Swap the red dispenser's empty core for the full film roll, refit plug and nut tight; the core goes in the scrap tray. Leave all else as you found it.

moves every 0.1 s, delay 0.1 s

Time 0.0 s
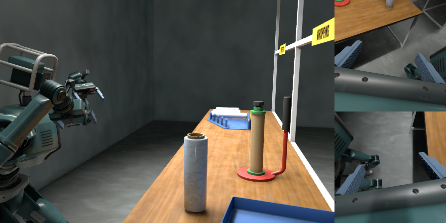C509 R421555523511561579599486498110e373573446 L407545633556551435422508438110e374580710

hold
R500499500 L500499500
R500495500e500495500 L500495500e500495500
R500490500e499489500 L500490500e501490500
R500485500e499485500 L500485500e501485500
R500481500e502483501 L500481500e498481501
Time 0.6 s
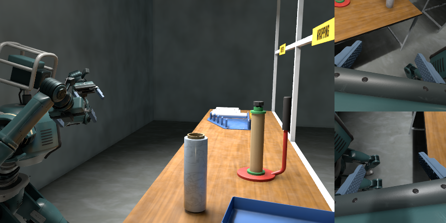C509 R421552523511561579599486498110e373571446 L407543633556551435422508438110e374577710

R500477500e504480501 L500477500e496476501
R500475500e504478501 L500475500e496474501
R500474500e503477501 L500474500e498474501
R500477500e500477500 L500477500e500477500
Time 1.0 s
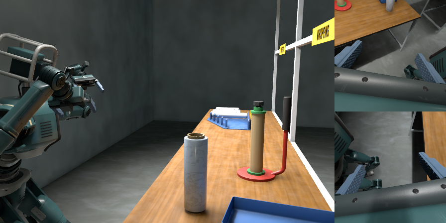C509 R421543523511561579599486498110e375563447 L407533633556551435422508438110e372567711

R500478500e500478500 L500478500e500478500
R500478500e500478500 L500478500e500478500
R500478500e500478500 L500478500e501478500
R500482500e499480500 L500481500e502482500
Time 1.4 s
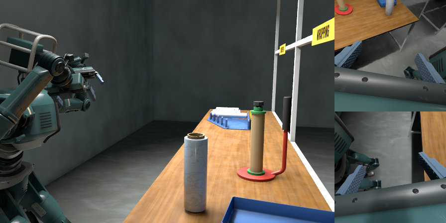C509 R421532523511561579599486498110e375553447 L407523633556551435422508438110e372557711

R500483500e500483500 L500483500e500483500
R500484500e500483500 L500484500e500483499
R500482500e499482500 L500483500e500482499
R500480500e499479500 L500480500e501481499
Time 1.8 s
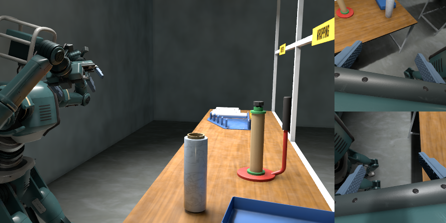C509 R421525523511561578599486498110e375545447 L407515633556551435422508438110e372549711

R500477500e501477500 L500477500e500477500
R500479500e501479500 L500479500e499478500
R500482500e499481500 L500482500e500481500
R500485500e499483500 L500484500e501485499
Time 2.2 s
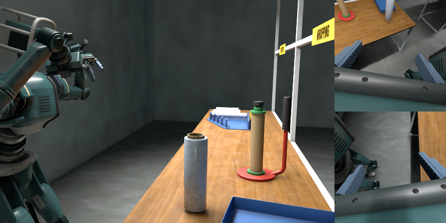C509 R421515523511561578599486498110e375536447 L407506633556551435422508438110e372540711

R500482500e500482500 L500482500e501482499
R500479500e501480500 L500479500e500479500
R500480500e500480500 L500480500e500480500
R500481500e500481500 L500481500e500481500
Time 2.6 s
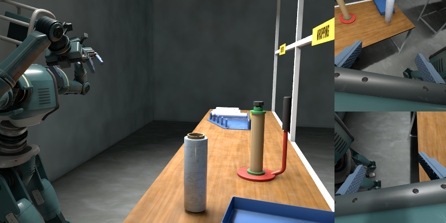C509 R421506523511561579599486498110e375526447 L407497633556551435422508438110e372530711

R500482500e499481500 L500482500e501482500
R500484500e499483500 L500484500e501484500
R500485500e500485500 L500486500e501486499
R500486500e497483499 L500486500e503488498
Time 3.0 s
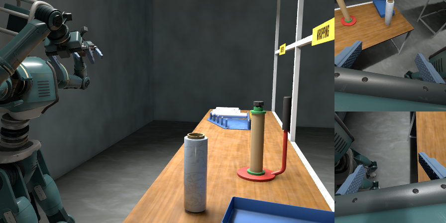C509 R421500523511561578599486498110e375520447 L407490633556551435422508438110e372524711

R500490500e493483498 L500489500e506492497
R500495500e495490498 Le504497498
Re500498500 L500499500
hold
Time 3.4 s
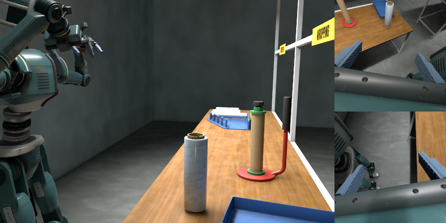C509 R421496523511561578599486498110e373514446 L407486633556551435422508439110e374521710

hold
R500499500 L500499500
hold
B501500502
B505499510
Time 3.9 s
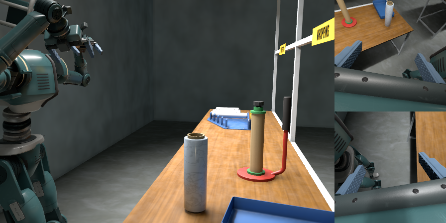C509 R421495523511561579599486498110e374514446 L407486633556551435422508438110e373520710

B511498520
B518497531
B523497541
B528496550
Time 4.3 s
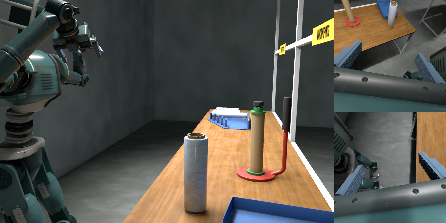C509 R431495528505561579599486505110e392514449 L409485636561551439426508433110e368520712

B532496557
B537496565
B540496570
B542495574
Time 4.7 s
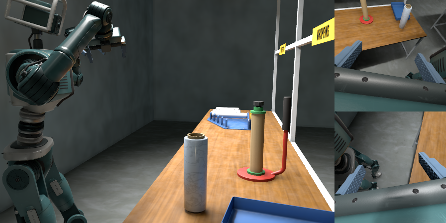C509 R450495541493561579597486520110e421514455 L412485644570551449437508422110e361520713

B543495578
B544495580
B544496580
B544496578
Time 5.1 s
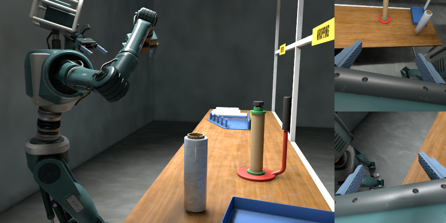C509 R475495565475561575590486542110e466514475 L413485657579551466457508410110e348520712

B542495574
B539495569
B535496564
B531496557
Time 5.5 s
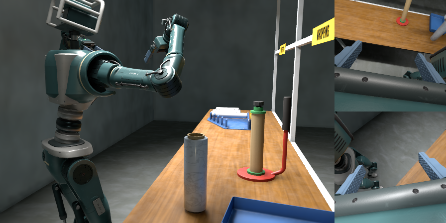C509 R494495598457561566576486563110e511514512 L412486672585551487481508402110e334520708

B528496550
B523497540
B517498530
B510498519
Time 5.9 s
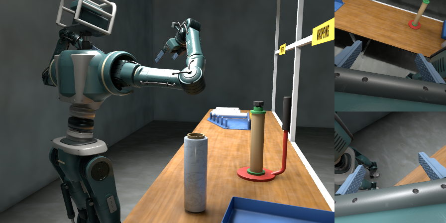C509 R501495616448561560568486572110e526514529 L410486679586551498494508400110e329520705

B505499509
hold
hold
hold
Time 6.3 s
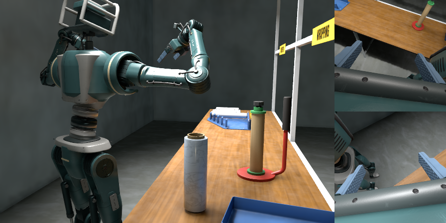C509 R502495621446561558565486575110e531514536 L409485681586551501497508400110e327520704

hold
hold
R504501499497503501460
R508503498494506503460
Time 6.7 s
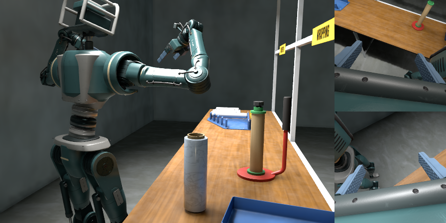C509 R503495621447562558566487574106e530514535 L409486681586551501497508400110e327520704

R512504498491509505460
R515504498489511505460
R517504498489512505500
R518505499488514505500
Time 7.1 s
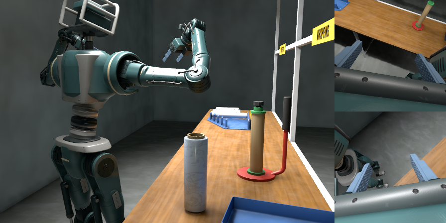C509 R509497620451566557577503564070e530513535 L409486681586551501497508400110e327520704

R519504499488515505500
R520503500489515505500
R520504501490515505500
R520504501490515504500
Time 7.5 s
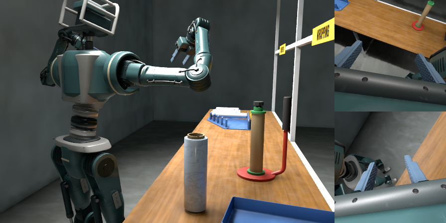C509 R517499620458572555589519543057e531512537 L409486681586551501497508400110e327520704

R520503501491516504500
R520503502491517504500
R521503502491517504500
R521503502492516504500
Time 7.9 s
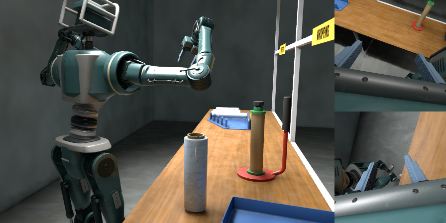C509 R526500620467577554594529516057e532511539 L409485680586551501497508400110e327520704

R520503502493517503500
R520503501493517503500
R520503501493517504500
R521503501494518504500
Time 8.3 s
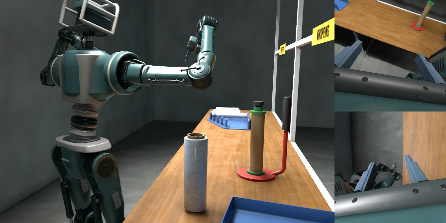C509 R535502621476582553593535489057e533511541 L409485680586551501497508400110e327520704

R521503501494518504500
R520503501495518504500
R519504501495518503500
R520504500495518503500
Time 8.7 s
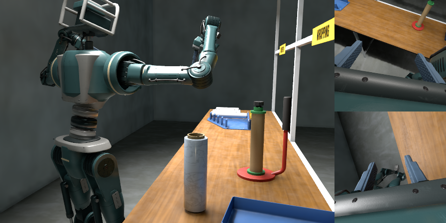C509 R543503621484584552585538464057e534510543 L409486681586551501497508400110e327520704

R519504499495518504500
R519503499496518504500
R519503499496518504500
R519504498496518504500
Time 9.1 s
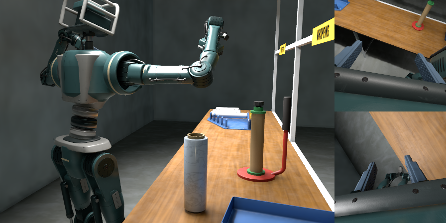C509 R551505621493587549570539441057e534509544 L409485681586551501497508400110e327520704

R518505497497518504500
R518505496497519504500
R517505496497519504500
R517505496497518505500
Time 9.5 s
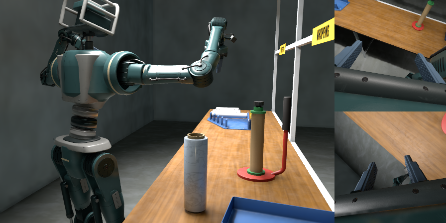C509 R559507619500589545548539422057e534509545 L409485680586551501497508400110e327520704

R517505495497518505500
R517506494497518504500
R516506493497519504500
R515506493497519504500
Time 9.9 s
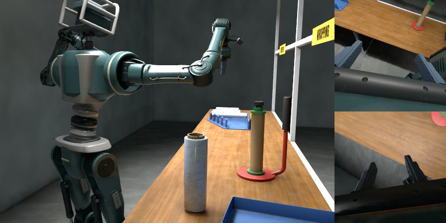C509 R566509617506591540522538410057e535509546 L409486681586551501497508400110e327520704

R515506492498518504500
R515507491498518504500
R515507490497519504500
R514507490497519505500
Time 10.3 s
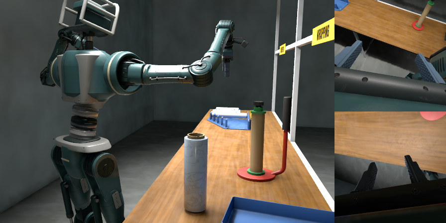C509 R573512613511593535494535407057e535509546 L409485681586551501497508400110e327520704

R514507490497518504500
R514508489497518504500
R514509488497518504500
R514509487497518504500
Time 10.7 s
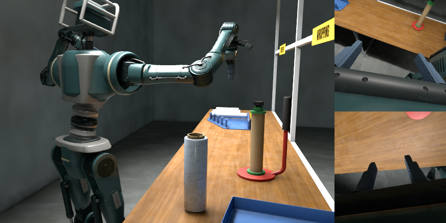C509 R579515608513595527466530411057e535508546 L409486681586551501497508400110e327520704

R514509487497519503500
R513509487497519503500
R514509486497518503500
R514509485497518502500
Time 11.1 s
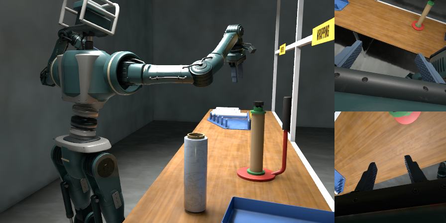C509 R585520601515597518438523425057e535509546 L409485681586551501497508400110e327520704

R515509485497519502500
R516510485497519502500
R517510486498519501500
R518510487498519501500
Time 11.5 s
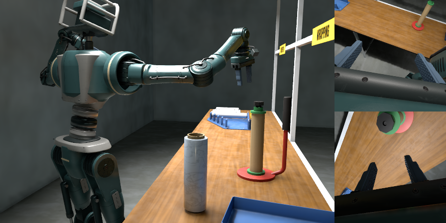C509 R591524596516598510421519442057e535509547 L409485681586551501497508400110e327520704

R519509488498517500500
R518508490499515499500
R515506492499512499500
R511504495499508499500
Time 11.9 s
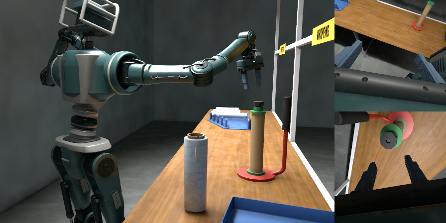C509 R599527591518598504409518462057e536509549 L409486681586551501497508400110e327520704

R506502498500504499500
hold
hold
hold
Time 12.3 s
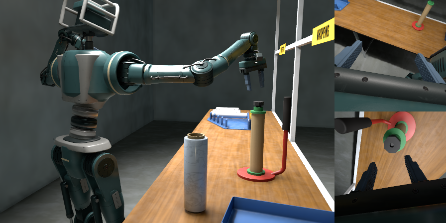C509 R601528590519598503407519467057e536509550 L409486681586551501497508400110e327520704

R502503498499503503500
R503506495499506506500
R504511494499508508500
R505514493499510509500
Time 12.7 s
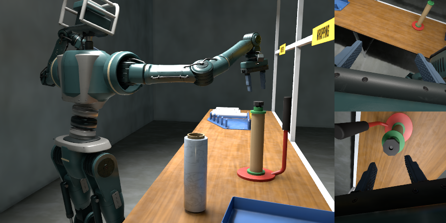C509 R602530588513599501405513473057e536508552 L409486681586551501497508400110e327520704

R504518492498509508500
R503520494498507507500
R502522496499504504500
R501523498500502501500
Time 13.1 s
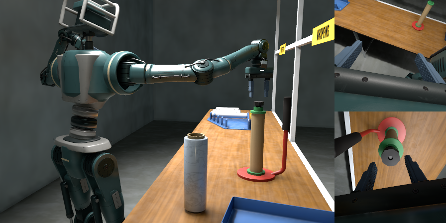C509 R603539585501600498401501485057e537508558 L409486681586551501497508400110e327520704

R500521499500501500500
R500517500
R500510500
hold
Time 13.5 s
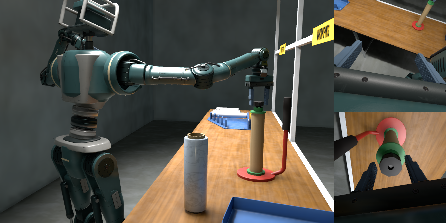C509 R604546585501600498401501486057e537512556 L409485680586551501497508400110e327520704

hold
R500499500500500500460
R500500500500500500460
R500500500500500500460
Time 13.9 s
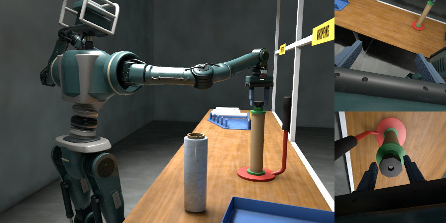C509 R604546585501600498401501486049e537512556 L409485681586551501497508400110e327520704

R500500500500500500460
R501500500500500500490
R501500500500500500490
R501500500500500500490
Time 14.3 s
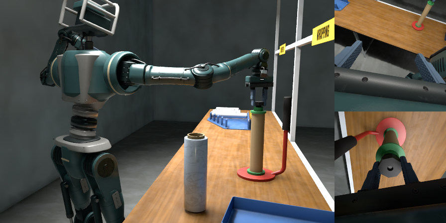C509 R603547585501600498401501486040e537512556 L409486681586551501497508400110e327520704

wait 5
R500503500
R500506500500496500500
R501507499499478500500
R501507500499458500500
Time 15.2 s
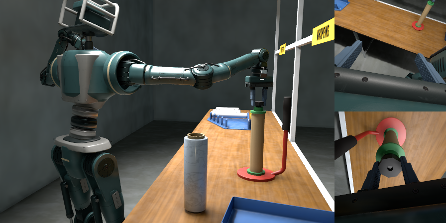C509 R603547585501600498402501480040e537512556 L408485680586551501497508400110e327520704

R501507500499449501500
R501507500499446501500
R501507500499447500500
R501506499499447500500
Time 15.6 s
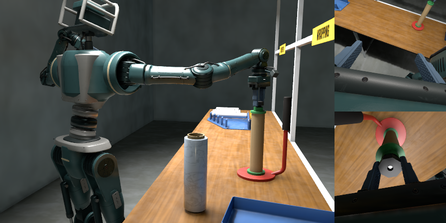C509 R603547585501600498433500425040e537511556 L408486680586551501497508400110e327520704

R501506499498447500500
R501506499498447500500
R501505500498447500500
R501505499498447500500
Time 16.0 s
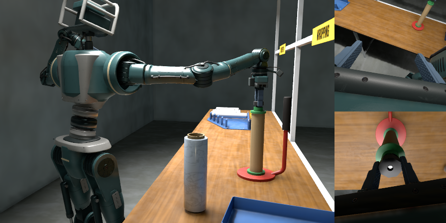C509 R603546585501600499504499400040e537511555 L408486681586551501497508400110e327520704

R501505499498447500500
R501504499498447499500
R501504499498447499500
R501504499498447499500
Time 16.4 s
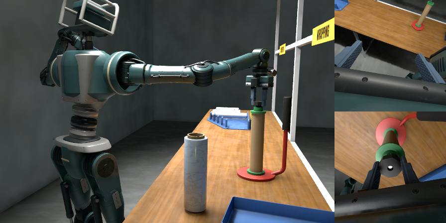C509 R603546585500600499580499439040e537510555 L409486681586551501497508400110e327520704

R501503499498447499500
R501503499498446499500
R501503499499446499500
R501502499499447499500
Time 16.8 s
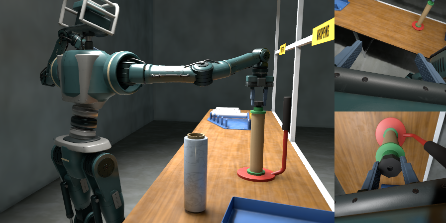C509 R603546585499600499599501513040e537509555 L409486681586551501497508400110e327520704

R502502499499447499500
R502502499499447499500
R502501499499447499500
R502501500499447499500
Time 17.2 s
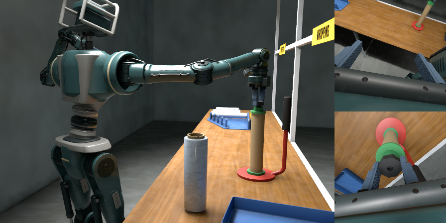C509 R603546585500600498561502579040e537508555 L409486681586551501497508400110e327520704

R502501500499447499500
R502500500500451499500
R502500499500469499500
R502500500500489499500
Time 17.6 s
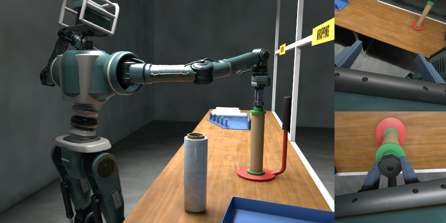C509 R603546585500600497499503600040e537508555 L409485681586551501497508400110e327520704

hold
hold
R501500500500499499510
hold
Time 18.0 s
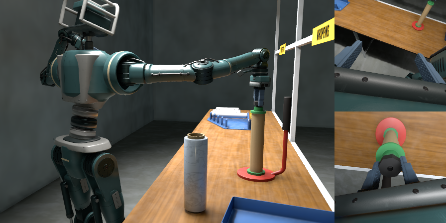C509 R603546585500600497490503599040e537508555 L409485681586551501497508400110e327520704

hold
hold
R500501500500504500512
R500501500500522500500
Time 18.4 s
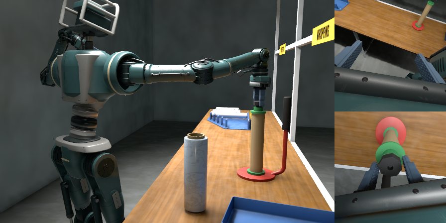C509 R603546585501600497490503599054e537508555 L409485681586551501497508400110e327520704

R500500500500541499500
R500500500500550499500
R500500500501552500500
R500500500501553500500
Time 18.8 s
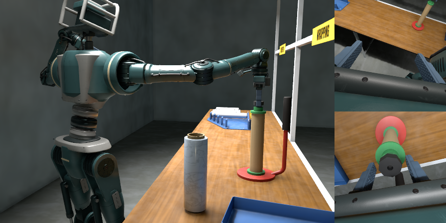C509 R603546585501600497547503588062e537508555 L409485681586551501497508400110e327520704

R500500500500553499500
R500500500500553499500
R500500500500553500500
R500500500500552500500
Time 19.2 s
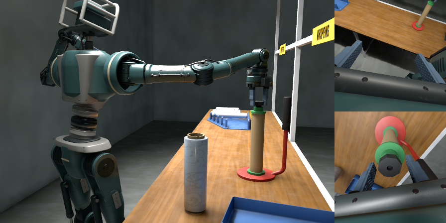C509 R604546585501600497593501537062e537509555 L409485681586551501497508400110e327520704

R500500500500552499500
R500500499500552499500
R500500499500553500500
R500500500500553500500
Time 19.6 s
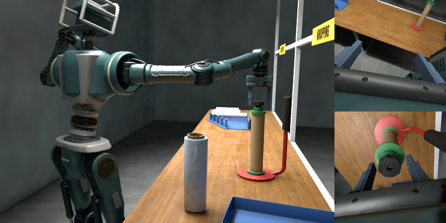C509 R603546585500600497588499452062e537509557 L409485680586551501497508400110e327520704

R500500501500553499500
R500500501500552499500
R500500500500552499500
R500500500500553500500
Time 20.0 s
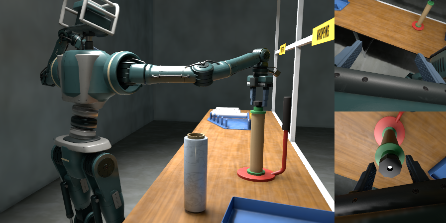C509 R603546585499600497528497404062e537510557 L409485681586551501497508400110e327520704

R500500500500552500500
R500500500500553499500
R500500500500552499500
R500500500500553499500
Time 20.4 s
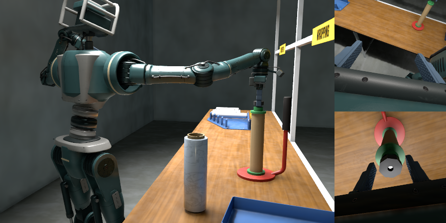C509 R603546585499600497452497412062e537510557 L409486681586551501497508400110e327520704

R500500500501553500500
R500500500501552500500
R500500500500553500500
R500500500500553500500
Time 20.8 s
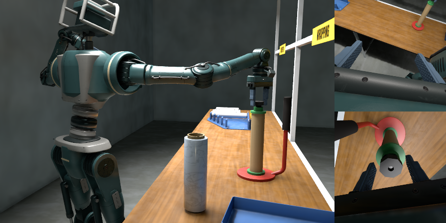C509 R604546585500600499404499472062e537511557 L409485681586551501497508400110e327520704

R500500500500552499500
R500500500500553499500
R500500500500550500500
R500500500500531500500
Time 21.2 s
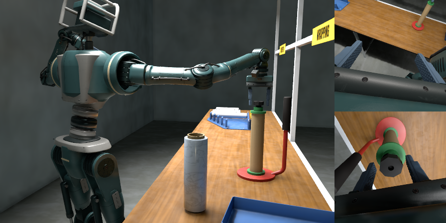C509 R604546585501600498412501547062e537512557 L409485680586551501497508400110e327520704

hold
hold
R500500500500500500460
R500500500500500500460
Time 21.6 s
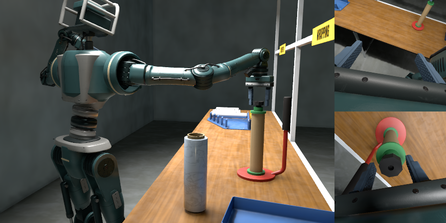C509 R603546585501600498422502563062e537512557 L409485681586551501497508400110e327520704

R500500500500500500460
R500500500500499500460
R500500500500500500460
R501500500500500500490
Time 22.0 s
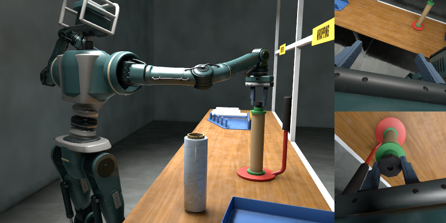C509 R603546585500600498422502563040e537512557 L409486681586551501497508400110e327520704

R501500500500496500490
R501500500500478500490
R501500500500459500500
R500500499500450501500
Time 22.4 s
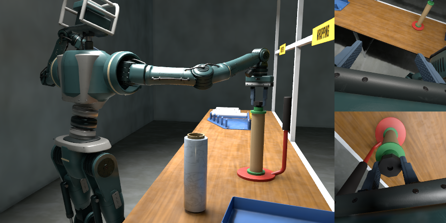C509 R603546585500600498410501544040e537512557 L409486681586551501497508400110e327520704

R500500500500448501500
R500500500500447501500
R500500500500447501500
R500500499500447501500
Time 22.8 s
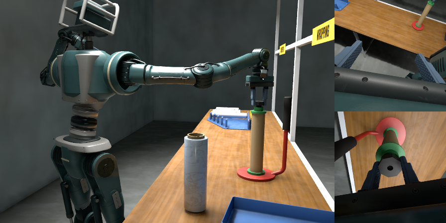C509 R604546585500600498405500468040e537511557 L409486681586551501497508400110e327520704

R500500499499448501500
R499500500499447501500
R499500500499448501500
R500500499499447501500
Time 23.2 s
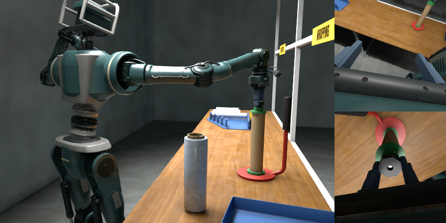C509 R604546585500600498447499415040e537510556 L409486681586551501497508400110e327520704

R500500498499447501500
R500500499499448501500
R500500499498447501500
R500500499498447501500
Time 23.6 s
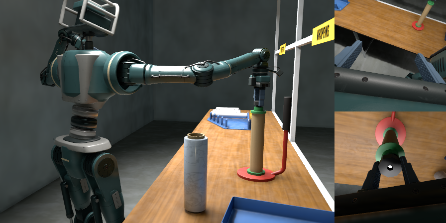C509 R603546585500600499522499403040e537510556 L409486681586551501497508400110e327520704

R500500499499448501500
R500500499499448501500
R500500499499447500500
R500500499499448500500
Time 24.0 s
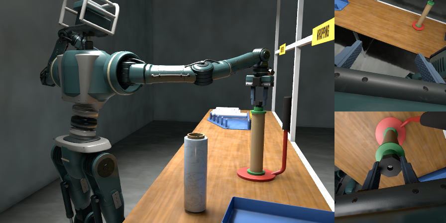C509 R603546585499600498585499447040e537509556 L409486681586551501497508400110e327520704

R501500500499448500500
R501500500499447500500
R501500500499447500500
R501500500499447500500
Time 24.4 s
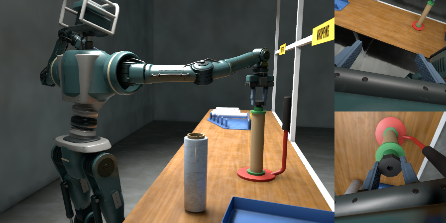C509 R603546585499600497598501521040e537508556 L409486681586551501497508400110e327520704

R501500500499447500500
R501500500500447500500
R501500500500447499500
R501500500500447499500
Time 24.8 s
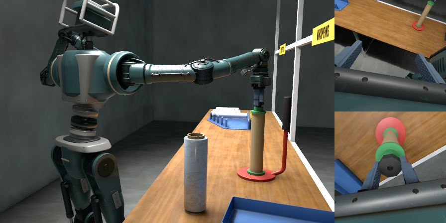C509 R603546585500600497545503589040e537508555 L409486681586551501497508400110e327520704

R501500501500451500500
R501500501500469500500
hold
hold
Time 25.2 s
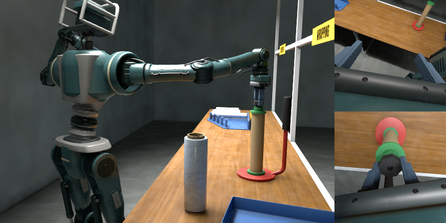C509 R603546585500600497490503599040e537507555 L409486681586551501497508400110e327520704

hold
R501500500500500499510
hold
hold
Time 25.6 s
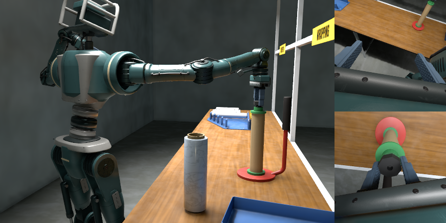C509 R604546585501600497489503599049e537507555 L409486681586551501497508400110e327520704

hold
R500500500501512500512
R500500500501532500500
R500500500500547500500
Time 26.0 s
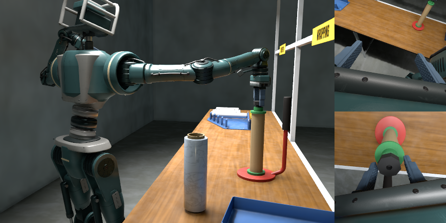C509 R604546585501600498503502600061e537508555 L409486681586551501497508400110e327520704

R500501500500552500500
R500501500500552499500
R500500500500553499500
R500500500500553499500
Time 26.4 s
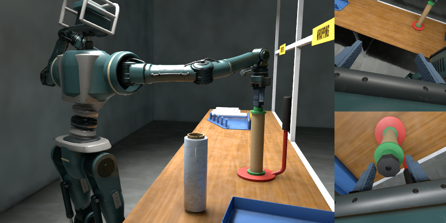C509 R604546585501600497572502570062e537508555 L409486681586551501497508400110e327520704

R500500500500552500500
R500500500500552500500
R500499500501552499500
R499500500500553499500
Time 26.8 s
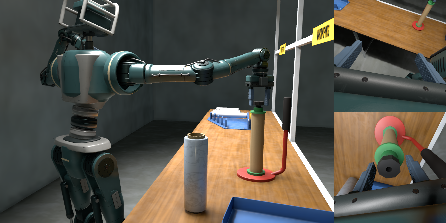C509 R604546585500600496600500509062e537508556 L409486681586551501497508400110e327520704

R499500500500553499500
R500500500500552499500
R500500499500553499500
R500500500500553499500
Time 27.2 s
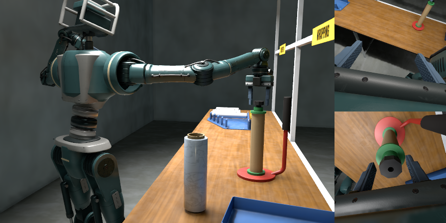C509 R603546585500600496570497429062e537509556 L409486681586551501497508400110e327520704

R500500501501553499500
R500500501501553499500
R500500500500552500500
R500500500500552500500
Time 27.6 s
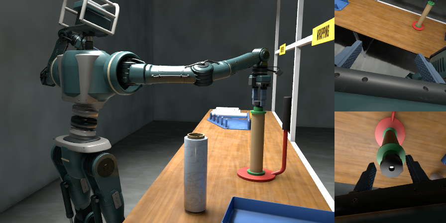C509 R603546585500600497498497400062e537510557 L409486681586551501497508400110e327520704

R500500500500552499500
R500500500500553499500
R500500500500553500500
R500500500500553500500
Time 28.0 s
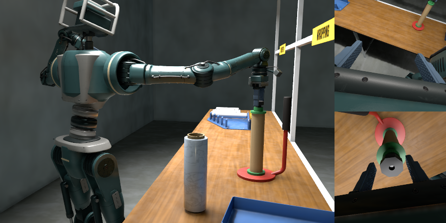C509 R603546585500600497436498423062e537510557 L409486681586551501497508400110e327520704

R500500500500552499500
R500500500500552499500
R500500500501553499500
R500500500501553499500
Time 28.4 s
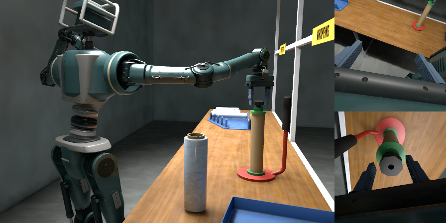C509 R603546585500600497400500491062e537511557 L409486681586551501497508400110e327520704

R500500500500553499500
R500500500500540500500
R500500500500520500500
hold
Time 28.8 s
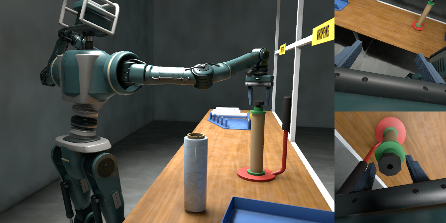C509 R603546585500600497419502559062e537512557 L409485681586551501497508400110e327520704

R500500500
R500500500500500500460
R500500500500500500460
R500500500500500500460
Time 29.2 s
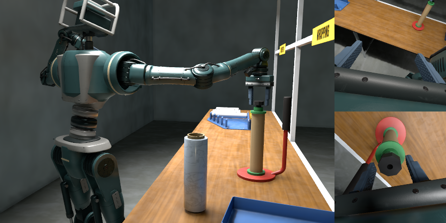C509 R603546585500600497422502563057e537512557 L409485681586551501497508400110e327520704

R500500500500500500460
R500500500500500500460
hold
R500500500500488500500
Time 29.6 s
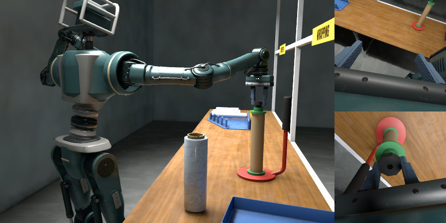C509 R603546585500600497422502563039e537512557 L409486681586551501497508400110e327520704

R500500500500467501500
R500500500500453501500
R500500500500449501500
R500500500500447501500
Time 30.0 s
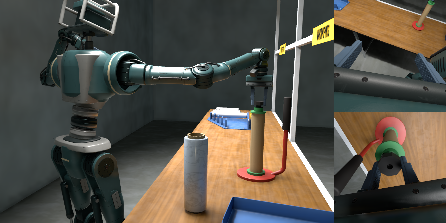C509 R603546585501600498401501517039e537511557 L409486681586551501497508400110e327520704

R500500500500447501500
R500501500499448501500
R500501499499448501500
R501501499499447501500
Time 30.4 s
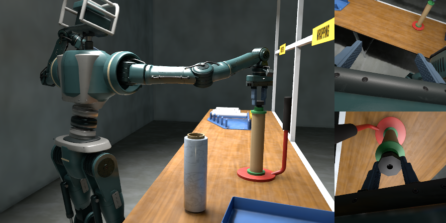C509 R603546585500600498413499451039e537510556 L409486681586551501497508400110e327520704

R501501499499448501500
R501501499499448501500
R500501499499447501500
R500501499499447501500
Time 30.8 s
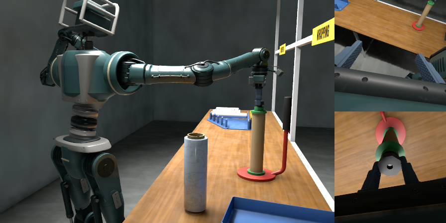C509 R603546585500600498483498402039e537509556 L409486681586551501497508400110e327520704

R501501499499447501500
R501501499499448500500
R501501499499447500500
R501501500498447500500
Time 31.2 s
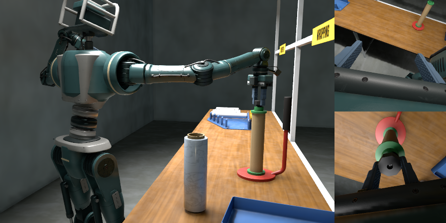C509 R603546585499600498558499418039e537509556 L409486681586551501497508400110e327520704

R501501500498448500500
R501501501498447500500
R501501501499447499500
R501501501499447499500
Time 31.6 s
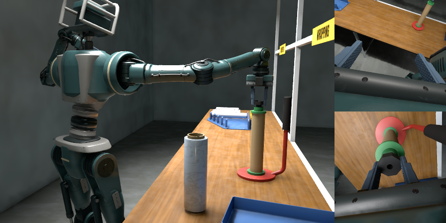C509 R603545584499600498596500473039e537508556 L409485680586551501497508400110e327520704

R501501502499447499500
R501501502499447499500
R500501503499446499500
R500501503499447499500
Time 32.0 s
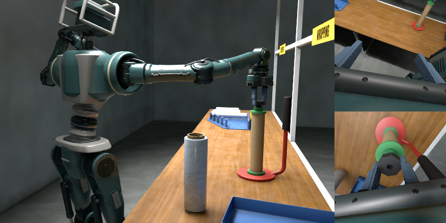C509 R604545584500600497587502549039e537508556 L409485680586551501497508400110e327520704

R500501503499447499500
R500501503500447500500
R499501503500447500500
R499501502500459500500
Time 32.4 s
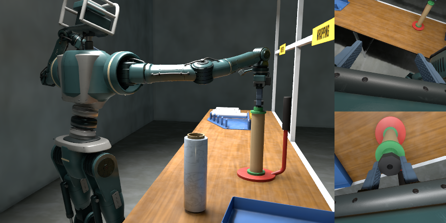C509 R604545584500600497526503596039e537507555 L409485680586551501497508400110e327520704

R499501502500479500500
hold
hold
R500500500
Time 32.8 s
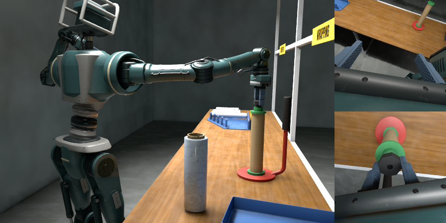C509 R604545584500600497489503599039e537507555 L409485680586551501497508400110e327520704

hold
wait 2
R500500500500500500511
hold
hold
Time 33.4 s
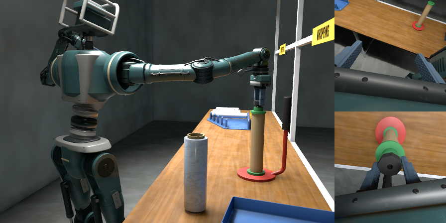C509 R604545584500600497489503599050e537507555 L409485681586551501497508400110e327520704

hold
R500500500500502500512
R500500501500518499500
R499501501500538499500
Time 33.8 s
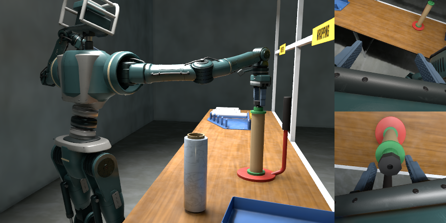C509 R604545584500600497493503600062e537507555 L409485681586551501497508400110e327520704

R499501501500550500500
R500500500501553500500
R500500500501552499500
R500500500500552499500
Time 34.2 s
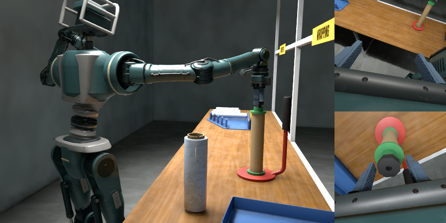C509 R604546585501600497569501573062e537508555 L409486681586551501497508400110e327520704

R500500500500553500500
R500500500501552500500
R500500500500552500500
R500500500500552499500
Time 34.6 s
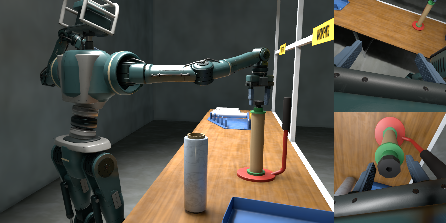C509 R604546584500600497600500503062e537508556 L409485681586551501497508400110e327520704

R500500501500552499500
R500500499501553499500
R500500500501553500500
R500500500500553500500
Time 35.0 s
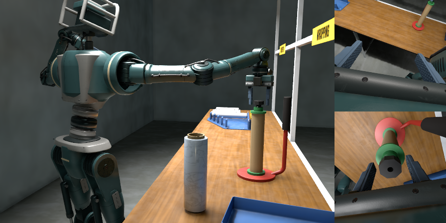C509 R604546585500600498573498432062e537509556 L409485680586551501497508400110e327520704

R500500500500553500500
R500500500500553499500
R500500500500552499500
R500500500500553499500
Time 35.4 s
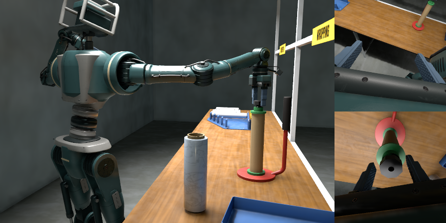C509 R604546585500600497513497401062e537509556 L409485681586551501497508400110e327520704

R500500500501553500500
R500500500501552500500
R500500500500553500500
R500500500500552499500
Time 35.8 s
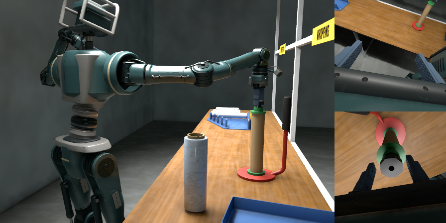C509 R604546585500600498439498421062e537510556 L409485681586551501497508400110e327520704

R500500500500553499500
R500500500501552500500
R500500500501552500500
R500500500500552500500
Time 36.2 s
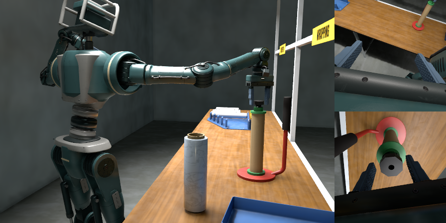C509 R604546585500600498401500487062e537511556 L409485681586551501497508400110e327520704

R500500500500553500500
R500500500500552500500
R500500500500535499500
R500500500500514499500
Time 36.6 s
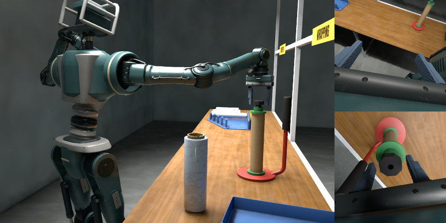C509 R604546585501600497421502561062e537511557 L409486681586551501497508400110e327520704

hold
R500500500500500500460
R500500500500500500460
R500500500500500500460
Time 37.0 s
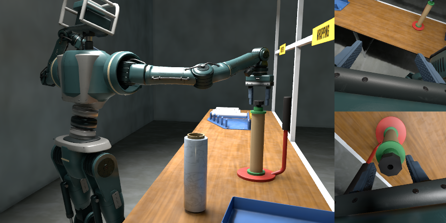C509 R604546585501600497422502563057e537512557 L409486681586551501497508400110e327520704

R500500500500499500460
R500500500500499500460
R500500500500500500490
R500500500500499500490
R500500500500482501490
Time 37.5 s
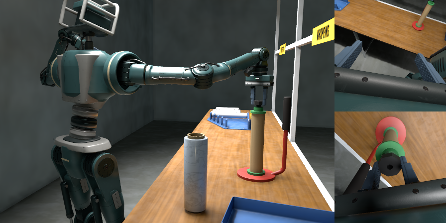C509 R603546585501600497422502563039e537512557 L409486681586551501497508400110e327520704

R500500500500461501500
R500500500500450501500
R500500500500448501500
R500500500499448501500
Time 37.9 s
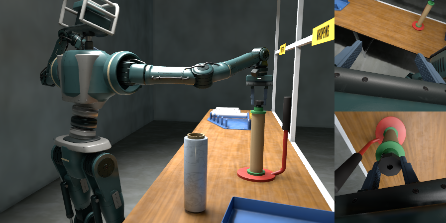C509 R603546585501600498402501520039e537511556 L409486681586551501497508400110e327520704

R500500499499448501500
R500500499499447501500
R500500499499447501500
R501500499499447500500
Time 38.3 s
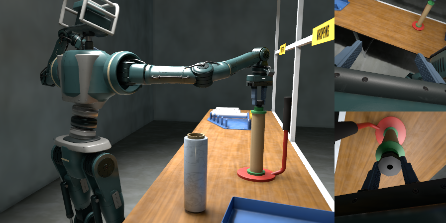C509 R603545585500600498422499437039e537510556 L409486681586551501497508400110e327520704

R501500499499448500500
R501501499499448500500
R501501500499447500500
R501501500499447500500
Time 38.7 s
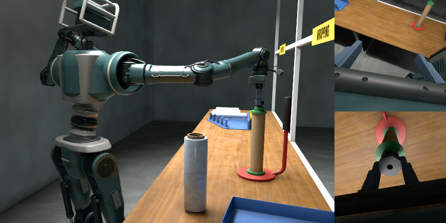C509 R603545585500600499489498401039e537509556 L409485681586551501497508400110e327520704

R501501500499448500500
R501501500499447499500
R501501500499447499500
R501500500499446499500
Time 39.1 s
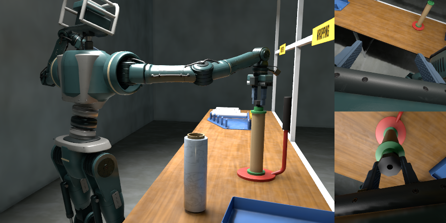C509 R603545585499600498554499416039e537509556 L409486681586551501497508400110e327520704

R502500501499447499500
R502500501499448499500
R501500501499447499500
R501500502499447499500
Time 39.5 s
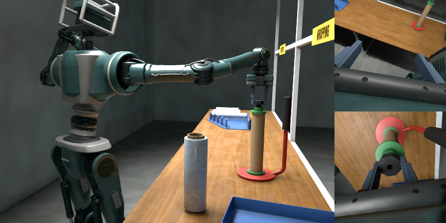C509 R603545584499600498598500479039e537508556 L409485680586551501497508400110e327520704

R501500502500447499500
R500500502500447499500
R500500502500446499500
R500500503500447499500
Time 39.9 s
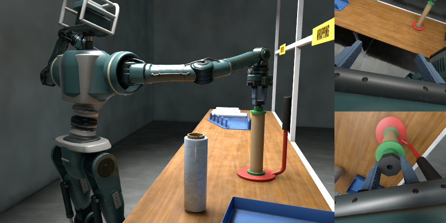C509 R603545584499600497584502554039e537507555 L409485680586551501497508400110e327520704

R500500503500447499500
R500500503500447500500
R499500502500448500500
R499500502500464500500
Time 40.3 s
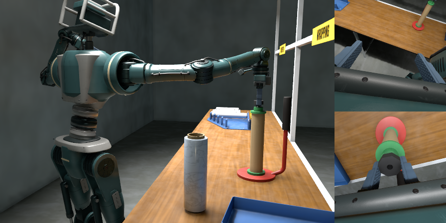C509 R604545584500600497522503598039e537507555 L409485680586551501497508400110e327520704

R499500502501485500500
hold
hold
R499500502500500500510
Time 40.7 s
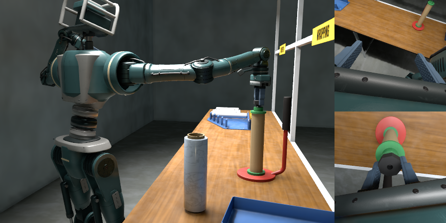C509 R604545584501600497489503599039e537507555 L409485680586551501497508400110e327520704

hold
hold
hold
R500501499501502500512
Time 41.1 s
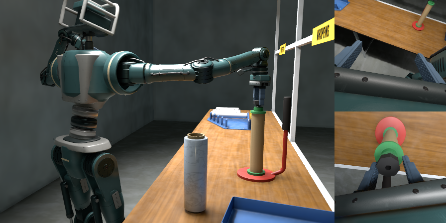C509 R603545585501600497489503599049e537507555 L409486681586551501497508400110e327520704

R500501500501518500500
R500500500500538499500
R500499500500549499500
R500500500501553499500
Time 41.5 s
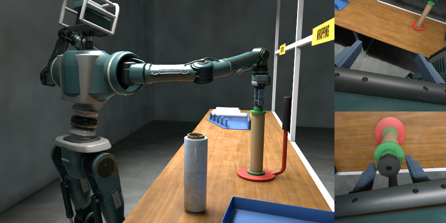C509 R603545585501600497526503597061e537507555 L409485681586551501497508400110e327520704

R500500500501553500500
R500500500500553500500
R500500500500552499500
R500500500500552499500
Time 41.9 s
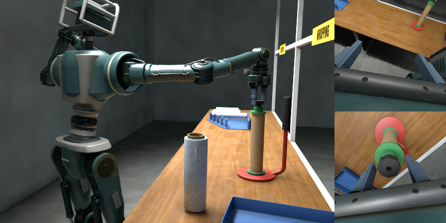C509 R603545585501600497582501558061e537508555 L409485680586551501497508400110e327520704

R500500499501553499500
R500500500501553499500
R500500500500552500500
R500500501500553500500
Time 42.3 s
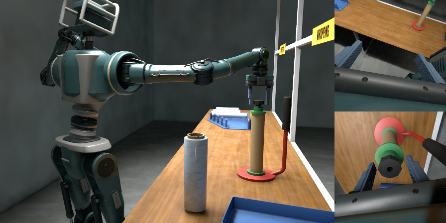C509 R603545584501600497599498483061e537508555 L409485681586551501497508400110e327520704

R500500500501553499500
R500500499501553499500
R500500499500553499500
R500500501500553500500
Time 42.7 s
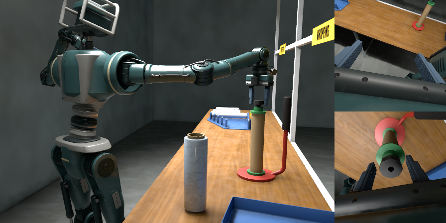C509 R603545584501600497558497419061e537509555 L409485681586551501497508400110e327520704

R500500501500552499500
R500500500500552499500
R500500499501552499500
R500500500501552499500
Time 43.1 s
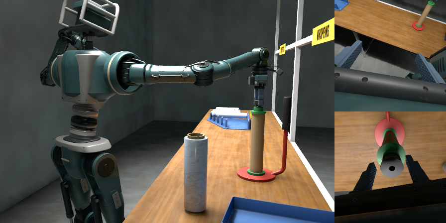C509 R603545585500600496483497402061e537509556 L409486681586551501497508400110e327520704

R500500500500553500500
R500500500500553500500
R500500500501552499500
R500500500501552499500
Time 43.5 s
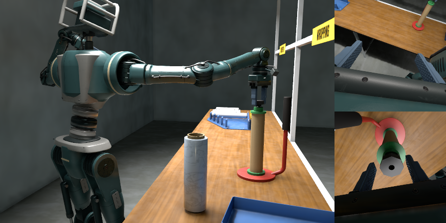C509 R603545585500600497418498443061e537510557 L409486681586551501497508400110e327520704

R500500500501553500500
R500500501500552500500
R500500501500552499500
R500500500500551499500
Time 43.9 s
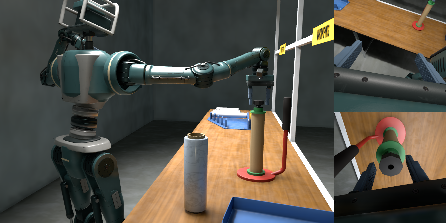C509 R603545585500600497401501517061e537511557 L409485681586551501497508400110e327520704

R500500499501535500500
R500500500500515500500
hold
R500500500500500500460
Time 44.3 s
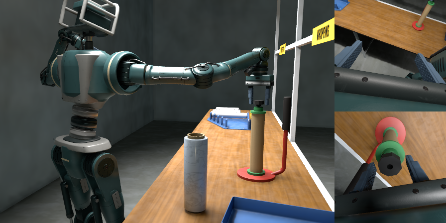C509 R603545585500600497422502563061e537511557 L409485680586551501497508400110e327520704

R500500500500500500460
R500500500500500500460
R500500500500499500460
R500500500500499500490
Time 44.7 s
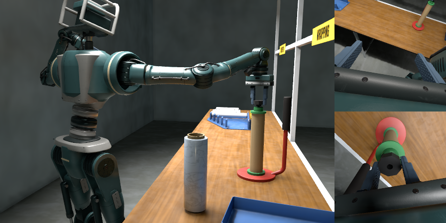C509 R603545585500600497423502563040e537511557 L409485681586551501497508400110e327520704

R500500500500500500490
R500500500500499500490
R500500500500483500500
R500500500500462501500
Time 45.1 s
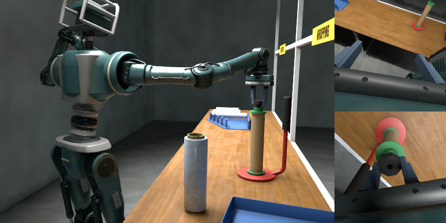C509 R603545585501600497420502560039e537511557 L409485681586551501497508400110e327520704

R500500500500451501500
R500500500500448501500
R500500500500448501500
R500500499499448501500
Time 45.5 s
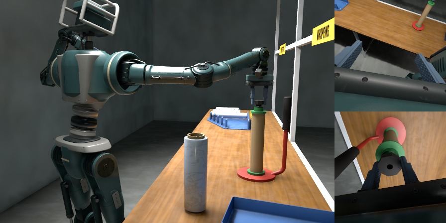C509 R603545585501600497400501502039e537511556 L409486681586551501497508400110e327520704

R500500499499448501500
R500500499499448501500
R501500499499447501500
R501500499499448501500
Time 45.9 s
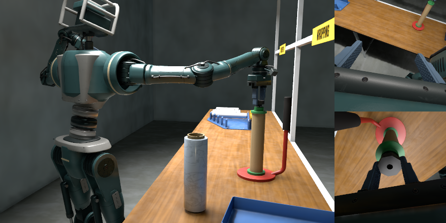C509 R603545585501600498427499432039e537510556 L409486681586551501497508400110e327520704

R500501500498448500500
R500501500498448500500
R501500499499448500500
R501500499499448500500
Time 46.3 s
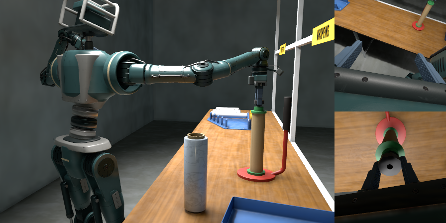C509 R603545585500600498506498400039e537509556 L409486681586551501497508400110e327520704

R501500499498448500500
R501500500498448500500
R501500500498448499500
R501500500498447499500
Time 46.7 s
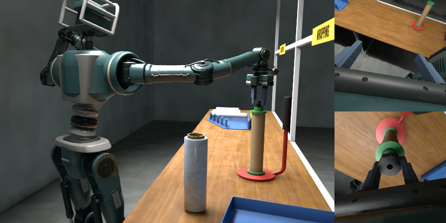C509 R603545584499600498567499426039e537508556 L409485680586551501497508400110e327520704

R501500501498447499500
R501500502498448499500
R501500502499448499500
R500500502499447499500
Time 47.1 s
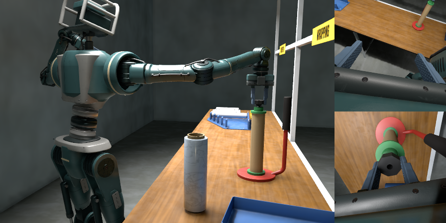C509 R603545584499600498600501504039e537508556 L409485680586551501497508400110e327520704

R500500502499448499500
R500500502499449500500
R500498502500465500500
R499496503501485500500
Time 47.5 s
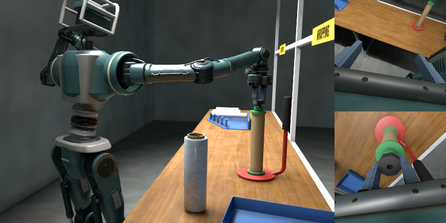C509 R604545584501600496571502570039e537507555 L409485680586551501497508400110e327520704

R499496502
hold
hold
hold
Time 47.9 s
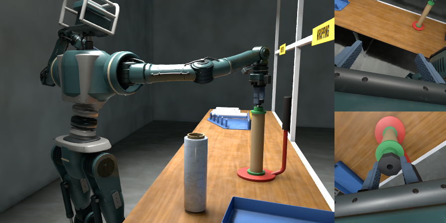C509 R604544584501600497566501575039e537507555 L409485680586551501497508400110e327520704

R499491502
R498483502500501500500
R496480505500502500500
R494483508501504499500
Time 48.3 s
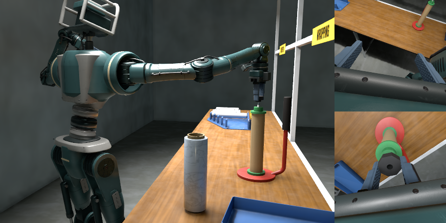C509 R603539585501600497567501574039e537505556 L409485681586551501497508400110e327520704

R489491514502505498500
R484500518502506498500
R479511521502508498500
R476522524503510498500
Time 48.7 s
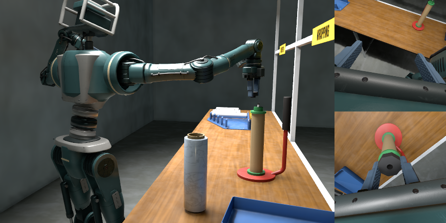C509 R598537592504600500572497569039e536506553 L409485680586551501497508400110e327520704

R475533522503511499500
R477540518502511500500
R479545514502511501500
R481546511502511501500
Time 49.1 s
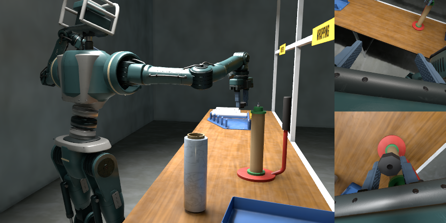C509 R588552601507600502582494556039e535512546 L409485680586551501497508400110e327520704

R482548508501511502500
R484549506500511502500
R486549504500511502500
R487549503500510502500
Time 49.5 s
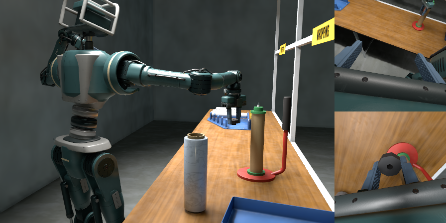C509 R580576604504600502592495540039e533518542 L409486681586551501497508400110e327520704

R488550501500510502500
R489549500500510502500
R490550499500511502500
R492550499499510502500
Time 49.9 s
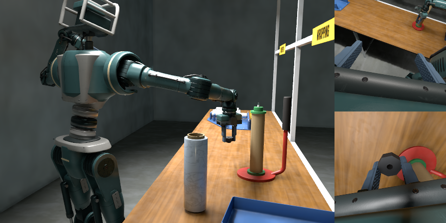C509 R574598604502600501597498525039e532524543 L409485681586551501497508400110e327520704

R494548498499510501500
R495544498499509501500
R497537498500507501500
R499528500500504500500
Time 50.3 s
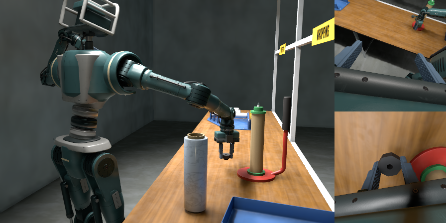C509 R572615603499600500599501513039e532530546 L409485681586551501497508400110e327520704

R500521500
R500516500
R500510500
hold
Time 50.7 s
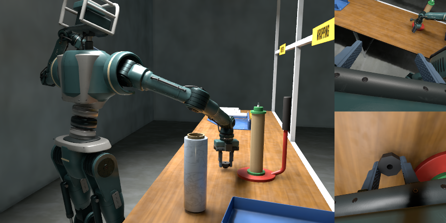C509 R572624603500600500599500511039e531535549 L409486681586551501497508400110e327520704

hold
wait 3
R500502500
R500504500
R500505500
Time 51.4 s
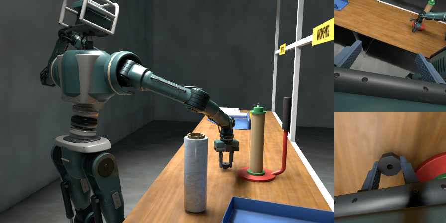C509 R572624603500600500599500511039e531535550 L409485681586551501497508400110e327520704

R500505500
R500505500
R500505500
R500500500
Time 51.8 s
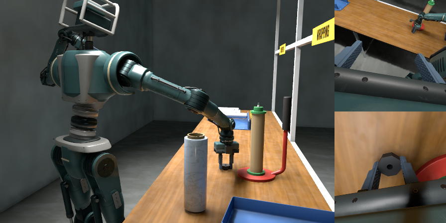C509 R572626603500600500599500511039e531536551 L409485681586551501497508400110e327520704

hold
hold
hold
hold
hold
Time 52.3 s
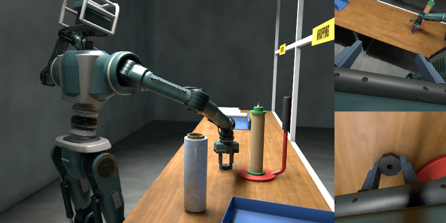C509 R572626603500600500599500511039e531536551 L409486681586551501497508400110e327520704

R500500500500500500518
hold
hold
hold
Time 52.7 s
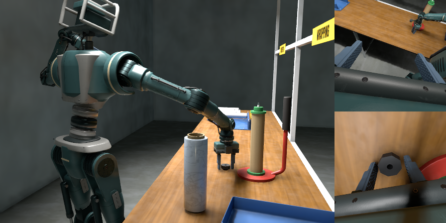C509 R572626603500600500599500511057e531536551 L409485681586551501497508400110e327520704

hold
hold
R500489500
R500477500500501500504
R500467501500507498500
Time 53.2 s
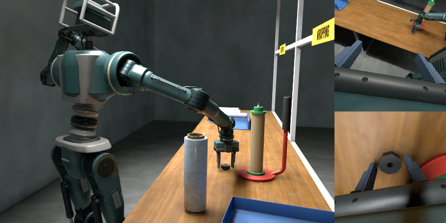C509 R572622603500600500599500511061e531534549 L409485681586551501497508400110e327520704

R500464501499512496500
R501463501499516495500
R501463502499517495500
R501466502499517495500
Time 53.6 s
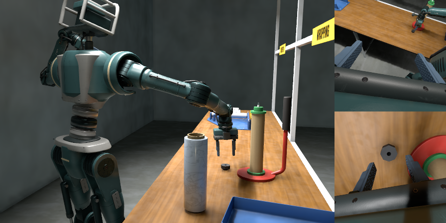C509 R572608604506600498599494492061e531529544 L409486681586551501497508400110e327520704

R502469501499518495500
R503470501500518495500
R503472501500517494500
R503473501500517494500
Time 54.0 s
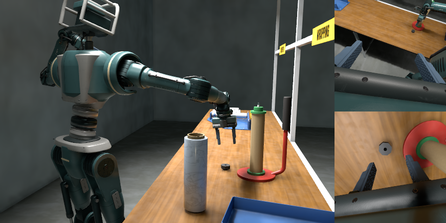C509 R574592605515599495592484464061e532524541 L409486681586551501497508400110e327520704

R504474500501518494500
R504476499501517494500
R505477498501517494500
R506477498502517494500
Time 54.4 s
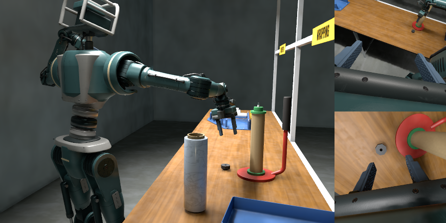C509 R575583604522597492580478444061e532522541 L409485680586551501497508400110e327520704

R506479497502517493500
R506480497503517493500
R507480496503517493500
R508481495504516494500
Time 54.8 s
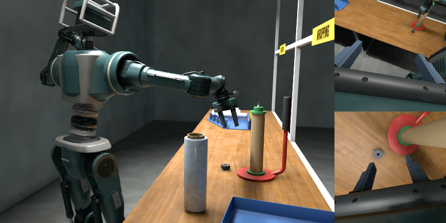C509 R578573603529595489560473424061e532520540 L409486681586551501497508400110e327520704

R509481494504516494500
R509481493504516493500
R509482493505517493500
R510483492505517493500
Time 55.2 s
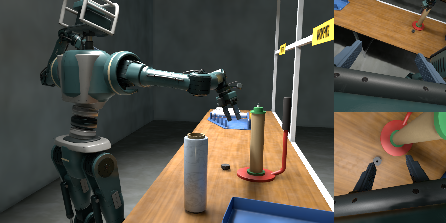C509 R582564600537592487533474409061e531518538 L409486681586551501497508400110e327520704

R511483491505516493500
R512482490506515493500
R513482489506516493500
R513482488506516493500
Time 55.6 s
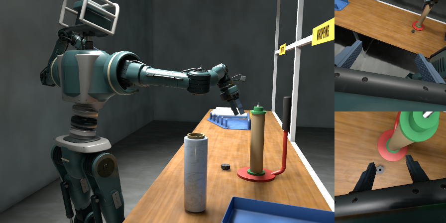C509 R587556596543589485507480402061e531516537 L409485680586551501497508400110e327520704

R513482488507515493500
R513480488507515493500
R513478488507515493500
R512478489507514494500
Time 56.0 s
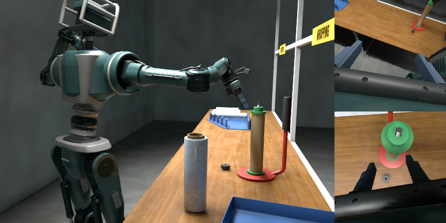C509 R592549591548586484486489402061e530515535 L409485680586551501497508400110e327520704

R511479491506512495500
R508482493504509495500
R505487496503506496500
R502492498
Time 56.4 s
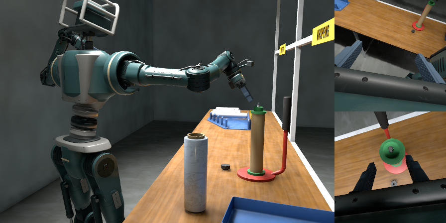C509 R596540588552583482470499405061e530513535 L409486681586551501497508400110e327520704

hold
R500500500500500500500
hold
R501502500
R506508497
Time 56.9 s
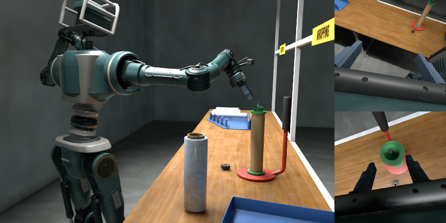C509 R597539587553583482468500405061e530513535 L409486681586551501497508400110e327520704

R511515494
R513519493500501500500
R512519495
R510517497
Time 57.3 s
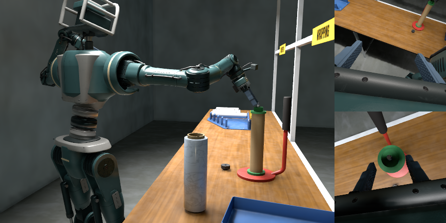C509 R601545585553583482467500406061e530514534 L409485680586551501497508400110e327520704

R509514497
R505508498
hold
hold
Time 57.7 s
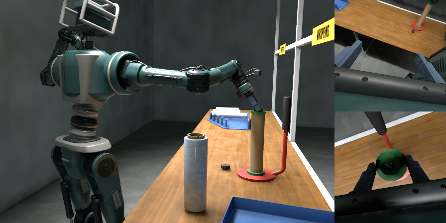C509 R604550584553583482467500406061e530515534 L409485681586551501497508400110e327520704

R500499501500500500460
R500500500500500500460
R500500500500500500460
R500500500500500500460
R500500500500500500460
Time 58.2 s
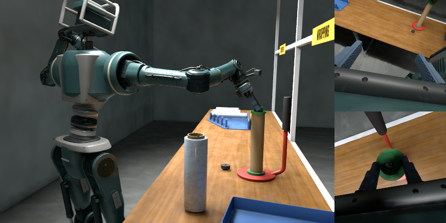C509 R604550584553583482467500406042e530515534 L409486681586551501497508400110e327520704

R500500500500500500490
R500500500500500500490
R500500500500500500490
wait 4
R500489500
R500478500
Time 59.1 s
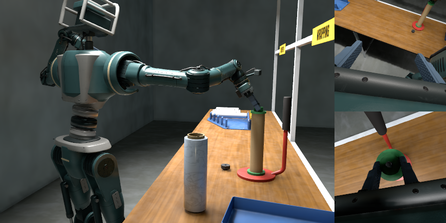C509 R604550584552583482467500406038e530515534 L409486681586551501497508400110e327520704

R499471500
R499469500
R500468500e503492505
R500471501500499500500
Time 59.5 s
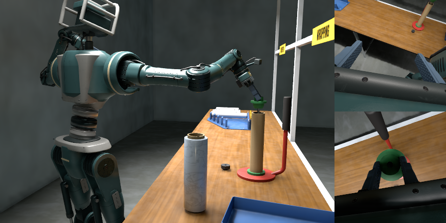C509 R604537584552583482467500406038e531514536 L409485681586551501497508400110e327520704

R500474504500498500500
R499480510500497500500
R500488518500495500500
R500496524500494499500
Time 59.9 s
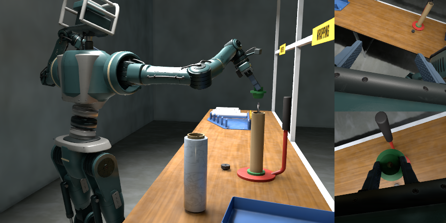C509 R604527587553583484471500404038e533511540 L409485680586551501497508400110e327520704

R499509530500494499500
R499520533500493500500
R499532533500493500500
R499539531500493500500
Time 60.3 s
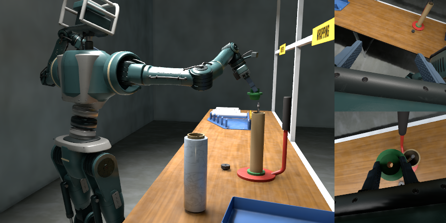C509 R604533600555583489480500402038e535513546 L409486681586551501497508400110e327520704

R499544527500494500500
R499547523500494500500
R500548519500495500500
R500549517501495500500
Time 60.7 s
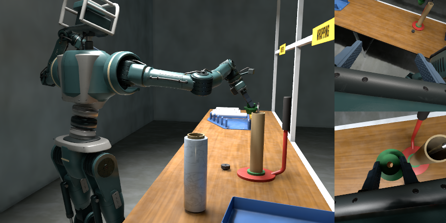C509 R603552611555583494490500401038e535519550 L409486681586551501497508400110e327520704

R499550515501495500500
R499550513500496500500
R499550511500496500500
R500550510500495499500
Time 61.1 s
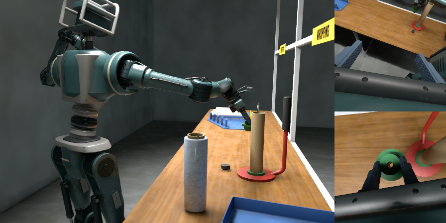C509 R603577618555583498497500400038e534528554 L409485681586551501497508400110e327520704

R500550508500496500500
R500551507500496500500
R500549506500496500500
R500546504500496500500
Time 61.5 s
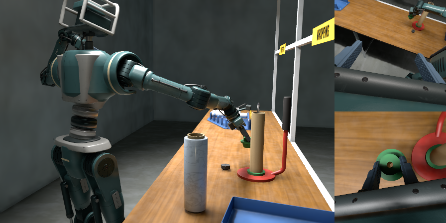C509 R603597621555583501503500400038e533534557 L409485681586551501497508400110e327520704

R499537502
R499528500500498499500
R500521500
R500517500
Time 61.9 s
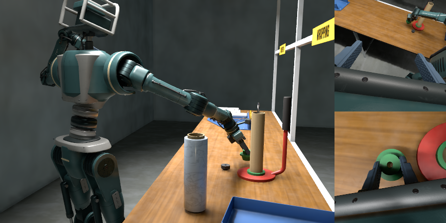C509 R603613621556583504507500400038e531541562 L409485681586551501497508400110e327520704

R500510500
R500503500
hold
hold
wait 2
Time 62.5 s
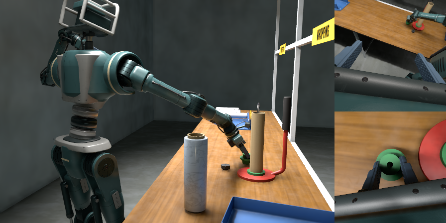C509 R603616621556583504507500400038e530542563 L409486681586551501497508400110e327520704

R500501500
R500504500
R500506500
R500505500
R500505500
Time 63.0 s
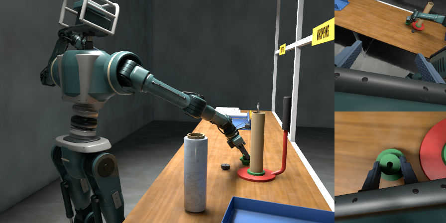C509 R603618621556583504507500400038e530543564 L409486681586551501497508400110e327520704

R500505500
R500500500
hold
hold
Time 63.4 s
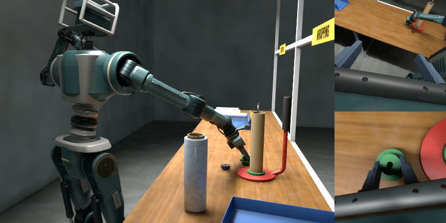C509 R603618621556583504507500400038e530543564 L409486681586551501497508400110e327520704

hold
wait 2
R500500500500500500524
hold
hold
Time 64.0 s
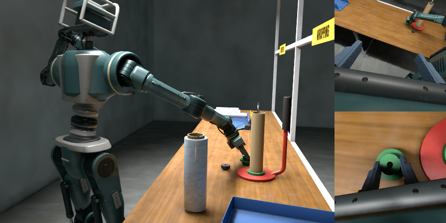C509 R603618621556583504507500400043e530543564 L409485681586551501497508400110e327520704

hold
hold
hold
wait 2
R494491499
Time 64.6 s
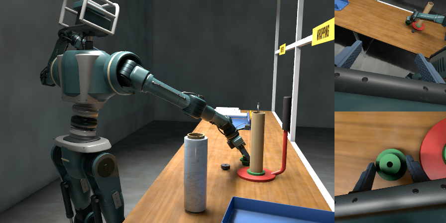C509 R603618621556583504507500400062e530543564 L409485681586551501497508400110e327520704

R487483499500500501500
R484482497500497502500
R482486495501493503530
R478493491501489505500
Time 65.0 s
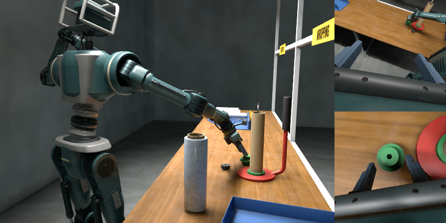C509 R597612621554584506510500400062e530541559 L409486681586551501497508400110e327520704

R474499486501486507500
R472504482502485509500
R473508479503485509500
R475510477503484508500
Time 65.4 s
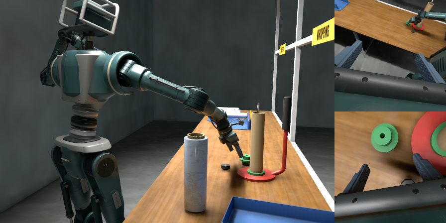C509 R585612613540589519532506406092e529533542 L409486681586551501497508400110e327520704

R478510476503483507500
R481509475505483506500
R484507474506483505500
R489504474507483503500
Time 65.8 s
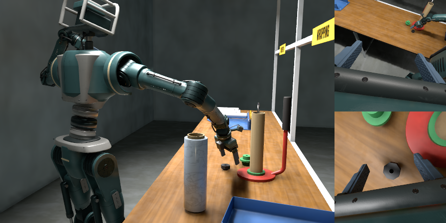C509 R577616603527591532551515415092e527528533 L409486681586551501497508400110e327520704

R493501474508484500500
R499498476508485498500
R504494479508487497500
R509490480509488495500
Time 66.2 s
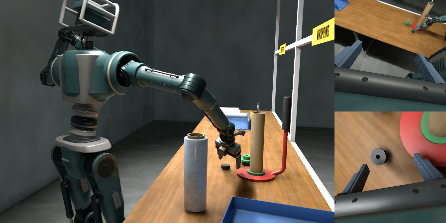C509 R575616593518586547569523431092e524521525 L409485680586551501497508400110e327520704

R513487480509488493500
R516483481510489491500
R521478482511490489500
R525474483511491487500
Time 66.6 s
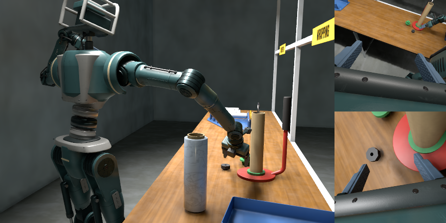C509 R582608583518575563583523449092e522516522 L409485681586551501497508400110e327520704

R527472484511492486500
R528470484511493486500
R526470484511493486500
R523473484510494486500
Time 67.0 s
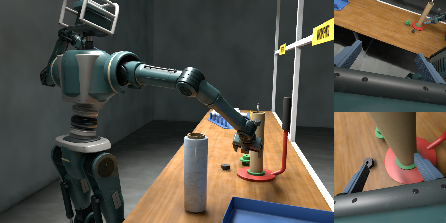C509 R593595575524559577592512462092e522516521 L409485681586551501497508400110e327520704

R518477484509494487500e498513500
R513482486507494490500
R506490488505496493500
R503494493504497495500
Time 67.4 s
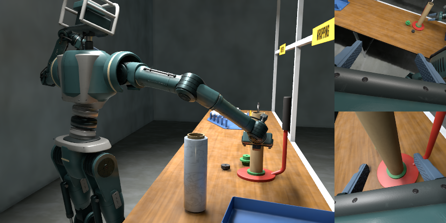C509 R599588569526547584595501470092e521521522 L409485680586551501497508400110e327520704

R500498497
hold
hold
hold
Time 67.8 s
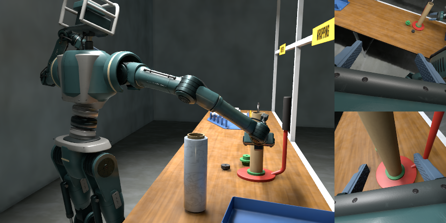C509 R599587568526545586596500471092e521522522 L409486681586551501497508400110e327520704

R502507508
R503513517
R504517524
R505517526
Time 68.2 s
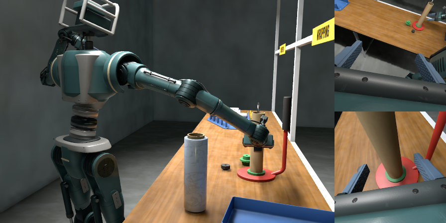C509 R600591573525545586596500472092e521526523 L409485680586551501497508400110e327520704

R507517527
R507515526
R506512523
R505509517
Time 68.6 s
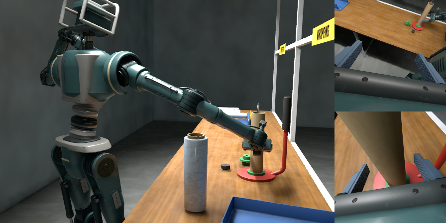C509 R603598585525545586596500472092e524537533 L409486681586551501497508400110e327520704

R503505510
hold
hold
R500500499500500500463
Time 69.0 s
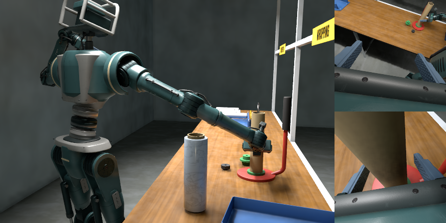C509 R604600588525545586596500471092e524538535 L409486681586551501497508400110e327520704

hold
hold
hold
hold
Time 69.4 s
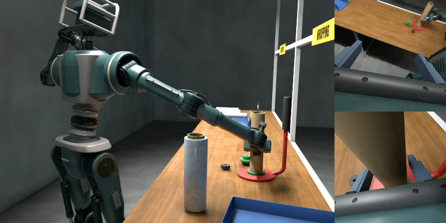C509 R604600588525545586596500472061e524538535 L409486681586551501497508400110e327520704

hold
hold
hold
R500489500500500500497
R500477500
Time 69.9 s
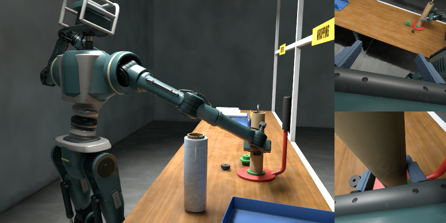C509 R604599588525545585596500472057e524538535 L409486681586551501497508400110e327520704

R499465499
R498458500
R499454500
R499455500
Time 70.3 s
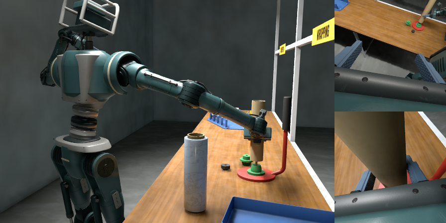C509 R604584588526545585596500471057e524527527 L409485680586551501497508400110e327520704

R499454500
R499455500
R499454500
R499454500
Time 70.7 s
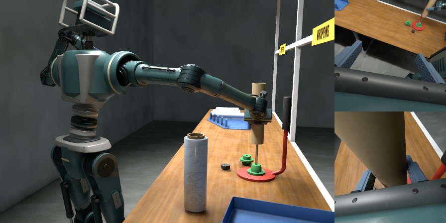C509 R604564588526545585596500471057e523512522 L409486681586551501497508400110e327520704

R499454500
R499454500
R499455500e494480496
R499454500
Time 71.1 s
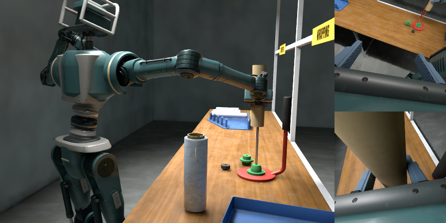C509 R603544588526545585596500471057e520500520 L409486681586551501497508400110e327520704

R499454500
R499456500500499500500
R499462500
R499468499499498499500
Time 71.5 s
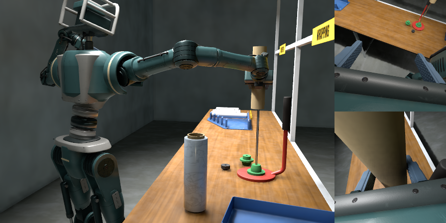C509 R603523588525545585596500472057e517490519 L409486681586551501497508400110e327520704

R495473494497496495500
R491479489495494492500
R486486485493493490500
R484495481492493489500
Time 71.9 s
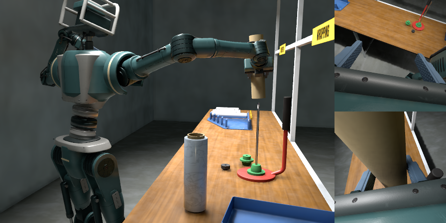C509 R601514585524548584597490478057e515486519 L409485681586551501497508400110e327520704

R484505479491493489500
R485516480491492490500
R488527484492491490500
R491537488493490490500
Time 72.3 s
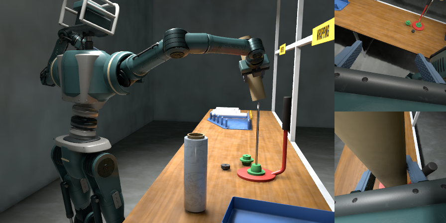C509 R594518577522555580596473492057e509482514 L409485681586551501497508400110e327520704

R495546492493489489500
R499550496493489489500
R501548498493490491500
R501542498494492492500
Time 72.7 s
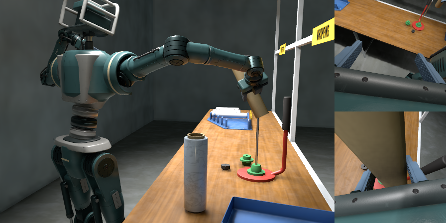C509 R592540574518561577589457514057e511490512 L409485680586551501497508400110e327520704

R500530497495494494500
R498520497496496496500
R498509497498498498500
hold
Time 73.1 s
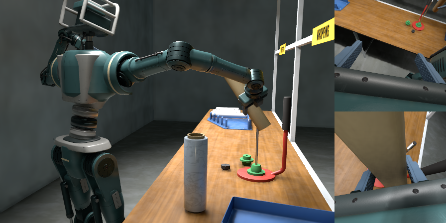C509 R591550572517564575585452522057e512493513 L409485680586551501497508400110e327520704

hold
hold
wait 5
B497499500
B489495500
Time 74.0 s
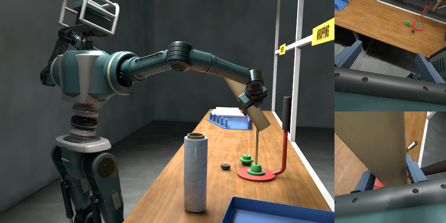C509 R591550572517564575585452522057e512493512 L409486681586551501497508400110e327520704

B478489501
B467483501
B457479501
B450476501
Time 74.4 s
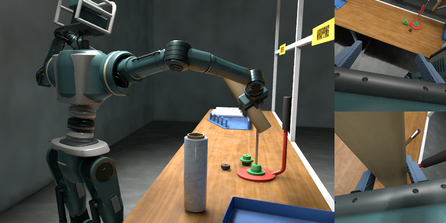C509 R588550558517564575585452522057e509493498 L405486666586551501497507400110e323520689

B446474501
B444472502
B443472502
B447474501
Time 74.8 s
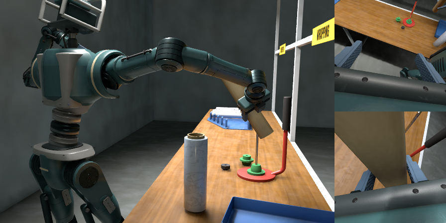C509 R582550536516564575585452523057e504493479 L399486643586551502498508400110e318520670

B452477501
B459480501
B469485501
B481491501
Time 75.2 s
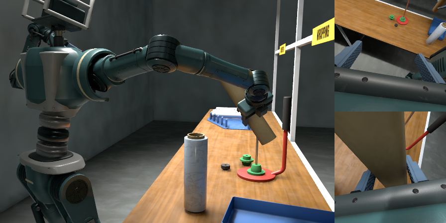C509 R577550515516564575585452523057e499493456 L393485621586551502498508400110e312520646

B492496500
hold
hold
hold
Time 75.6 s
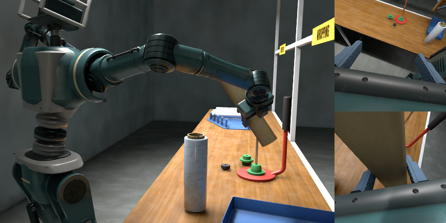C509 R576550512516564575585452523057e497493451 L393486618586551502498508400110e311520641

hold
hold
hold
R503506495497498498500
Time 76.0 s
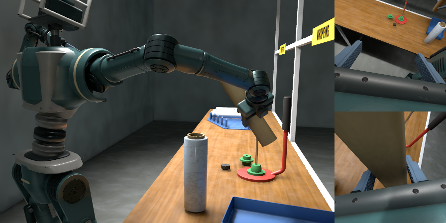C509 R576550512516564575585452523057e497493451 L392486618586551502498508400110e311520641

R506514490494495496500
R510522488490493495500
R513527487487492494500
R515530487485492495500
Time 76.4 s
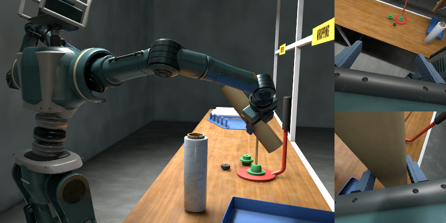C509 R580559507514573567578451538057e501498454 L392485618586551502498508400110e311520641

R516531488484492495500
R517532488483492495500
R517531487483492494500
R516530487483493494500
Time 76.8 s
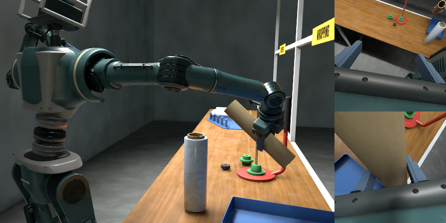C509 R587573501512586549569457558057e508510460 L392485618586551502498508400110e311520641

R515529486483493495500
R514528484483493495500
R514528481483493494500
R512526478483494493500
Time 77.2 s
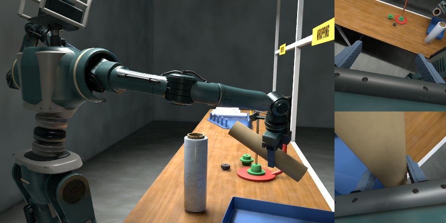C509 R592584495514594530560467573057e511517466 L392486618586551502498508400110e311520641

R510524475483494493500
R508522470483493492500
R505520466484493491500
R502518460485493490500
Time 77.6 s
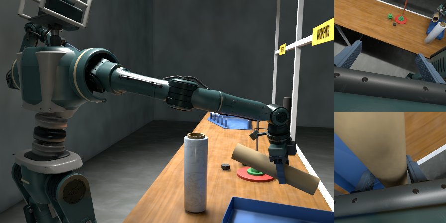C509 R596595481525597505547483587057e511521467 L392486618586551502498508400110e311520641

R501516457486493490500
R501516458487494490500
R502516463488496491500
R503513473491498494500
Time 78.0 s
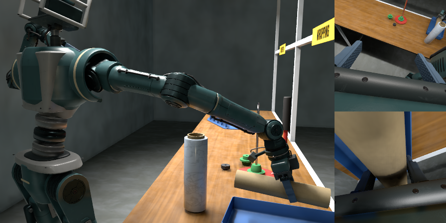C509 R597602463539592489537495593057e509518463 L392485618586551502498508400110e311520641

R503511483493499496500
R502506492
hold
hold
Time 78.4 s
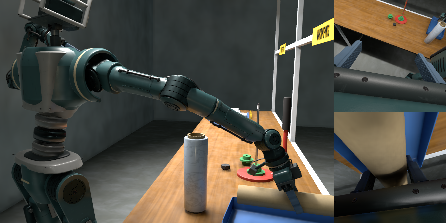C509 R598605459542589484536500593057e509520463 L392485618586551502498508400110e311520641

hold
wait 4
R500508499499500500500
R500517497
R499523498
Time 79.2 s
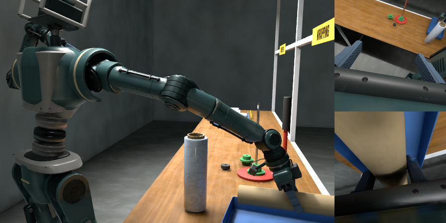C509 R598608458542589483536500593057e509523465 L392486618586551502498508400110e311520641

R499522498
R500523499
R501522500
R500520501
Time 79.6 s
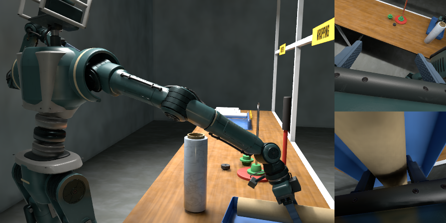C509 R597618458542589483536501593057e509532470 L392485618586551502498508400110e311520641

R500516501
R500509500
hold
hold
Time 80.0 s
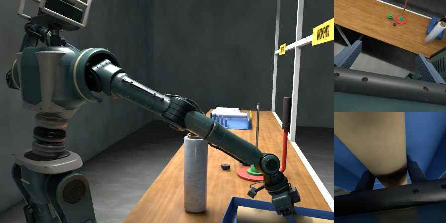C509 R597624458542589483536500593057e510537473 L392485618586551502498508400110e311520641

hold
R500500500500500500527
hold
R500500500
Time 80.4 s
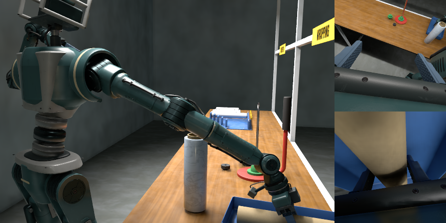C509 R597623458542589483536501593071e510537473 L392486618586551502498508400110e311520641

hold
hold
hold
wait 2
R500489500
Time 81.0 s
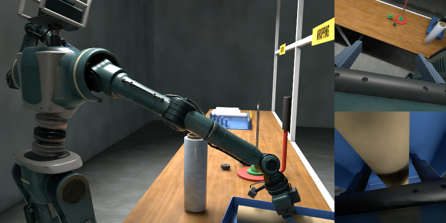C509 R597623458542589483536501593084e510537473 L392486618586551502498508400110e311520641

R500477500
R499469499
R498469501501501501526
R497472505503501504500
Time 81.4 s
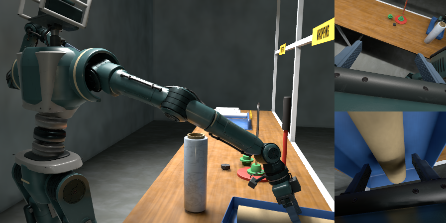C509 R597613458542589483536500593084e509529467 L392485618586551502498508400110e311520641

R494478511506502507500
R490483520507504510500
R485488527508505513500
R481493529509505515500
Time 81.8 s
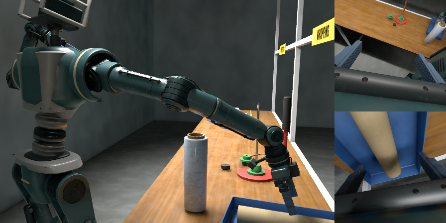C509 R593604466528596490542497591110e509521465 L392486618586551502498508400110e311520641

R478496529510505515500
R477497527510505515500
R476496524510505515500
R475496520510505515500
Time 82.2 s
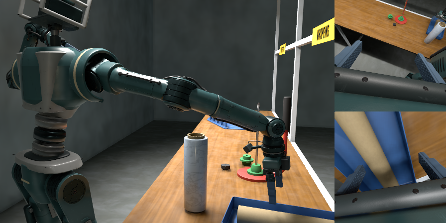C509 R584602477506600504550494586110e510521466 L392486618586551502498508400110e311520641

R475496517511506514500
R475494513512506514500
R475492509512505514500
R475491506512505514500
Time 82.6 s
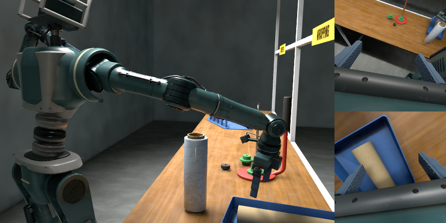C509 R574600483488598519558491581110e510521465 L392486618586551502498508400110e311520641

R475490504512506514500
R476488501512506513500
R475487499512505513500
R475485497512505513500
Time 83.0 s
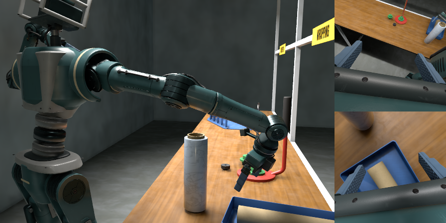C509 R563595484472589537567490573110e509519463 L392486618586551502498508400110e311520641

R476484496512505514500
R477483495512504514500
R476483495512504514500
R476482494512504514500
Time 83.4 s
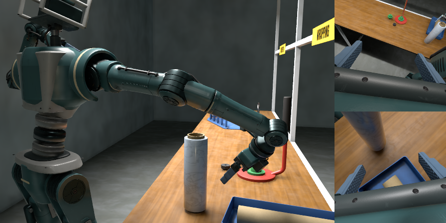C509 R553588483459573555574491567110e508516461 L392486618586551502498508400110e311520641

R477482494512504514500
R479484496510503514500
R482486499509502512500
R485489501507502510500
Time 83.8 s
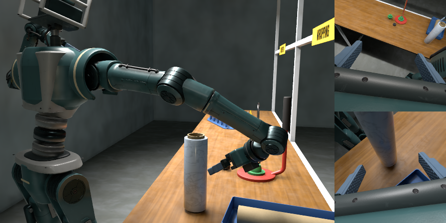C509 R543581481450554568579497561110e507515460 L392485618586551502498508400110e311520641

R490493501504501507500
R495496501502500504500
hold
hold
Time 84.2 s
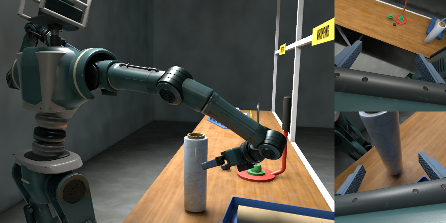C509 R540578481447546571580500560110e506515459 L392486618586551502498508400110e311520641

hold
R493506507
R486512514
R482515519
R481516522
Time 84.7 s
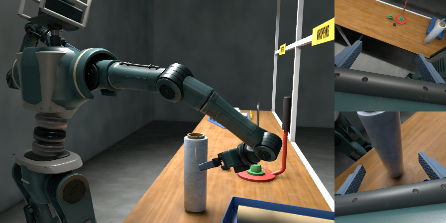C509 R537581484447546571580500560110e506512459 L392485618586551502498508400110e311520641

R481516523
R481515523
R482515523
R483514522
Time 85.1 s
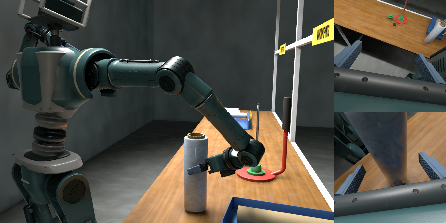C509 R528588494447545571580500560110e506507459 L392486618586551502498508400110e311520641

R485512520
R489510515
R494506508
hold
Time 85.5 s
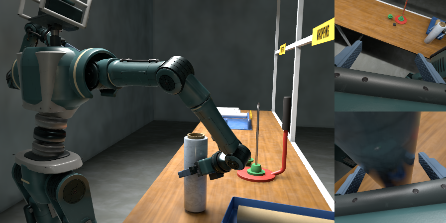C509 R522593503447546571580500560110e506508459 L392486618586551502498508400110e311520641

hold
R500499500500500500466
hold
R500500500
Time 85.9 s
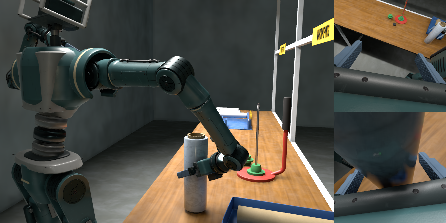C509 R522593503447546571580500560104e506507459 L392485618586551502498508400110e311520641

hold
hold
hold
hold
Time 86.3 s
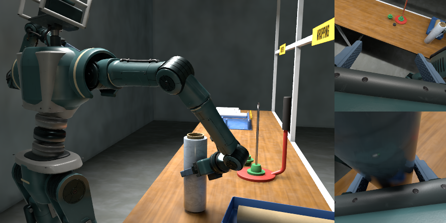C509 R522593503447546571580500560080e506508459 L392486618586551502498508400110e311520641

hold
R500490500499500500494
R501478501
R508467506501501501500
R515464511501502502500e498487498
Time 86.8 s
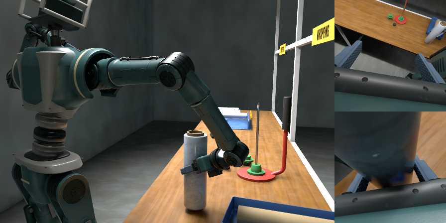C509 R522588504447546571580500560080e506501459 L393485618586551502498508400110e311520641

R526464519501504502500
R534467525501505503500
R538470529502506503500
R541473531502507503500
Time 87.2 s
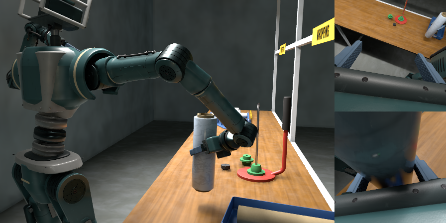C509 R532575511449544574583503556080e506500458 L392485618586551502498508400110e311520641

R541475532501508503500
R541475533501510503500
R540476533501511502500
R540475533500511502500
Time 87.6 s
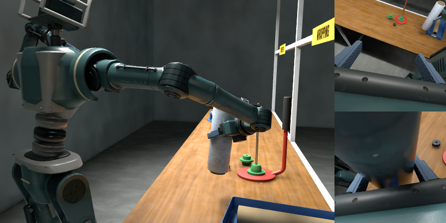C509 R552564526457541581590507544080e509516462 L393485618586551502498508400110e311520641

R541474533500512502500
R540473534500513501500
R538471534500515500500
R536468534500517500500
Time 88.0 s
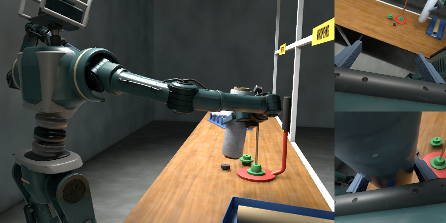C509 R568555539469541586595510530080e513524471 L393485618586551502498508400110e311520641

R533465532499518500500
R529462530499518499500
R525460528499519498500
R521459525499519497500
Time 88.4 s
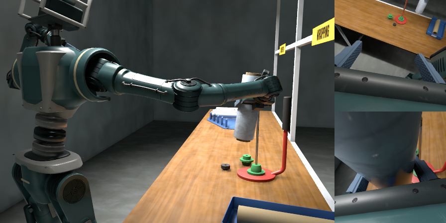C509 R584539554495544590600510501080e516522479 L393486618586551502498508400110e311520641

R516458522499519497500
R514456520499519497500
R512455520499519496500
R512454520499519496500
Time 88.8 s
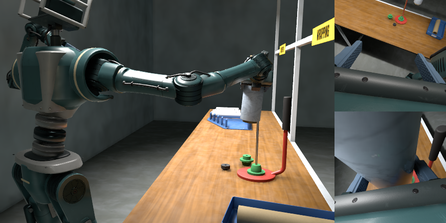C509 R592522563522546586596506472080e517517479 L393486618586551502498508400110e311520641

R513455520500517496500
R514459519500515497500
R513470516500511498500
R510480511501507499500
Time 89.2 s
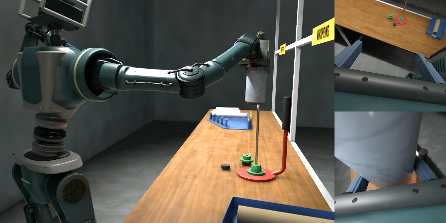C509 R598505572544547577587501450080e521512489 L393486618586551502498508400110e311520641

R505489506501503499500
hold
R499498500
hold
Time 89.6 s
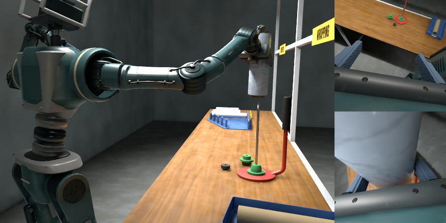C509 R600502574547546575584501446080e521511491 L393486618586551502498508400110e311520641

hold
hold
hold
R499498499
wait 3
R502498509
R506498520
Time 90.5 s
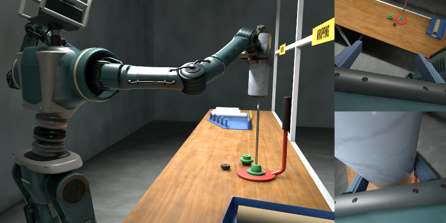C509 R600502574547546575584501446080e521511491 L393486618586551502498508400110e311520641

R507499526
R507499526500501499500
R506502519
R504506512
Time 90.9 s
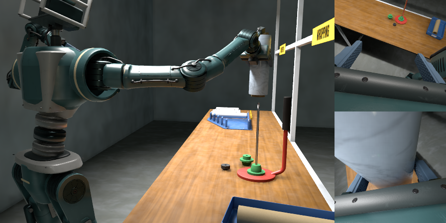C509 R604503586548546575584500446080e523509504 L393486618586551502498508400110e311520641

R502517505
R500526502
R500535500
R500541499
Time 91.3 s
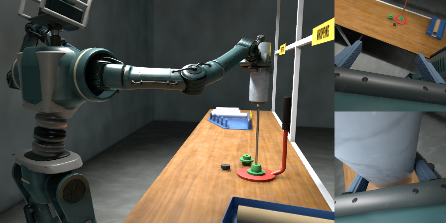C509 R605514587548545575584500446080e522514503 L393486618586551502498508400110e311520641

R500544499
R499544500
R499544500
R500545499
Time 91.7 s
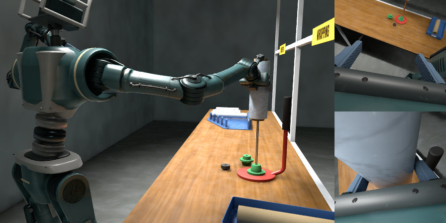C509 R605534587548545575584500446080e521523499 L393486618586551502498508400110e311520641

R500545499
R500543500
R500543500
R500543500
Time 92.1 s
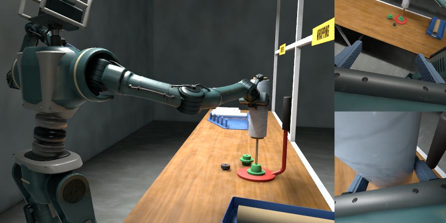C509 R605554587548545575584500446080e519531500 L393486618586551502498508400110e311520641

R500542499
R500538500
R500530499
R499520500
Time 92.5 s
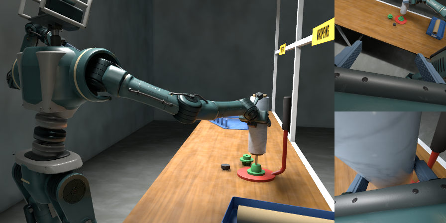C509 R605572587548546575584500446080e517538504 L393486618586551502498508400110e311520641

R500509500
hold
hold
R499498499
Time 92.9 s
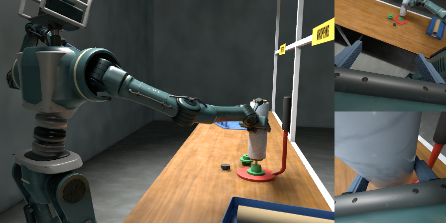C509 R605574587548546575584500446080e516539505 L393486618586551502498508400110e311520641

R499498499
R499499499
R499500500
R500501500
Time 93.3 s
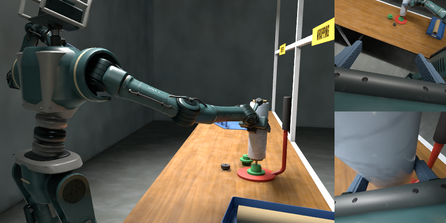C509 R605575587548546575584500446080e516539505 L393486618586551502498508400110e311520641

R500501500
R500501500
R499503499
R499504499
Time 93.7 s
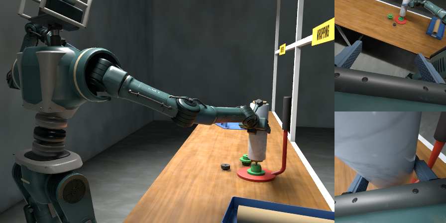C509 R605576587548546575584500446080e516540506 L393486618586551502498508400110e311520641

R500504499
R500503500
R499503500
R499503500
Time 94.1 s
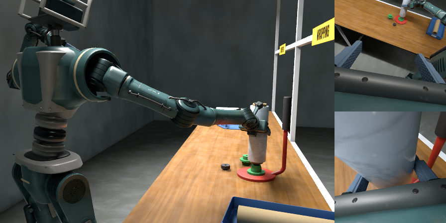C509 R605579587548546575584500446080e516541507 L393486618586551502498508400110e311520641

R500504500
R500504500
R500503500
R499503499
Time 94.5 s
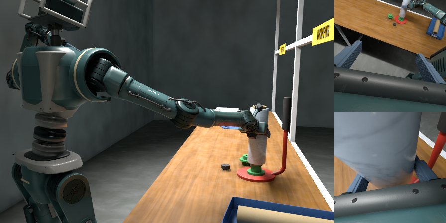C509 R605581587548546575584500446080e515542508 L393486618586551502498508400110e311520641

R499503500
R499504500501500499500
R500503500
R500504499
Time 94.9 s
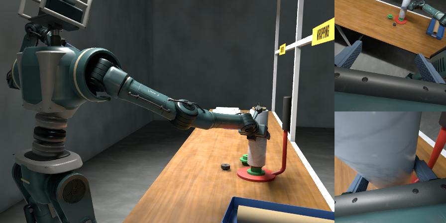C509 R605584587548545575584500446080e515543509 L393486618586551502498508400110e311520641

R500502500
R499503500
R500503500
R500504499
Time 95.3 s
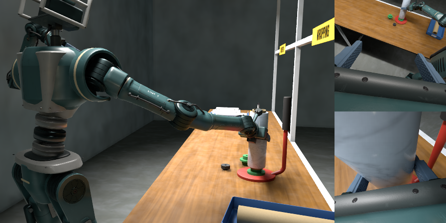C509 R605586587548545575584500446080e514544511 L393486618586551502498508400110e311520641

R500503500
R499503500
R499503500
R500504499
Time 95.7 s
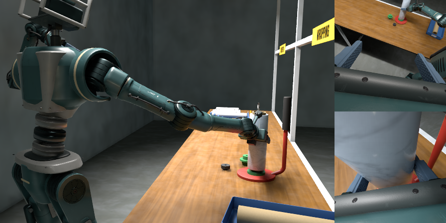C509 R605588587548545575584500446080e514544513 L393486618586551502498508400110e311520641

R500504499
R500504499
R500506499
R500499500
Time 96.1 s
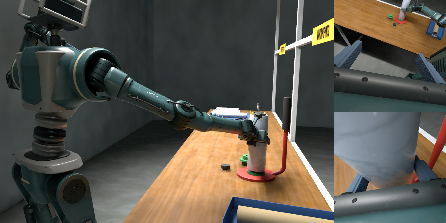C509 R605589587548544576584500447080e514544515 L392485618586551502498508400110e311520641

hold
hold
hold
hold
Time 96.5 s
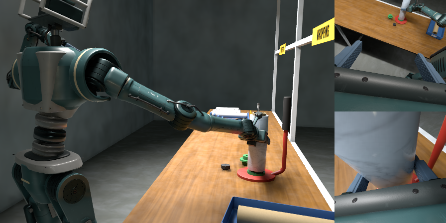C509 R605589587548545576584500446080e514544514 L393486618586551502498508400110e311520641

hold
R500500499500500500526
hold
hold
hold
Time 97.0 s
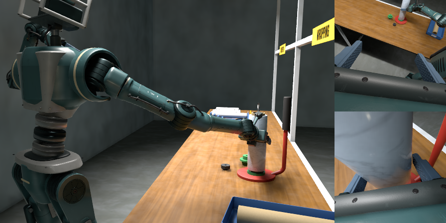C509 R605589587548545576584500446091e514544514 L392485618586551502498508400110e311520641

hold
hold
hold
hold
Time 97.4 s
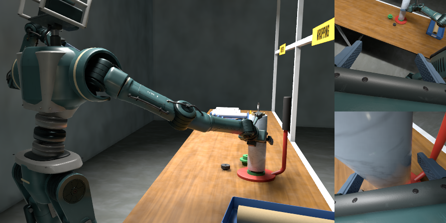C509 R605589587548545575584500446106e514544514 L392486618586551502498508400110e311520641

hold
R495500491
R489500482499501500500
R484501475499501501500
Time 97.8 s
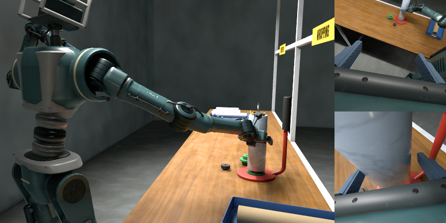C509 R604589584548545575584500446106e513545511 L392486618586551502498508400110e311520641

R481501473499501502460
R479503472496503506460
R477507473493505510460
R476511474491506513466
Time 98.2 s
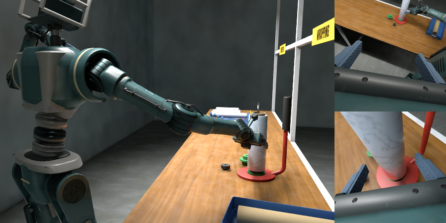C509 R596590573548551571582502443091e513543490 L392486618586551502498508400110e311520641

R475513478490507513500
R476513482490509513500
R476514485490511512500
R476513486491513510500
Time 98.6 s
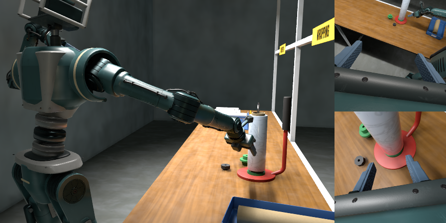C509 R585595563545569557574507433062e514533479 L392486618586551502498508400110e311520641

R475512487491514508500
R476512486492514506500
R478510487494513505500
R483507488495510503500
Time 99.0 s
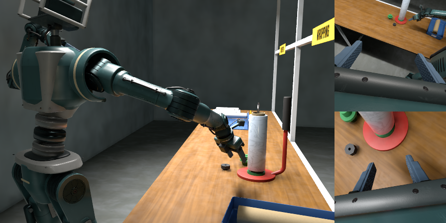C509 R574600558547580538558505419062e513531476 L392486618586551502498508400110e311520641

R487505491496506502500
R493503495498503502500
hold
hold
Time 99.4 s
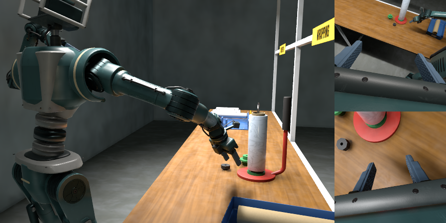C509 R570602554547583531551503414062e512530474 L392486618586551502498508400110e311520641

hold
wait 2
B503501501
B513505506
B526510512
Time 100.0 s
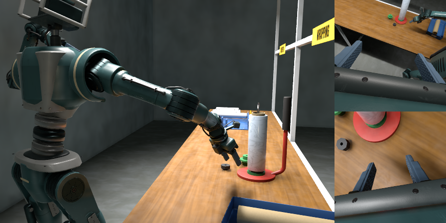C509 R570602555547583531551503414062e513530475 L392485618586551502498508400110e311520641

B539515517
B549519521
B555521524
B556521525
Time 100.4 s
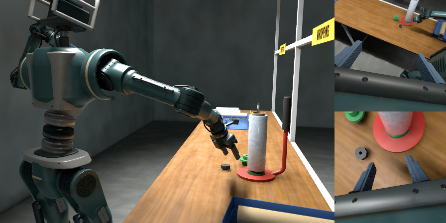C509 R575602583545583533556503417062e523530504 L394485637586551507504508400110e311520657

B554521524
B547518521
B539515517
B526510512
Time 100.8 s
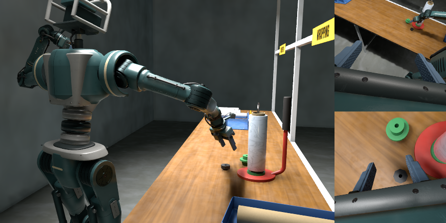C509 R578602616543583536561503421062e530530529 L394486658585551512510507401110e310520670

B512505506
hold
hold
hold
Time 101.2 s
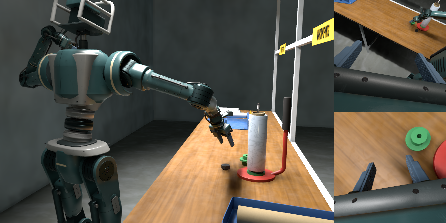C509 R578602627542583537563503422062e533530540 L394486665585551514512507401110e310520676

hold
hold
hold
R507501497500503500500
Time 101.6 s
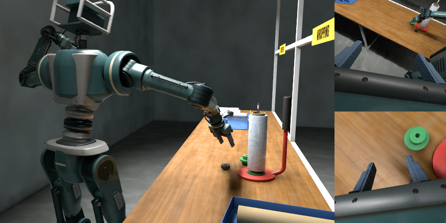C509 R578602627542583537563503422062e533530539 L394486664585551514512508401110e310520675

R514502494499507500500
R520503491499511500500
R524503488499514499500
R524503488499514499500
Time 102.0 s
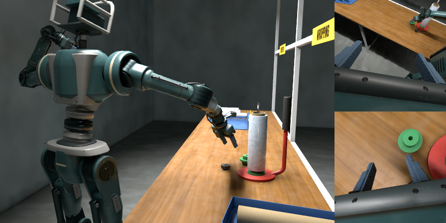C509 R584603624546583532555502417062e533531540 L394486665585551514512508401110e310520675

R522503490499512499500
R518503492500510499500
R512502494500507499500
R506500496
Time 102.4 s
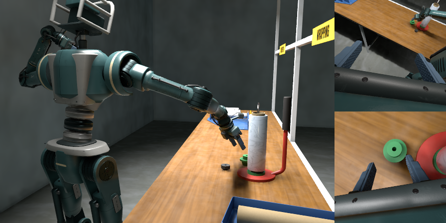C509 R593604620552583522539501408062e533534544 L394486665585551514512508401110e310520675

hold
R500500500
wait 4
R500501500
hold
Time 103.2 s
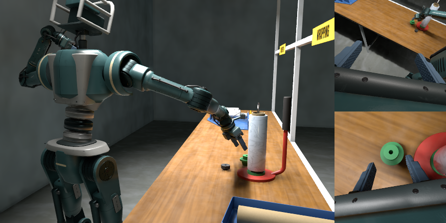C509 R594604619553582521536500407062e533534544 L394486664585551514512508401110e310520675

hold
hold
R504507500500501500500
R509514501
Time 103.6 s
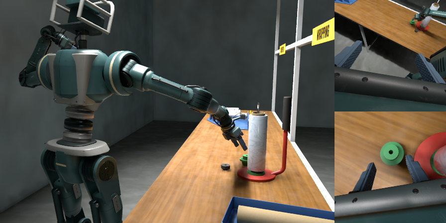C509 R595605619553582520536500407062e533535545 L393485664585551514512508401110e310520675

R511518503
R512518504500500499500
R511517504
R510515504
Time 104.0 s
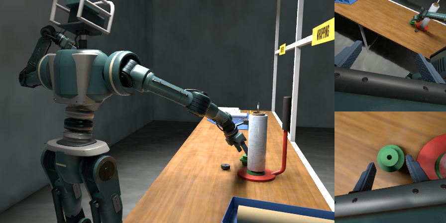C509 R600613620553582520536500407062e532540551 L394485664585551514512508401110e310520675

R509513504
R507510503
R504506502
hold
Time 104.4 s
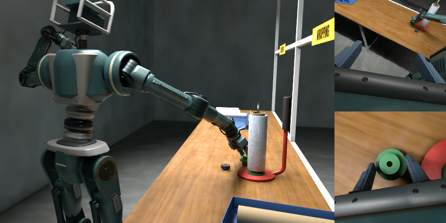C509 R603618621553582520536500407062e531543555 L394486665585551514512508401110e310520675

hold
R500499499500500500460
R500500499500500500460
R500500500500500500460
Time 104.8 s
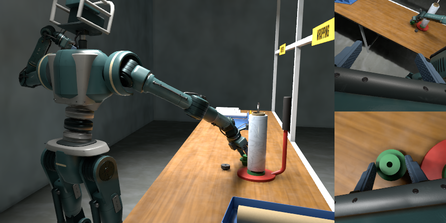C509 R603618621553582520536500407055e531543556 L394486664585551514512508401110e310520675

R500500500500500500460
R500500500500500500460
hold
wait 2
R500490500500501500500
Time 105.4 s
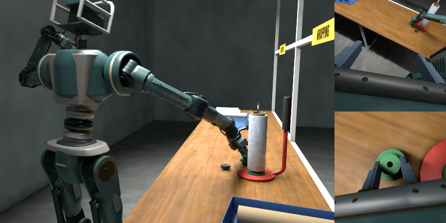C509 R603618621553582520536500407038e531543555 L394486664585551514512508401110e310520675

R499478500500502500500
R496466501500505500500
R492459501500507501500
R489452501500509501500
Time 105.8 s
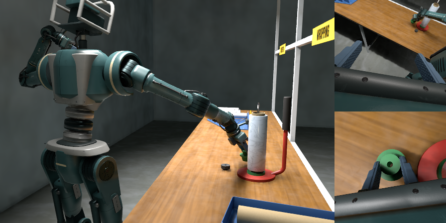C509 R602609621554582518532500405038e532539553 L394485664585551514512508401110e310520675

R486450499500510501500
R485448498500511501500
R485448497500511501500
R485448494500512501500
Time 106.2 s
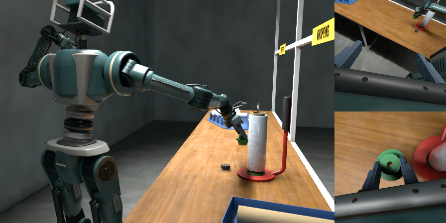C509 R597588621556582510518500402038e534532548 L394486664585551514512508401110e310520675

R485449491500512501500
R487449486499513501500
R489449481499514501500e503483496
R493452475500514501500
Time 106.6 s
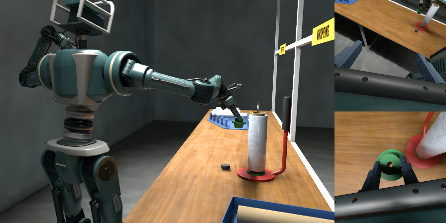C509 R591565618556583500500500400038e536526546 L394486664585551514512508401110e310520675

R496455469500514500500
R500459463499513500500
R503463460499512500500
R504465462500511499500
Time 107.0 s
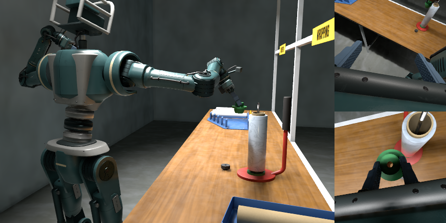C509 R589546605555583488479500402038e536519542 L394486664585551514512508401110e309520675

R503468469500510499500
R501473479500507500500
R499481488500504500500
R499490494499502500500
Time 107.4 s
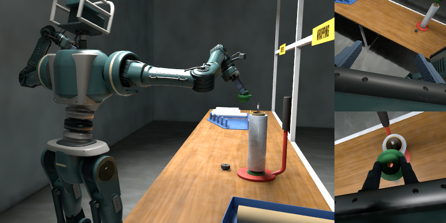C509 R590532591553583481466501406038e535514536 L394485664585551514512508401110e309520675

hold
hold
R500500501
R501500500
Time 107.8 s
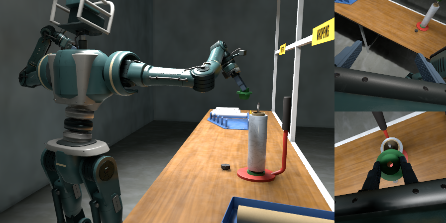C509 R589529590553582479464500407038e535513537 L394486664585551514512508401110e309520675

R510500496
R520500493
R526500491
R526500491
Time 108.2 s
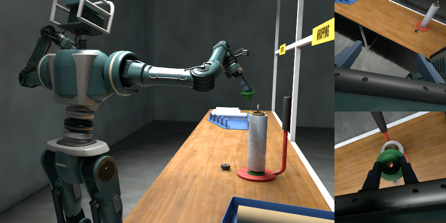C509 R594529588552583479464500407038e535513537 L394485664585551514512508401110e309520675

R523502491
R518504493
R510510496
R503516499
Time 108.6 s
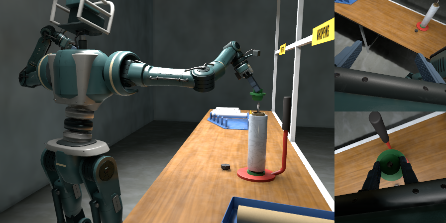C509 R604531584553583479464500407038e535514538 L394485664585551514512508401110e309520675

R500518500
R499519500
R500519500
R500519500501500500500
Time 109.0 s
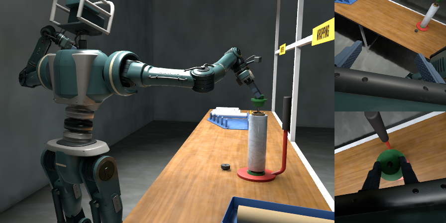C509 R604538584553582479464499407038e535514536 L394485664585551514512508401110e309520675

R500519500
R500519500
R500518501
R501516501
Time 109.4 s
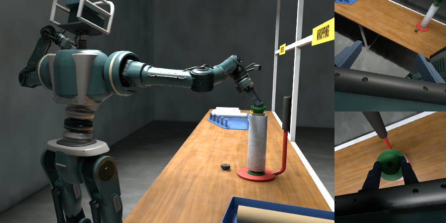C509 R604547584553582480464500407038e534514533 L394485664585551514512508401110e309520675

R500511500
hold
hold
hold
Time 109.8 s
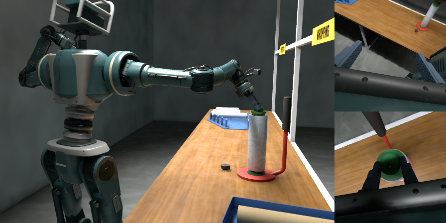C509 R604550584553582480464500407038e534515533 L394486664585551514512508401110e309520675

R500500500500500500500
hold
hold
hold
R500500500500500500524
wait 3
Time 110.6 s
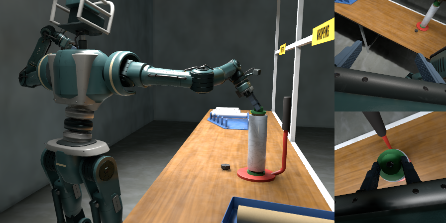C509 R604550584553582480464500407048e534515533 L394485664585551514512508401110e309520675

hold
hold
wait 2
R494492502
R488484505500500501500
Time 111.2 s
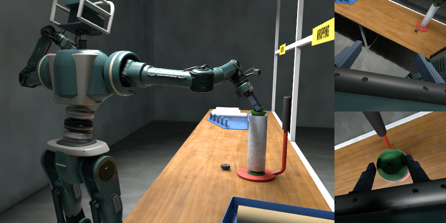C509 R604550584553582480464500407062e534514533 L394485664585551514512508401110e309520675

R484481508499498503500
R482484511497495505496
R480492516496493506500
R479502520495492508500
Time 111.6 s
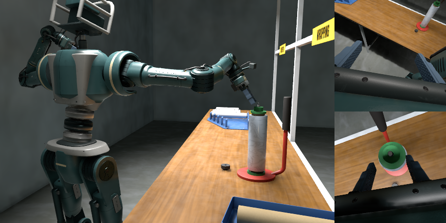C509 R598543587551584480467497406059e534514534 L394486664585551514512508401110e309520675

R479514523495490510500
R479524524495488511500
R481533521495487511500
R482539518496486512500
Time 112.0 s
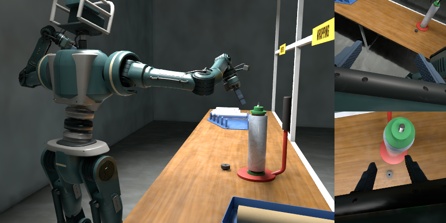C509 R589548597542589481483487402058e536518541 L394486665585551514512508401110e309520675

R485543514498486512500
R487545511499486511500
R489547507500486511500
R490548504500486511500
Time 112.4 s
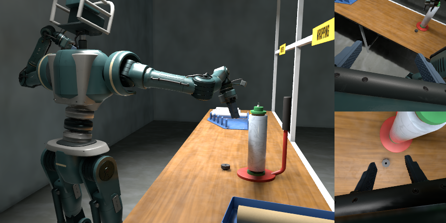C509 R582566603529594484506482402058e536523543 L394485665585551514512508401110e309520675

R491549501501485511500
R492548499502485511500
R493548498503485510500
R493546498504486509500
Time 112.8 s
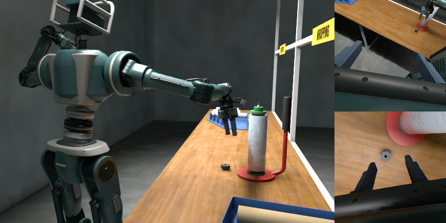C509 R578587604516598490530486406058e535527543 L394485664585551514512508401110e309520675

R492542498504487509500
R492537499504488508500
R493528501503491505500
R494518502502494503500
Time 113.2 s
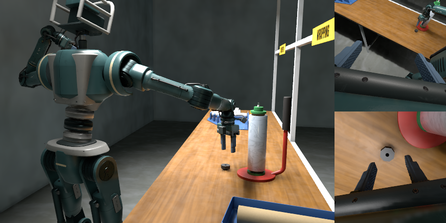C509 R574607603502600498551497414058e533533543 L394485664585551514512508401110e309520675

R496508502501497502500
hold
hold
hold
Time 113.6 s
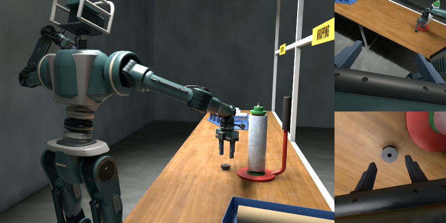C509 R573611603500600500555500416058e533534544 L394486664585551514512508401110e309520675

R501500500
R501501500500498500500
R500502501500494500500
R499503501500490500500
R499505500500487499500
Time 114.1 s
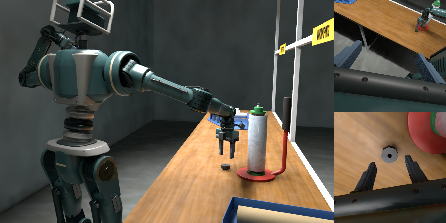C509 R573611604500600500560500420058e533534544 L394485664585551514512508401110e309520675

R499507500500486499500
R499508500500486500500
R500510500500489500500
R500513500500492500500
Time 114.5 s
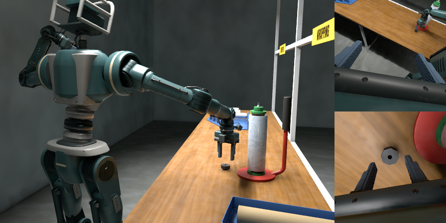C509 R572615604500600500576499435058e532536545 L394486664585551514512508401110e309520675

R500517500500495500500
R500520500
R500520501501499500500
R500518500
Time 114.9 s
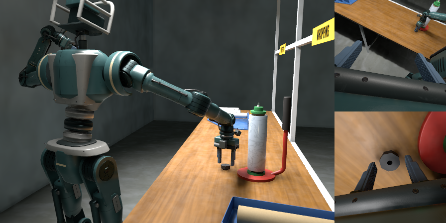C509 R572622604500600500579500438058e532539547 L394486664585551514512508401110e309520675

R500512500
R500505500
hold
hold
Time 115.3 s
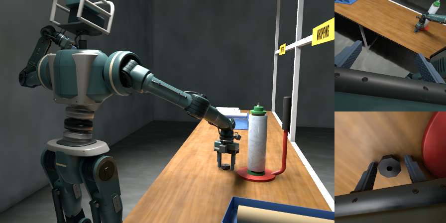C509 R572626604500600500579500439058e531541548 L394485664585551514512508401110e309520675

R500500500500500500460
R500500500500500500460
R500500500500500500460
R500500500500500500460
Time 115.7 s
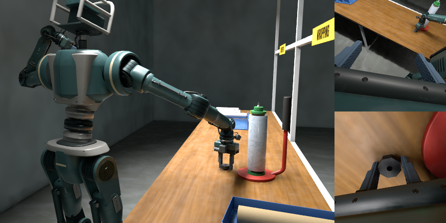C509 R572626604500600500579500439040e531541548 L394486664585551514512508401110e309520675

R500500500500500500490
R500500500500500500490
R500500500500500500490
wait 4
R500490500500499500500
R500480501499497500500
R502469504499494499500
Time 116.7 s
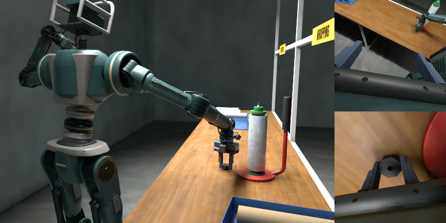C509 R572625604500600500579500439040e531540547 L394486665585551514512508401110e309520675

R504461508500491498500
R506454512500488497500
R508451514500486497500
R510450514499486497500
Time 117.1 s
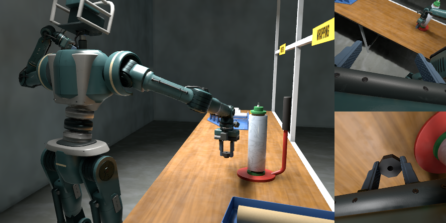C509 R574609607503600500586497450040e533534546 L394485664585551514512508401110e309520675

R512451513499486496500
R513450511499485496500
R514450507499484497500
R516450503498485498500
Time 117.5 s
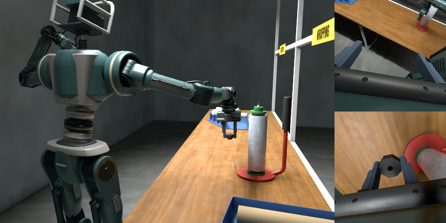C509 R580584613509600500596491473040e536527549 L394486665585551514512508401110e309520675

R517450500498485498500
R518452496498484498500
R519453491498484499500
R520455485498485500500
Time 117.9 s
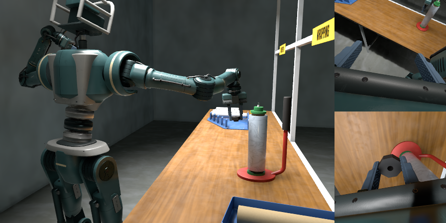C509 R588563612511599500599489496040e538521553 L394486665585551514512508401110e309520675

R521456480499485500500
R521460474499484501500
R521463469498484502500
R521470465498484503500
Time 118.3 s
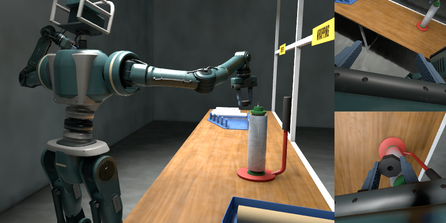C509 R596544603509600500598491519040e539513555 L394485664585551514512508401110e309520675

R521475462499484503500
R518484462499484503500
R515493465499484503500
R511503472499485503500
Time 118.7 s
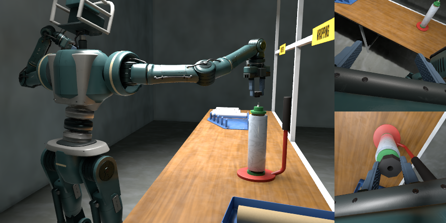C509 R604535587503600500591497542040e539506556 L394485664585551514512508401110e309520675

R508510481499487502500
R505512489499490500500
R502511496500493500500
R500507499500496500500
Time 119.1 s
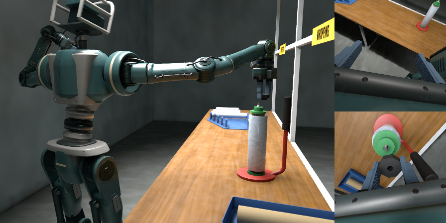C509 R607539579501600500582499557040e539506556 L394486664585551514512508401110e309520675

hold
R500500500
hold
hold
R499500502
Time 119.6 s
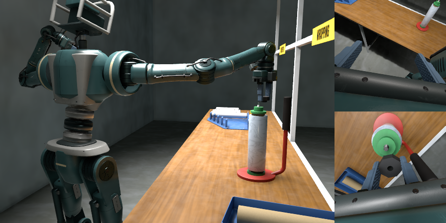C509 R607540579501600500581500559040e539507555 L394485664585551514512508401110e309520675

R497500503
R496500504
R497500504
R497500504
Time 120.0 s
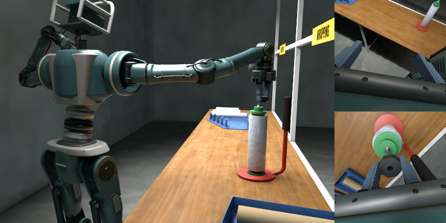C509 R606540581501600500581499559040e539508554 L394485664585551514512508401110e309520675

R496500504
R496499504
R496499503
R497500503
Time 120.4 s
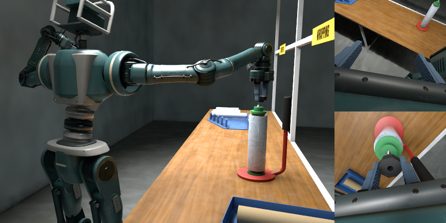C509 R604540582501600500581499559040e539508553 L394486664585551514512508401110e309520675

R497500504
R496500504
R496500504
R498502502
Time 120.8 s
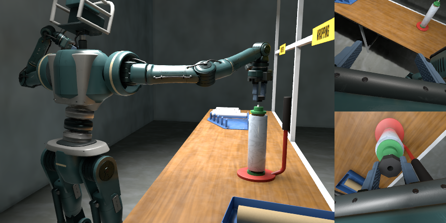C509 R603540584501600500581499559040e539509552 L394486664585551514512508401110e309520675

R500504501
R500506500
R500506500
R500505500
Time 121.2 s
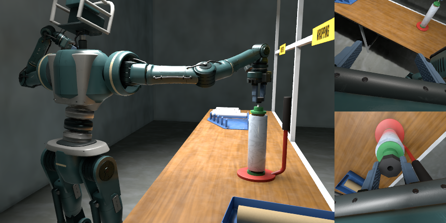C509 R603542584501600500581499559040e539510551 L394486664585551514512508401110e309520675

R500505500
R500506500
R500506499
R500505499
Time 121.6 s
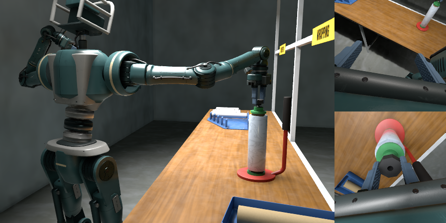C509 R603545584501600500581500559040e538511551 L394486664585551514512508401110e309520675

R500500500
hold
hold
hold
hold
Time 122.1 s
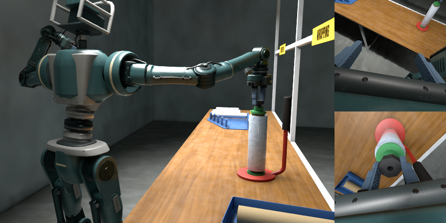C509 R603545584500600500581500559040e538511551 L394486665585551514512508401110e309520675

hold
R500500500500501500500
R500500500500508499500
R500500500499517499500
R500500500499531499500
R500500500499545499500
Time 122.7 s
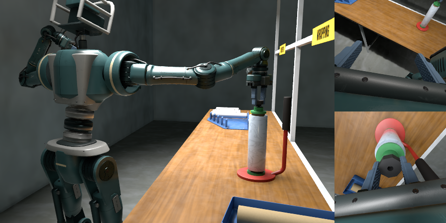C509 R603545584501600499593500536040e539511551 L394486665585551514512508401110e309520675

R500500499500551500500
R500500499500552500500
R500500499499552500500
R499500500500552500500
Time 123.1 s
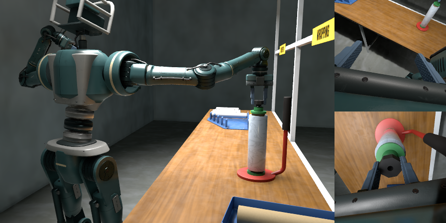C509 R603545584501600499596499471040e538512551 L394486664585551514512508401110e309520675

R499500500500552500500
R499500499500553500500
R499500500500553500500
R499500500500552501500
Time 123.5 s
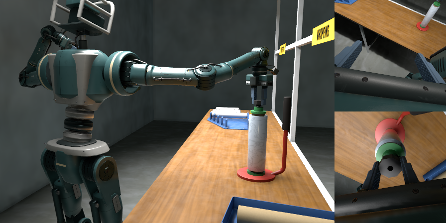C509 R603545584502600498547498412040e539512551 L394486665585551514512508401110e309520675

R499500500500552500500
R499500500501552500500
R499500500501552500500
R499500500501552500500
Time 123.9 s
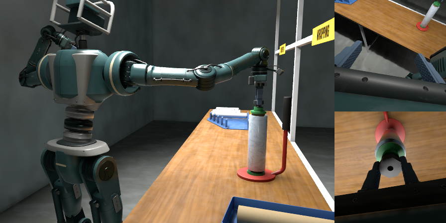C509 R603545584501600497464498407040e539513553 L394485664585551514512508401110e309520675

R499500501501552500500
R499500501501552500500
R499500501501552500500
R499500501501552500500
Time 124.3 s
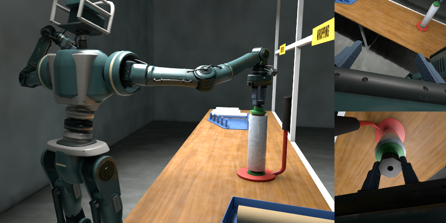C509 R603545584500600497409499458040e539514554 L394485664585551514512508401110e309520675

R499500501501553499500
R500500501501552499500e500505503
R500500501501551499500
R500500501501548499500
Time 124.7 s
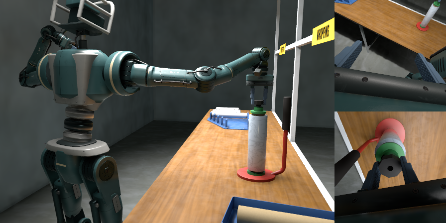C509 R603545584500600497403500525040e539515555 L394485664585551514512508401110e310520675

R500500501501531499500
hold
hold
hold
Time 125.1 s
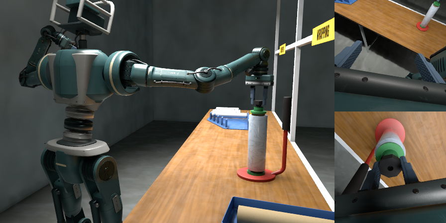C509 R603545584499600498419501559040e539515556 L394486664585551514512508401110e310520675

R500500501500500499510
hold
hold
R501500499
R501500499501488500512
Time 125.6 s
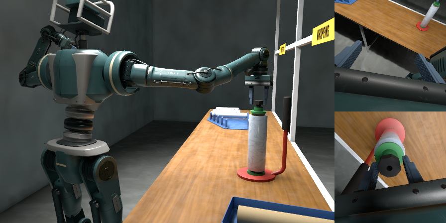C509 R603545584500600498419501559050e539516555 L394486665585551514512508401110e310520675

R500500500501467500500
R500500501500453500500
R500500500500449500500
R500500500500447500500
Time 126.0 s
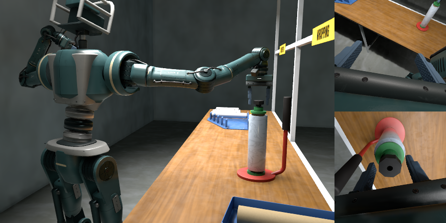C509 R603545584500600498401500512062e539515554 L394485664585551514512508401110e310520675

R500500500500447500500
R500500500500447500500
R500500500500447501500
R500500500501448501500
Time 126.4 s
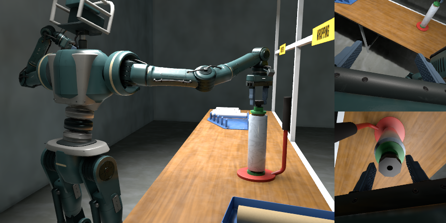C509 R603545584499600498422499438062e539513554 L394486664585551514512508401110e310520675

R500500500501447500500
R500500499500447500500
R500500500500448500500
R500500501500448500500
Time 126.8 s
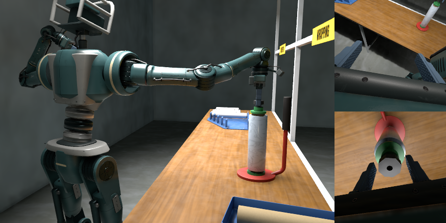C509 R603545584498600498479498402062e539512554 L394485664585551514512508401110e310520675

R500500500500447500500
R500500500501447501500
R500500500501448501500
R500500500500448500500
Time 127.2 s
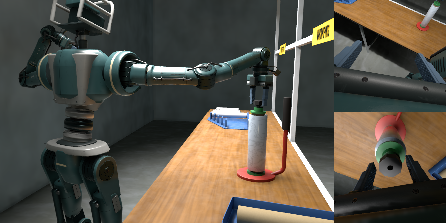C509 R603545584498600498555499416062e539511554 L394486664585551514512508401110e310520675

R500500500500447500500
R500500500500447500500
R500500500501447500500
R500500499500447500500
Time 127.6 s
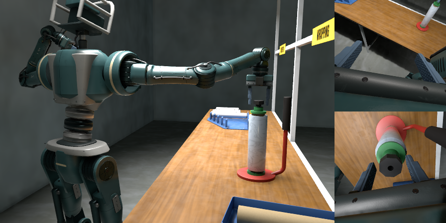C509 R603545584499600497598501479062e539511553 L394486664585551514512508401110e310520675

R500500499500448501500
R500500500500447501500
R500500501501447500500
R500500500501447500500
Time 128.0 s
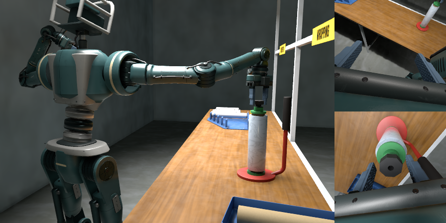C509 R603545584499600496584503554062e539510553 L394486664585551514512508401110e310520675

R500500500500447500500
R500500500500448500500
R500500500500448501500
R500500500500459501500
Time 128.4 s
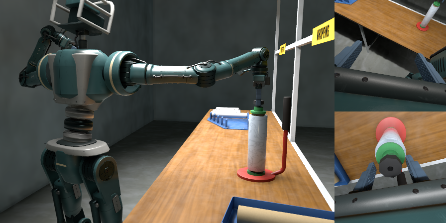C509 R603545584500600497511503599062e539510551 L394486665585551514512508401110e310520675

R500500500500480500500
hold
hold
R500500500500500500460
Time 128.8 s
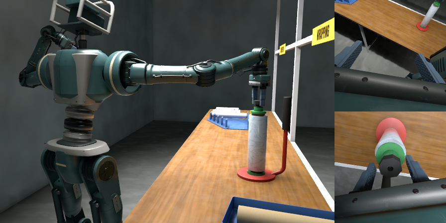C509 R603545584500600497484503599062e538510551 L394485664585551514512508401110e310520675

R500500500500500500460
R500500500500500500460
R500500500500500500460
R500500500500500500460
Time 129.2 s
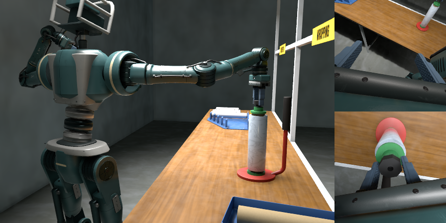C509 R603545584500600497484503599040e538510551 L394486664585551514512508401110e310520675

hold
R500500500500512500500
R500500500500533500500
R500500500500548500500
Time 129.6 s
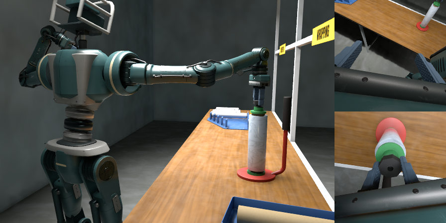C509 R603545584500600497490503599040e539510551 L394486664585551514512508401110e310520675

R500500500499552500500
R500500500499552500500
R500500499499553500500
R500500499499553500500
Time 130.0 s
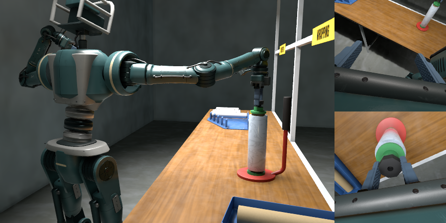C509 R603545584500600497560502580040e539510552 L394486665585551514512508401110e310520675

R500500499499553500500
R500500499498553500500
R499500499498552501500
R499500499498553501500
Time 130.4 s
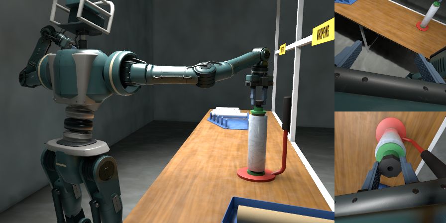C509 R603545584499600498599501515040e539510552 L394486665585551514512508401110e310520675

R499500498498552501500
R499500499498553501500
R498500499498553502500e500503507
R498500499499553502500
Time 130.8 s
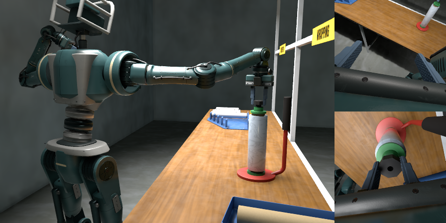C509 R603545584500600499580500440040e539511552 L394486665585551514512508401110e310520675

R498500499499553502500
R498500499499552502500
R498500500499553502500
R498500500499552502500
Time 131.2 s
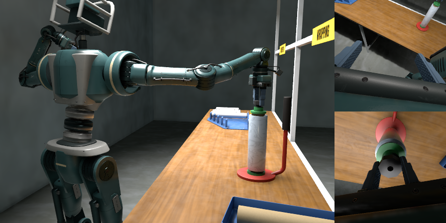C509 R603546584500600499505499400040e539513553 L394485665585551514512508401110e309520675

R498500500500553502500
R498500500500552502500
R498500500500553501500
R498500500500553501500
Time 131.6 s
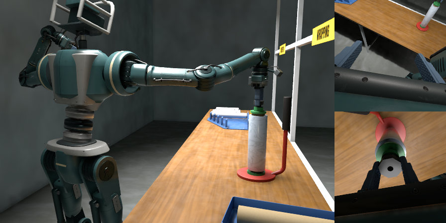C509 R603546584500600499432499426040e539514553 L394485664585551514512508401110e309520675

R499500500500552501500
R499500501500553501500
R499500501500553501500
R499500500500553501500e499505505
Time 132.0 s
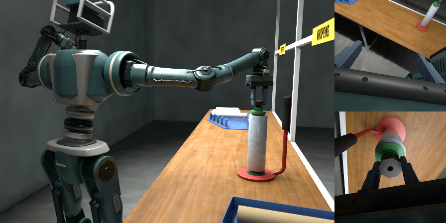C509 R603546584501600498401501486040e539514553 L394486664585551514512508401110e309520675

R499500500500553500500
R500499500500541500500
R500499500500520501500
hold
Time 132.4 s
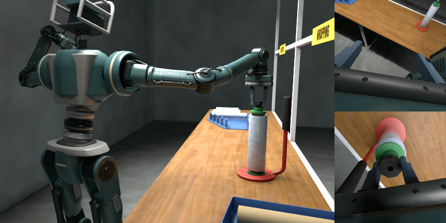C509 R603546584501600498416502555040e539516555 L394486664585551514512508401110e309520675

hold
R500499499501500500510
hold
R499500500500500501500
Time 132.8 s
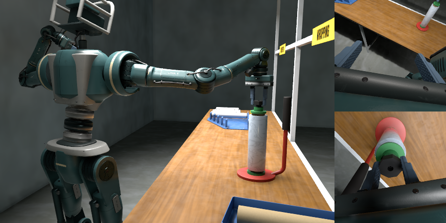C509 R603546584501600498419502558045e539516555 L394485665585551514512508401110e309520675

hold
R500501501500496500512
R500500500500478500500
R500500499499459500500
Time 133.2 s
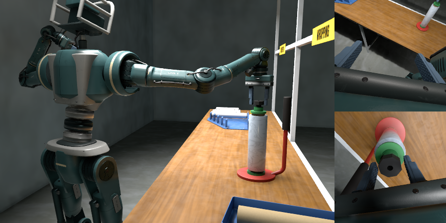C509 R603546584500600498418501557058e539516555 L394486665585551514512508401110e309520675

R500500500499450500500
R500500500499448501500
R500500500499448501500
R500500500500447500500
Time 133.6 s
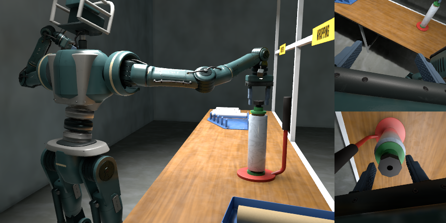C509 R603546584500600497402499483062e539514554 L394486664585551514512508401110e309520675

R500500500500447500500
R500500499499448500500
R500500500499447501500
R500500500500447501500
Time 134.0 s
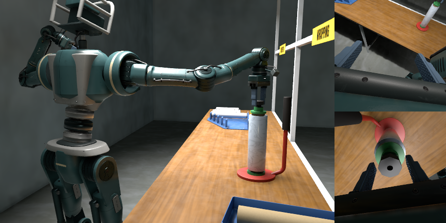C509 R603546584500600497443498418062e539513553 L394486664585551514512508401110e309520675

R500500500500447500500
R500500500500448500500
R500500500499447500500
R500500500499448500500
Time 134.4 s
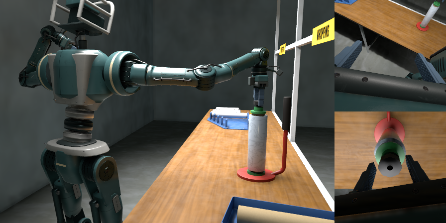C509 R603546584501600497518497402062e539512552 L394485664585551514512508401110e309520675

R500500500500448501500
R500500500500448501500
R500500501500448500500
R500500500500448500500
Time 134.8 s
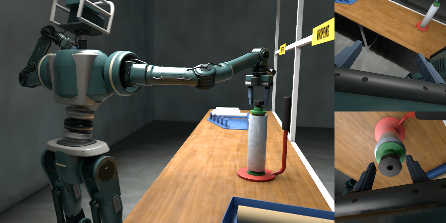C509 R603546584501600497582498443062e539512551 L394486664585551514512508401110e309520675

R500500500499447500500
R500500500499447500500
R500500500499447501500
R500500500500447501500
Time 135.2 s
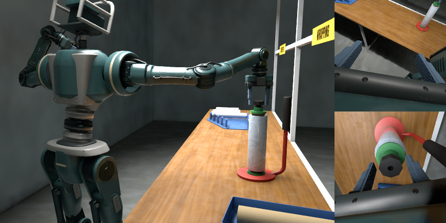C509 R603546584502600497600499508062e538511551 L394486664585551514512508401110e309520675

R500500500500448500500
R500500500500448500500
R500500500499447500500
R500500500499448500500
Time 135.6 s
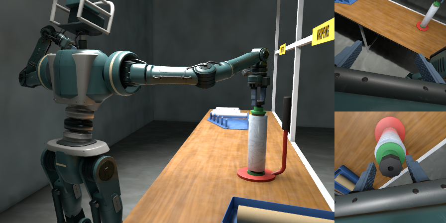C509 R603546584501600498564501576062e538511550 L394485664585551514512508401110e309520675

R500500500499448501500
R500500500500451501500
R500500501500469500500
R500500500500488500500
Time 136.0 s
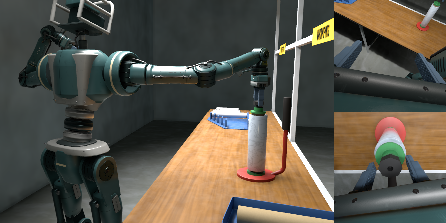C509 R603546584501600498488502599062e538510550 L394486665585551514512508401110e309520675

hold
R500500500500500500460
R500500500500501500460
R500500499500501500460
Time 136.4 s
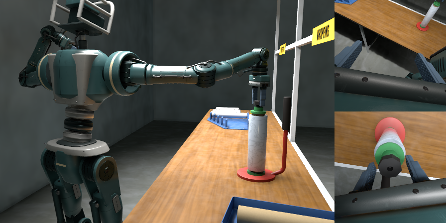C509 R603546584501600498483502599061e538510550 L394486664585551514512508401110e309520675

R500500500500500500460
R500500500500500500460
R500500500500500500490
R500500500500504500490
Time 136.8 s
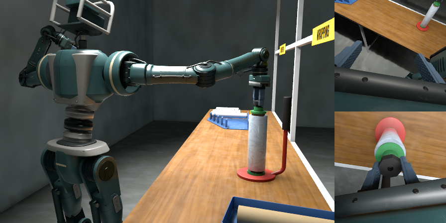C509 R603546584501600498484502599040e538510550 L394485664585551514512508401110e309520675

R500500500500522500490
R500500500500541500500
R500500500500551500500
R500500500500552499500
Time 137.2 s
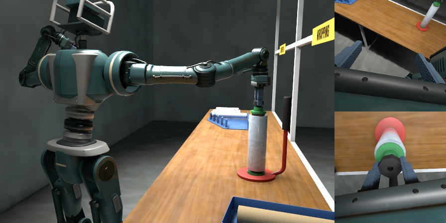C509 R603546584501600498516502599040e538510551 L394486664585551514512508401110e309520675

R500500500500553499500
R500500499500552499500
R500500499500553499500
R500500499500553499500
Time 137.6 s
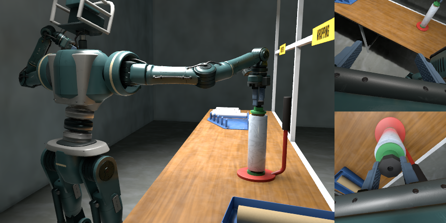C509 R603546584501600498580500560040e538511551 L394485664585551514512508401110e309520675

R500500500500552499500
R500500500500552499500
R500500499500553499500
R500500499500553499500
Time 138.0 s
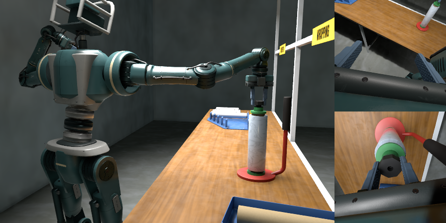C509 R603546584501600498597499476040e539511551 L394486665585551514512508401110e309520675

R499500499500554499500
R499500500499553499500
R499500500499552499500
R499500499499552499500
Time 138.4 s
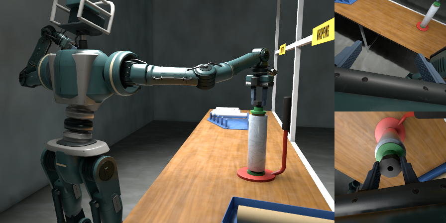C509 R603546584500600498559498419040e539512552 L394485664585551514512508401110e309520675

R499500499499553499500
R499500500499553500500e499505504
R499500500499553500500
R499500500500552500500
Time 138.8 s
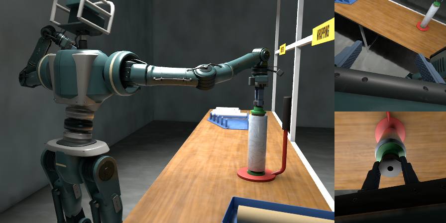C509 R603546584500600498475498403040e539513553 L394486664585551515512508401110e309520675

R499500500500552500500
R499500500500552500500
R499500500500552500500
R499500500500553500500
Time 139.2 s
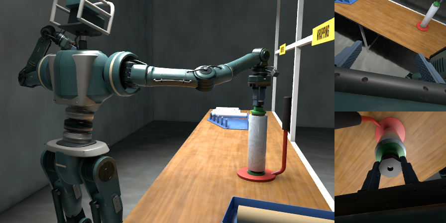C509 R603546584500600498420499441040e539514554 L394485664585551515512508401110e309520675

R499500500500553500500
R499500500500553500500
R500500500500553500500
R500500500500549500500
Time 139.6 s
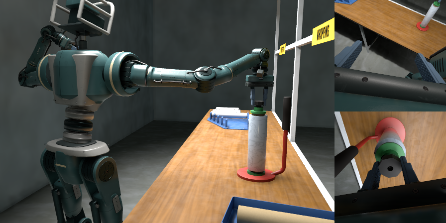C509 R603546584500600498401500515040e539515554 L394485664585551514512508401110e309520675

R500500500500531500500
hold
hold
hold
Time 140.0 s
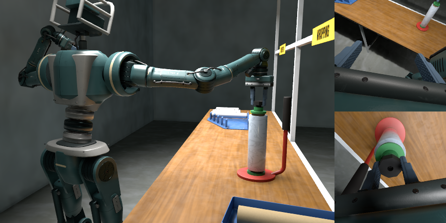C509 R603546584500600498419501558040e539515554 L394485664585551514512508401110e309520675

R500500500500500500510
hold
hold
hold
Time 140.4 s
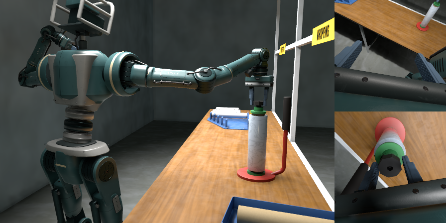C509 R603546584500600498419501558050e539516554 L394485664585551514512508401110e309520675

R500499500500488500512
R500500500500468500500
R500500500500453500500
R500500500500448500500
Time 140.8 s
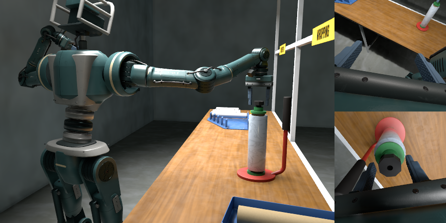C509 R603546584500600498408501540062e539515554 L394486664585551514512508401110e309520675

R500500500499447500500
R500500500499447500500
R500500500500448500500
R500500500500448500500
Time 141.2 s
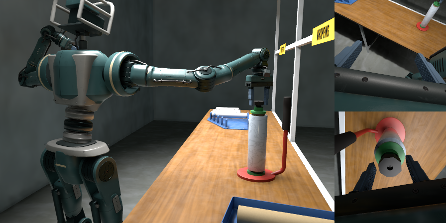C509 R603546584500600498411499454062e539514553 L394486665585551514512508401110e309520675

R500500500500447500500
R500500500500447500500
R500500500500447500500
R500500500500448500500
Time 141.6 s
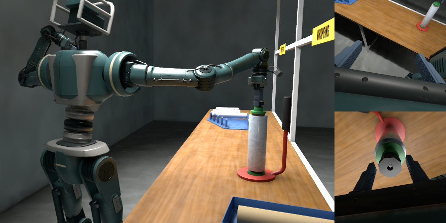C509 R603546584500600498470498405062e539513552 L394486664585551514512508401110e309520675

R500500500500447500500
R500500500500448500500
R500500500500447500500
R500500500500448500500
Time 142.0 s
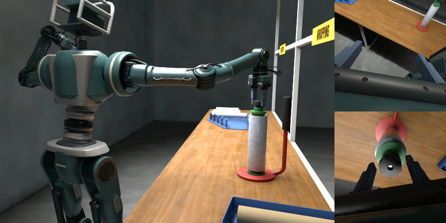C509 R603546584500600498546499411062e539512552 L394486664585551514512508401110e309520675

R500500500500448500500
R500500500500447500500
R500500500500448500500
R500500500500447500500
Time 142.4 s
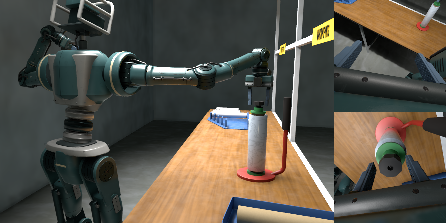C509 R603546584500600498592500460062e539512552 L394485664585551514512508401110e309520675

R500500500500447500500
R500500500500448500500
R500500500500447500500
R500500500500447500500
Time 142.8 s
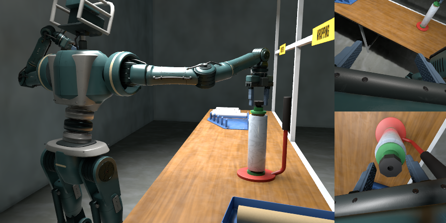C509 R603546584500600498593501537062e539511551 L394485664585551514512508401110e309520675

R500500500500448500500
R500500500500448500500
R500500500499448500500
R500500500499447500500
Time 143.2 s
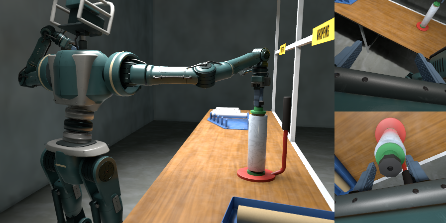C509 R603546584500600498531502595062e539510551 L394485664585551514512508401110e309520675

R500500500500459500500
R500500500500480500500
R500500500500495500500
hold
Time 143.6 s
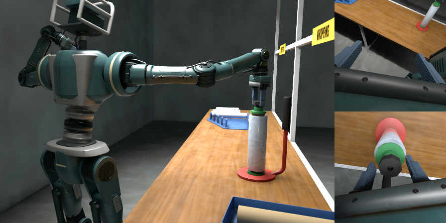C509 R603546584500600498484502599062e539510551 L394485664585551514512508401110e309520675

R500500500500500500460
R500500500500500500460
R500500500500500500460
R500500500500500500460
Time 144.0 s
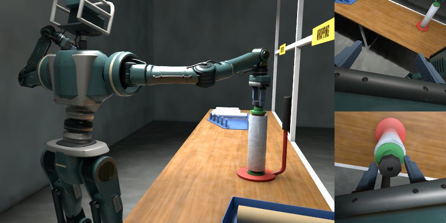C509 R603546584500600498483502599050e539510551 L394485664585551514512508401110e309520675

R500500500500500500460
hold
R500500500500512500500
R500500500500533500500
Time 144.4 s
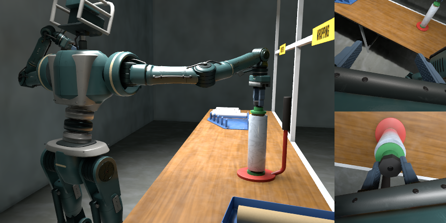C509 R603546584500600498483502599040e539510551 L394486664585551514512508401110e309520675

R500500500500548500500
R500500500500552500500
R500500500500553500500
R500500499500553500500
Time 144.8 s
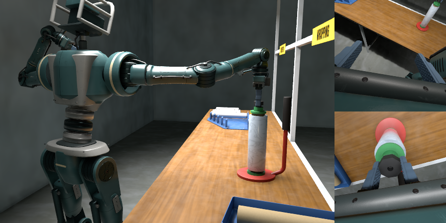C509 R603546584500600498543502590040e539510551 L394486665585551514512508401110e309520675

R500500499500553500500
R500500499500553500500
R500500500500553500500
R500500500500552500500
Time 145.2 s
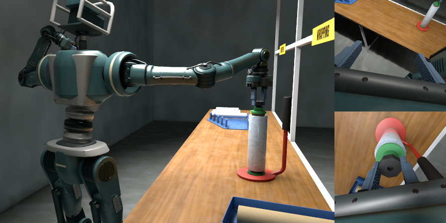C509 R603546584500600499594500533040e539511551 L394485665585551514512508401110e309520675

R499500500500552500500
R499500500500553500500
R499500500500552501500
R499500500500553501500
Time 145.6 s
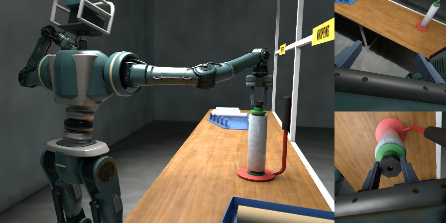C509 R603546584500600499590499457040e539512551 L394485664585551514512508401110e309520675

R499500500500553501500
R499500500500553501500
R499500500500553501500
R499500500500552501500e500504505
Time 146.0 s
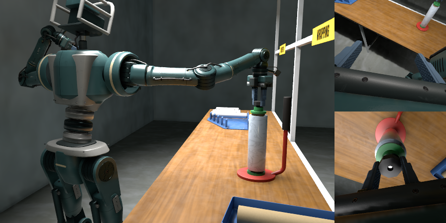C509 R603546584501600499533498406040e539512552 L394485664585551514512508401110e309520675

R499500500500552501500
R499500500500553501500
R499500500501553501500
R499500500501552501500
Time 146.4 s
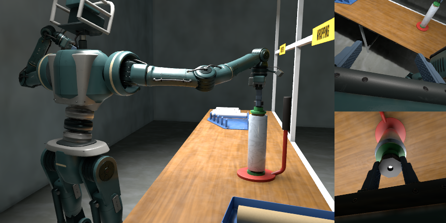C509 R603546584501600498457499410040e539514553 L394486664585551514512508401110e309520675

R499500500501552501500
R499500501501553500500
R499500501501552500500
R499500501501553500500
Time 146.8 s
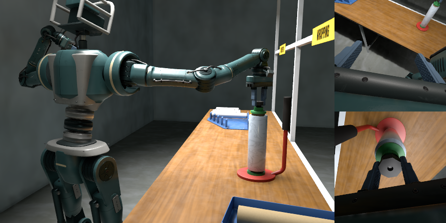C509 R603546584501600498406500467040e539515553 L394486664585551514512508401110e309520675

R500500501501552500500
R500500501501553500500
R500500500501541500500
R500500500501520500500
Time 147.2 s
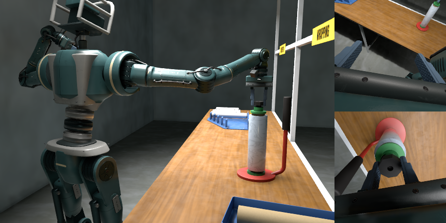C509 R603546584500600498414501550040e539515554 L394486664585551514512508401110e309520675

hold
hold
R500500500500500500510
hold
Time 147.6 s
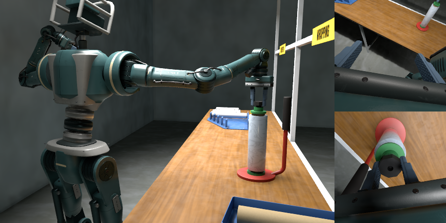C509 R603546584500600498419502558040e539516554 L394485664585551514512508401110e309520675

hold
hold
R500500500501496500512
R500500500500478500500
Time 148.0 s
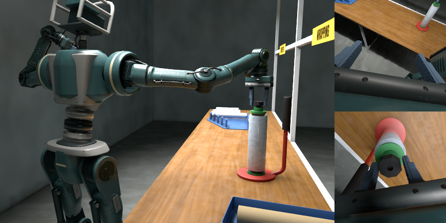C509 R603546584500600498419502559050e539516554 L394486664585551514512508401110e309520675

R500500500500459500500
R500499500500450500500
R500499500500448500500
R500500500499447500500
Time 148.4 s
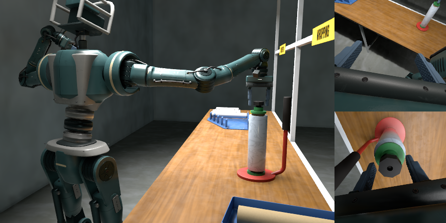C509 R603546584500600498401500512062e539515553 L394486665585551514512508401110e309520675

R500501500499447500500
R500500500500447501500
R500500500500447501500
R500500501500448500500
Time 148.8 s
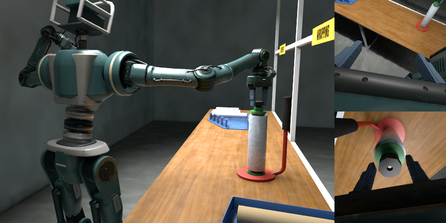C509 R603546584499600498428498431062e539513553 L394485664585551514512508401110e309520675

R500500500500447500500
R500500500500447500500
R500500500500447500500
R500500500499447500500
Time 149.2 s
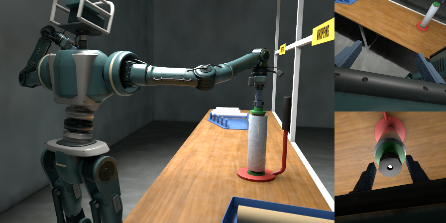C509 R603546584500600498488498401062e539513553 L394486664585551514512508401110e309520675

R500500500499447500500
R500500500500448500500
R500500500500448501500
R500500500500448501500
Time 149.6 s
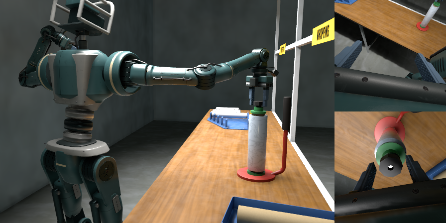C509 R603546584500600497570498428062e539512552 L394486664585551514512508401110e309520675

R500500500500448500500
R500500500500448500500
R500500500500448500500
R500500500500448500500
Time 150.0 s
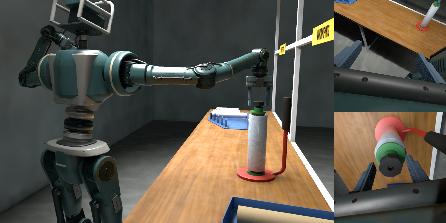C509 R603546584500600497599499489062e539511551 L394486664585551514512508401110e309520675

R500500500500447500500
R500500500499447501500
R500500500499447501500
R500500500500447500500
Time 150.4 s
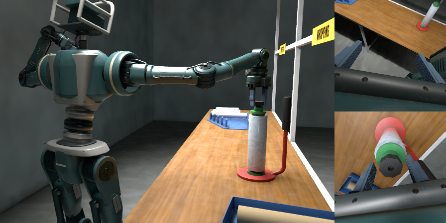C509 R603546584500600497572502569062e539511551 L394485664585551514512508401110e309520675

R500500499500447500500
R500500499500447500500
R500500501500451500500
R500500501500470500500
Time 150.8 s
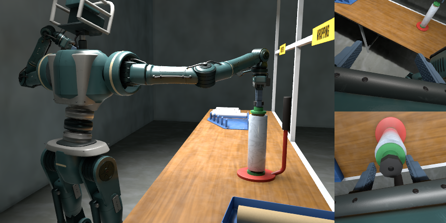C509 R603546584501600498511502599062e538510550 L394485664585551514512508401110e309520675

R500500500500489500500
hold
R500500500500500500460
R500500500500500500460
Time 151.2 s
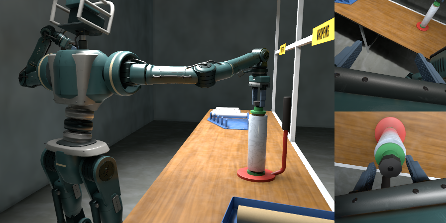C509 R603546584501600498484502599061e538510550 L394485664585551514512508401110e309520675

R500500500499500500460
R500500500500500500460
R500500500500500500460
hold
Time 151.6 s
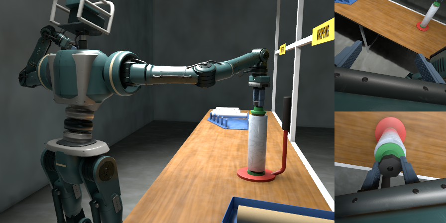C509 R603546584501600498484502599040e538510550 L394486665585551514512508401110e309520675

hold
hold
R500500500500522500500
R500501500500543500500
R500501500500552500500
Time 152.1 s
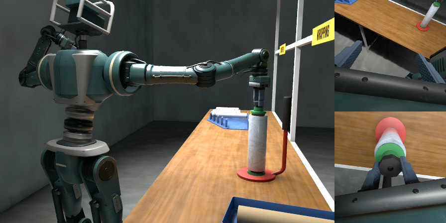C509 R603546584501600498496502600040e538510550 L394486664585551514512508401110e309520675

R500501500500552500500
R500502500500552500500
R500502500500552500500
R500502500500552500500
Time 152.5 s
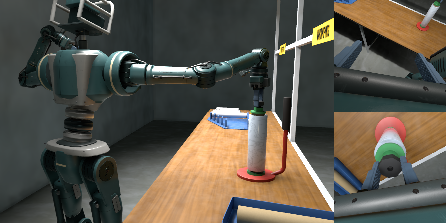C509 R603546584500600498573501568040e539511551 L394485664585551514512508401110e309520675

R500502499500551500500
R500503499500551500500
R500503499500552499500
R500503500500553500500
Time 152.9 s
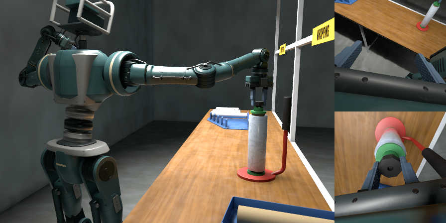C509 R603546584500600498600500508040e539511551 L393486665585551514512508401110e309520675

R499504500499552500500
R499504500499551500500
R499504499499552500500
R499504499499552500500
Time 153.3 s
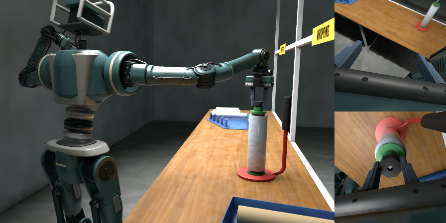C509 R603547584500600498570499429040e539512552 L394486664585551514512508401110e309520675

R499505500499552500500
R499505500499552500500e500506502
R499505500499551500500e499507501
R499505500499551500500e499506500
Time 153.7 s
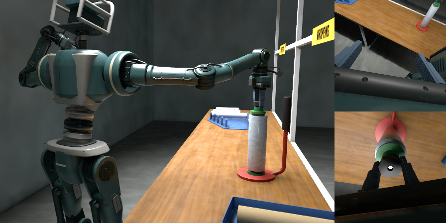C509 R603547584500600499509499400040e539513553 L393485664585551514512508401110e310520675

R499506500499552500500
R499506500499551500500
R499506500499549500500
R499506500499536500500
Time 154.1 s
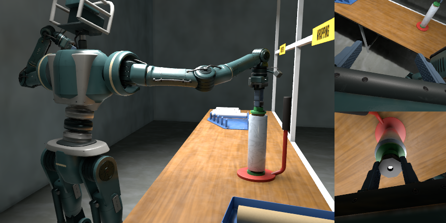C509 R603547584500600499431499428040e539514553 L393486664585551514512508401110e309520675

R499506500499520501500
R499506501499513501500
R499506501499511501500
R499506500499511501500
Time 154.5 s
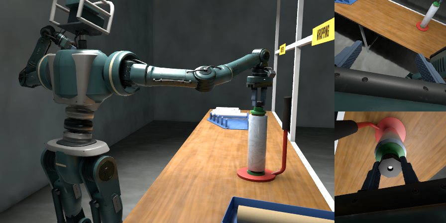C509 R603547584500600499413500451040e539514553 L393486664585551514512508401110e309520675

R499506500499512501500
R499506500499512501500
R499506500499512501500
R499506500499512501500
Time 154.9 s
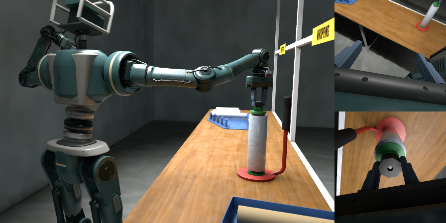C509 R603547584501600499406500466040e539515553 L393486664585551514512508401110e309520675

R499506500499512501500
R499506500499510501500
R499506501499508501500
R501501500500498500500
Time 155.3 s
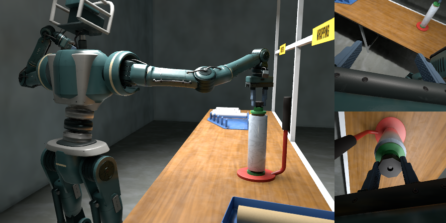C509 R603547584501600499402500480040e539515553 L393486664585551514512508401110e309520675

hold
hold
hold
hold
R500501501500498500518
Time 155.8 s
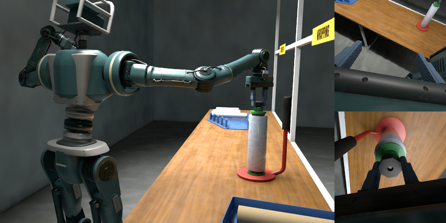C509 R603547584501600498402500479040e539515553 L393485664585551514512508401110e309520675

hold
hold
hold
hold
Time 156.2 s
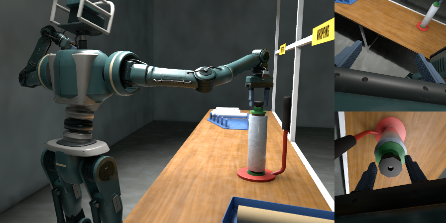C509 R603547584500600498402500478058e539515553 L394485664585551514512508401110e309520675

hold
R500489500
R500478501
R497474504501500497500
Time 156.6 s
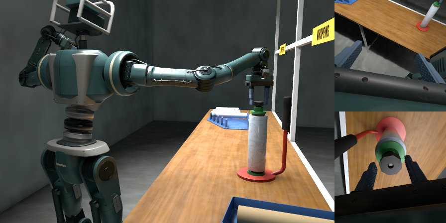C509 R603544584501600499403500478058e539514554 L394485664585551514512508401110e309520675

R493478509502500494500
R487483517502500491500
R480487527503499488500
R473494534503499487500
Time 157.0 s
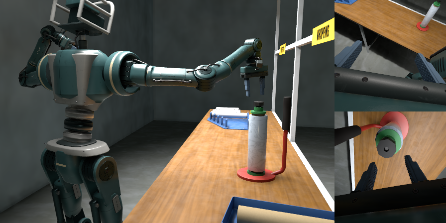C509 R599535590512599501403511478058e538513551 L394485664585551514512508401110e309520675

R468500539504499486500
R466505540504499487500
R465509539504499488500
R468510533503499490500
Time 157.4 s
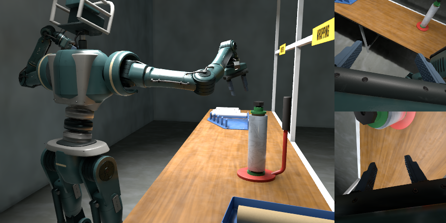C509 R584535609534594507409535477058e537518544 L394485664585551514512508401110e309520675

R470509527502499492500
R477505520501499494500
R484501514501499496500
R492500508
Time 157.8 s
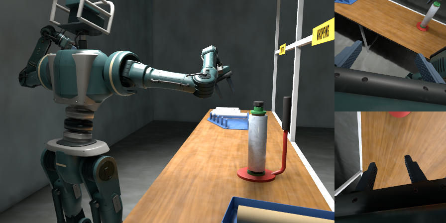C509 R574538617543590509413544477058e537520545 L394485665585551514512508401110e309520675

hold
hold
hold
hold
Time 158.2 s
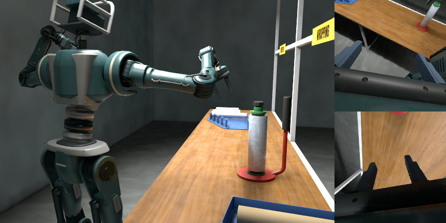C509 R573538619544589510414545477058e537520546 L394485664585551514512508401110e309520675

hold
hold
hold
hold
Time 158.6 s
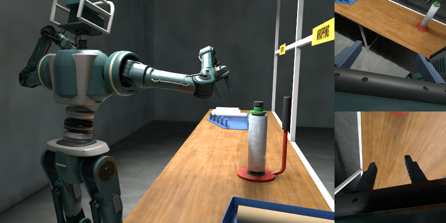C509 R573538619544589510414545477058e537520546 L394485664585551514512508401110e309520675

hold
hold
hold
hold
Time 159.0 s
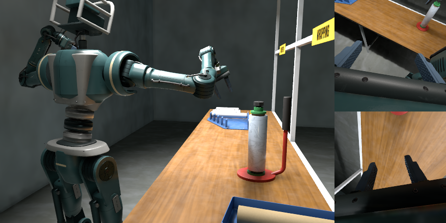C509 R573538619544589510414545477058e537520546 L394485664585551514512508401110e309520675

done
